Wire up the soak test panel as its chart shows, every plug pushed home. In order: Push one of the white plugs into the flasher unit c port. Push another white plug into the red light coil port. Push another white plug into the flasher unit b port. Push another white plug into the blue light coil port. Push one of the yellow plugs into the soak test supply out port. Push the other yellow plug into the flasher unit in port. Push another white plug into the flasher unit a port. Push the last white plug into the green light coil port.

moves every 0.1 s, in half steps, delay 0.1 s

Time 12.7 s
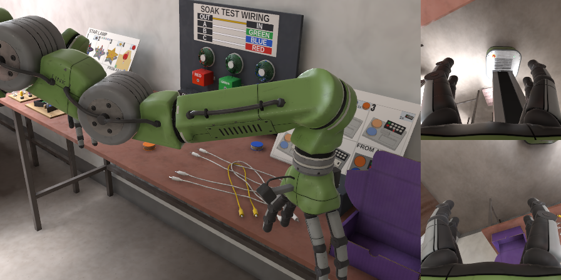C525 R540618393500600500456500590126t518426647i518574647m482574647r482426647e466564410 L410634540500600500544500410126t518574647i518426647m482426647r482574647e340592514

R496498501 L498500502
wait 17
R493496505 L498498502500498500500t500499500i500501500m500501500r500499500
R479500522t500506500i500494500m500494500r500506500 L501498504500486500500t500494500i500506500m500506500r500494500
R462508545t500512500i500489500m500489500r500511500 L505500507500468500500t500488500i500512500m500512500r500488500
R440516571i500489500m500489500r500511500 L510502512500448500500t500488500i500512500m500512500r500488500
R427518587t500509499i500490499m500490499r500511499 L513502517500438498500t500491500i500511500m500511500r500489500
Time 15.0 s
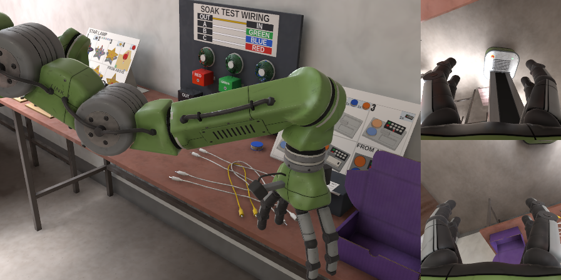C525 R537619398500600500456500590120t518432647i518568647m482568647r482432647e462572413 L411634540500600500555500416120t518568647i518432647m482432647r482568647e341592515

R441514569t500506500i500489500m500489500r500511500e470548524 L509500514500450498500t500494500i500511500m500511500r500489500e515500505
R462508543t500505500i500489500m500489500r500511500e477530520 L505498507498470500500t500495500i500511500m500511500r500489500e509492504
R473506529t500506500i500488500m500488500r500512500e485522513 L501500504500480500500t500495500i500511500m500511500r500489500
R476508526t500507500i500489499m500489499r500511499e487518512 L502500502500480500500t500494500i500511498m500511498r500489498
R476502526t500508500i500489494m500489494r500511494 L503498505500480498500t500492499i500511493m500511493r500489493
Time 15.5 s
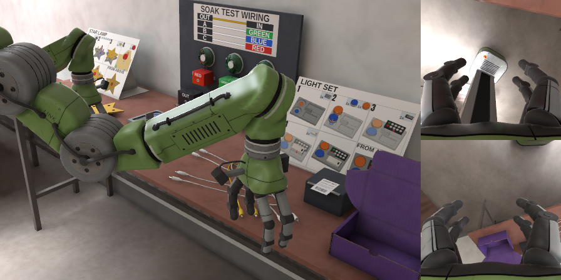C525 R523622414501600500456501590088t518445647i518549647m482549647r482451647e451588422 L414634543500600500584500446088t518555647i518451647m482451647r482549647e345593516

R474504527t500508500i500488489m500488489r500512488 L503500507500480500500t500492500i500512489m500512489r500488489
R473504529t500508498i500487485m500487485r500513485 L503500507500480500500t500491498i500513486m500513486r500487486
R462508545t500509495i500489489m500489489r500511489 L504500509500468500500t500491495i500511490m500511490r500489490
R438514573t500509491i500490494m500490494r500510494 L511498515500446498500t500491491i500510494m500510494r500490494
R419520593t500510488i500490498m500490498r500510498 L515500517500430498500t500491488i500509498m500509498r500491498
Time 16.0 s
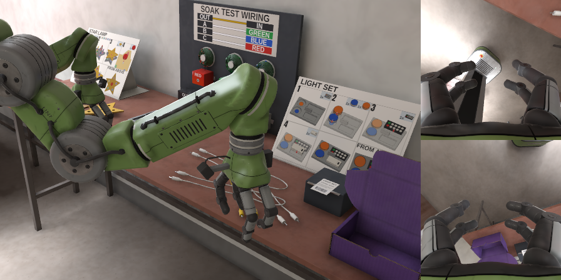C525 R517624422500600500456500590058t518457645i518531632m482531632r482469632e445590425 L415634545500600500594500465058t518543645i518469633m482469633r482531633e347593517

R414522600t500511489i500494500m500494500r500505500e423520537 L516502520500426500500t500489489i500506499m500506499r500494499
R416522601t500510493i500495500m500495500r500505500e426512532 L515502517500426500500t500490493i500505500m500505500r500495500
R416518599t500508496i500495500m500495500r500505500e429496528 L517500518500426500500t500492497i500505500m500505500r500495500
R414516599t500508499r500504500e432480523 L517498518500424500500t500492499
R412516598t500506500e435466517 L517498518500424500500e522500511
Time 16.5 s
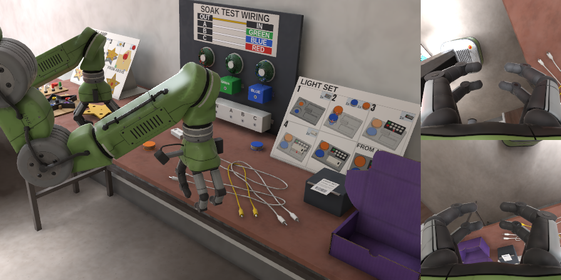C525 R493632451504600500456502590031t518474631i518521631m482521631r482479630e420600436 L421634550500600500592501540031t518527631i518479631m482479631r482521631e355594520

R423512586t500504500i500499500m500499500e444454513 L517500516500426498500t500495500e520496510
R439508565t500504500e460448506 L517500516500426498500t500496500
R461502541t500501499i500497499m500497499r500504499e475446503 L515500515500424500500t500500499i500503499m500503499r500497499
Rt500504497i500491496m500491496r500509496e486442499 L517498516500424500500t500496497i500509496m500509496r500491496
R496496501t500501500i500501500m500501500r500499500e491442496 L519500516500426500500t500499500i500499500m500499500r500501500e522498513
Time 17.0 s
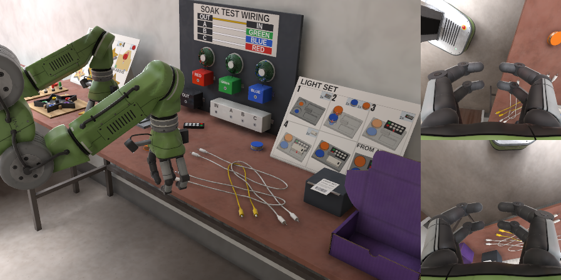C525 R478635469503600500456501590022t518480630i518518630m482518630r482482630e412602439 L426635555500600499542500591022t518520630i518482630m482482630r482518630e360595523

Ri500503501m500503501r500497501e491442496 L519500516500426500500i500497501m500497501r500503501e522494513
Ri500505502m500505502e491442496 L515500515500426500500i500495502m500495502r500505502
Re491442496 L515498517502426500500
Re491442496 L513498515502434500500
Re491442496 L510498510500450498500
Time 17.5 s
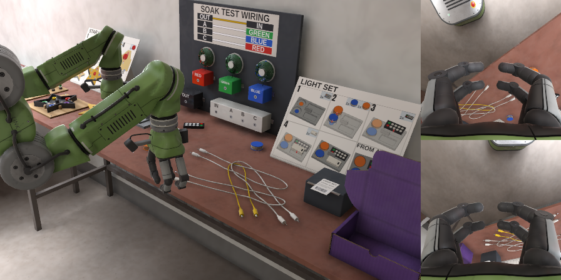C525 R478635469502600501456500590021t518481631i518519630m482519630r482481630e413602438 L431635560500600500474500596022t518519631i518481630m482481630r482519630e366595527

Re491442496 L507498508500470498500
Re491442496 L502498502500488500500
Re491442496
Re491442496
Re491442496
Re491442496
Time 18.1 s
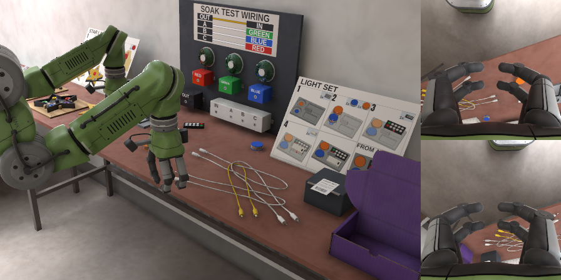C525 R478635469502600501456500590022t518481631i518519630m482519630r482481630e413602438 L433635561500600500456500590022t518519631i518481630m482481630r482519630e367595527

Re491442496
Re491442496 L496498499
Re491442496
Re491442496
Re491442496
Re491442496
Re498468500
Re498468500
R498498500500500500500
B503499502
B509497505
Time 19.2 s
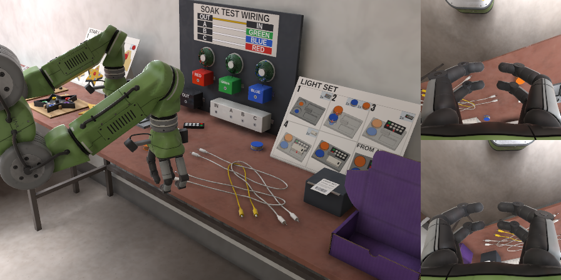C525 R478635469502600501456500590022t518481631i518519630m482519630r482481630e413602439 L432635561500600500456500590022t518519631i518481630m482481630r482519630e367595527

B516494509
B523492512
B529490515
B535488518
B540487521
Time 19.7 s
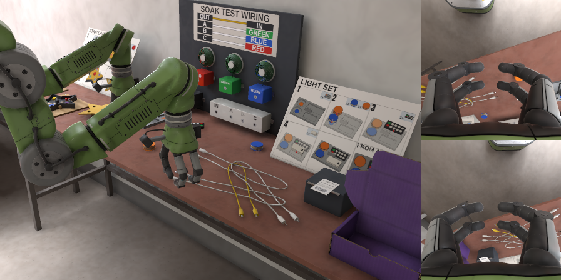C525 R490635477502600501452500588022t518481631i518519630m482519630r482481630e429602444 L440635566500600500452500588022t518519631i518481630m482481630r482519630e378595530

B544486524
B547485526
B551483527
B553483528
B555482529
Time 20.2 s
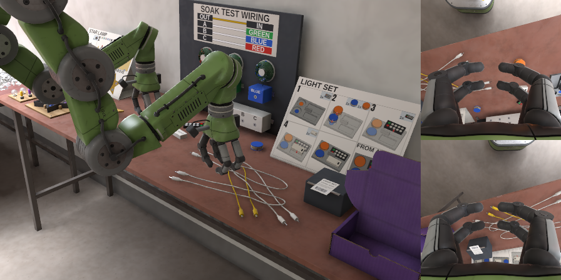C525 R515635495502600501444500583022t518481631i518519630m482519630r482481630e458602457 L457635579500600500444500583022t518519631i518481630m482481630r482519630e399595537

B556482530
B556482530
B555482529
B553483528
B550484527
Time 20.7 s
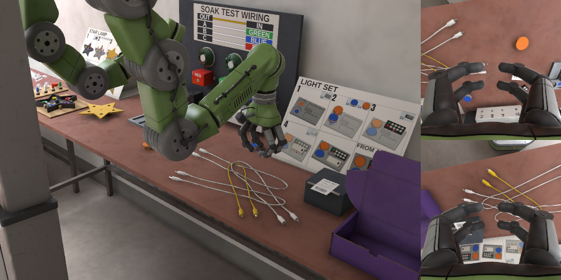C525 R543636519502600501435500576022t518481631i518519630m482519630r482481630e489602474 L475635596500600500435500576022t518519631i518481630m482481630r482519630e422595548

B546485525
B543486523
B538487520
B533488518
B527491515
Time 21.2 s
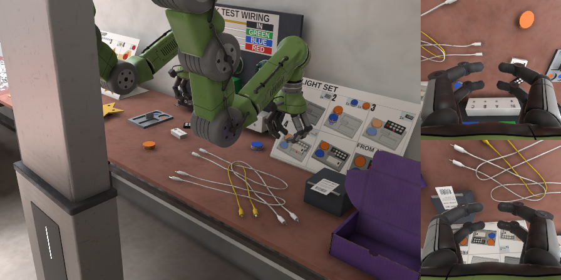C525 R560636538502600501429500570022t518481631i518519630m482519630r482481630e508602487 L486635610500600500429500570022t518519631i518481630m482481630r482519630e435595556

B521493511
B515495507
B508497504
hold
hold
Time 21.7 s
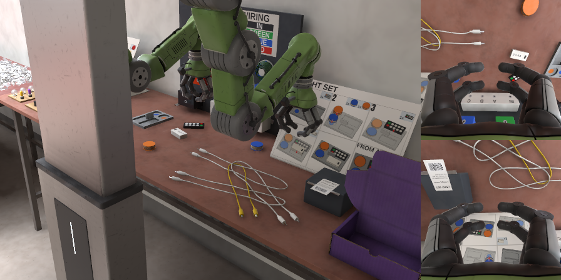C525 R568636548501600501426500567022t518481631i518519630m482519630r482481630e517602495 L492635616500600500426500567022t518519631i518481630m482481630r482519630e443595560

hold
hold
hold
hold
hold
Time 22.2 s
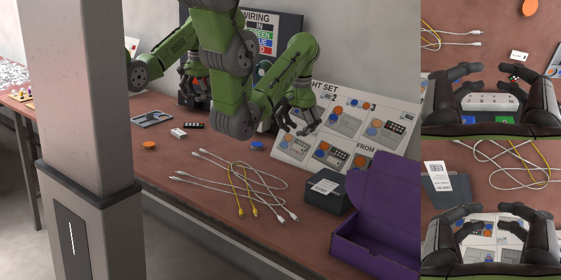C525 R567635547502600502426500567022t518481631i518519630m482519630r482481630e518602495 L491635616500600500426500567022t518519631i518481630m482481630r482519630e443595561

hold
hold
hold
R498502498 L498502498
R500514500e502516502 L500516500e502516502
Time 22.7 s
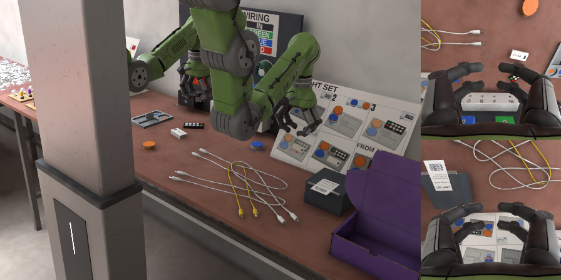C525 R568635547502600502426500567022t518481631i518519630m482519630r482481630e518602495 L491635616500600500426500567022t518519631i518481630m482481630r482519630e443595560

R500530500e502532502 L500530500e502532502
R500538500e502540502 L498536500e502538502
R500530498e502532502 L498530500e502532502
R498514498e502518500 L498516498e502518502
hold
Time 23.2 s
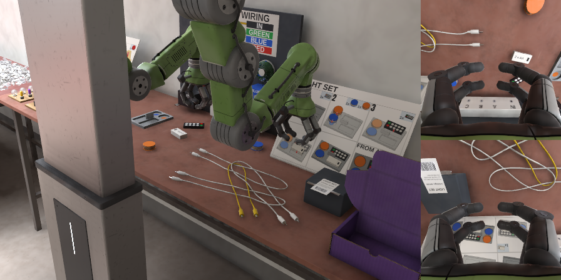C525 R568643548502600501426500567022t518481631i518519630m482519630r482481630e518610495 L491643616500600500426500567022t518519631i518481630m482481630r482519630e443603561

hold
L498498498
hold
R498498500
R486504507500492500500 L489502502500488500500
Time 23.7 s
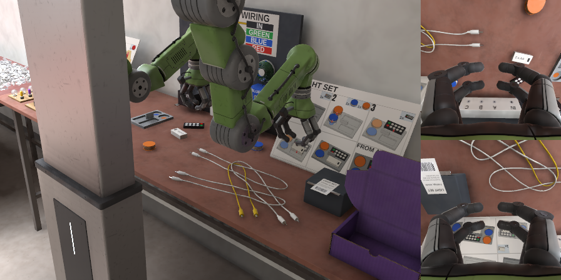C525 R568643548502600501426500567022t518481631i518519630m482519630r482481630e518610495 L491643616500600500426500567022t518519631i518481630m482481630r482519630e443603561

R469510520500480500500 L479504504500474500500
R449516536500466500500 L466506507500456500500
R434522550500454498500 L455508509500440500500
R425526556498448498500 L449512512500432500500
R423526557500448500500 L448512514500430500500
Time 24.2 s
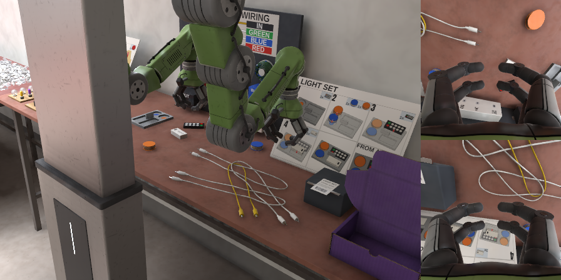C525 R556648557502600501410501543022t518481631i518519630m482519630r482481630e513611497 L483645618500600500406500534022t518519631i518481630m482481630r482519630e439606559

R423528557500448502500 L448512514500430500500
R425528556500448500500 L450512512500430500500
R425526556502448500500 L451510510500430502500
R425526556502448500500 L449510510500430502500
R425526556502446500500 L449512510500430502500
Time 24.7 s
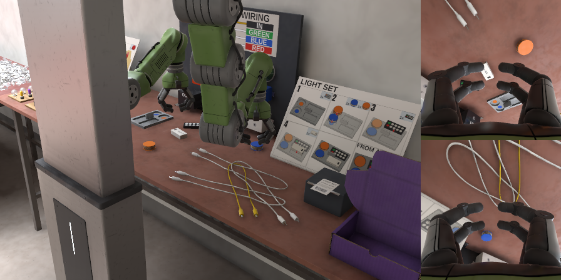C525 R535656573501600500400501495022t518481631i518519630m482519630r482481630e509610503 L469648622500600500405500468022t518519631i518481630m482481630r482519630e434609557

R425526556502446502500 L450512512500432500500
R425528556502448502500 L459508510500442500500
R427528556502448500500 L472506506502458502500
R427526556502448500500 L485502501502478502500
R427526554502448502500
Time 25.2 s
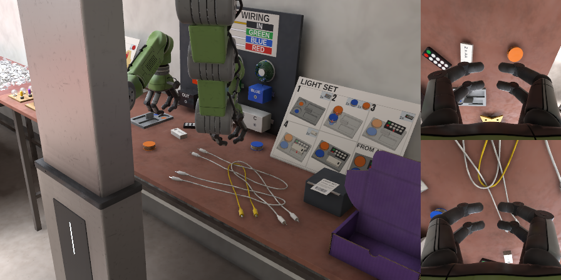C525 R514664589501600500415501447022t518481631i518519630m482519630r482481630e504606514 L458651625500600500434500425022t518519631i518481630m482481630r482519630e432611556

R440520545502458502500
R455514531502468500500 L500498498500500500500
R474506517502482500500
R493502505502494500500
hold
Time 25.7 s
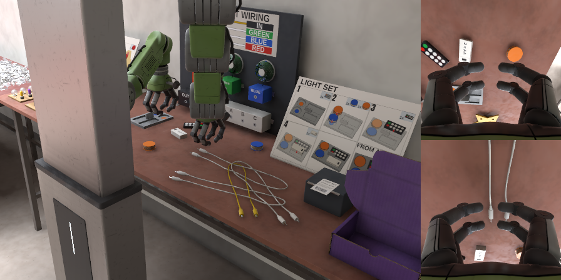C525 R502669599500600499435500424022t518481631i518519630m482519630r482481630e501601522 L458651625500600500435500424022t518519631i518481630m482481630r482519630e432611556

hold
hold
hold
hold
R501496496
hold
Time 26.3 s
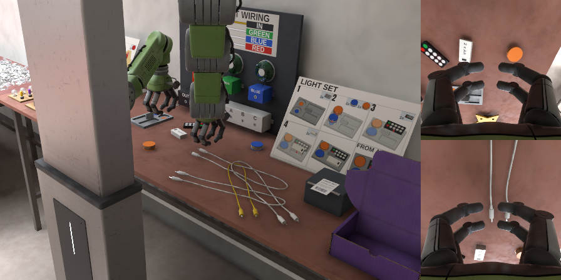C525 R502669599500600500435500424022t518481631i518519630m482519630r482481630e501602521 L458651625500600500435500424022t518519631i518481630m482481630r482519630e432611556

hold
R500518498
R500536500
R500540500
R500538498
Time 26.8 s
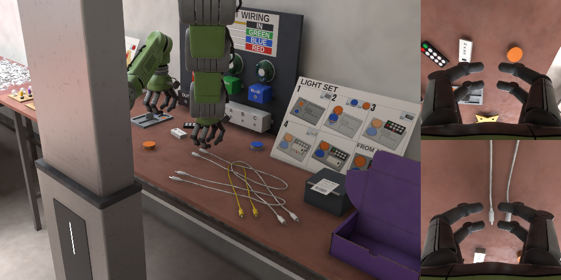C525 R502674599500600500435500424022t518481631i518519630m482519630r482481630e501601523 L458651625500600500435500424022t518519631i518481630m482481630r482519630e432611556

R502530500
R505522503
R507514506
R509510506
hold
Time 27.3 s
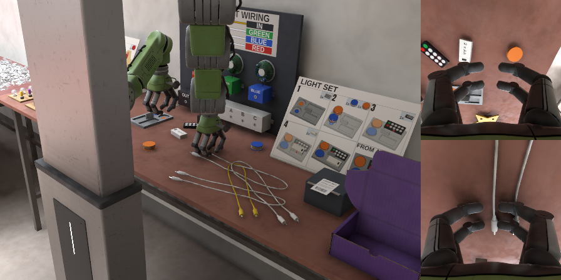C525 R503680601500600500435500424022t518481631i518519630m482518630r482481630e502598526 L458651625500600500435500424022t518519631i518481630m482481630r482519630e432611556

R500504498
Rt500503500i500497500m500498500r500502500
Rt500505500i500495500m500495500r500504500
hold
Rt500504500i500496500m500496500r500504500
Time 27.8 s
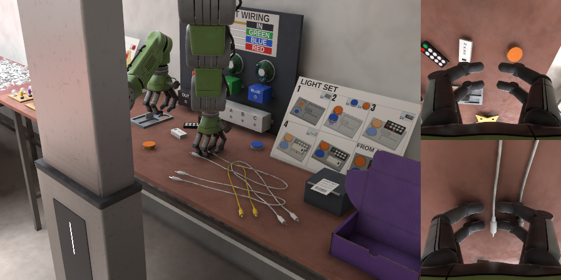C525 R503681601500600500435500424015t518485630i518516630m482516630r482483630e502598527 L458651625500600500435500424022t518519631i518481630m482481630r482519630e432611556

Ri500496501m500496501r500504501
Rt500502501i500496501m500496501r500504501
Rt500503501i500496501m500496501r500504501
R501502494t500503500i500495500m500501500r500499500
Rt500504500i500495500m500501500
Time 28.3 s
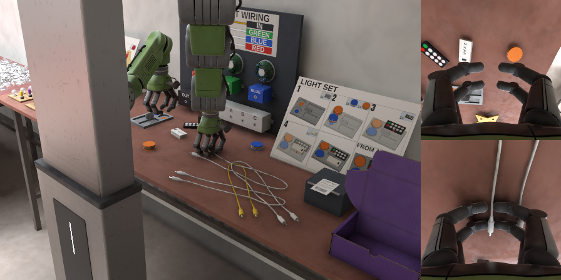C525 R503681601500600500435500424005t518489631i518511631m482512631r482487631e502598526 L458651625500600500435500424022t518519631i518481630m482481630r482519630e432611556

Rt500504500i500495500
Rt500504500i500495500
Rt500504500i500495500
Rt500504500i500494500
Rt500503497i500493496m500494497r500506497
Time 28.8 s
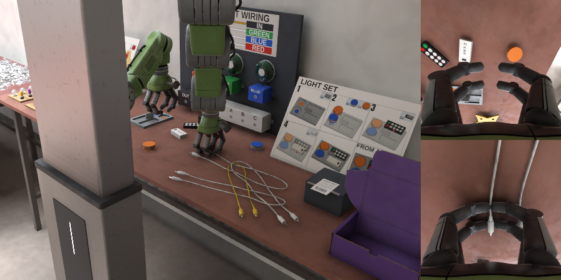C525 R504681601500600500435500424000t518492631i518507631m482513631r482486631e502598527 L458651625500600500435500424022t518519631i518481630m482481630r482519630e432611556

Rt500511491i500482487m500482489r500518489
Rt500518485i500473477m500473480r500527481
Rt500519484i500472475m500473479r500527479
Rt500518485i500473476m500474480r500526480
Rt500517486i500474478r500526481
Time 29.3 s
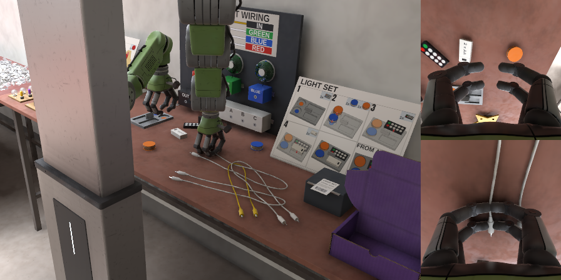C525 R504681601500600500435500424000t518495629i518505629m482510629r482489629e502598526 L458651625500600500435500424022t518519631i518481630m482481630r482519630e432611556

hold
hold
R501478496i500473477 L516508481
R504454493t500518486 L536518463
R519438479 L559530443
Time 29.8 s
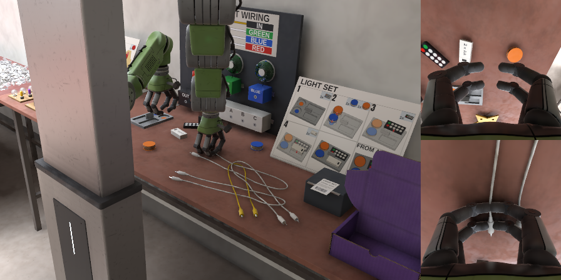C525 R504680601500600500435500424000t518494630i518505630m482510629r482489629e502599526 L459652624500600500435500424022t518519631i518481630m482481630r482519630e432611555

R537436461 L577538426
R557442442 L586542420
R570452427 L586542420
R578458418 L586542420
R581458417 L581540423
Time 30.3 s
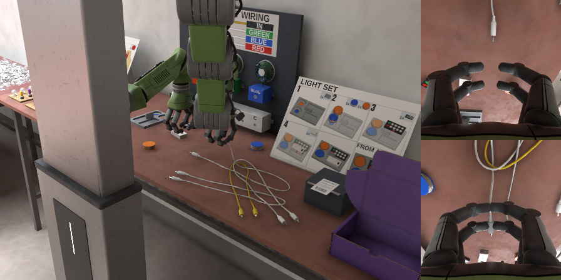C525 R515664589500600501435501424000t518494630i518505630m482510629r482489629e505607512 L480662605499600500435499424022t518519631i518481630m482481630r482519630e431613547

R583458415 L566534438
R578460418 L546522456
R563468435 L523510476
R544476454
R521486476498500500500
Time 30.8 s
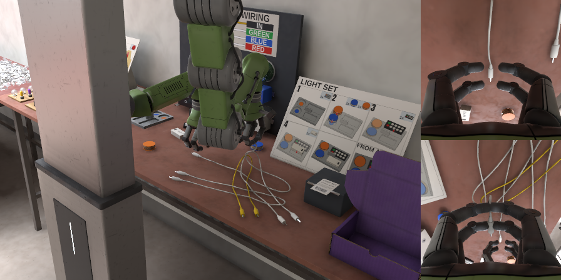C525 R537653567500600501435501424000t518494630i518505630m482510629r482489629e509612497 L495670591499600500435500424022t518519631i518481630m482481630r482519630e433614547

hold
hold
hold
hold
hold
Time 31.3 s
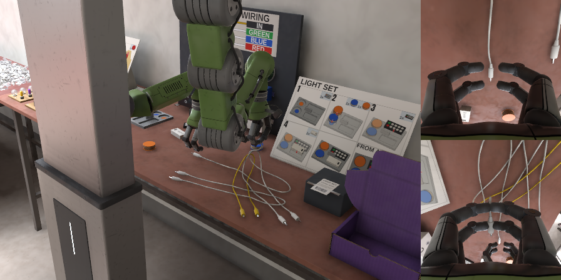C525 R539652565500600500435500424000t518494630i518505630m482510629r482489629e509612497 L495670591500600500435500424022t518519631i518481630m482481630r482519630e433614547

R500498498
hold
hold
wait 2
L505518495500498500500
L508538491500496500500
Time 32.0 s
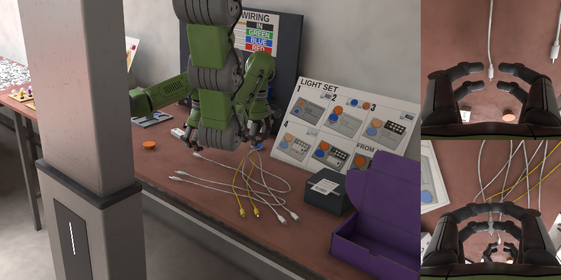C525 R539652565500600500435500424000t518494630i518505630m482510629r482489629e509612497 L496672591500600500436500424022t518519631i518481630m482481630r482519630e433614547

L506540493500496500500
L500534498
L498528498
L498522498
L498512498
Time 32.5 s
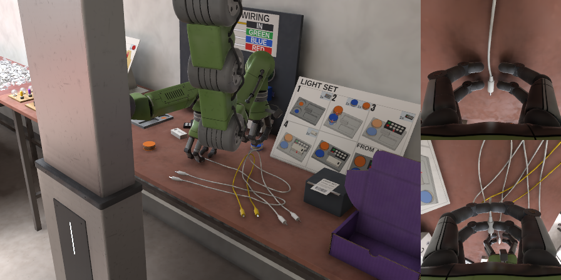C525 R539652565500600500435500424000t518494630i518505630m482510629r482489629e509612497 L497681590500600499437499422022t518519630i518481630m482482630r482519630e433614547

hold
hold
Lt500497501i500502501m500502501r500498501
Lt500495501i500504501m500504501r500496501
Lt500495500
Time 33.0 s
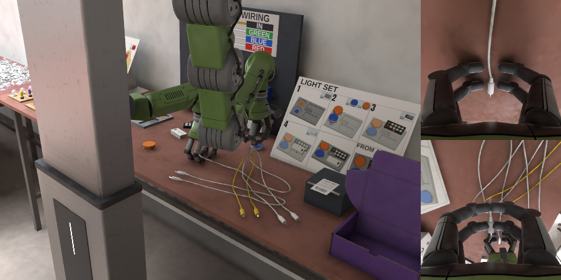C525 R539652565500600500435500424000t518494630i518505630m482510629r482489629e509612497 L497681590500600500437500422018t518516631i518483630m482483630r482517630e433614547

Lt500496500i500505500m500505500r500495500
Lt500497500i500505500m500505500r500495500
Li500505500m500505500r500495500
Lt500497500i500505500m500504500r500496500
Lt500497500i500505500m500499500r500501500
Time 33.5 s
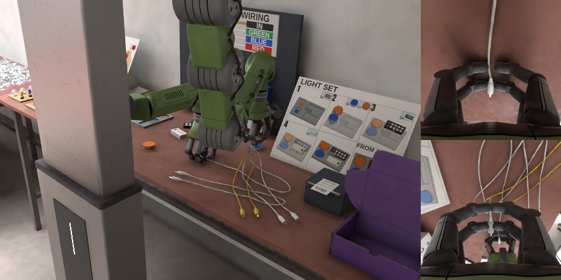C525 R539652565500600500435500424000t518494630i518505630m482510629r482489629e509612497 L497681590500600500437500422007t518512630i518489630m482488630r482513630e433614547

Lt500497500i500505500
Lt500496500i500505500
Li500504501
Lt500497501i500504501
Lt500496500i500505500
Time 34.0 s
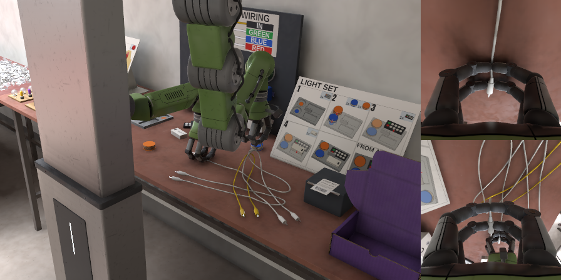C525 R539652565500600500435500424000t518494630i518505630m482510629r482489629e509612497 L497681590500600500437500422000t518508631i518494631m482487630r482514630e433614547

Lt500501500i500501500
Lt500493495i500512492m500511494r500489494
Lt500486489i500522483m500522486r500478486
Lt500480484i500528475m500528479r500472479
Lt500481485i500528476m500526481
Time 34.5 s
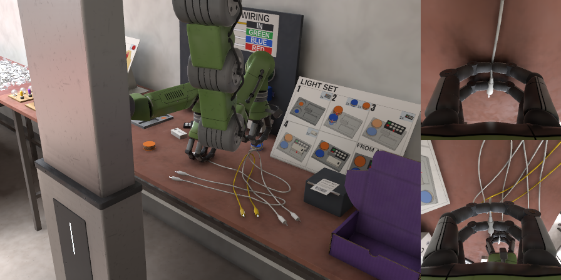C525 R539652565500600500435500424000t518494630i518505630m482510629r482489629e509612497 L497681590500600499437500422000t518508630i518494630m482490629r482511629e433614547

Lr500474481
Lt500481485
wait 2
R501500496500514500500 L498482500
R502500492500532500500 L498460500502504500500
R504500489500550500500 L500444502502518500500
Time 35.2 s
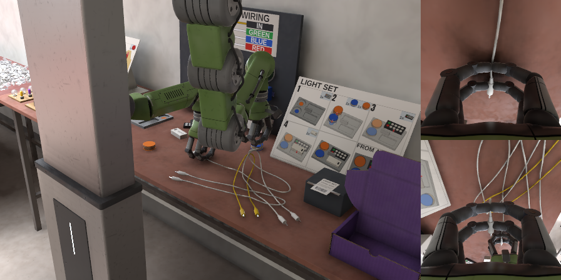C525 R539652564500600500427500432000t518494630i518505630m482510629r482489629e509612497 L497677591500600500436500423000t518507631i518495630m482490628r482511629e433614547

R505500485500564500500m500473480r500527480 L500444500500532500500i500529475
R506500483500572500500 L504454503500548500500t500480484
R508500483500574500500 L504470503500562502500
R507502485498574500500 L504478503500570502500m500526481
R505502485498574500500 L505478505500574500500
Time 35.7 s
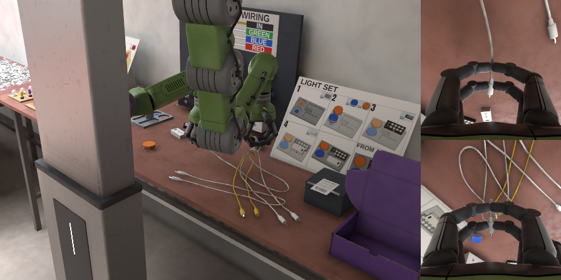C525 R541653561500600500400500492000t518494630i518505630m482510629r482489629e509613494 L497666591500600500407500462000t518507631i518495631m482490628r482511629e434613548

R505502485500574500500 L503476507500576500500r500473481
R507500485500572500500 L503476505500576500500
R507500485500574500500 L504476503500574500500
R505500485500574500500 L504478503500574500500
R505500485500572500500 L503478505500576500500r500473480
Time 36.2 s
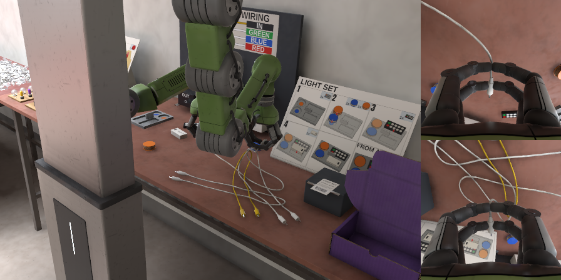C525 R543653557500600500419500559000t518494630i518505630m482510629r482489629e509613492 L499660593501600500405501532000t518507631i518495631m482490629r482511629e436612549

R505500485500570500500 L503478505500576500500
R505502487500556500500 L503476505502574500500
R502502490500538500500 L504478503502570500500
R501500496500520500500 L504482503500558500500
R500498498 L502486502500540500500
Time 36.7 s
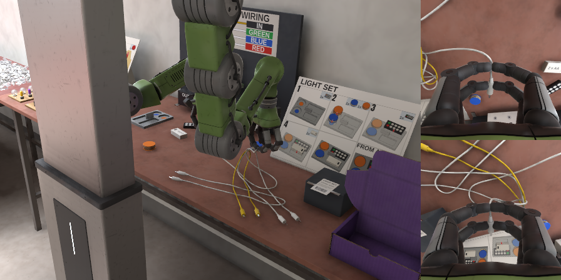C525 R544654554500600500452500588000t518494630i518505630m482510629r482489629e508613490 L500655594500600500441500581000t518507631i518495631m482490629r482510629e438611551

L500492502500520500500
L498498498500506502500
hold
hold
L500498500500500498500
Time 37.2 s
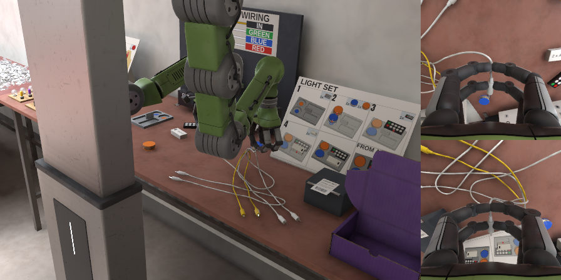C525 R545654554500600500453500588000t518494630i518505630m482510629r482489629e508613490 L500654595500600500453500588000t518507631i518495631m482490629r482510629e439610551

hold
R496500499
hold
hold
L498500498
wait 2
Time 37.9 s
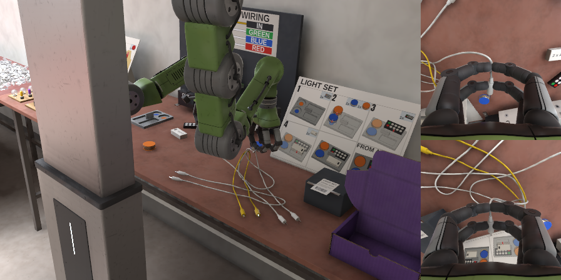C525 R544654554500600500453500588000t518494630i518505630m482510629r482489629e508613490 L500654595500600500453500588000t518507631i518495631m482490629r482510629e439610551

hold
hold
hold
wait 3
B501505500
B503514500
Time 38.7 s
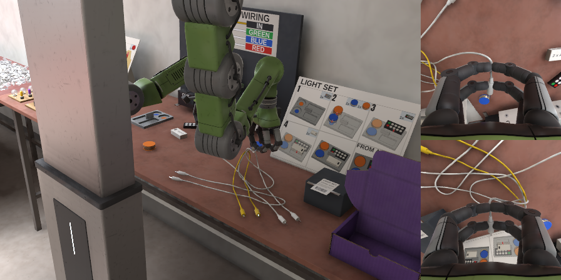C525 R544654554500600500453500588000t518494630i518505630m482510629r482489629e508613491 L500654595500600500453500588000t518507631i518495631m482490629r482510629e438610552

B506525500
B509536500
B512545500
B513552500
B514557500
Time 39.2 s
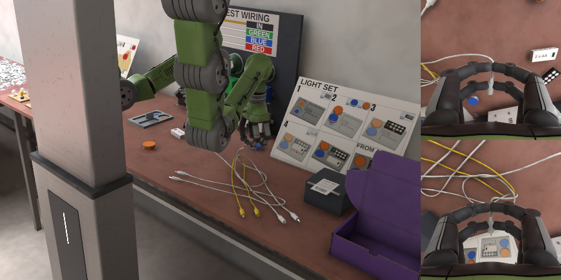C525 R534654570500600500453500588000t518494630i518505630m482510629r482489629e496613509 L490654610500600500453500588000t518507631i518495631m482490629r482510629e427610570

B514558500
R499498496500502500500 B514557500
B513554500
R501498496500500500500 B512548500
B510541501
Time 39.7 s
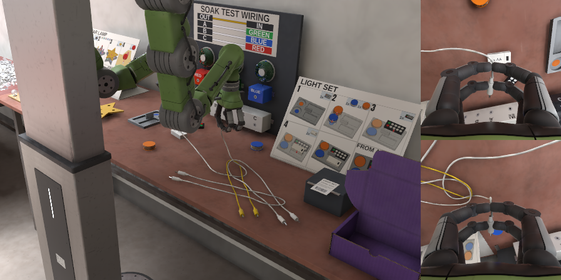C525 R517654594500600500454500589000t518494630i518505630m482510629r482489629e481613530 L473654635500600500453501588000t518507631i518495631m482490629r482510629e412610591

B508532501
B505521500
B502509499
hold
hold
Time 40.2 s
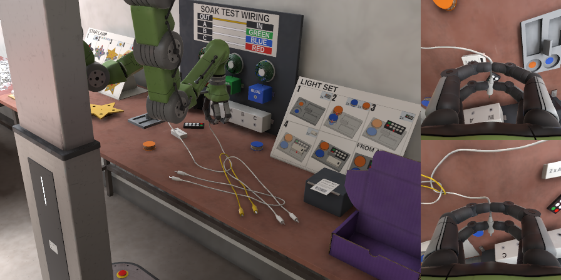C525 R509654608500600499453501589000t518494630i518505630m482510629r482489629e473613543 L464654648501600499453501588000t518507631i518495631m482490629r482510629e404610604

hold
hold
hold
L495500503
hold
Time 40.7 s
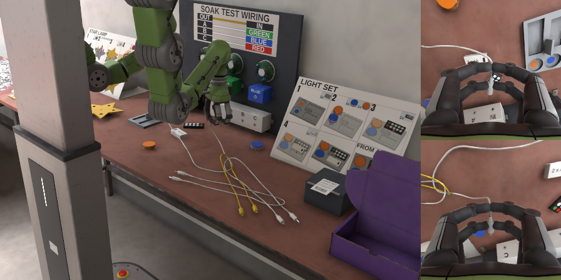C525 R509654607500600500453500589000t518494630i518505630m482510629r482489629e473613543 L465654647500600500453500588000t518507631i518495631m482490629r482510629e404610604

hold
hold
hold
hold
hold
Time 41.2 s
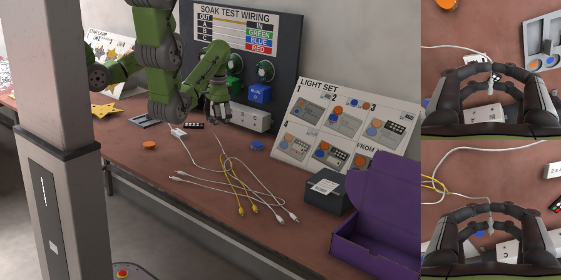C525 R509654607500600500453500589000t518494630i518505630m482510629r482489629e473613543 L465654647500600500453500588000t518507631i518495631m482490629r482510629e404610604

R509508506500494500500 L502488519500490500500
R523522515500486500500 L508474540500476500500
R540536525500476498500 L516458562500464500500
R553546531502468498500 L522452578500456500500
R558550535502466498500 L530458584500460500500
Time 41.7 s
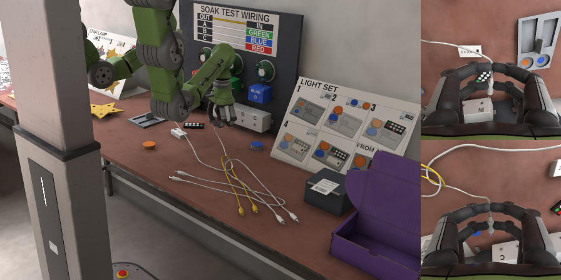C525 R516660611500600499442501581000t518494630i518505630m482510629r482489629e477612548 L467647658500600500436501577000t518507631i518495631m482490629r482510629e412606612

R557548539502470498500 L535472577502472500500
R553536540502478498500 L536486561502484500500
R547522540502486498500 L532496543
R537512536 L518498520
R527504528502498498500 L504498503
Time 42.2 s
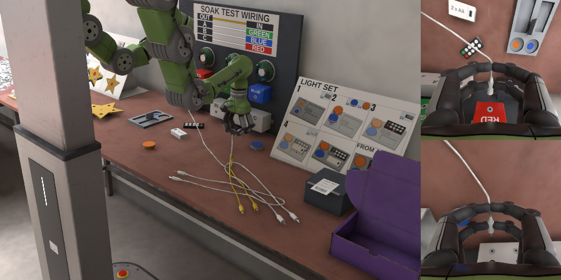C525 R530671622499600499426500567000t518494630i518505630m482510629r482489629e487606560 L477643675500600499423500563000t518507631i518495631m482490629r482510629e423600624

R514500513
hold
hold
hold
hold
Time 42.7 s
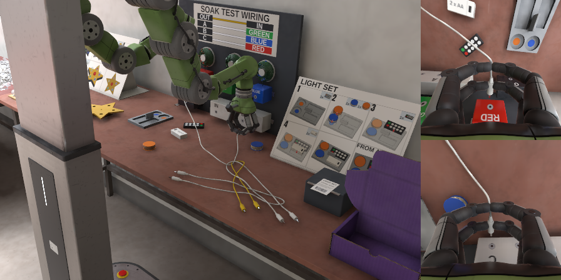C525 R533671625500600500426500567000t518494630i518505630m482510629r482489629e488605562 L477643675500600500423500564000t518507631i518495631m482490629r482510629e422601624

R506498509 L506500509500498500500
R514496519 L512498519
R516496522 L516496522500498500500
R515498517 L514498519
R512498513 L511498515
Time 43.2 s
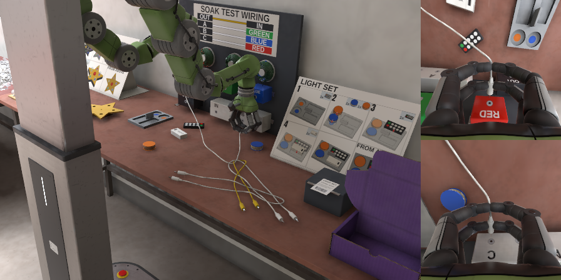C525 R536671629500600500426500567000t518494630i518505630m482510629r482489629e492601566 L480643679500600500422500562000t518507631i518495631m482490629r482510629e426598628

R508496510 L506498509
R507496508 L507496508
R507498508 L507498506
R509498508 L507498508
R509496508 L507498508
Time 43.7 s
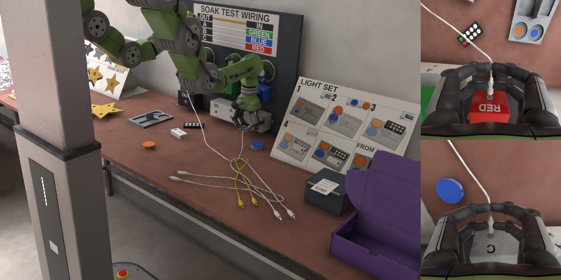C525 R539671632500600500426500567000t518494630i518505630m482510629r482489629e494599570 L482643682500600500422500562000t518507631i518495631m482490629r482511629e428596630

L507498506
L505496505
R503498505
hold
hold
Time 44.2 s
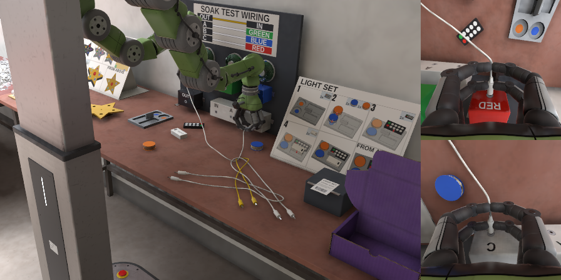C525 R540671633500600500426500567000t518494630i518505630m482510629r482489629e495598570 L483643683500600500422500562000t518507631i518495631m482490629r482511629e428596630

hold
R507496508 L505496505
R510494512 L510494510
R515492515 L513494515
R518492520 L517494518
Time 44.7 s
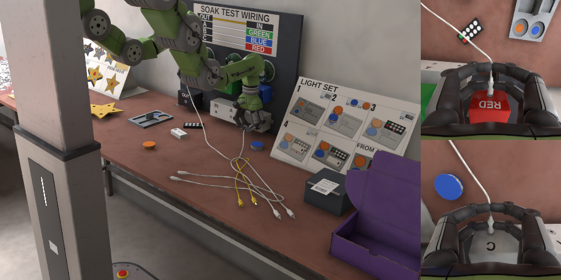C525 R540671633500600500426500567000t518494630i518505630m482510629r482489629e496596572 L483643683500600500422500562000t518507631i518495631m482490629r482511629e430595632

L515494517t500480483
L512496513m500527480
hold
hold
Ri500472476
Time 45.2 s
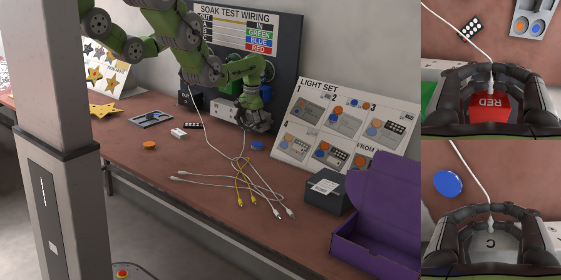C525 R541671634500600500426500567000t518494630i518505630m482509629r482489630e497595573 L484643684500600500422500562000t518507631i518495631m482490629r482511629e430594632

R512494513
R510494510 L508496510
R505496505 L503498505
R502498502i500474477m500474480r500526480 L500498500t500481484i500528476m500526481r500474481
Rt500509491i500484486m500483488r500518488 Lt500489490i500518485m500517489r500482489
R502496502t500495499i500502497m500499498r500502498 Lt500503497i500499496m500501498r500498498
Rt500488500i500514500m500509501r500493501 L502498500t500512500i500487499m500491501r500507501
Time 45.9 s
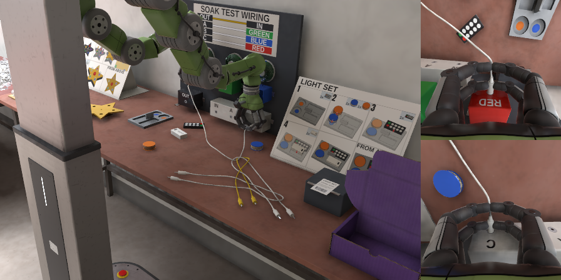C525 R541671634500600500426500567000t518494630i518505630m482509629r482489629e496596572 L484643684500600500422500562000t518507631i518495631m482490629r482511629e430595632

Rt501487501i500516501m500510501r500492501 Lt500513500i500485500m500490501r500509501
Rt501488502i500514502m500511502r500491502 Li500484501m500490502r500509501
Rt500496501i500506501m500505501r500496501 Lt500503500i500493501m500496501r500505501
Rt500500501i500501500m500501500r500499500 Li500499500r500501500
R495496493t500502500i500499500 L493496492m500501500r500499500
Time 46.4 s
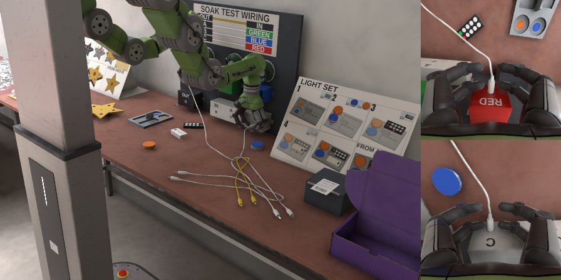C525 R541671634501600501426500567025t519479631i518520630m482520631r482480631e496597571 L485643685500600500422500562025t518520631i518479630m482480631r482521631e430595632

R484490480 L482490480
R470478465m500499500 L468478469r500499500
R467456452500500498500 L456458464503500496500
R474434450503500495500 L452438467508502493500
R489412457506500493500e486516479 L453416480512504490500e465488474
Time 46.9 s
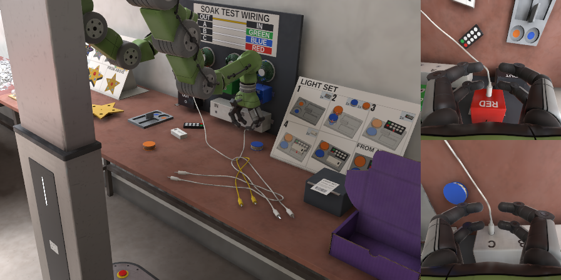C525 R536664627502600502426500567023t519481631i518519630m482519631r482480631e488605561 L477636678502600502422501563023t518519630i518481630m482481630r482519631e422599625

R503396464508500493500e494510478 L458400495515506489500e468466479
R511388466509500494500e502504492 L459396502515506487500e467452481
R511396468508500493500e507500495 L465404503515506489500e470450479
R507422477505502495500e508496502 L477436501509504494500e482464488
R503450486503502496500e507494504 L487468501505502497500e493482496
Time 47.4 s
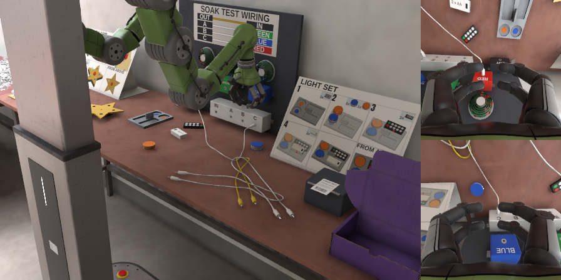C525 R537638618509599510426500567023t519481631i518519630m482519631r482480631e487607557 L468612677514598515425501566023t518519630i518481630m482481630r482519631e414590619

R504462491500500498500e509494506 L492482500502500498500e496490497
R504464489500500498500e507498506 L492484498502500498500e496490497
R503462486503500496500 L492484498502500498500
R501458484 L492484498502502498500
R502442480503500496500 L495488497
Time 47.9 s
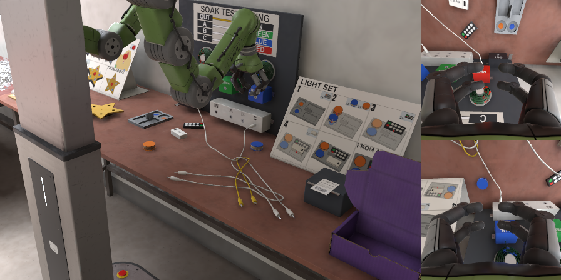C525 R538626615512598513426500567023t519481631i518519630m482519631r482480631e488603556 L465606678516597518426500567023t518519630i518481630m482481630r482519631e412587618

R504424478508500493500 L496494497502500500500
R506420479508500493500
R506430481505500495500
R505442485505500495500
R504464491
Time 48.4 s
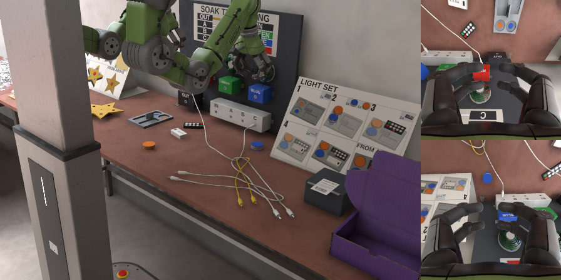C525 R540608610517597518426500567023t519481631i518519630m482519631r482480631e487591552 L465605678516597519426499567023t518519630i518481630m482481630r482519631e412587618

hold
hold
hold
B501498497
B502491486
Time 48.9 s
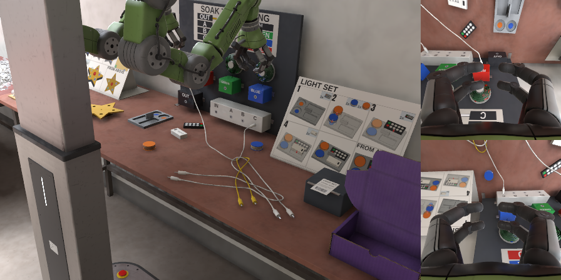C525 R541605609517597518426501568023t519481631i518519630m482519631r482480631e487589552 L465605678517597519426500568023t518519630i518481630m482481630r482519631e412587618

B503481472
B504471458
B505462446
B505456437
B505452431
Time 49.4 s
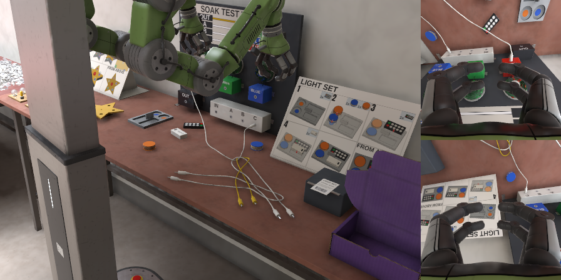C525 R563605576520597515439501579023t519481631i518519630m482519631r482480631e500589529 L501605657519597515439500579023t518519630i518481630m482481630r482519631e438587607

B506451429
B506452429
B505454433
B504459440
B504466450
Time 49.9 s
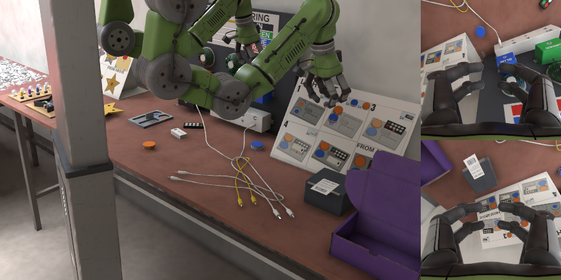C525 R584605525523597510459500591023t519481631i518519630m482519631r482480631e511589498 L543605619522597511459499591023t518519630i518481630m482481630r482519631e467587587

B504475463
B503485478
B501494491
hold
hold
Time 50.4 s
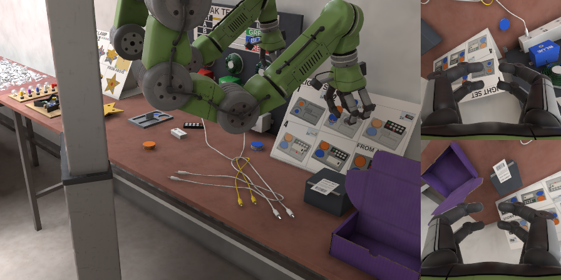C525 R589605503524597508468500595023t519481631i518519630m482519631r482480631e514589480 L557605600523597509468499595023t518519630i518481630m482481630r482519631e481587574

hold
hold
hold
hold
hold
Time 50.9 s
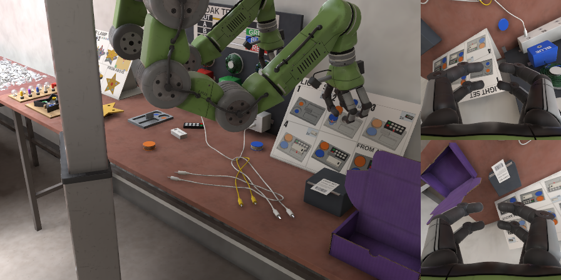C525 R589605504524597508468500595023t519481631i518519630m482519631r482480631e514589480 L557605601523597508468499595023t518519630i518481630m482481630r482519631e481587574

hold
R496498501500502500500 L496500499500502500500
R497498493504514501500 L495510485502508502500
R499500484505530503500 L495524466503516505500e487506485
R500504471509550504500 L494540442505528505500e474504476
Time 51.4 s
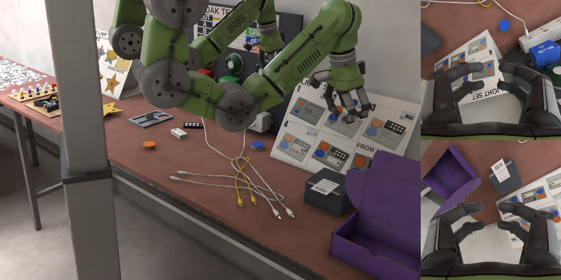C525 R589605502524597507479498598023t519481631i518519630m482519631r482480631e514589480 L556608597522597508474498597023t518519630i518481630m482481630r482519631e479587572

R500504463513566505500 L493550425505536507500
R498504461515572505500 L490556418506540509500
R500504463515572505500 L490558418506540509500
R500504463515574505500 L490560418505540507500
R500504463513574505500 L492558421503542507500
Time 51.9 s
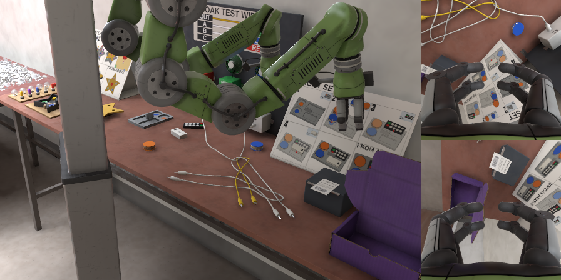C525 R589606492523597505545485588023t519481631i518519630m482519631r482480631e513590476 L554623575517598507511491599023t518519630i518481630m482481630r482519631e473592566

R500504463513572505500 L490558420502542509500
R499504465513570505500 L490558418502542509500
R500502471510556502500 L490558418503542507500
R498500479506540501500 L492556419501540506500
R498500489504520501500 L490558420501540506500
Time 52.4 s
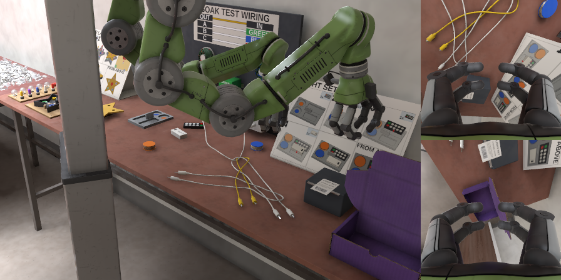C525 R590608484522598503584480551023t519481631i518519630m482519631r482480631e513590474 L552638555511599505546490588023t518519630i518481630m482481630r482519631e471596562

R496500497502506500500 L490558420501542506500
L490558420499542506500
L492556421499542506500
L492556421499542506500
L492556419497540505500
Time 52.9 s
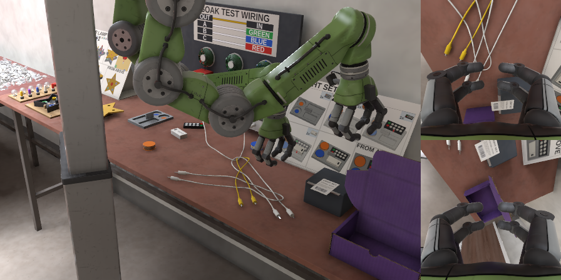C525 R590608483522598503587480545023t519481631i518519630m482519631r482480631e512589474 L550656531505600503580495560023t518519630i518481630m482481630r482519631e475599556

L492556421497540505500
L491554425497540505500
L492542439495532503500
R498498502 L494528458496522501500
L496514479
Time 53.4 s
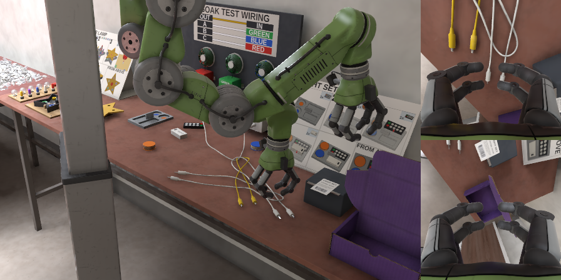C525 R590608483522598503587480545023t519481631i518519630m482519631r482480631e512589474 L548670512500600500595500531023t518519630i518481630m482481630r482519631e481600549

L499502496498502500500
hold
hold
hold
hold
hold
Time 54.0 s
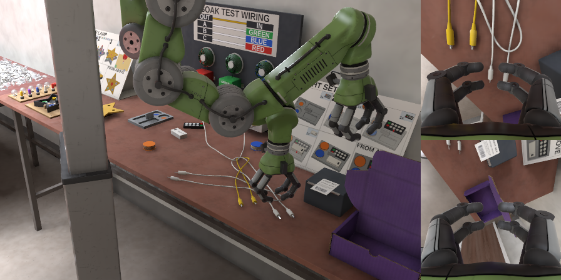C525 R590608483522598503587480545023t519481631i518519630m482519631r482480631e512589474 L548670511500600499595500530023t518519630i518481630m482481630r482519631e481600549

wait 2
L497516504500506500500
L495534503500508500500
L496538501500506500500
L494534501
L492526500
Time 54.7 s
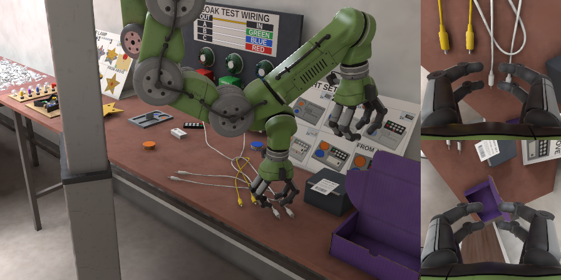C525 R590608483522598503587480545023t519481631i518519630m482519631r482480631e512589474 L548676512500600500596500526023t518519630i518481630m482481630r482519631e481600548

L488520498
L484514497
L480512498
Lt500498500i500502500m500503500r500498500
Lt500496500i500504500m500505500r500496500
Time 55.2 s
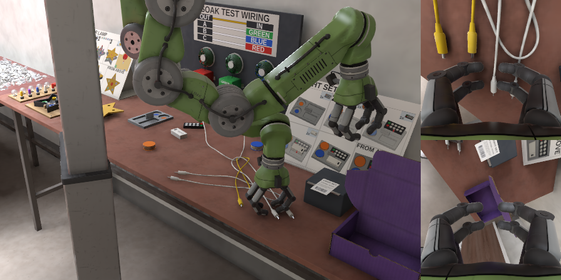C525 R589608483522598503587479545023t519481631i518519630m482519631r482480631e512589474 L545681511501600499596500526023t518519630i518481630m482481630r482519630e480602549

L498502502r500495500
Lt500496501i500504501m500505501
Li500504501m500505501r500496501
Lt500497500i500504500m500505500r500496500
Lt500497500i500505500m500505500r500495500
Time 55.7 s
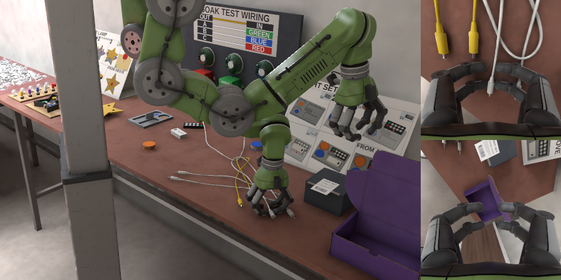C525 R590608483522598503587480545023t519481631i518519630m482519631r482480631e512589474 L545681511500600499597500526012t518514631i518486631m482488631r482514631e480602549

Lt500496500i500505500m500500499r500500499
Li500505500r500501500
Lt500496500i500505500
Lt500496500i500505500
Li500505500
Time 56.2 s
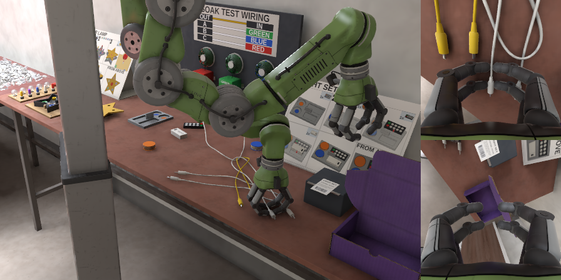C525 R590608483522598503587480545023t519481631i518519630m482519631r482480631e513589474 L545681511500600499597500526001t518509630i518492630m482487630r482514630e480602549

Lt500496500i500505500
Lt500500499i500501500r500499500
Lt500493495i500512492m500512494r500487493
Lt500486489i500522483m500522485r500477485
Lt500481485i500528476m500528478r500472478
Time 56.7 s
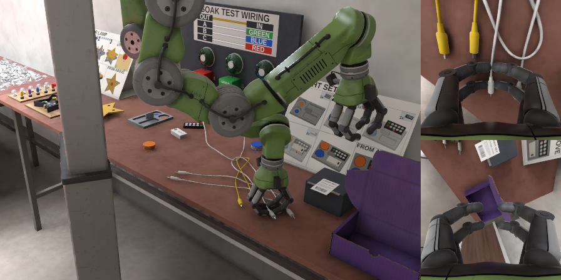C525 R590608483522598503587480545023t519481631i518519630m482519631r482480631e513589474 L545681511500600500597500526000t518508630i518494630m482489629r482512630e480602549

Li500525479m500526480r500474480
L498500502t500484488i500524480m500526481r500474481
hold
hold
R485516511500500502500 L498478502
R472536525499500506500 L496454507
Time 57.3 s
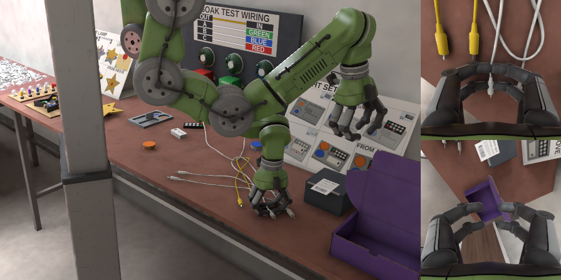C525 R589608483522598503587480545023t519481631i518519630m482519631r482480631e512590474 L545681511500600500597500526000t518506628i518496628m482490628r482511628e479602549

R455558542498498508500 L492438527
R442574553498498510500 L485436550
R437582556498498512500 L478444577
R437584556499498514500 L473454599
R437586558499498514500 L471458608
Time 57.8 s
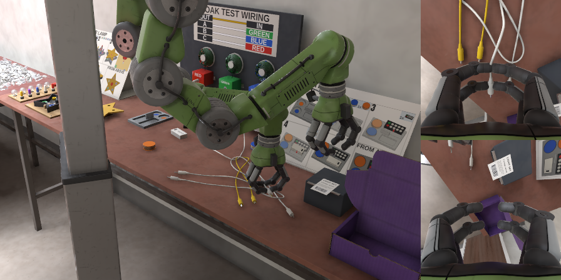C525 R578625494514599501588487547023t519481631i518519630m482519631r482480631e503599476 L543667521501600499597500526000t518506628i518496628m482490628r482511628e472602555

R437586556500500512500 L470458612
R442590551500500512500 L470460612
R447596546500498510500 L471460608
R458602536501498506500 L476468587
R470604526 L483478562
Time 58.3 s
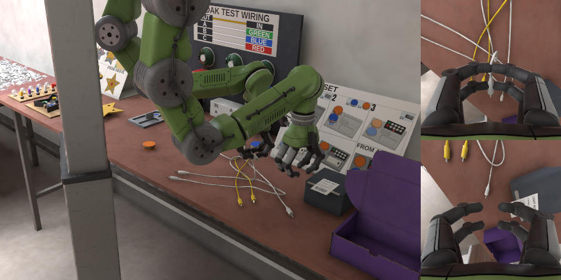C525 R560653510501600499588499548023t519481631i518519630m482519631r482480631e493610475 L534654554501600498596500526000t518506628i518496628m482490628r482511628e457599564

R483586515502500500500 L492488531
R491562506 L496496509
R496532501
L498500500502502500500
R498498500
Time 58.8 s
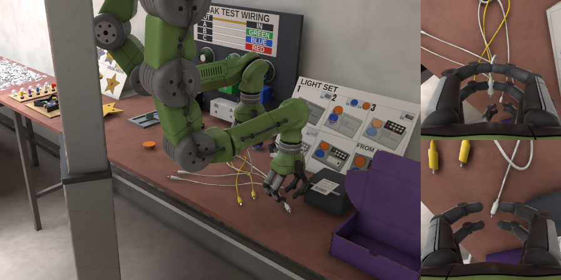C525 R557671513500600499588500548023t519481631i518519630m482519631r482480631e490612474 L533652559500600499597500526000t518506628i518496628m482490628r482511628e456599564

L498498500
hold
Lt501483488
hold
R499504504500508500500
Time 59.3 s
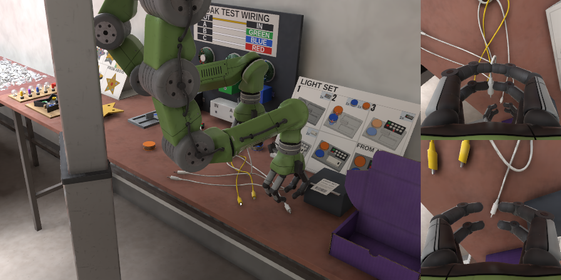C525 R557670513501600500588500548023t519481631i518519630m482519631r482480631e490612474 L533652559500600500597500525000t518506628i518496628m482490628r482511628e456599564

R500510512500522500500
R500516518500532500500
R501520523500538500500 Li500525479
R500524518500532500500
R500530510502518500500
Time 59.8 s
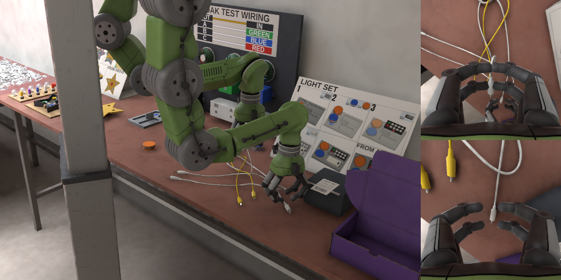C525 R557675517500600499597500525023t519481631i518519630m482519631r482480631e492612476 L533652559500600500597500525000t519506629i518496628m482490628r482511628e456599564

R499532504502508500500
R498526502
R496518499t500505500i500495500m500495500r500505500
R498506498500500498500
hold
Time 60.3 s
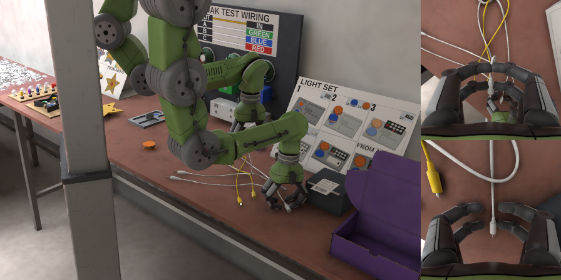C525 R557681518500600500598500519018t519483630i518517630m482517630r482482630e493612476 L533652559500600500597500525000t519506629i518496628m482490628r482511628e456599564

Rt500503500i500495500m500495500r500505500
Ri500495500m500495500r500505500
Rt500503500
Rt500503500i500496500m500501500r500499500
Rt500504500i500496500r500499500
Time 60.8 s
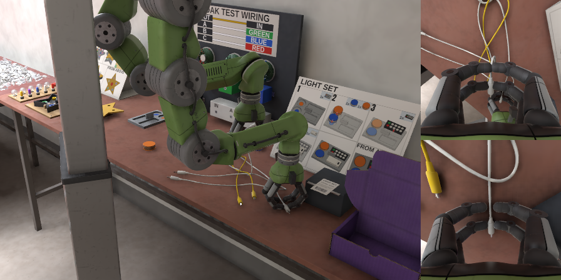C525 R557681518500600500598500519007t519488630i518511630m482512630r482487630e493612476 L533652560500600500597500525000t519506629i518496628m482490628r482511628e456599564

Rt500504500i500496500
Ri500496501
Rt500503501i500496501
Rt500504501i500495501
Rt500504500i500495500
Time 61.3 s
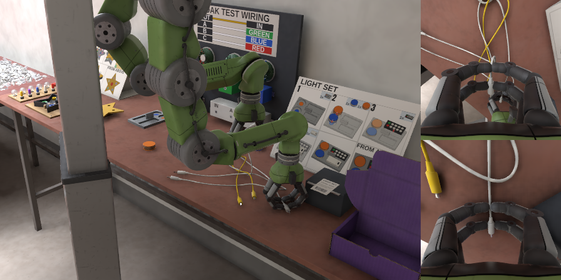C525 R557681518500600500598500519000t519491631i518507631m482513630r482486630e493612476 L533652560500600500597500525000t519506629i518496628m482490628r482511628e456599564

Rt500500499i500499499
Rt500508494i500487491m500488494r500512494
Rt500515488i500477481m500478485r500523485
Rt500519485i500471475m500473479r500528479
Ri500472476r500526480
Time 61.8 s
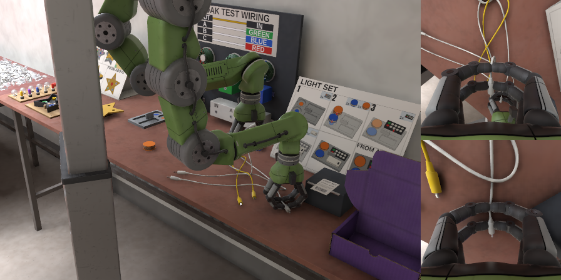C525 R557681518500600500598500519000t519493630i518506630m482511629r482489629e493612476 L533652560500600500597500525000t519506629i518496628m482490628r482511628e456599564

Ri500472477m500475481r500525481
hold
hold
R498478500 L499500504500486500500
R498452500500496500500 L500500508500470500500
R498428502500488500500m500474481 L501500513500454500500
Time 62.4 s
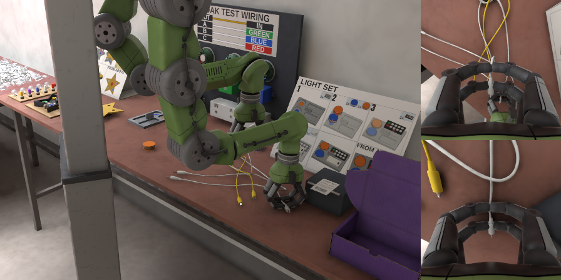C525 R557680518500600500598500519000t519493630i518506630m482511628r482490629e493612476 L533653560500600500596500529000t519506629i518496628m482490628r482511628e456599564

R498416502498478500500 L503502515500440500500
R497410505498462500500 L503502517500434500500
R498412508500448502500 L502502519500432500500
R498428510500436502500r500526481 L504502519500430500500
R498448512498428502500 L504502519502430500500
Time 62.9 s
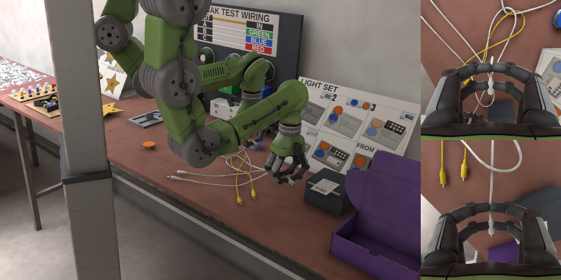C525 R557658519501600500589499545000t519493630i518506630m482510629r482490629e494610477 L534653564500600499566501575000t519506629i518496628m482490628r482511628e458601564

R496472511498424502500 L504502519502432500500
R496492511500422500500t499519485 L503502517500436500500
R496508511500420500500 L501500513500448500500
R498514512500424500500i500473477 L500500508500466500500
R498514510500438500500 L499500506500482498500
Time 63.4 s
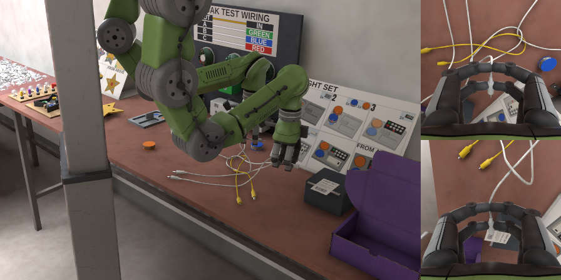C525 R556652523500600500530500595000t519494630i518504630m482510629r482490629e496608479 L535654569500600500508500600000t519506629i518496628m482490628r482511628e459603565

R497512505500456500500 L498500502
R498506502500478500500
hold
hold
R498498500
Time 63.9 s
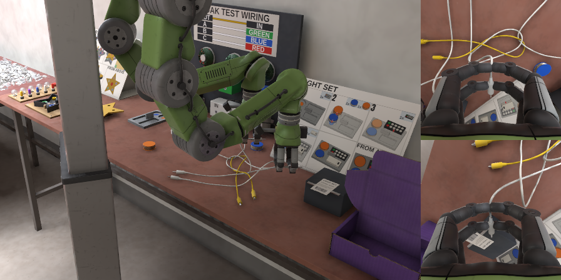C525 R556654524500600500503500600000t518493630i518505630m482510629r482490629e496608479 L535654570500600500503500600000t519506629i518496628m482490628r482511628e459603565

hold
hold
L498500498
hold
hold
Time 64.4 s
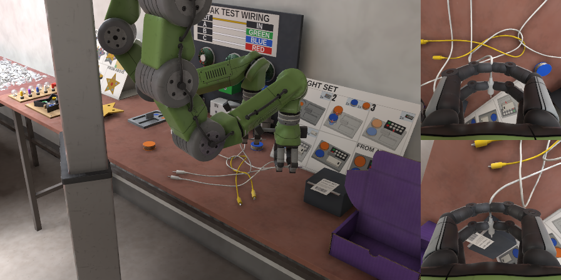C525 R556654524500600500503500600000t518493630i518505630m482510629r482490629e496608479 L535654570500600500503500600000t519506629i518496628m482490628r482511628e459603565

hold
B500501503
B500504513
B501509528
B501513542
B501517553
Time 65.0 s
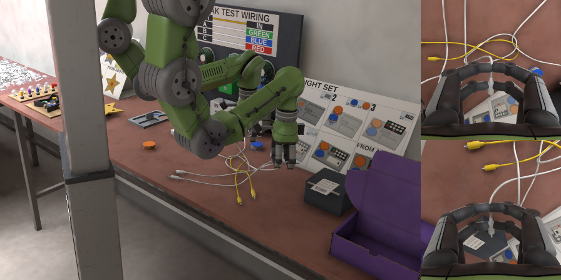C525 R555654532500600500497500600000t518493630i518505630m482510629r482490629e497608483 L532654576500600500497500600000t519506629i518496628m482490628r482511628e456603567

B501520563
B502522569
B501522571
B501522571
B501521568
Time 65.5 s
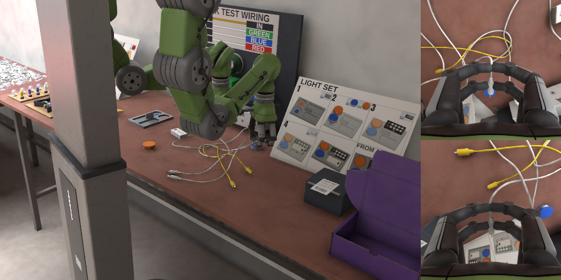C525 R542654569500600499473501596000t518493630i518505630m482510629r482490629e498608505 L509654606500600500472500596000t519506629i518496628m482490628r482511628e439603577

B501519561
B501516551
B501512539
B501508526
B500504512
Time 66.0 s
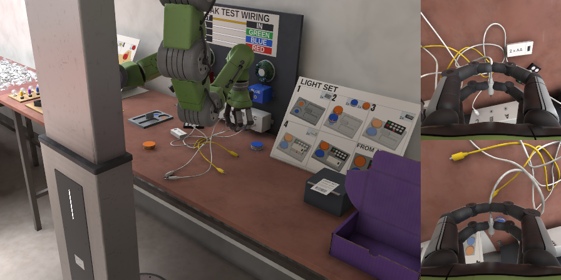C525 R526654595500600499454501589000t518493630i518504630m482510629r482490629e496608525 L486654625501600500454501589000t519506629i518496628m482490628r482511628e423603583

hold
hold
hold
hold
hold
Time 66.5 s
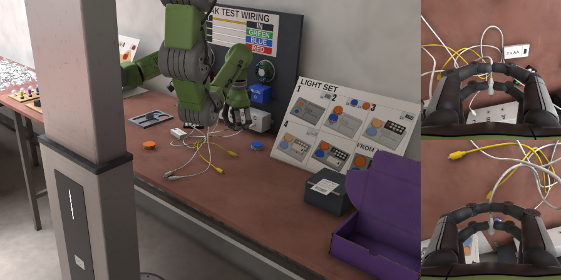C525 R525654596500600500453500588000t518493630i518504630m482510629r482490629e495608527 L485654625500600500453500588000t519506629i518496628m482490628r482511628e421603583

R512486500500494500500 L516508501500494500500
R529468498500486500500 L540520502498488498500
R550450496500478500500 L567534504496480497500
R569436494500474500500 L585542505496474497500
R575430495500470500500 L594546507496472497500
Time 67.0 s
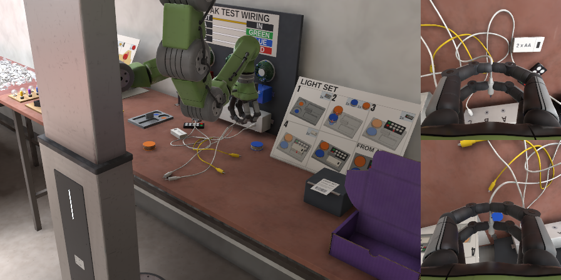C525 R536644595500600500441500580000t518493630i518504630m482510629r482490629e499604531 L498661626501600498441502581000t519506629i518496628m482490628r482511628e431604589

R570432496500470500500e533444527 L594544509497472495500e541500519
R554446497500476500500 L582536519497478495500e568486535
R536462495498484498500e518458512 L569524531498486498500e540488523
R517478497498492498500 L552514535e554478534
L534508532500498498500
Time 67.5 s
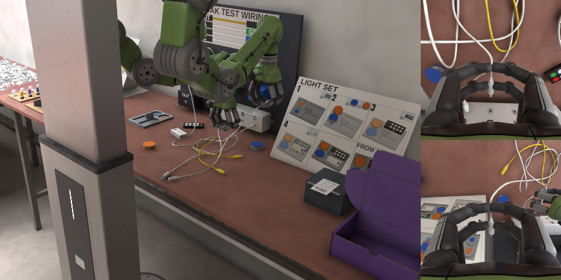C525 R549632595500600500427500568000t518493630i518504630m482510629r482490629e505593535 L518670632503600496428505569000t519506629i518496628m482490628r482511628e447602596

L517502518
L503500505
L498496500500500498500
hold
hold
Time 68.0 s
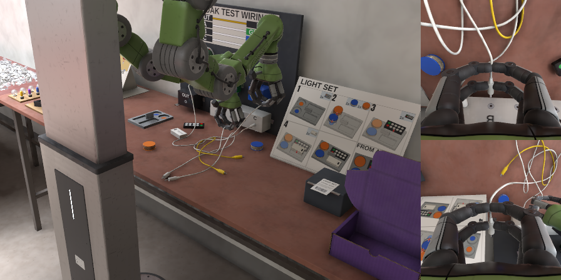C525 R549631595500600500426500568000t518493630i518504630m482510629r482490629e505592536 L522671635504600496428505569000t519506629i518496628m482490628r482511628e452599600

hold
L510500510500498500500
L518498520
L518496520500498500500
L513496515
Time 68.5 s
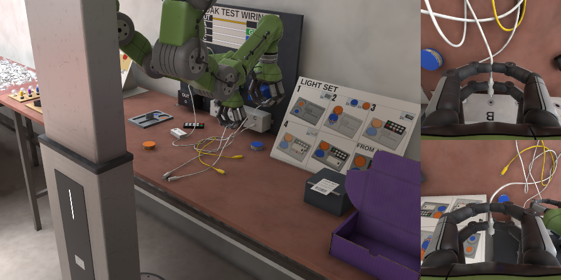C525 R549631595500600500426500568000t518493630i518504630m482510629r482490629e505592536 L524671638504600496427505569000t519506629i518496628m482490628r482511628e455597602

L511496515
L510496512
L506498509
L506498509
hold
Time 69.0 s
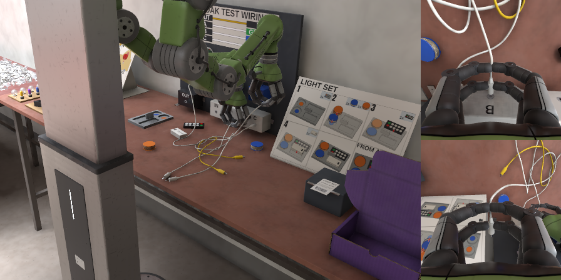C525 R549631595500600500426500568000t518493630i518504630m482510629r482490629e505592536 L527671642503600496427505568000t519506629i518496628m482490628r482511628e460593606

L504496503
hold
hold
L507496508
L512494513
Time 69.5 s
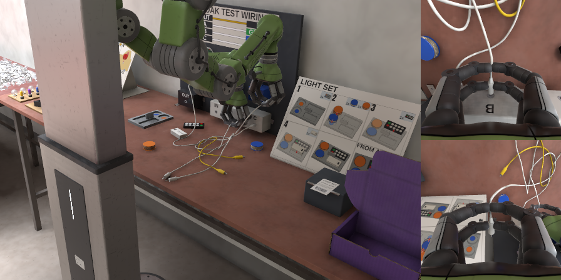C525 R549631595500600500426500568000t518493630i518504630m482510629r482490629e505592536 L528671642504600496427505568000t519506629i518496628m482490628r482511628e461592606

L513494515
L515492517
hold
hold
L508492510
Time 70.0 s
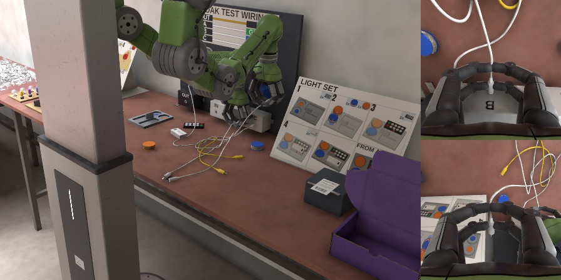C525 R549631595500600500426500568000t518493630i518504630m482510629r482490629e505592536 L529671643503600495427506568000t519506629i518496628m482490629r482511629e463590608

hold
hold
L503496505
L502498502i500525480
L500498500t499490492i500517487m500519488r500481488
Lt499502499i500499497m500504497r500496497
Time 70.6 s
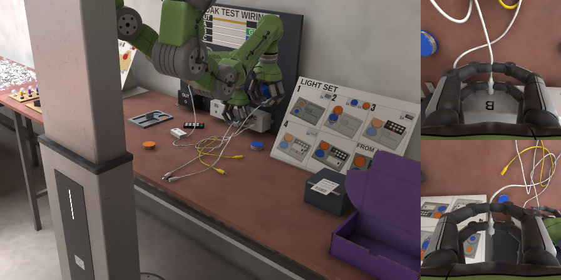C525 R549631595500600500426500568000t518493630i518504630m482510629r482490629e505592536 L529671643504600496427506568000t519506629i518496629m482490629r482511628e462591607

Lt499512502i500486502m500493502r500507502
Lt500513502i500483502m500491502r500509502
Lt500513503i500484502m500490502r500509502
L498500500t500505501i500492501m500494501r500505501
Lt500501500i500499500m500498500r500501500
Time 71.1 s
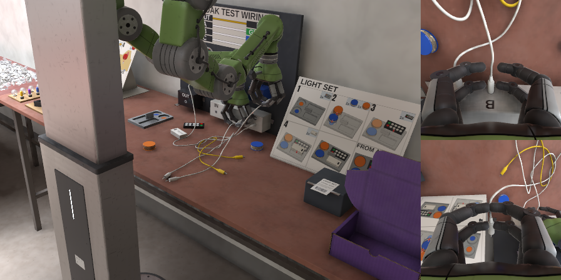C525 R549632595500600500426500568000t518493630i518504630m482510629r482490629e505592536 L530671644504600496427506568024t518520631i518480630m482481631r482519631e462591607

L495498495m500501500
L485492485t500499500i500502500
R496500501 L471484473t500499500
R483504513 L455474470
R465510530 L440464475
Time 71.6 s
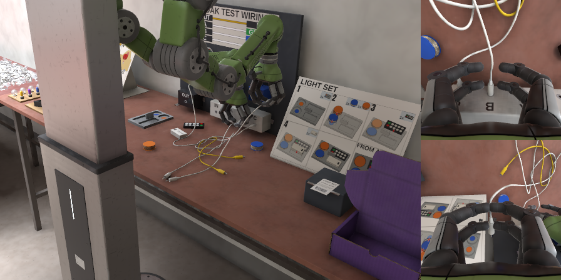C525 R549632595500600500426500568000t518493630i518504630m482510629r482490629e505592536 L527670641504600496427506568023t518519631i518481630m482481631r482519631e458594604

R444518552 L429452495502498502500
R431524567 L423444517
R428528573502502500500 L416438530
R434528572 L413436533501500504500
R457524571502502500500 L413434533
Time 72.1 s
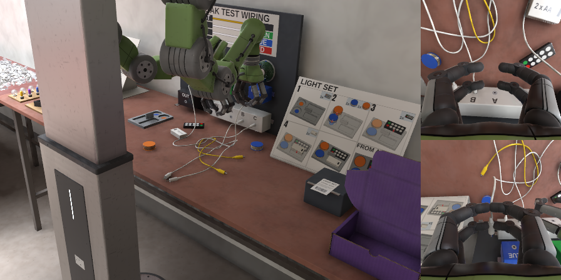C525 R534637610500600499427501568000t518493630i518504630m482510629r482490629e503595543 L508656641504600498426505568022t518519631i518481630m482481631r482519630e442601598

R486518567 L414434531501498506500
R509512553 L414434531501498506500
R521506535 L419436528
R517502516 L436450521501500504500
R505498503 L456466515
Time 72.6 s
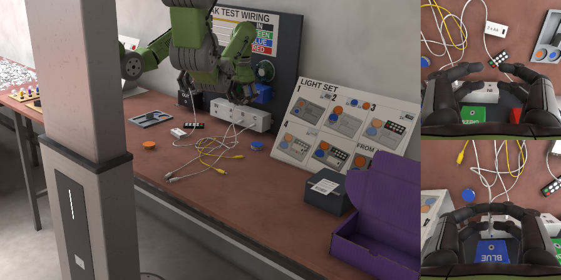C525 R532642626500600499428501569000t518493630i518504630m482510629r482490629e505593556 L483637651502600499426502567022t518519631i518481630m482481631r482519630e431597597

L476482507
L492492500
L498498500
hold
hold
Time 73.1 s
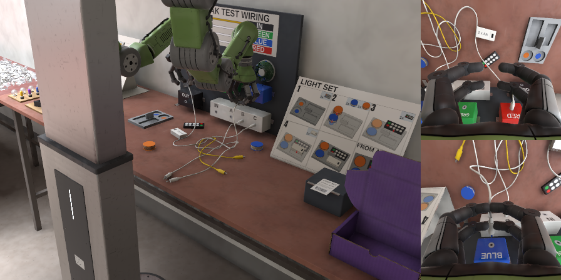C525 R532642627500600500428500569000t518493630i518504630m482510629r482490629e505593555 L478634653501600500426501567022t518519631i518481630m482481631r482519630e431595597

hold
R511500506
R521500515500498500500
R521498517
R518498514
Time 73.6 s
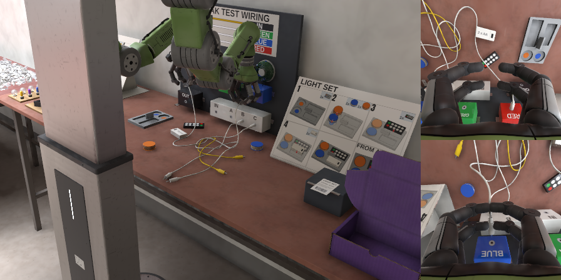C525 R535643629500600500427500568000t518493630i518504630m482510629r482490629e507591559 L478634653500600500426501567022t518519631i518481630m482481631r482519630e431595597

R514498511
R509500508
R508498510
R509498508
R507496506
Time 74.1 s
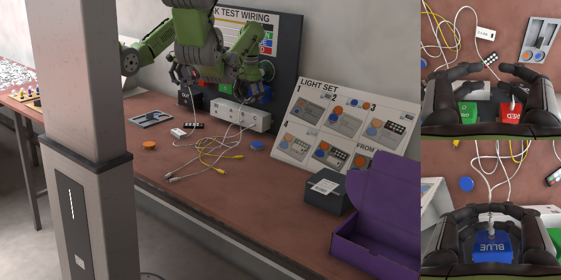C525 R538643632500600499427500568000t518493630i518504630m482511629r482490629e509589561 L478634653500600500426501567022t518519631i518481630m482481631r482519630e431595597

hold
hold
hold
R507496506
R512494511
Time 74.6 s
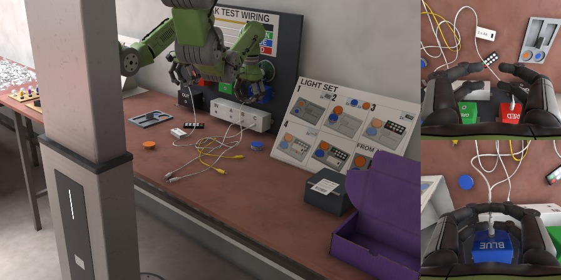C525 R538643633500600500427500568000t518493630i518504630m482511629r482490629e509589562 L478634653500600500426501567022t518519631i518481630m482481631r482519630e431595597

R516492513
R517494516
R514496513
hold
Rm500474480
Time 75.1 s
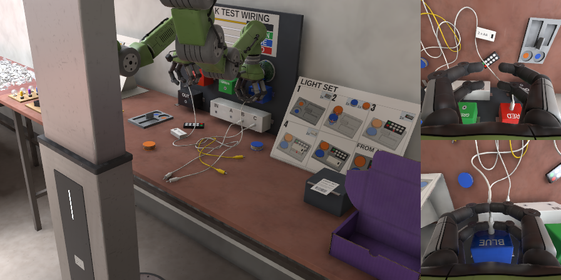C525 R539643634500600499427500568000t518493630i518504630m482510629r482489629e510587564 L478633652500600500426501567022t518519631i518481630m482481631r482519630e431595597

R512494511
hold
R507496504
R504498501m500474481
R502498500t500512490i500481485m500481487r500519487
Rt500499498i500499496m500496497r500504497
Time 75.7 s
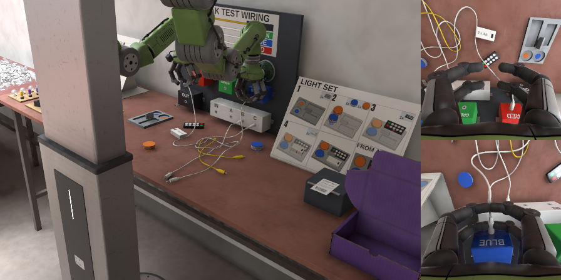C525 R539643634500600500427500568000t518493630i518504630m482510629r482489629e510588563 L478634653500600500426501567022t518519631i518481630m482481631r482519630e431595597

Rt500488501i500513500m500507501r500493501
Rt500488500i500515500m500509501r500491501
Rt500488501i500515502m500510502r500491502
Rt500496500i500507501m500506501r500495501
Rm500501501r500499501
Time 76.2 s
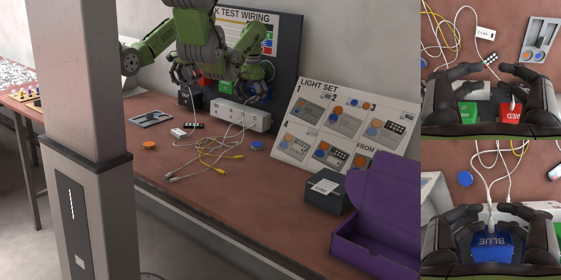C525 R540643635500600500427500568024t518479631i518519630m482520630r482480630e510588564 L479634653500600499426501567022t518519631i518481630m482481631r482519630e431595597

R495496493m500499500
R486492481t500501500
R476486466
R477482444
R488478428
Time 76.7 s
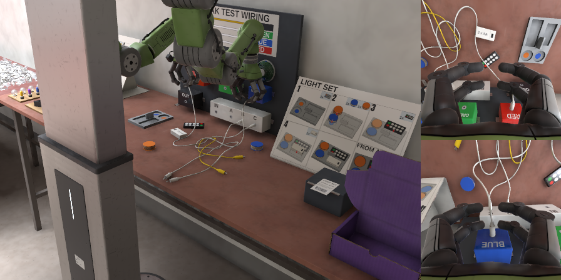C525 R537640630500600500427500568023t518481631i518520630m482519631r482481631e508590560 L478634653500600499426501567022t518519631i518481630m482481631r482519630e431595597

R514480415
R536484405
R548486400498498500500
R552484396
R555484395498498502500
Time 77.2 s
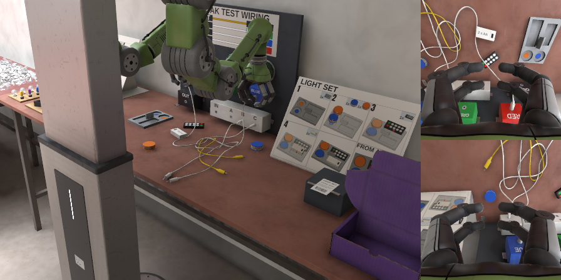C525 R544636605501600501426500568023t518481631i518520630m482519631r482481631e505595543 L478634653500600499426501567022t518519631i518481630m482481631r482519630e431595597

R551486400
R540488418
R526490442
R514496470
R504500491
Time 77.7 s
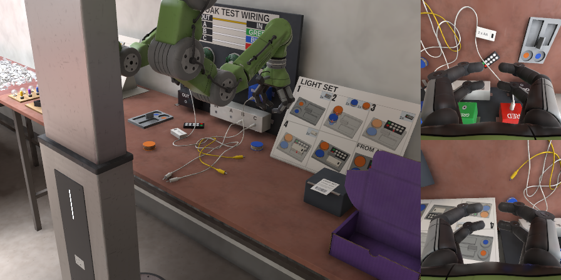C525 R555632584500600501426499567023t518481631i518520630m482519631r482481631e505594530 L478634653500600500426501567022t518519631i518481630m482481631r482519630e431595597

hold
hold
R501506486500508498500 L504506480500508500500
R504518470500518498500 L510514461500518500500
R506532452500528500500 L519524439500530500500
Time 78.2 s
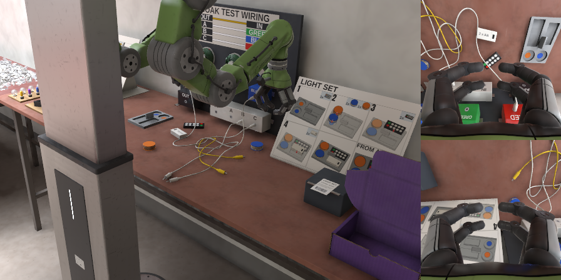C525 R555634581501600500430500572023t518481631i518520630m482519631r482481631e504596528 L480636649500600499430500572022t518519631i518481630m482481631r482519630e430596595

R508540440500538500500 L527532422500540500500
R512544435500542500500 L528536416500544500500
R512546433500544500500 L528536416500544498500
R510548435500544500500 L528536416500544498500
R509544438500542500500 L528538416500544500500
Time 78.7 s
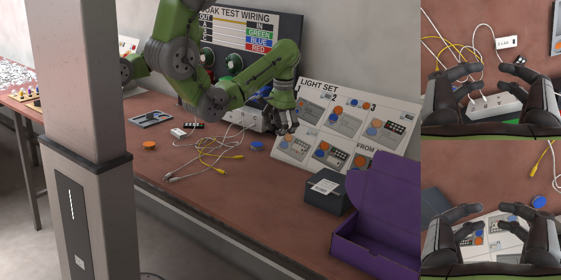C525 R558647564500600501463499593023t518481631i518520630m482519631r482481631e498603520 L488645627500600500464500593022t518519631i518481630m482481631r482519630e425601586

R508534451498532500500 L528538414498546500500
R505524466498522500500 L528536414498544498500
R501512484 L528536416498544498500
L528536416498544498500
L528536416498544498500
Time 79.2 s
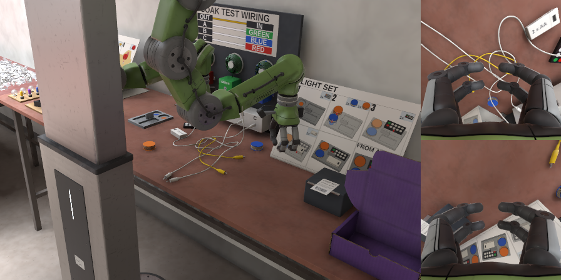C525 R560653556500600500480500598023t518481631i518520630m482519631r482481631e495605517 L495655606500600500502500600022t518519631i518481630m482481631r482519630e423603582

L528536416498544500500
L528536416498544500500
L528536416498546498500
L528536416498546498500
L527534420498542498500
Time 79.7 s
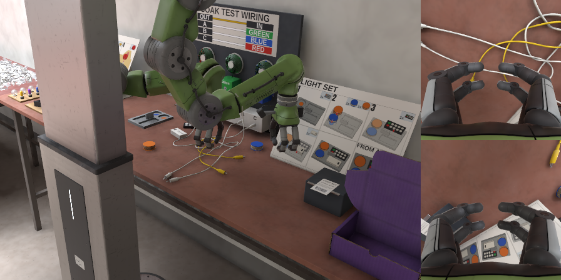C525 R560653556500600500480500598023t518481631i518520630m482519631r482481631e495605517 L503665582499600500544500590022t518519631i518481630m482481631r482519630e426605580

L521526437498532498500
L513518456498524500500
L506508479
L501500494498504498500
hold
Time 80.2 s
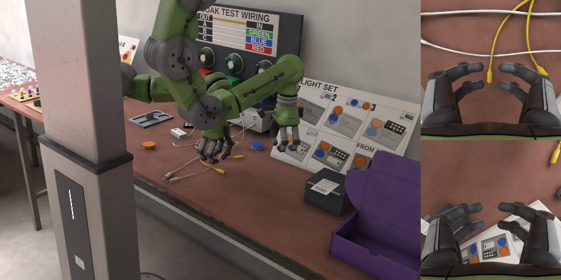C525 R560653556500600500480500598023t518481631i518520630m482519631r482481631e495605517 L508671570499600500563500577022t518519631i518481630m482481631r482519630e431606578

hold
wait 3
L498500502
hold
hold
hold
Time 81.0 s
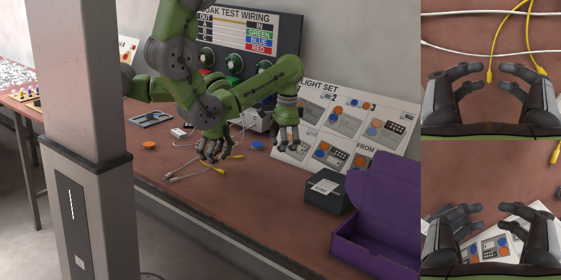C525 R560653556500600500480500598023t518481631i518520630m482519631r482481631e495605517 L508671570500600500564500577022t518519631i518481630m482481631r482519630e431606578

L501518494500502500500
L504536489
L504538491500502500500
L501532496
L496528499
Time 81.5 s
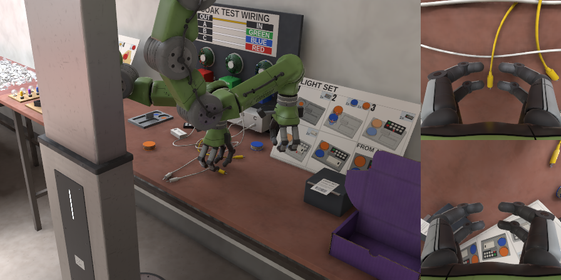C525 R560653556500600500480500598023t518481631i518520630m482519631r482481631e495605517 L509679568500600500565501576022t518519631i518481630m482481631r482519630e433606577

L496522499
L496512499
Lt500498500i500502500m500502500r500498500
Lt500496501i500504501m500504501r500496501
hold
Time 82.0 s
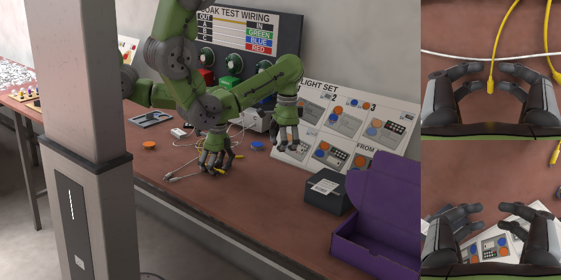C525 R560653556500600500480500598023t518481631i518520630m482519631r482481631e495605517 L509681568500600500565500576019t518517630i518482630m482483630r482518630e433607577

Lt500497501i500504501m500504501r500496501
Lt500497500i500505500m500505500r500495500
Li500505500m500505500r500495500
Lt500497500i500505500m500505500r500495500
Lt500497500i500504500m500499500r500501500
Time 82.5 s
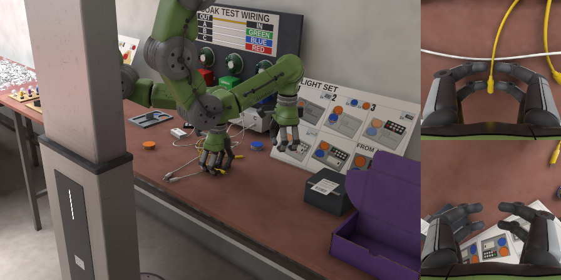C525 R560653556500600500480500598023t518481631i518520630m482519631r482481631e495605517 L509681568500600500565500576008t518513630i518488630m482488630r482513630e433607577

Lt500497500i500504500m500499500r500501500
Lt500497500i500504500
Lt500497501i500504501
Lt500497501i500504501
Lt500497501i500504501
Lt500496500i500505500
Li500505500
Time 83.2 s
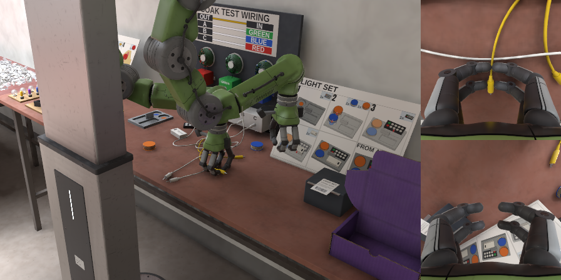C525 R560653556500600500480500598023t518481631i518520630m482519631r482481631e495605517 L509681568500600500565500576000t518509631i518493631m482487630r482514630e433607577

Lt500497498i500506497m500506498r500495498
Lt500490492i500517488m500517490r500483490
Lt500483486i500526478m500526481r500474481
Lt500482485i500527476m500527479r500473479
Lt500482487i500526478m500526480r500474481
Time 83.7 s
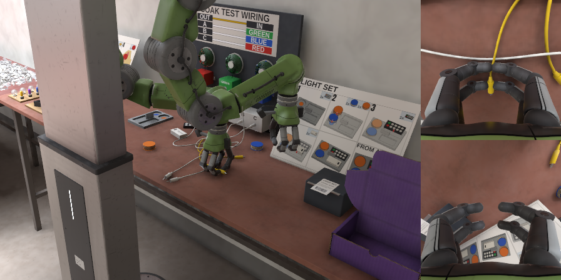C525 R560653556500600500480500598023t518481631i518520630m482519631r482481631e495605517 L509681568500600500565500576000t518507629i518495629m482489629r482511629e433607577

Li500525480m500525482
hold
hold
L496482501
L495460503500498500500
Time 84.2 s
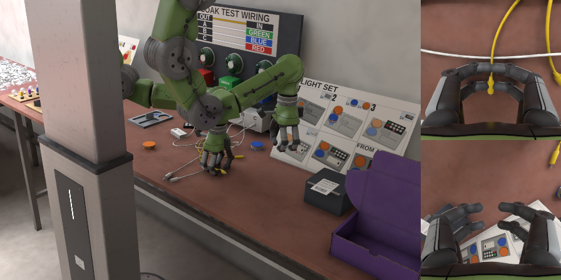C525 R560653556500600500480500598023t518481631i518520630m482519631r482481631e495605517 L509681568500600500565500576000t518505628i518496629m482490628r482511628e433607577

L495444513500488500500i500526479
L488444526500474500500m500526481
L483456541500462500500
R494500501 L479470553500452502500
R481506514 L477476561502444502500
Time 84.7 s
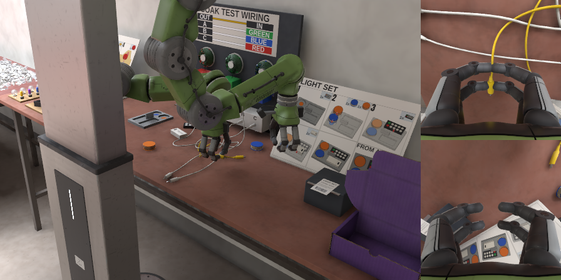C525 R560653556500600500480500598023t518481631i518520630m482519631r482481631e495605517 L507669574501600499550500586000t518505628i518496629m482490628r482511628e429606579

R462516533 L479478563502440500500
R438528552 L477478563500440500500
R421536567 L476478565502440500500i500526478
R413538574 L476478565502442502500
R411540575502502500500 L477476563500442502500
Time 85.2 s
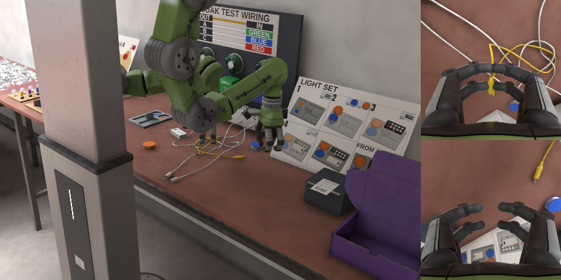C525 R545660569500600499480501598023t518481631i518520630m482519631r482481631e491608516 L500662593501600500491500600000t518505628i518496629m482490628r482511628e424606581

R413540576 L477478563500440500500
R415538572 L477478563502440500500
R430530559 L477478563502442502500
R451522541 L480478559502446502500
R476510519 L484482546502456500500
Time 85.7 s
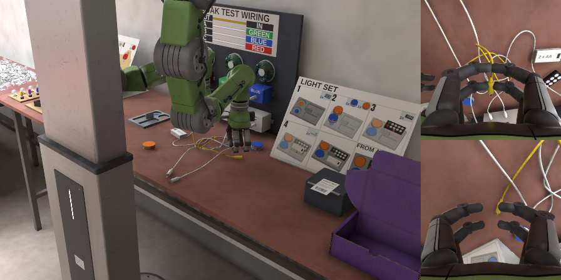C525 R524670588501600499481501598023t518481631i518520630m482519631r482481631e491609519 L494656611500600499439501580000t518505628i518496629m482490628r482511628e424605583

R493502505 L489488532502468500500
L493494515
L497496504502496502500
hold
R498498500 L498500498500500500500
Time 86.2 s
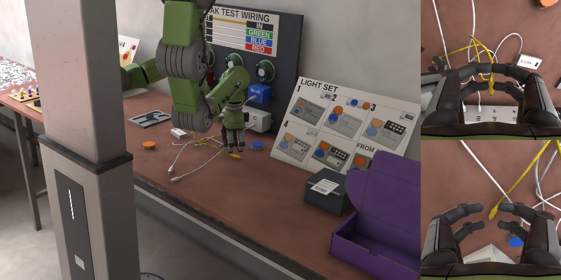C525 R523671589500600500481500598023t518481631i518520630m482519631r482481631e491609519 L492654617500600500425500566000t518505628i518496629m482490628r482511628e424605584

hold
hold
hold
hold
hold
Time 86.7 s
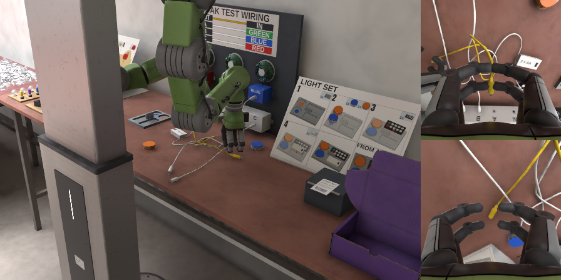C525 R522671589500600500481500598023t518481631i518520630m482519631r482481631e491609519 L492654617500600500425500566000t518505628i518496629m482490628r482511628e424605584

L498500498
hold
hold
L500498498
hold
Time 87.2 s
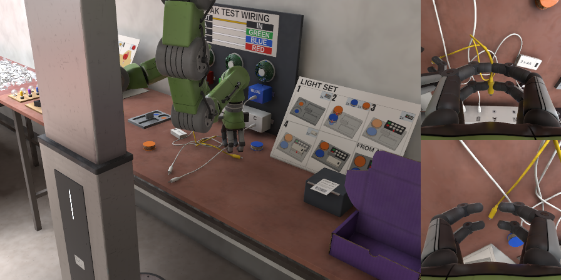C525 R523671589500600500481500598023t518481631i518520630m482519631r482481631e491609519 L492654617500600500425500566000t518505628i518496629m482490628r482511628e424605584

R502500500500508500500 L494508499
R508500502500522500500 L488524500
R512498502500534500500 L482536498
R515498505500542500500 L478546497
R515498507500544500500 L478546499
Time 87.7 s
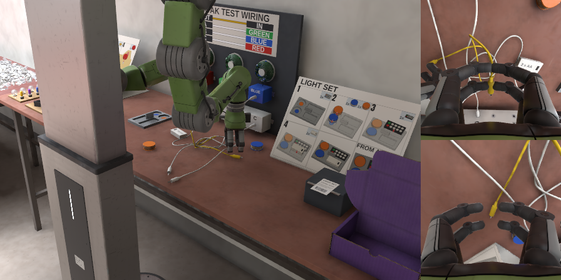C525 R525671590500600500500500600023t518481631i518520630m482519631r482481631e492609521 L490661616500600500425500566000t518505628i518496629m482490628r482511628e421607582

R513498505500540498500 L480540500
R510500502500528498500 L486528499
L493512496
R500498500500502500500
hold
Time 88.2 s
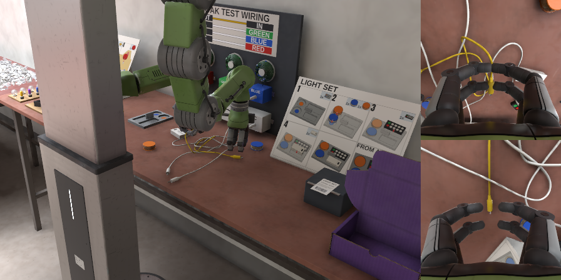C525 R528671591500600500525500597023t518481631i518520630m482519631r482481631e493609522 L486668617500600500425500566000t518505628i518496629m482490628r482511628e418608581

hold
R499518496500498500500
R501538494500496500500
R501540494
R498534498
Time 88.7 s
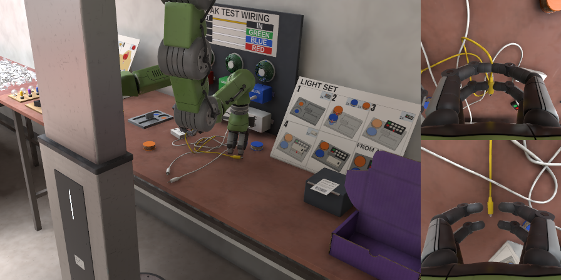C525 R528675591500600500524500597023t518481631i518520630m482519631r482481631e493610522 L486668616500600500425500566000t518505628i518496629m482490628r482511628e418608581

R492524500
R484514501 L498500500
R477506503
R474502505
R477502503
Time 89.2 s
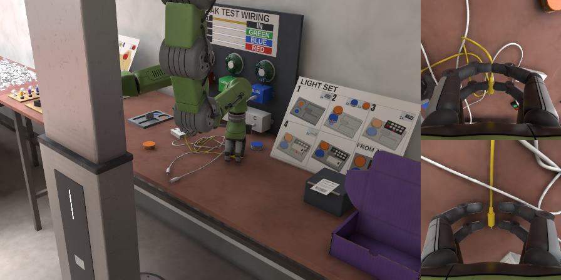C525 R525681591500600500524500597023t518481631i518520630m482519631r482481631e493610522 L486669617500600500425500566000t518505628i518496629m482490628r482511628e418608581

R481504502
R490506500
hold
Rt501500501
Rt500504501i500496501m500496501r500504501
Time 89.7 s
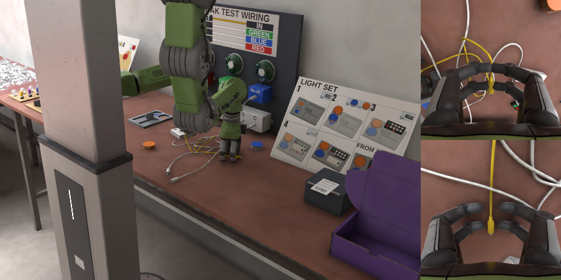C525 R521681592501600500524500597022t518481630i518519630m482519630r482482630e492610521 L486669616500600500425500566000t518505628i518496629m482490628r482511628e418608581

hold
Ri500496500m500495500r500505500
Rt500503500i500495500m500495500r500505500
Rt500503500i500495500m500495500r500505500
R498504498m500495500r500505500
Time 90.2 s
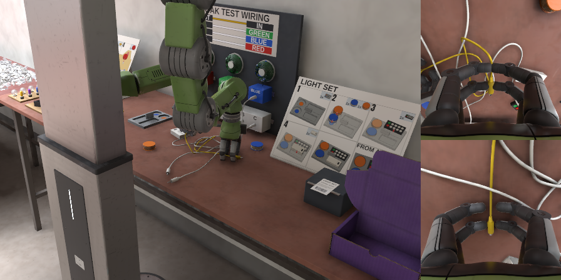C525 R521681592500600500524500597012t518486630i518514630m482513630r482487630e492610521 L486669617500600500425500566000t518505628i518496629m482490628r482511628e418608581

Rt500503500i500496500m500501500r500499500
Rt500503500i500495500m500501500r500499500
Rt500504500
Ri500496501
Rt500503501i500496501
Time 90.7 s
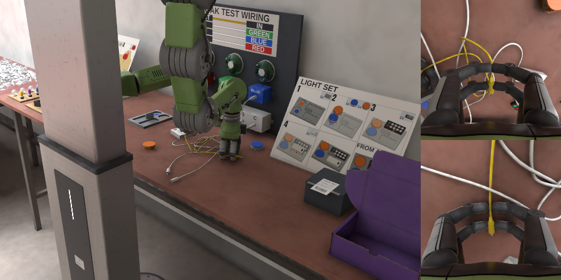C525 R521681593500600500524500597002t518491630i518508630m482513630r482487630e492610521 L486669617500600500425500566000t518505628i518496629m482490628r482511628e418608581

Rt500503501i500495501
Rt500504500i500495500
Rt500504500i500494500
Rt500504497i500493496m500494497r500506497
Rt500511491i500482487m500482489r500517489
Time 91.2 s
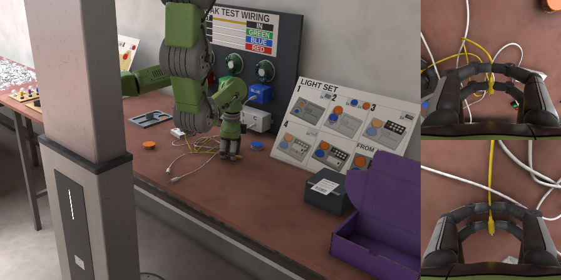C525 R521681593500600501524499597000t518492631i518507632m482513630r482487630e492610521 L486669616500600500425500566000t518505628i518496629m482490628r482511628e418608581

Rt500518485i500473477m500474481r500526481
Rt500518486i500473477m500473480r500527480
Ri500475479
Rr500526482
hold
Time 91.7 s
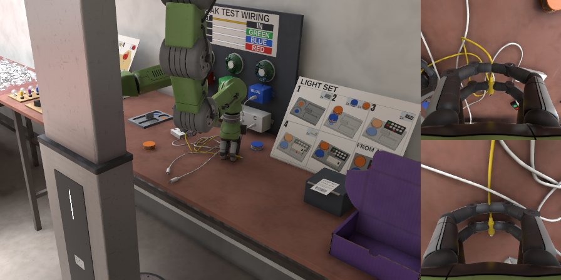C525 R521682592500600500524500597000t518495629i518504628m482510628r482490628e492610521 L486669617500600500425500566000t518505628i518496629m482490628r482511628e418608581

hold
R498480498500498500500
R500456498500496500500 L502494498
R505440497500484500500r500526481 L513474499
R508438493500468500500 L523452499
R512448492500452500500 L527440499
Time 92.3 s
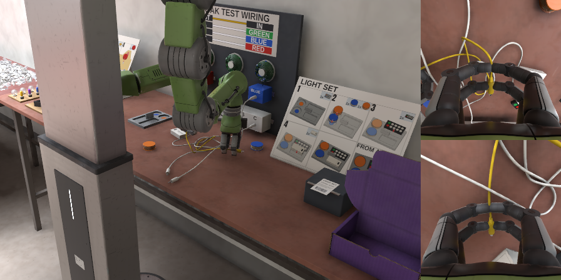C525 R522672592500600500515500599000t518494629i518504629m482510628r482490628e492609520 L488665617500600500425500566000t518505628i518496629m482490628r482511628e420607582

R517460489498438500500 L527444499500502500500
R519464488498432500500 L516466499
R519464486498428500500
R519464488500428500500
R517466487500430500500
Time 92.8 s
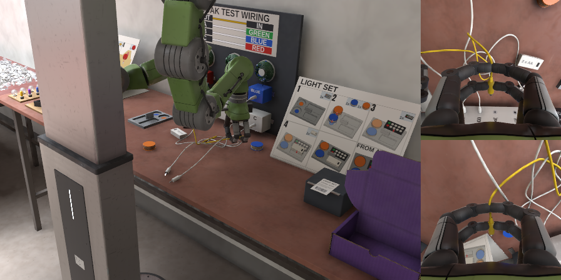C525 R527661589500600500455500589000t518494629i518504629m482510628r482490628e492607520 L493655617500600500425500567000t518505628i518496629m482490628r482511628e424606584

R513472488498444500500
R508482491498460500500
R505490497500480500500
R500496498500494500500
hold
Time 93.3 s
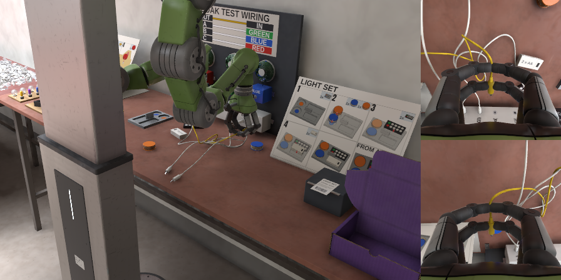C525 R530655587500600500425500566000t518494629i518504629m482510628r482490628e493606520 L492656617500600500425500567000t518505628i518496629m482490628r482511628e424606584

hold
hold
hold
B500502500
B500504500
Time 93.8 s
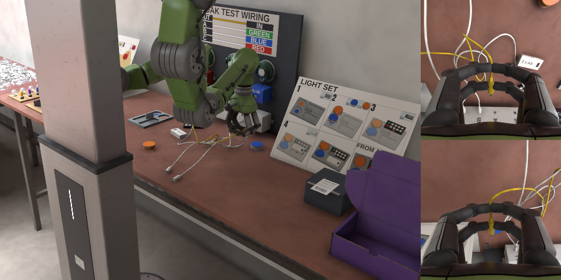C525 R530655587500600500425500566000t518494629i518504629m482510628r482490628e493606520 L492656617500600500425500567000t518505628i518496629m482490628r482511628e424606584

B500505500
B500506500
B499508500
B499509500
B500509500
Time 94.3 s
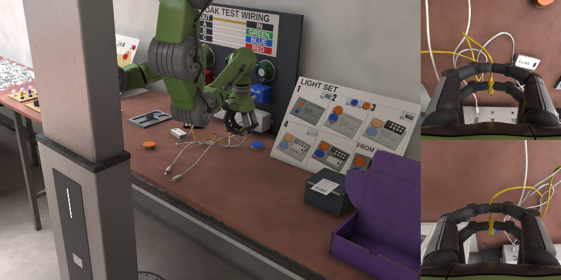C525 R527656589500600500425500566000t518494629i518504629m482510628r482490628e490606523 L490656619500600500425500567000t518505628i518496629m482490628r482511628e421606586

B500510500
R500500500 B500510500
B500510500
B499510500
B499509500
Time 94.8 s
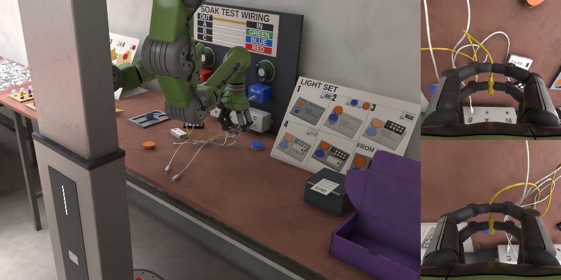C525 R523656593500600500425500566000t518494629i518504629m482510628r482490628e486606527 L486656623500600500425500567000t518505628i518496629m482490628r482511628e417606590

B500508500
B500507500
B500506500
B500504500
B500503500
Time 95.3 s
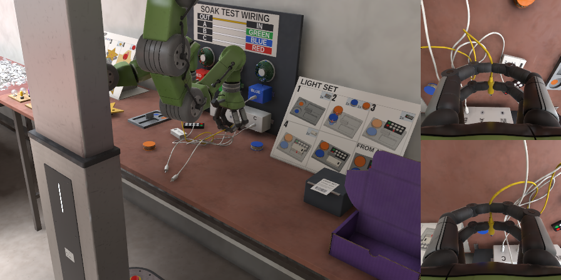C525 R520656595500600500425500566000t518494629i518504629m482510628r482490628e483606529 L482656625500600500425500567000t518505628i518496629m482490628r482511628e414606592

hold
hold
B500502500
B500504500
B500505500
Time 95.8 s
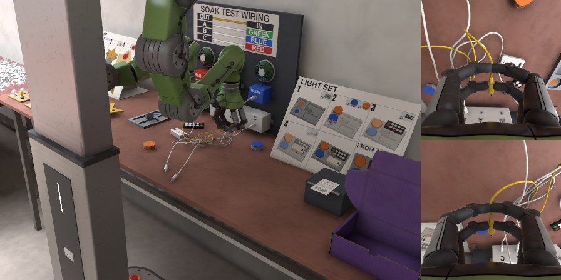C525 R519656596500600500425500566000t518494629i518504629m482510628r482490628e482606530 L482656625500600500425500567000t518505628i518496629m482490628r482511628e413606593

B499506500
B499508500
B500509500
B500510500
B500510500
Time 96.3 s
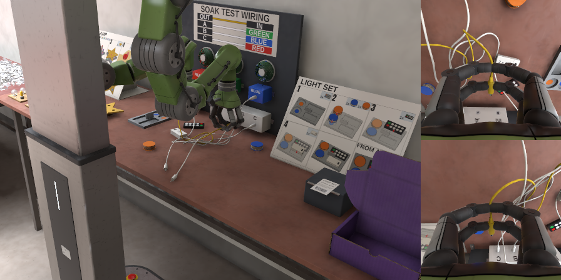C525 R516655598500600500425500566000t518494629i518504629m482510628r482490628e479606532 L479656628500600500425500567000t518505628i518496629m482490628r482511628e410606595

B500510500
B500510500
B499510500
B499509500
B500508501
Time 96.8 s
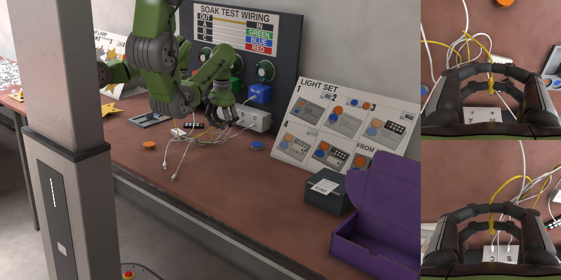C525 R512656602500600500425500566000t518494629i518504629m482510628r482490628e475606535 L475656632500600500425500567000t518505628i518496629m482490628r482511628e406606598

B500507501
B500505500
B500504499
hold
hold
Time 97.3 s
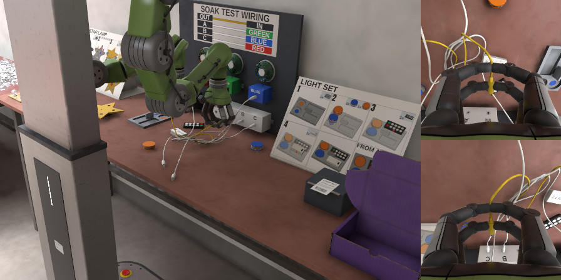C525 R509656604500600500425500566000t518494629i518504629m482510628r482490628e473606538 L472656634500600500425500567000t518505628i518496629m482490628r482511628e404606601

B500501501
B500503500
B499504500
B499505500
B500507500
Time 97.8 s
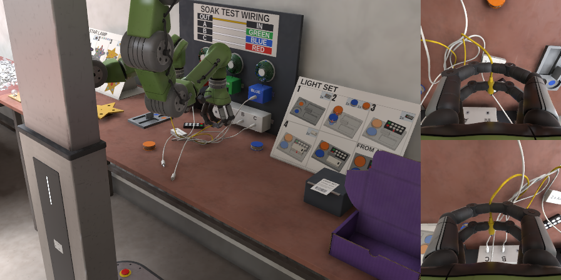C525 R509656605500600500425500566000t518494629i518504629m482510628r482490628e472606538 L471656634500600500425500567000t518505628i518496629m482490628r482511628e403606601

B500509500
B500509500
B500509500
B500510500
B499510500
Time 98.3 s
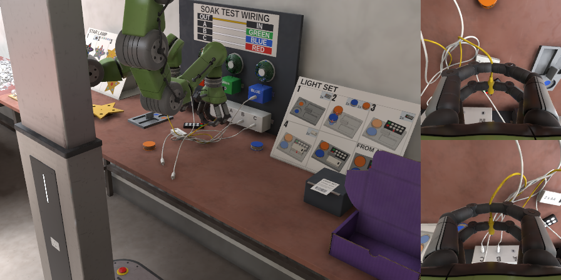C525 R505656608500600500425500566000t518494629i518504629m482510628r482490628e467606542 L467656638500600500425500567000t518505628i518496629m482490628r482511628e398606605

B499510500
B500510500
B500509500
B500508500
B500506500
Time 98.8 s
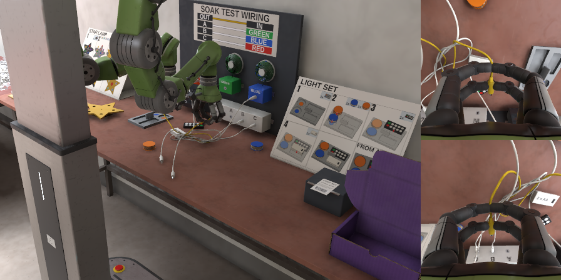C525 R500655611500600500425500566000t518494629i518504629m482510628r482490628e463606545 L463656641500600500425500567000t518505628i518496629m482490628r482511628e394606608

B500505500
B499504500
hold
B500503500
B500512500
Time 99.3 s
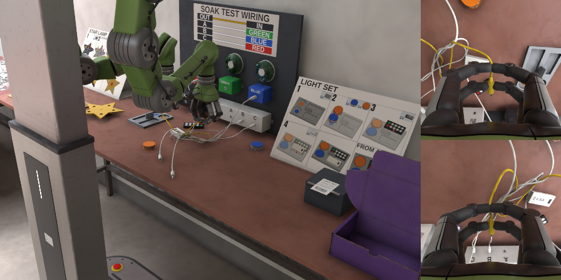C525 R499655613500600500425500566000t518494629i518504629m482510628r482490628e462606546 L461656642500600500425500567000t518505628i518496629m482490628r482511628e393606609

B499526500
B499538500
L486500509498500498500 B499543501
B498542501
L498498500 B498533500
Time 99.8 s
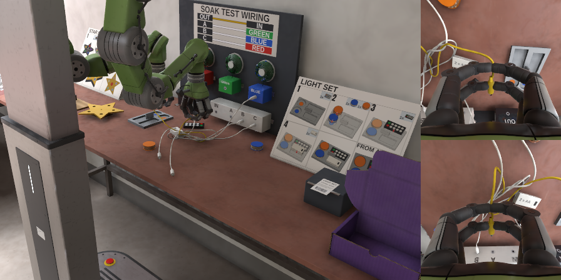C525 R488656622500600500425500566000t518494629i518504629m482510628r482490628e451606556 L450656652500600500425500566000t518505628i518496629m482490628r482511628e381606619

B499518500
hold
hold
hold
hold
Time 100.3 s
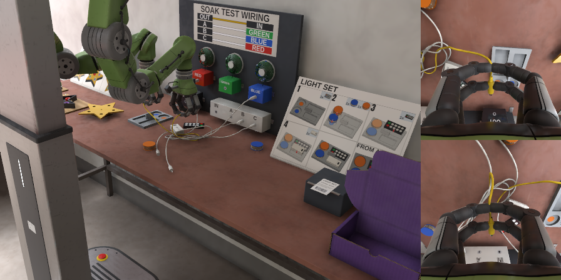C525 R480656628500600500425500566000t518494629i518504629m482510628r482490628e443606561 L443655658500600500425500566000t518505628i518496629m482490628r482511628e375605625

hold
hold
hold
hold
hold
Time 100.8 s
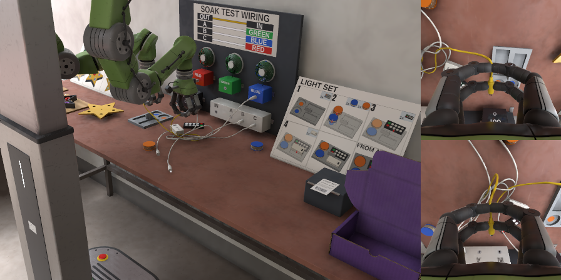C525 R480655629500600500425500566000t518494629i518504629m482510628r482490628e444606562 L442656658501600500425501566000t518505628i518496629m482490628r482511628e374606624

hold
hold
hold
hold
R502512521 L508514522
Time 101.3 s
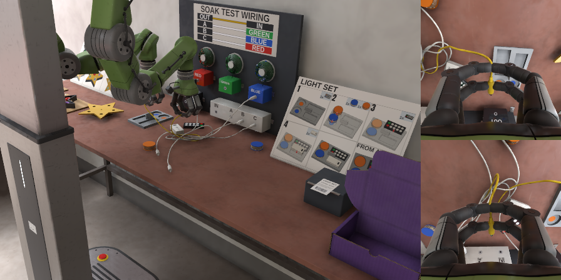C525 R480656628500600500425500566000t518494629i518504629m482510628r482490628e444606561 L443655658500600500425500566000t518505628i518496629m482490628r482511628e375606624

R511528545 L521530545500502500500
R519546574500502500500 L534546572
R526556591500504500500 L542556591500504500500
R532550590 L549550590
R537536579 L549536580
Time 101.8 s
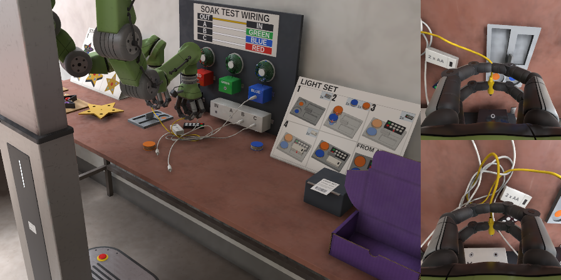C525 R484665643500600499426501567000t518494629i518504629m482510628r482490628e450605575 L450665672499600499427500568000t518505628i518496629m482490628r482511628e385605632

R535518558 L541520560
R529506539 L531506539
R517500518 L516500520
hold
hold
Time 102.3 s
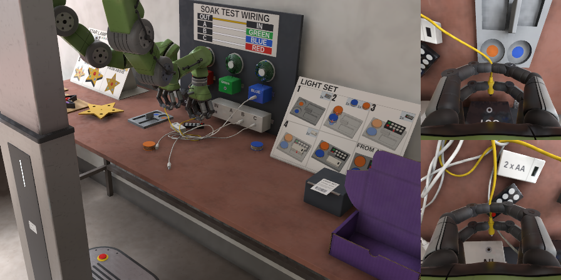C525 R493671657500600499426500567000t518494629i518504629m482510628r482490628e457601589 L460671687499600499427500568000t518505628i518496629m482490628r482511628e397600643

R498498500502500498500
L500498500
hold
hold
hold
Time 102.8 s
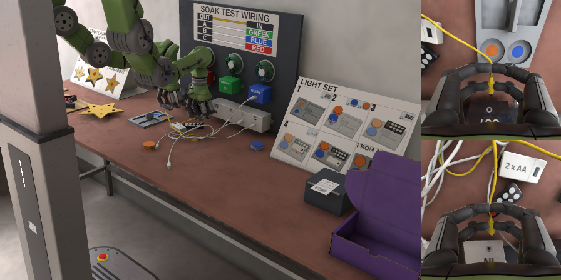C525 R493671658500600500426500567000t518494629i518504629m482510628r482490628e457601589 L460671687500600499427500568000t518505628i518496629m482490628r482511628e397600643

R511498506500502500500 L511498508
R523498515 L523496519502502500500
R528498520 L526496522
R525498517500502500500 L525498519
R514498509 L514498513
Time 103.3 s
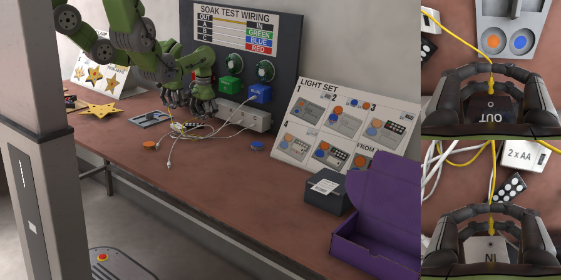C525 R497671660500600500427500568000t518494629i518504629m482510628r482490628e460598593 L464671691500600500427500569000t518505628i518496629m482490628r482511628e402598646

R504496501 L502498502500500498500
hold
hold
hold
hold
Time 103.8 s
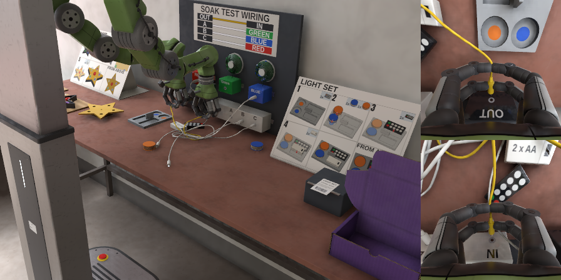C525 R499671662500600500427500569000t518494629i518504629m482510628r482490628e462597594 L466671692500600500427500569000t518505628i518496629m482490628r482511628e404596647

R500500500
R500500500 L500498502
R498500500
hold
hold
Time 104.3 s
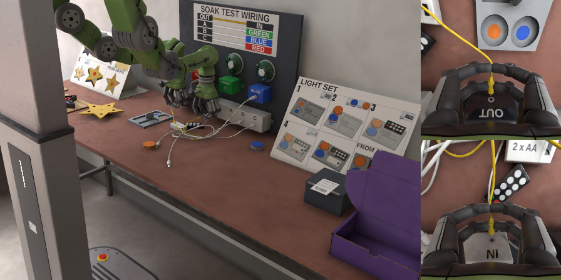C525 R499671662500600500427500569000t518494629i518504629m482510628r482490628e462597595 L466671693500600500427500569000t518505628i518496629m482490628r482511628e404596648

hold
R505498505 L505500505
R510498510 L512500513
R512498511 L511498515
R509498508 L510498512
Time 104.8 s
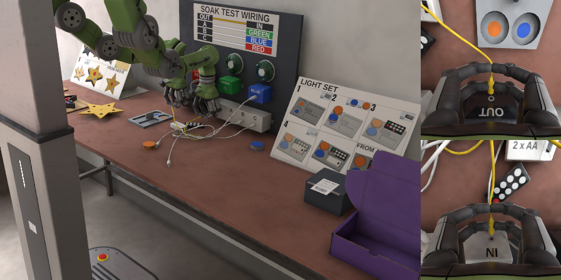C525 R500671663500600500427500569000t518494629i518504629m482510628r482490628e463596596 L467671694500600500427500569000t518505628i518496629m482490628r482511628e406595649

R507496508 L508498510
R507498506 L509496508
R507498506 L507496506
R507498508
R507498508 L505496505500500500500
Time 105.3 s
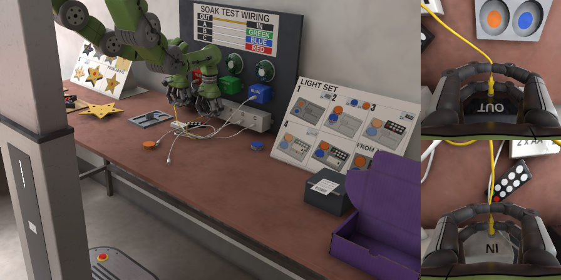C525 R502671665500600500427500569000t518494629i518504629m482510629r482490628e465594599 L469671696500600500427500569000t518505628i518496629m482490628r482511628e408592651

hold
R505496505 L504496503
hold
hold
R507494508 L507496508
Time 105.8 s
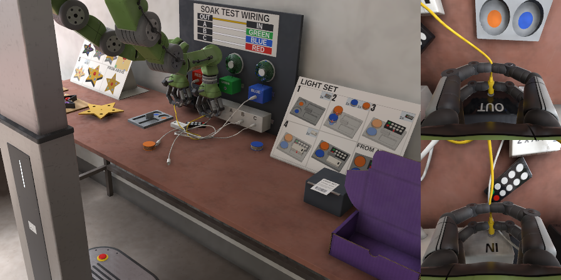C525 R502671666500600500427500569000t518494629i518504629m482510629r482490628e465593600 L469671696500600500427500568000t518505628i518496629m482490628r482511628e409592652

R512494513 L512494511
R515494515 L515492515
R517492518 L517492518
hold
hold
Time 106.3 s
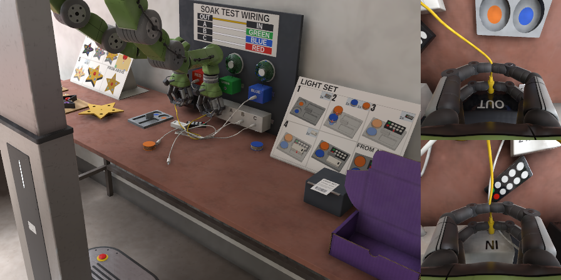C525 R503671667500600499427500569000t518494629i518504629m482510629r482490629e467591602 L470671697499600499427500568000t518505628i518496629m482490628r482511629e411590654

hold
hold
R505496505 L505496505
R502498500m500474481 L502498500i500526478m500525481
R502498500500500500500t501510492i500483487m500481488r500519488 L500498500t500490493i500518486m500518488r500481488
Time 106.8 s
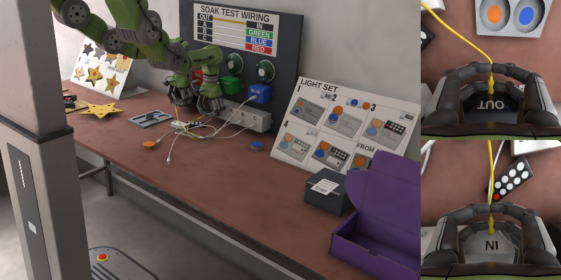C525 R503671667500600500427500569000t518494629i518504629m482510629r482490629e466592601 L470671697500600500427500568000t518505628i518496629m482490628r482511629e410591653

Rt500497499i500500497m500496497r500504497 Lt500503499i500500496m500504497r500495497
Rt500488502i500514502m500507502r500493502 Lt500512502i500487501m500492501r500507501
Rt500487502i500517502m500509502r500491502 Lt500514503i500484502m500490502r500508502
Rt500487502i500517502m500509502r500490502 Lt500514503i500483503m500490502r500509502
R498500498t500495501i500508501m500507501r500494501 Lt500505501i500492502m500494502r500505502
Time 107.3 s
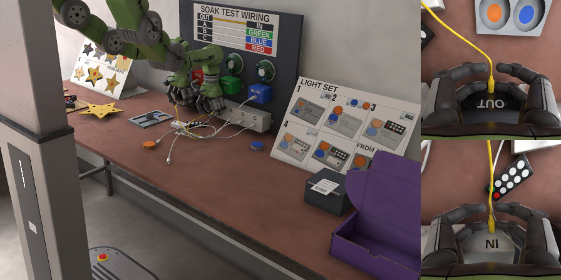C525 R504671667500600500427500569021t518481631i518518630m482518630r482482630e466592601 L471671698500600500427500569021t518519631i518482630m482482630r482518630e410591653

Rt500499500i500502500m500505500r500498500 Li500498500m500499500r500502500
R493496494t500502500i500498500m500503500r500501500 L495496493t500498500m500501500r500499500
R483490482 L485490483
R474482468m500499500 L471484472i500501500
R471468451m500497500 L454470466
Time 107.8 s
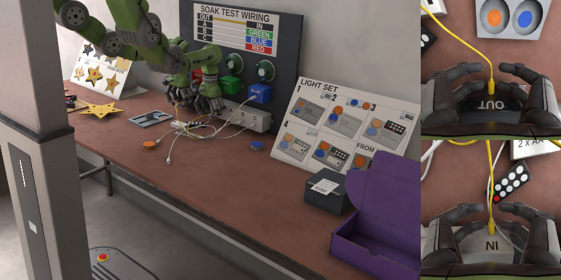C525 R502670665500600500427500569022t518481631i518519630m482523631r482481631e465594599 L469670696500600500427500569023t518519631i518480631m482481631r482519631e408593651

R477454436 L439454469
R493438427 L430438483500498500500
R512426425498498502500 L425426499
R523420421498498502500m500499500 L421418508
R525418419498498502500 L420416512497498504500
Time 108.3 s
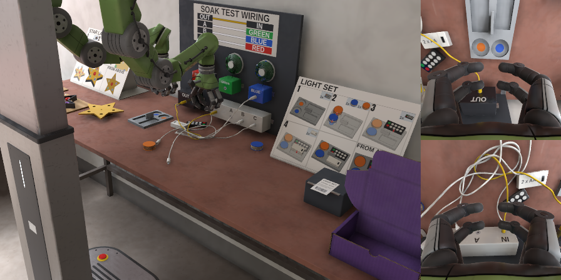C525 R500654647500600501427500568022t518481631i518519630m482520631r482481631e458601583 L451654691501600501427500568023t518519631i518481631m482481631r482519631e393600642

R525416419 L420416512
R524420423498498500500 L422420510500498502500
R519436439 L437436507500498502500
R511454457 L456454505
R507476477e501472494 L478476506e499488504
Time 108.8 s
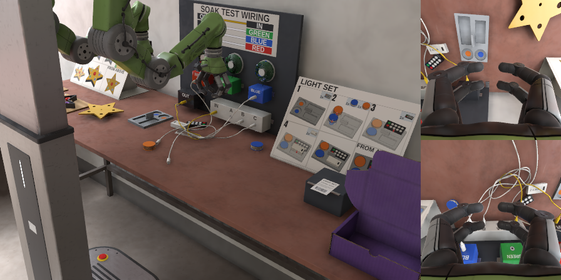C525 R506633627501600501426499567022t518481631i518519630m482519631r482481631e456596573 L431633694501600500426501567023t518519631i518481631m482481630r482519631e382595639

L493494503
hold
hold
hold
hold
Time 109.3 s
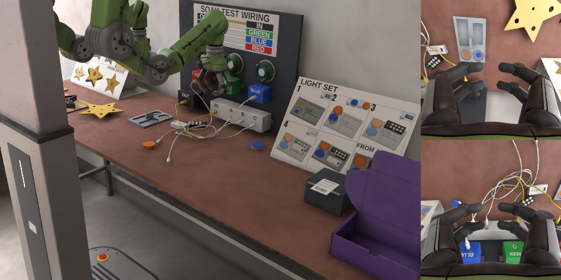C525 R507633626500600500426500567022t518481631i518519630m482519631r482481631e456594572 L430633695500600500426500567023t518519631i518481631m482481630r482519631e382595639

R497496495 L496496497
R497496495 L496496497
L496498497
hold
hold
hold
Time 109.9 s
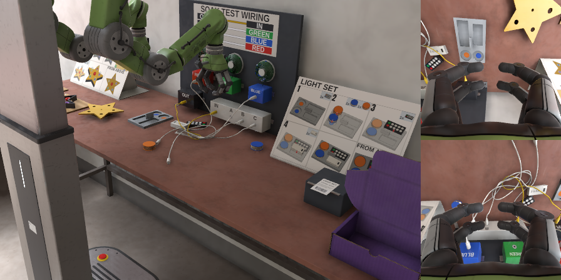C525 R506632626500600500426500567022t518481631i518519630m482519631r482481631e456594572 L430632694500600500426500567023t518519631i518481631m482481630r482519631e382595639

B501496500
B503485499
B505473499
B506467499
B505472498
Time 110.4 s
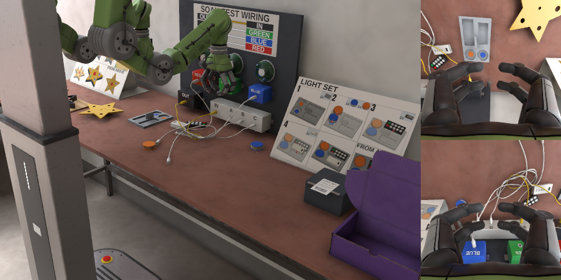C525 R512632622501600500426501567022t518481631i518519630m482519631r482481631e461594569 L436632691501600500426501567023t518519631i518481631m482481630r482519631e388595636

B503486499
hold
hold
hold
hold
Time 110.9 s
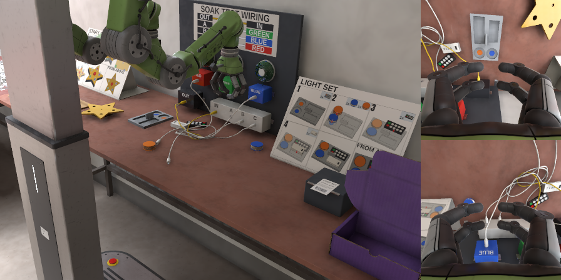C525 R518632619500600500426500567022t518481631i518519630m482519631r482481631e468594565 L442632687500600500426500567023t518519631i518481631m482481630r482519631e394595632

hold
hold
hold
hold
hold
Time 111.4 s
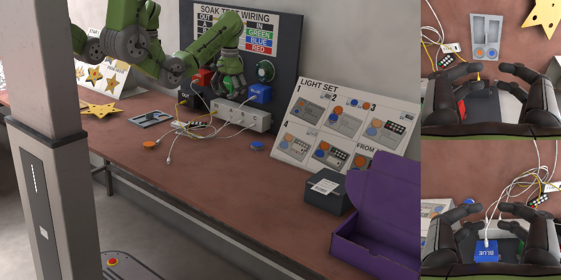C525 R519633618500600500426500567022t518481631i518519630m482519631r482481631e468594565 L443632687500600500426500567023t518519631i518481631m482481630r482519631e394595632

R483502503500486500500
R477508503500468500500e489496494
R471516502500450500500e482496488 Le502500500
R465522503500436500500e479500485 Le502504502
R458526504500430500500
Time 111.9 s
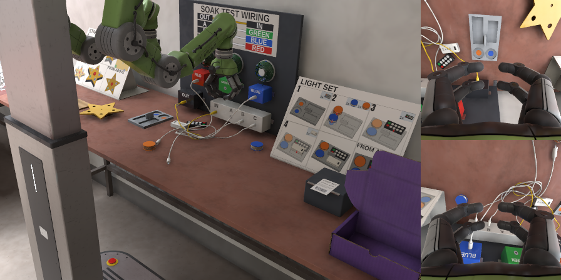C525 R512636619500600500407500537022t518481631i518519630m482519631r482481631e464593563 L442632687500600500426500567023t518519631i518481631m482481630r482519631e394595632

R458524506500428500500
R456524505500428500500
R456522505502430500500
R456522505502430500500
R456524503500430500500
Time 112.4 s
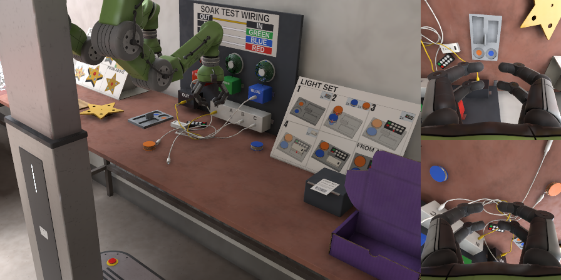C525 R501643621500600500405500470022t518481631i518519630m482519631r482481631e458595558 L442632687500600500426500567023t518519631i518481631m482481630r482519631e394595632

R456524503500430500500
R458524504502428500500
R458524504502428500500
R456524503500430500500
R456524505500430500500
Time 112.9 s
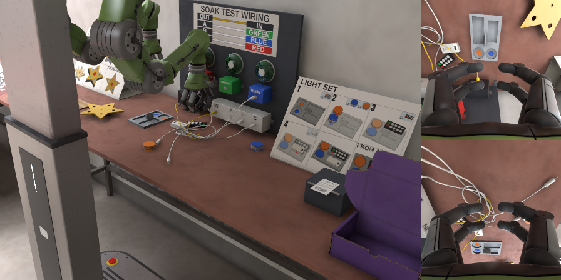C525 R489650623500600500446500416022t518481631i518519630m482519631r482481631e455595554 L442632687500600500426500567023t518519631i518481631m482481630r482519631e394595632

R458524506500428500500
R458524504500428500500
R458524504502430500500
R456524503502430500500
R456524503500428502500
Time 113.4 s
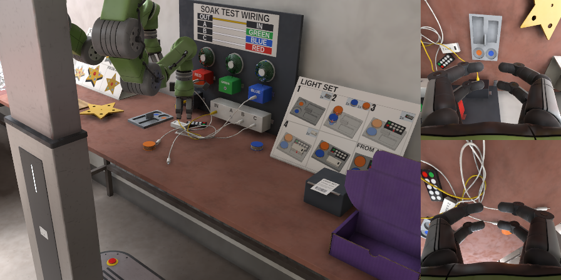C525 R477657624501600500511500401022t518481631i518519630m482519631r482481631e453596551 L442632687500600500426500567023t518519631i518481631m482481630r482519631e394595632

R458522506500428502500
R458522506502430500500
R458524504502430500500
R458524504500428500500
R458524506500428500500
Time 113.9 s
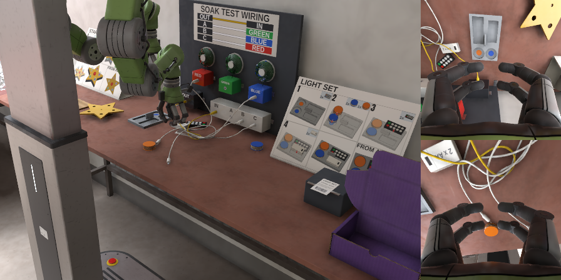C525 R466664626501600499572499431022t518481631i518519630m482519631r482481631e452596551 L442632687500600500426500567023t518519631i518481631m482481630r482519631e394595632

R458524506502430502500
R458522504502430502500
R460522504500432500500
R467518503500446500500
R477512501502462502500
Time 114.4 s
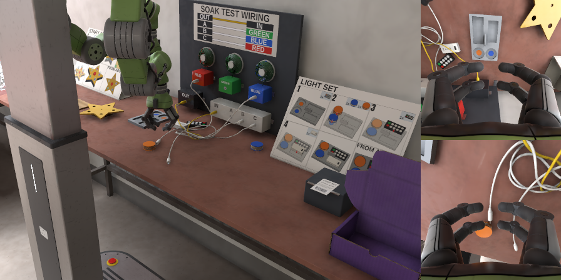C525 R456669628501600499599499483022t518481631i518519630m482519631r482481631e452597551 L442632687500600500426500567023t518519631i518481631m482481630r482519631e394595632

R488506500502480502500
hold
hold
R500498498
hold
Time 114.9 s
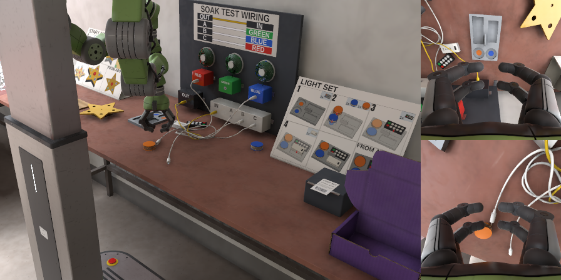C525 R454671628500600500600500495022t518481631i518519630m482519631r482481631e451597552 L442632687500600500426500567023t518519631i518481631m482481630r482519631e394595632

hold
R500500498
R502500498
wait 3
R503506496500510500500
R506516493500522500500
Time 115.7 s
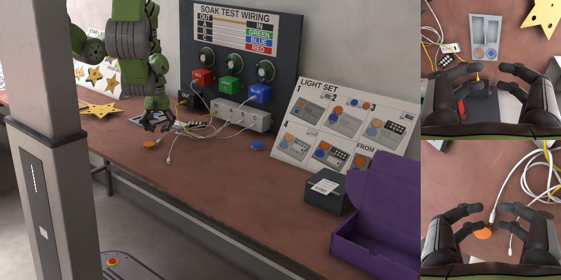C525 R454671628500600500600500494022t518481631i518519630m482519631r482481631e451597552 L442632687500600500426500567023t518519631i518481631m482481630r482519631e394595632

R508524489500528498500
R508526491500526498500
R504528493500516500500
R501528496502506500500
R500526498
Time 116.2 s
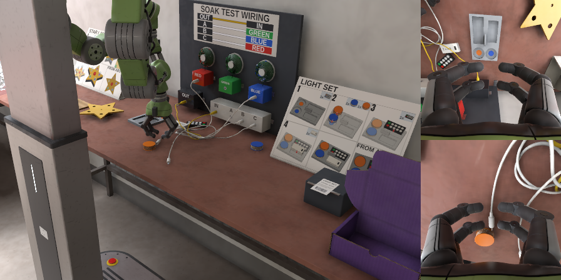C525 R456677626500600499597499475022t518481631i518519630m482519631r482481631e452599551 L442632687500600500426500567023t518519631i518481631m482481630r482519631e394595632

R500520498
R498510498
hold
Rt500504500i500495500m500495500r500504500
hold
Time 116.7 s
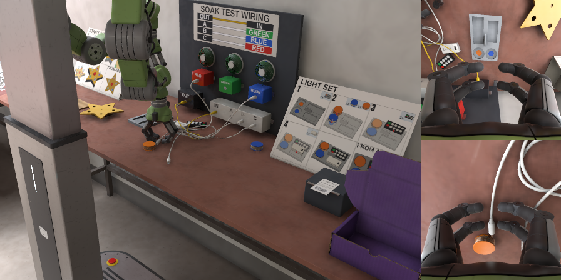C525 R456681626500600500597500475021t518482630i518519630m482519630r482481630e452600552 L442632687500600500426500567023t518519631i518481631m482481630r482519631e394595632

Rr500504500
Rt500503501i500496501m500496501r500504501
Ri500496501m500496501r500504501
Rt500503501i500496501m500496501r500504501
Rt500503500i500495500m500500501r500505500
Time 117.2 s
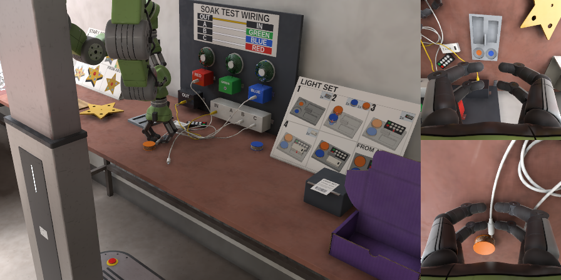C525 R456681627500600500597500475010t518487631i518513631m482513630r482487630e452600552 L442632687500600500426500567023t518519631i518481631m482481630r482519631e394595632

Rt500504500i500495500m500501500r500499500
Rt500504500i500495500r500499500
Rt500504500i500495500
Rt500504500i500495500
Rt500504500i500495500
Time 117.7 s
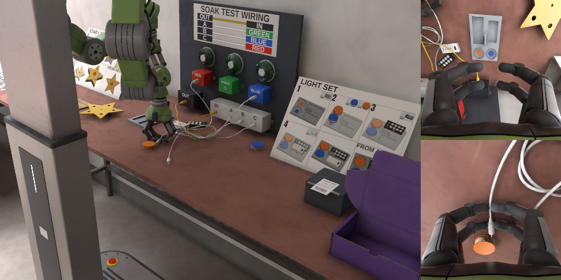C525 R456681627500600500597500474000t518491631i518507631m482513630r482487630e452600551 L442632687500600500426500567023t518519631i518481631m482481630r482519631e394595632

R499506496t500500499i500498499m500499500r500501500
Rt500507494i500487491m500488493r500512493
Rt500514489i500477483m500477485r500523485
Rt500519485i500472476m500472478r500528478
Rt500517487i500476479m500474480r500526480
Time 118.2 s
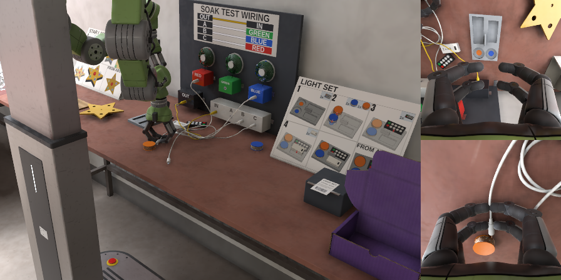C525 R456682626500600500597500474000t518494628i518503628m482511629r482489629e452600552 L442632687500600500426500567023t518519631i518481631m482481630r482519631e394595632

Rt500516488i500476480m500474481r500526481
hold
Rt501516488
hold
R499488496
R500466498500502500500
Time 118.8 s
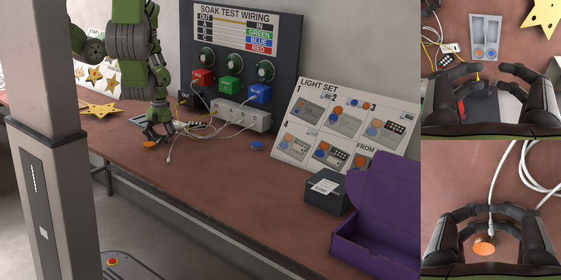C525 R456681626500600500597500475000t519494628i518504628m482510628r482489628e452600552 L442632687500600500426500567023t518519631i518481631m482481630r482519631e394595632

R504448501500512500500
R508446502500528500500
R512456500500546500500
R518470504498562500500
R522482503498572500500
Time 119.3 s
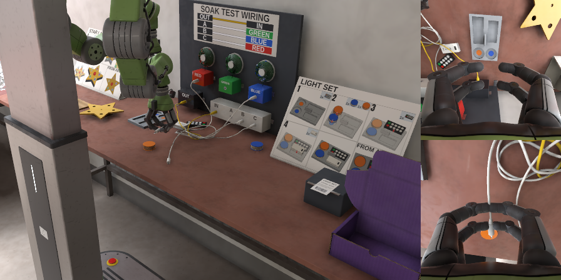C525 R458669626500600500586500450000t519494628i518504628m482510628r482489628e452598550 L442632687500600500426500567023t518519631i518481631m482481630r482519631e394595632

R523484505500578500500
R524484503500578500500
R524484503500578498500
R522482503500578498500
R524484503500578500500
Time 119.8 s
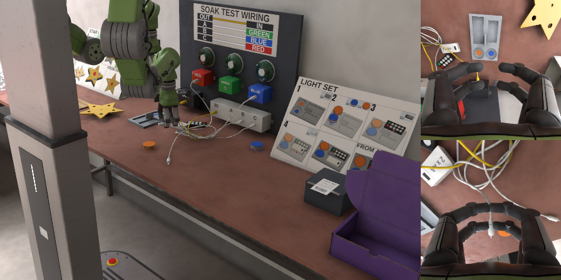C525 R465665628501600500530500405000t519494629i518504628m482510628r482489628e452598551 L442632687500600500426500567023t518519631i518481631m482481630r482519631e394595632

R524484503500578500500
R524484503498578500500
R522484503498578500500
R523482505500580498500
R524484503500578498500
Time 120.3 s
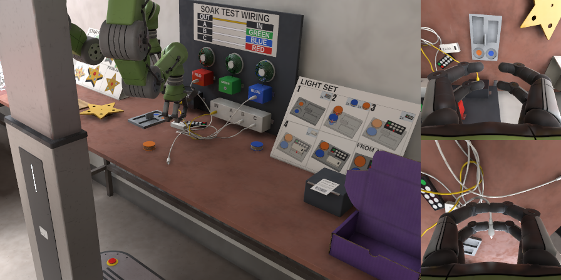C525 R472661629500600500456500410000t519494628i518504628m482510628r482489628e453599554 L442632687500600500426500567023t518519631i518481631m482481630r482519631e394595632

R522484503500578500500
R522482503500578500500
R524484503500578500500
R524484503500578500500i500475479
R524484503500578500500
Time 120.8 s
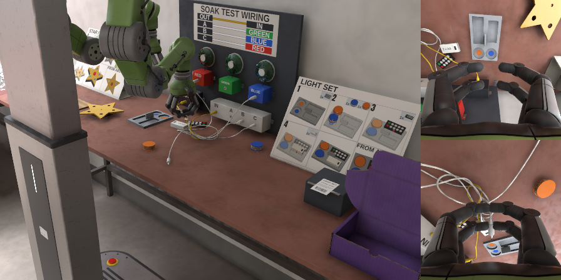C525 R478656630500600500407500464000t519494628i518504629m482510628r482489628e454600557 L442632687500600500426500567023t518519631i518481631m482481630r482519631e394595632

R524482503500578498500
R522482503500578498500
R522484503500578500500
R524484503500578500500
R520486502500570500500
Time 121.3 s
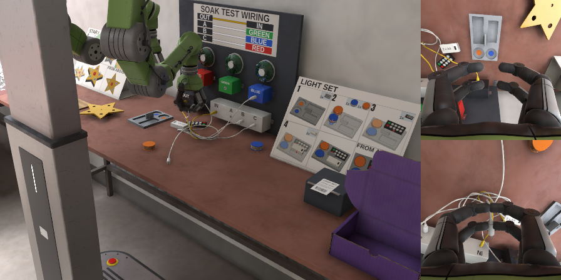C525 R486652632501600500410501544000t519494628i518504628m482510628r482489628e457600561 L442632687500600500426500567023t518519631i518481631m482481630r482519631e394595632

R516488501500552500500
R510492500500532500500
R502496498500514500500
hold
hold
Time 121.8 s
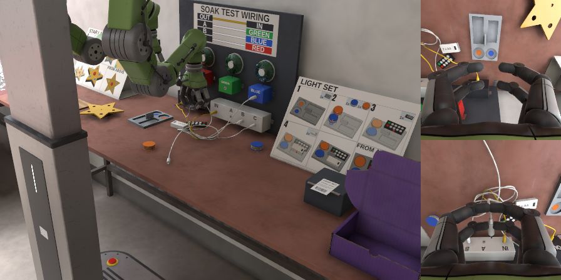C525 R488650632500600500426500567000t519494628i518504628m482510628r482489628e458600562 L442632687500600500426500567023t518519631i518481631m482481630r482519631e394595632

R513512505
R532530515498500498500
R552546527497500495500
R564560534497500495500
R566562538499500496500
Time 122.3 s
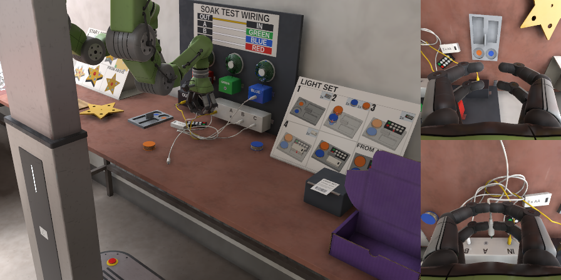C525 R497658637502600497426503567000t519494628i518504628m482510628r482489628e461601568 L442632687500600500426500567023t518519631i518481631m482481630r482519631e394595632

R560556537499500496500
R544542532
R528528524
R514514513
hold
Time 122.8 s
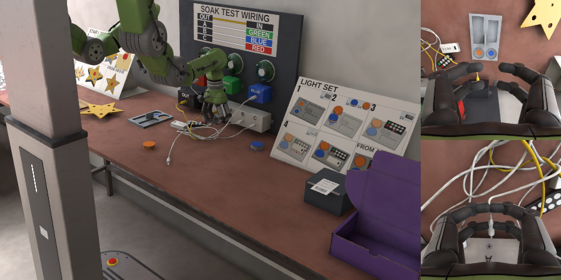C525 R509671646504600496426506567000t519494628i518504628m482510628r482489628e470598581 L442632687500600500426500567023t518519631i518481631m482481630r482519631e394595632

hold
hold
hold
R513498507502502500500
R524498513
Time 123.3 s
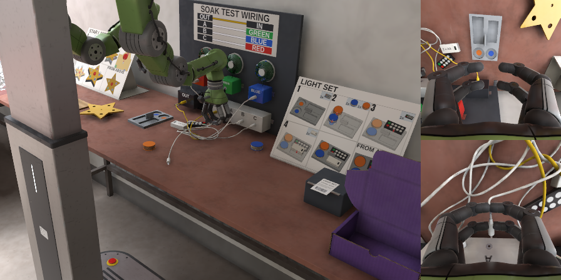C525 R510671646504600496426505567000t519494628i518504628m482510628r482489628e470598581 L442632687500600500426500567023t518519631i518481631m482481630r482519631e394595632

R523498515
R518498512
R514496511
R511498508
R508498510
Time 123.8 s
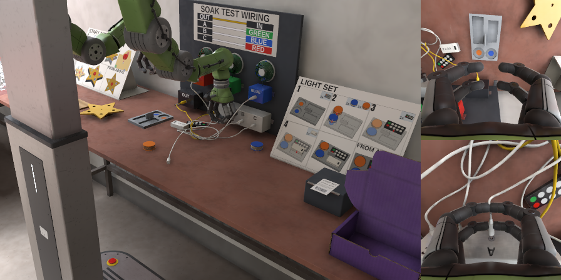C525 R515671650504600497427505568000t519494628i518504628m482510628r482489628e474595586 L442632687500600500426500567023t518519631i518481631m482481630r482519631e394595632

R509498508
R509494508
hold
R504496503
hold
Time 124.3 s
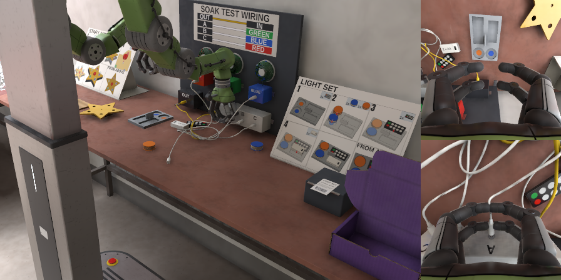C525 R516671651503600497427505568000t519494628i518504628m482510628r482489628e475594588 L442632687500600500426500567023t518519631i518481631m482481630r482519631e394595632

R504496503
R507494508
R512492513
R514494513500502498500
R517492516
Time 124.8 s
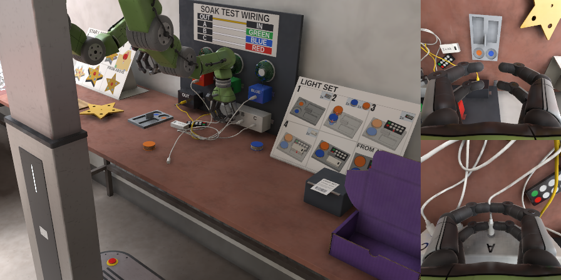C525 R517671652503600496427505568000t519494628i518504628m482510628r482489628e476593589 L442632687500600500426500567023t518519631i518481631m482481630r482519631e394595632

R515492515
hold
hold
hold
R505494505 L506506483500512500500
R502496500i500475480 L510514463500526500500
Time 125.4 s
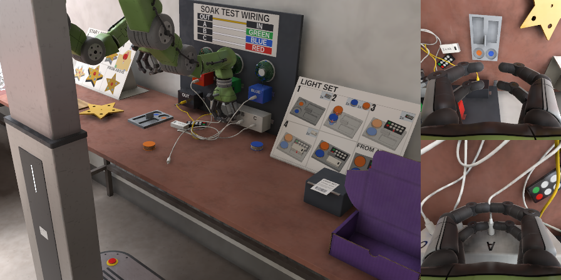C525 R518671653504600496427505568000t519494628i518504628m482510628r482489629e477592591 L442632687500600500426500567023t518519631i518481631m482481630r482519631e394595632

R502496500t499510493i500483487m500481488r500519488e500502500 L514522444500540500500e483502466
R500496498t500497499i500501497m500496497r500504497 L517526428500552500500
R488488487t500488503i500514502m500507502r500493502 L519530418500556500500
R475482472t500487503i500517502m500509502r500491501 L518532416500558500500
R463470453500500502500t500487503i500517503m500510502r500491502 L517530418500556498500
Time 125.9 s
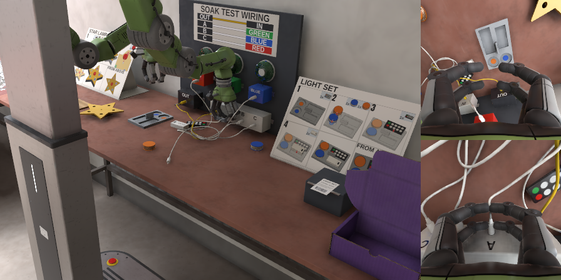C525 R517670652505600497427505568006t519487630i518510629m482512629r482487629e474595586 L447640669500600500463500593023t518519631i518481631m482481630r482519631e388598621

R462450445502498502500t500495500i500508501m500506501r500495501 L517528418498556498500
R467430442t500500499i500501500m500502500r500499500 L517530418498558500500
R477414444501500504500 L519530420500558500500
R488406440501500506500m500499500 L519532420500556498500
R500410433501498504500 L520530423498556498500
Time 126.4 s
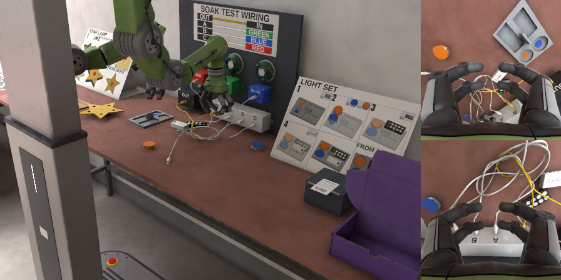C525 R509655639503600499427503568023t519480631i518520631m482520631r482480630e467599573 L451647649499600500512500599023t518519631i518481631m482481630r482519631e384600616

R518424422499498504500 L518530422498558500500
R535440411 L517530420498558500500
R552458407 L519530420498556498500
R564474407498500502500 L519530420498556498500
R568484408 L519530420500558498500
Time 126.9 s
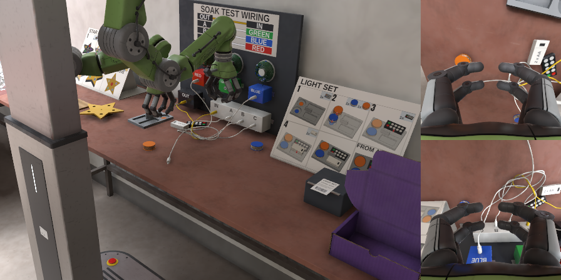C525 R518635615501600501426500567022t519481630i518519630m482519631r482481630e466595561 L457657625500600500566500575023t518519631i518481631m482481630r482519631e382602614

R565486412 L519532420500558498500
R552488429 L521530421498556500500
R535492450 L518530422498556500500
R516494473 L518528422498556498500
L516528424498554498500
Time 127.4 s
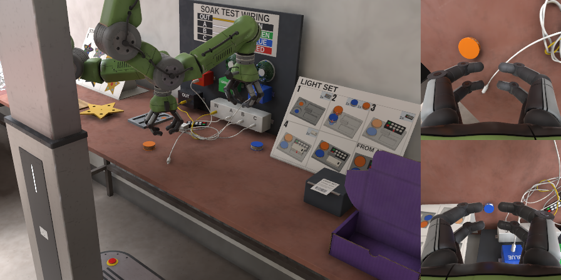C525 R532633596500600500426499567022t519481630i518519630m482519631r482481630e469592558 L463666603500600501596500529023t518519631i518481631m482481630r482519631e387603612

L513522439498544500500
L509516459498532500500
L504508478498516498500
L499500494498504498500
L498498500
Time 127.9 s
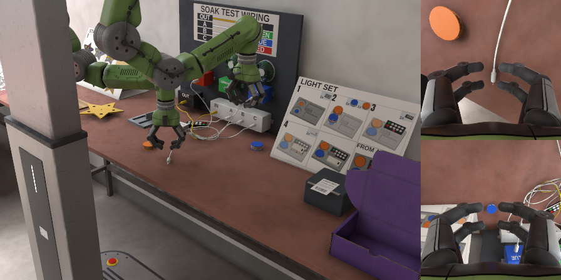C525 R532632596500600500426500567022t519481630i518519630m482519631r482481630e469592558 L466671591500600500600500498023t518519631i518481631m482481630r482519631e391603610

hold
hold
hold
L500500502
hold
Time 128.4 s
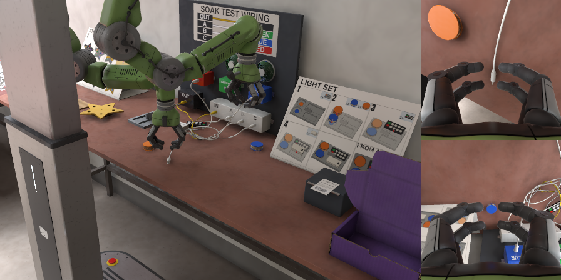C525 R532632596500600500426500567022t519481630i518519630m482519631r482481630e469592558 L466670591501600500600499499023t518519631i518481631m482481630r482519631e391603610

hold
R496498501 L498500500
hold
hold
L503518496500502500500
L508536491500506502500
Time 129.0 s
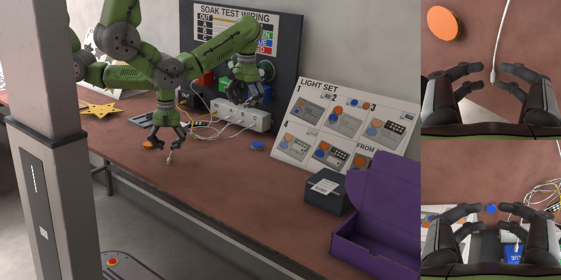C525 R532632596500600500426500567022t519481630i518519630m482519631r482481630e469592558 L466671591501600500600499499023t518519631i518481631m482481630r482519631e391603610

L506538493
L501534496
L498530500
L498522500
L496512501
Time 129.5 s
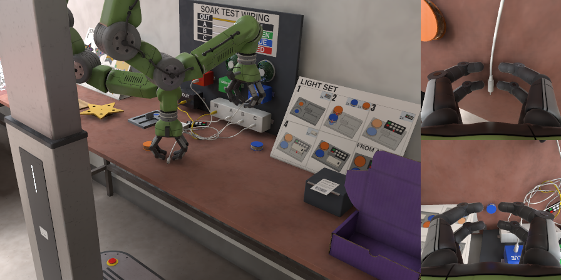C525 R532632596500600500426500567022t519481630i518519630m482519631r482481630e469592558 L468681590499600500600501496022t518519631i518481631m482481630r482519631e395604609

hold
Lt500496500i500504500m500505500r500496500
R500500500
Lr500495500
Lt500497501i500504501m500504501r500496501
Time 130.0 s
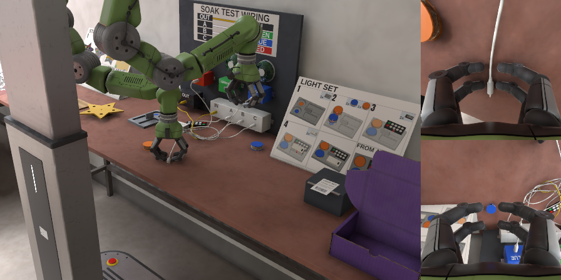C525 R532632596500600500426500567022t519481630i518519630m482519631r482481630e469592558 L468681590500600500600500496017t518516630i518483630m482484630r482516630e395604609

Li500504501m500504501r500496501
Lt500498501i500504501m500504501r500496501
Lt500497500i500504500m500499500r500500501
Lt500496500i500505500m500499500r500501500
Lt500496500i500505500
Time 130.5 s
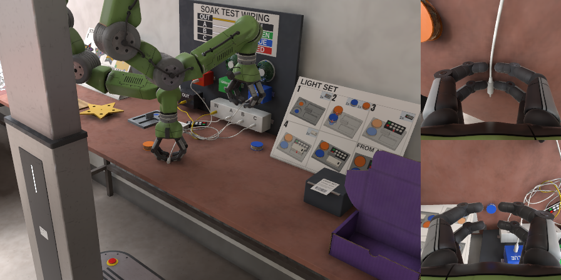C525 R532632596500600500426500567022t519481630i518519630m482519631r482481630e469592558 L468681590500600499600500496008t518512630i518488630m482487631r482512631e395604609

Lt500497500
Lt500497501i500504501
Lt500497501i500504501
Lt500497501i500504501
Lt500496500i500505500
Lt500501500i500501500
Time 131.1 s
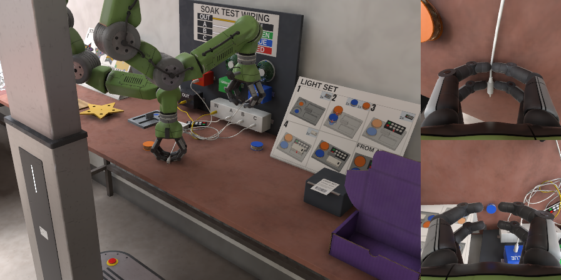C525 R532632596500600500426500567022t519481630i518519630m482519631r482481630e469592558 L468681590500600500600500496000t518508631i518493631m482486630r482513631e395604609

Lt500493495i500512493m500512494r500488494
Lt500486489i500522483m500522485r500478485
Lt500481485i500528476m500528478r500472478
Lt500482486i500527478m500526480r500474480
Lt500483487
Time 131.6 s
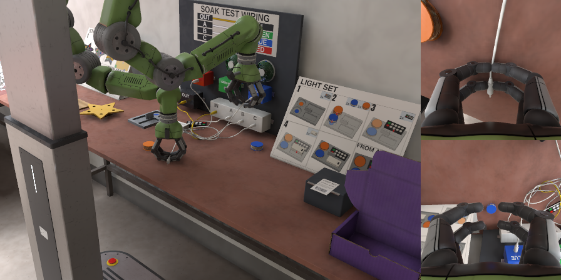C525 R532633596500600500426500567022t519481630i518519630m482519631r482481630e469592558 L468682590500600500600500496000t519506629i518495629m482490628r482510628e395604609

hold
hold
L496480501
L497454504500496500500
L504438511500482500500
L506438520500466500500
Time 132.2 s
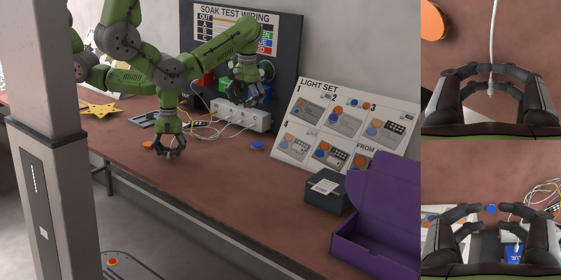C525 R532633596500600500426500567022t519481630i518519630m482519631r482481630e469592558 L468675591500600500600500499000t519506629i518495629m482490628r482510628e394604609

L512448531500450500500t500482486
L517458538500438500500m500526481
L518462543500432502500
L519462545500430502500
L519462545502430500500
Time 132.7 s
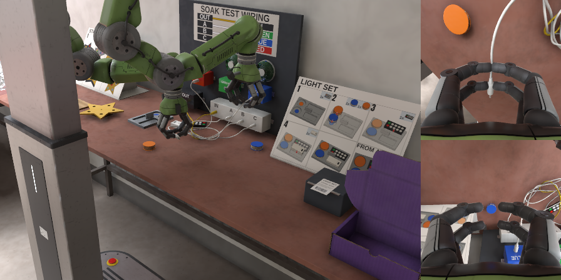C525 R532632596500600500426500567022t519481630i518519630m482519631r482481630e469592558 L472662600500600499586500551000t519506629i518495629m482490628r482510628e395602611

L517462544502430500500
L515464544502430502500
L517464544500430502500
L519462545500430500500r500474481
L517462544502430500500
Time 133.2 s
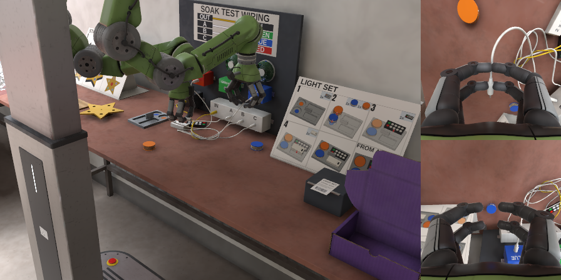C525 R532632596500600500426500567022t519481630i518519630m482519631r482481630e469592558 L478651614500600499529501596000t519506629i518495629m482490628r482510628e402600614

L517462544502430500500
L517462544500430500500
L517462544500430500500
L517462544502430502500
L517462544502430502500
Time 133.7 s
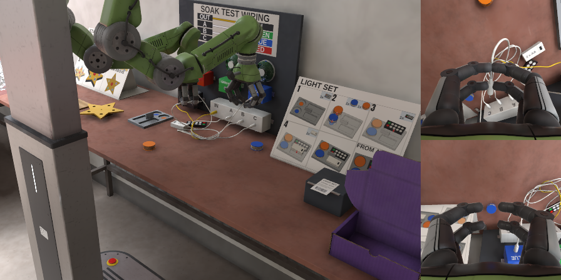C525 R532632596500600500426500567022t519481630i518519630m482519631r482481630e469592558 L484641627500600499462500593000t519506629i518495629m482490628r482510628e409596617

L518464543500432500500
L513470535500446500500
L507478524500462500500
L501488513502480500500
hold
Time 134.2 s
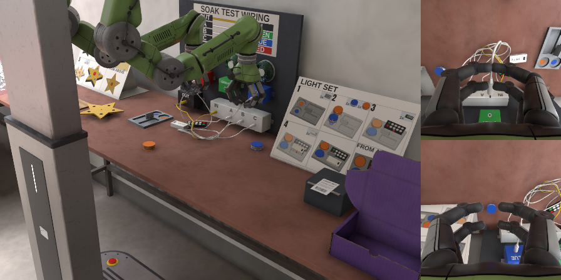C525 R532633596500600500426500567022t519481630i518519630m482519631r482481630e469592558 L488634635500600499427500568000t519506629i518495629m482490628r482510628e415594621

hold
hold
hold
L517512516
L537526536
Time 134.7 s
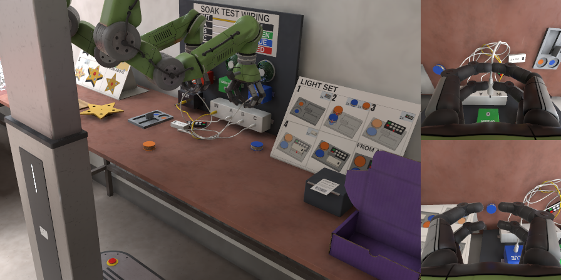C525 R532632596500600500426500567022t519481630i518519630m482519631r482481630e469592558 L489635636499600500426499567000t519506629i518496629m482490628r482510628e417593621

L554534554498502498500
L562536564
L555524559
L540510545
L519500524
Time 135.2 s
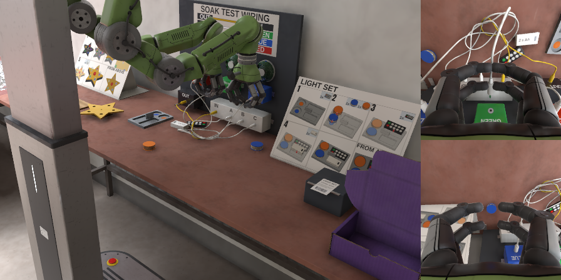C525 R532633596500600500426500567022t519481630i518519630m482519631r482481630e468592558 L504643651499600499427500568000t519506629i518495629m482490628r482510628e430587629

hold
hold
hold
hold
L507500508500488498500
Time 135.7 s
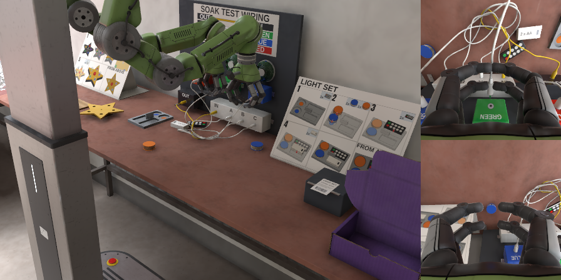C525 R532632596500600500426500567022t519481630i518519630m482519631r482481630e468592558 L504643651500600499427501568000t519506629i518495629m482490628r482510628e431587629

L513498515500480500500
L508496510500486500500
L500498502
hold
hold
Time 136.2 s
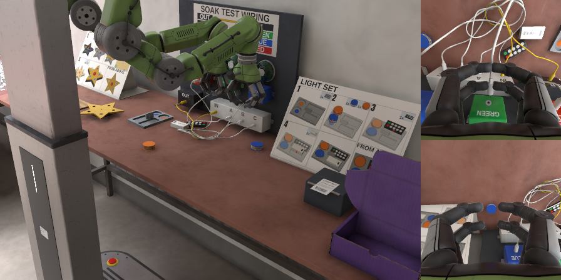C525 R532633596500600500426500567022t519481630i518519630m482519631r482481630e468592558 L507643653500600499420501561000t519506629i518496629m482490628r482510628e433585630

hold
hold
L503498507500498500500
L508498512
L509496514
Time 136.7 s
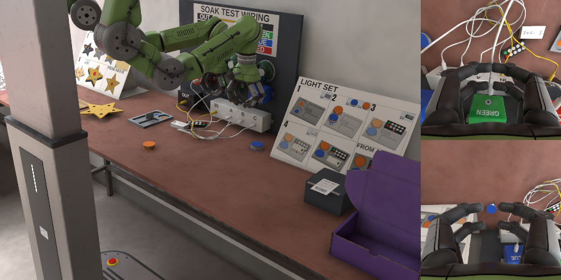C525 R532633596500600500426500567022t519481630i518519630m482519631r482481630e468592558 L507643654500600500420500560000t519506629i518496629m482490628r482510628e433585631

L506498509
L505498507
L504498509
L506496509
L508496512
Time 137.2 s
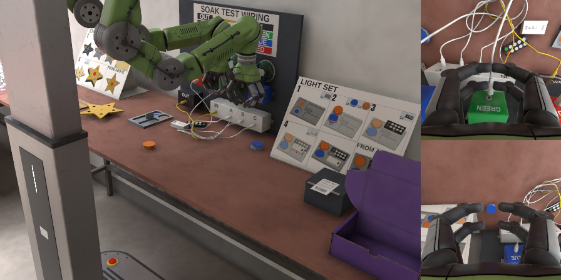C525 R532632596500600500426500567022t519481630i518519630m482519631r482481630e468592558 L510643656500600499420500560000t519506629i518496629m482490628r482510628e436582633

hold
hold
hold
hold
Li500526478
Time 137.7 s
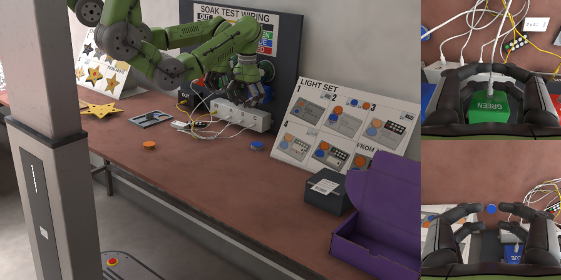C525 R532633596500600500426500567022t519481630i518519630m482519631r482481630e469592558 L511643657500600500420500560000t519506629i518496629m482489629r482510628e437581633

hold
hold
L501496506
L505494513
L510494519
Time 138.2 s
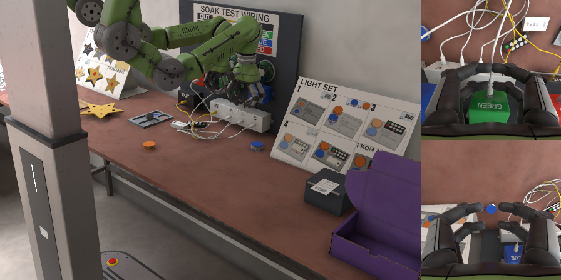C525 R532632596500600500426500567022t519481630i518519630m482519631r482481630e468592558 L511643658500600499420500560000t519506629i518496629m482489629r482510628e438580634

L514494521
L512492521
L512492521
R501500504500500500500
hold
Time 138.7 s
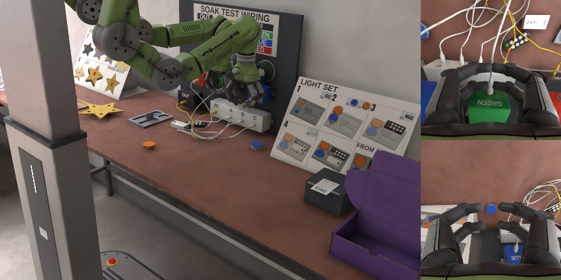C525 R532632595500600500426500567022t519481630i518519630m482519631r482481630e469592558 L512643659500600499420500560000t519506629i518496629m482490629r482510629e439578635

hold
L502496509
L497498504i500526479r500474481
Lt500489491i500518486m500519487r500481487
Lt500502499i500500497m500504497r500496497
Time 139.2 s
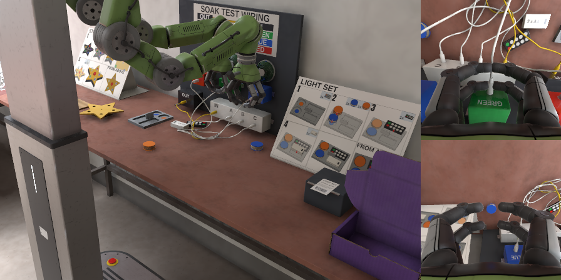C525 R532632596500600500426500567022t519481630i518519630m482519631r482481630e469592558 L512643659500600500420501560000t519506629i518496629m482490629r482511629e439579634

Lt500512502i500487501m500493501r500507501
Lt500513501i500484502m500491502r500509502
Lt500512501i500485502m500490502r500509502
Lt500504500i500493501m500494501r500505501
Li500498500m500498500r500501500
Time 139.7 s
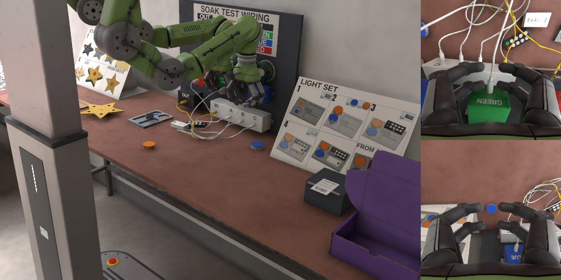C525 R532632596500600500426500567022t519481630i518519630m482519631r482481630e468592558 L512643660500600500420500560025t519520631i518480630m482480631r482520631e439579634

L493496494i500501500m500501500
R496498499 L481492482t500499500
L467486471500502500500
L451484469500512500500
L440486473500526500500t500503500i500497500m500497500r500503500
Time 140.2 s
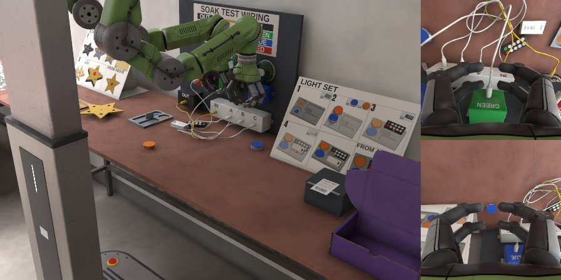C525 R532632596500600500426500567022t519481630i518519630m482519631r482481630e468592558 L508641655501600500421501561022t519519631i518481630m482481630r482519630e435583632

L437494489500540502500t500509500i500491500m500491500r500509500
L435502507500552502500t500511500i500489500m500489500r500511500
L433506517500560502500
L431508518500564502500
L429508518500566500500
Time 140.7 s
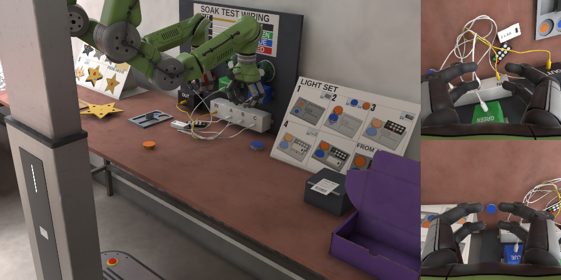C525 R532632596500600500426500567022t519481630i518519630m482519631r482481630e469592558 L489641656501600500461501592044t519530631i518470631m482470631r482530631e417593629

L429508516500566500500
L429510516502564502500
L433516519502564502500
L441534518500562500500
L451554518500558500500
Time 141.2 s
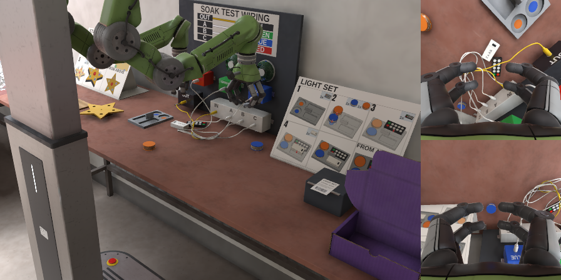C525 R532632596500600500426500567022t519481630i518519630m482519631r482481630e469592558 L471646660501600499521500598045t519531631i518470631m482470631r482531631e403597626

L461574519502552502500
L474584517502546500500
L483574513500534498500
L488554508500522498500
L493528503
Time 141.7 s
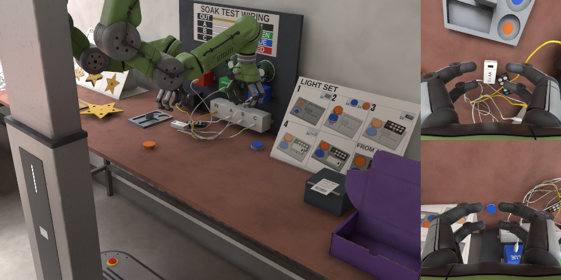C525 R532632596500600500426500567022t519481630i518519630m482519631r482481630e469592558 L464664664500600499555501584045t519531631i518470631m482470631r482531631e398601625

L498506500502502500500
hold
hold
L498520498
L501542496
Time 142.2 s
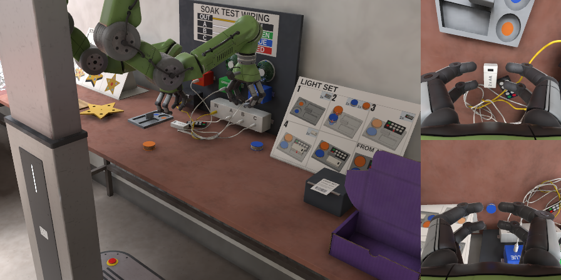C525 R532632596500600500426500567022t519481630i518519630m482519631r482481630e469592558 L464668665500600500557500582045t519531631i518470631m482470631r482531631e398602625

L501552496
L500550498
L496542497
L498530498
L498516498
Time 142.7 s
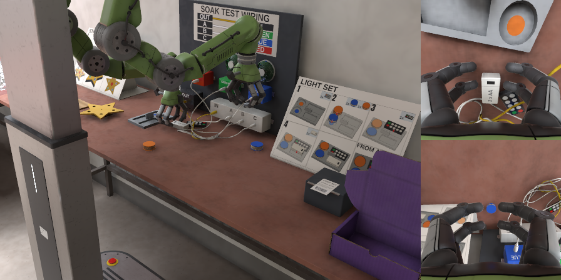C525 R532632596500600500426500567022t519481630i518519630m482519631r482481630e468592558 L465680664499600500557501582045t519531631i518470631m482470631r482531631e399603626

hold
hold
Lt500496500i500503500m500503500r500497500
Lt500493500i500508500m500508500r500492500
Lt500494500i500511500m500511500r500489500
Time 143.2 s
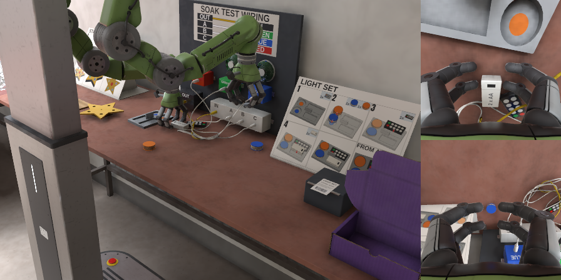C525 R532632596500600500426500567022t519481630i518519630m482519631r482481630e469592558 L465681664500600500557500582039t519527631i518472631m482472631r482528630e399603626

Li500505500m500505500r500495500
Lt500498500i500505500
Li500503500m500499500r500501500
Lt500498500
Lt500497500
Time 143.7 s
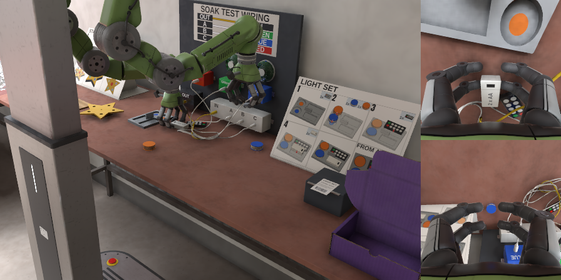C525 R532632596500600500426500567022t519481630i518519630m482519631r482481630e469592558 L465681664500600500557500582026t519522631i518481630m482476631r482524631e399603626

Lt500500499i500501499m500503499r500498499
Lt500498499i500505498m500507498r500493498
Lt500496498i500509496m500511496r500489496
Lt500494498i500510496m500512495r500488495
Lt500495498i500508497m500512495r500488495
Lt500496499m500513495r500488495
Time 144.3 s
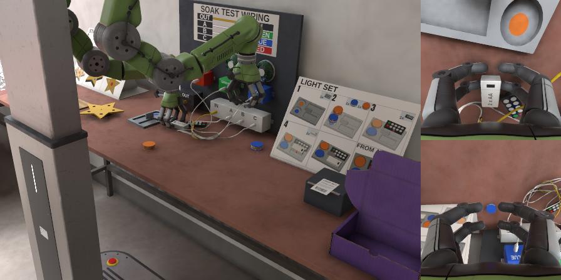C525 R532632596500600500426500567022t519481630i518519630m482519631r482481630e469592558 L465681664500600500557500582012t519517628i518489627m482478630r482523630e399603626

Li500503499r500487495
Lt500504502i500489504m500504500r500496500
Lt500505503i500489505r500495500
Lm500505500
Lm500506499r500493499
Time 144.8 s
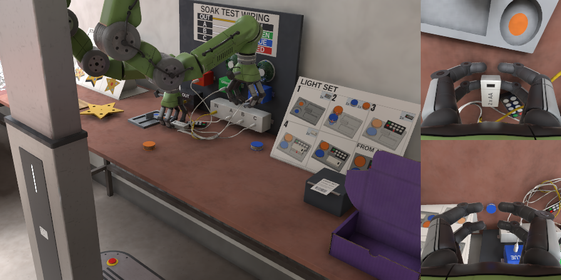C525 R532632596500600500426500567022t519481630i518519630m482519631r482481630e469592558 L465681664500600500557500582020t519519630i518483630m482477632r482523632e399603626

L496500497
L488500489500506500500i500499500m500507498r500492498
L475500481500512500500m500508498r500491498
L470500475500514500500m500509497r500490497
L469500473500516500500
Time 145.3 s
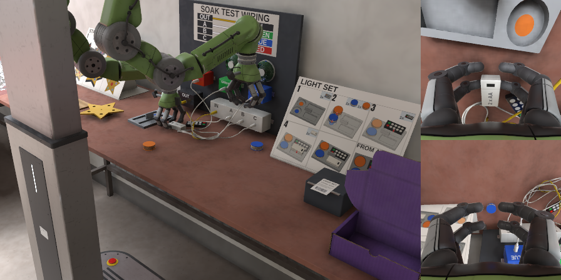C525 R532632596500600500426500567022t519481630i518519630m482519631r482481630e469592558 L462681661500600500562500579022t519519631i518481631m482477632r482523632e396604624

L471500472500518500500m500510496r500489496
L475500472500518500500
L486500470500516500500m500511495r500489495
L497500467500514500500m500512495r500488495
L507500467500512500500
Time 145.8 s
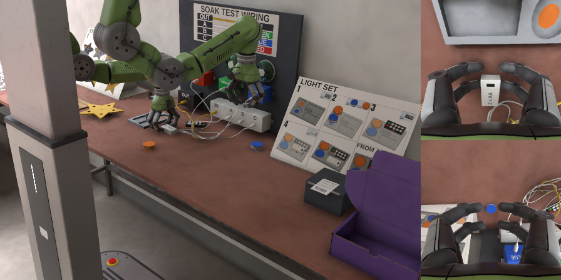C525 R532632596500600500426500567022t519481630i518519630m482519631r482481630e469592558 L456681653500600500573500568022t519519631i518481631m482477632r482522632e389606619

L514500470500510500500m500513494r500487494
L518500473500508500500
L517500475498508500500t500503500i500496500m500510494r500490494
L511500486t500509500i500491500m500504495r500496495
Lt500511500i500489500m500500495r500500495
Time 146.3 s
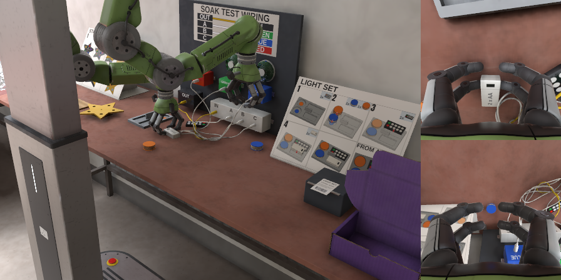C525 R532632596500600500426500567022t519481630i518519630m482519631r482481630e469592558 L461681646500600500579500561029t519523631i518478631m482477631r482522631e390606618

Lm500499496r500501496
Lt500505500m500498498r500502498
Lt500501500m500498499r500503499
Lm500497501r500504501
Lm500496502r500505502
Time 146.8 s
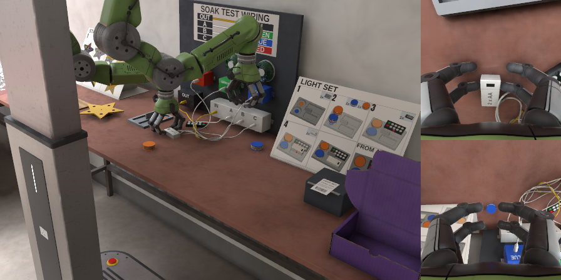C525 R532632596500600500426500567022t519481630i518519630m482519631r482481630e469592558 L461681646500600499579500561045t519531631i518470631m482475627r482525627e390606618

Lm500496503r500505503
Lm500497502
hold
L498496500m500499501
L495480503
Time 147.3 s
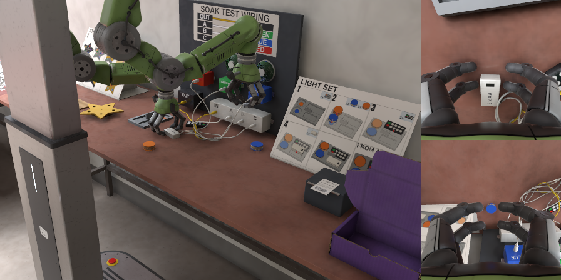C525 R532632596500600500426500567022t519481630i518519630m482519631r482481630e469592558 L461681646500600499579500561045t519531631i518470631m482470630r482530630e390606618

L490460508
L487444514500494500500
L483438521500486500500
L484442529500472500500
L482450537500456502500
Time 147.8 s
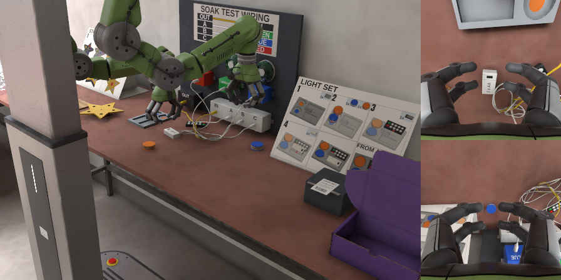C525 R532632596500600500426500567022t519481630i518519630m482519631r482481630e469592558 L458668650501600500574499567045t519531631i518470631m482470631r482531630e387604618

L479454543500446502500
L478454545500442502500
L480454545500440502500
L478454546500438502500
L478454546502438502500
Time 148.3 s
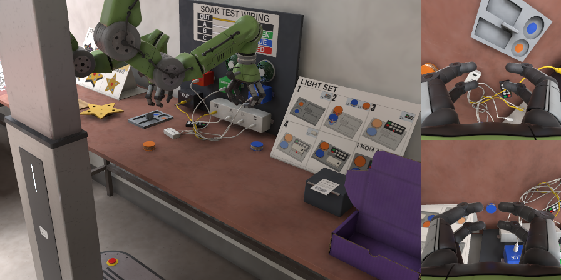C525 R532632596500600500426500567022t519481630i518519630m482519631r482481630e469592558 L452654663501600499524501597045t519531631i518470631m482470631r482531630e388602621

L478454545502438500500
L478454545500440500500
L478454546500440502500
L478454546500440502500
L478456545500440502500
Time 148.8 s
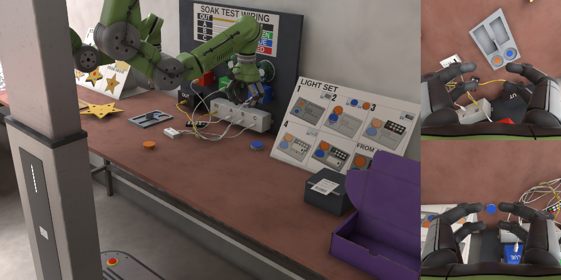C525 R532632596500600500426500567022t519481630i518519630m482519631r482481630e469592558 L447642675501600500471500596045t519531631i518470631m482470631r482531630e391600625

L478456545500440502500
L479456543500442500500
L483464533500454500500
L487476522500468502500
L494488511500484502500
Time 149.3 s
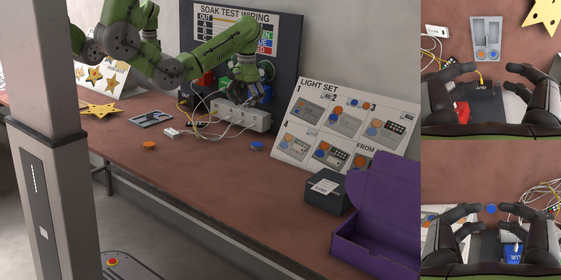C525 R532632596500600500426500567022t519481630i518519630m482519631r482481630e469592558 L442632686501600500428501570045t519531631i518470631m482470631r482531630e393595631

Le497476495
hold
L498498498
Le493478492
hold
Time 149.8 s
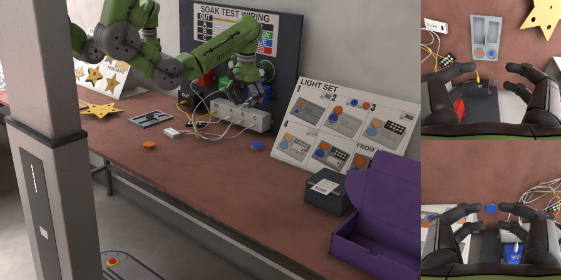C525 R532632596500600500426500567022t519481630i518519630m482519631r482481630e469592558 L442631687500600499425500567045t519531631i518470631m482470631r482531630e394594632

hold
hold
hold
hold
hold
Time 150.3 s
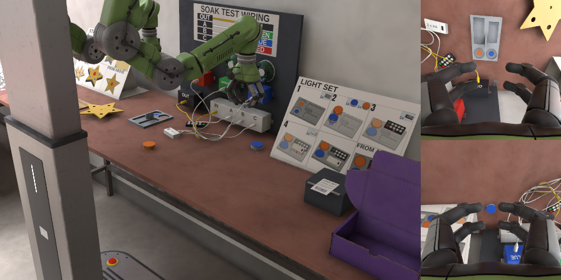C525 R532632596500600500426500567022t519481630i518519630m482519631r482481630e469592558 L442631687500600499425500567045t519531631i518470631m482470631r482531630e394594632

done
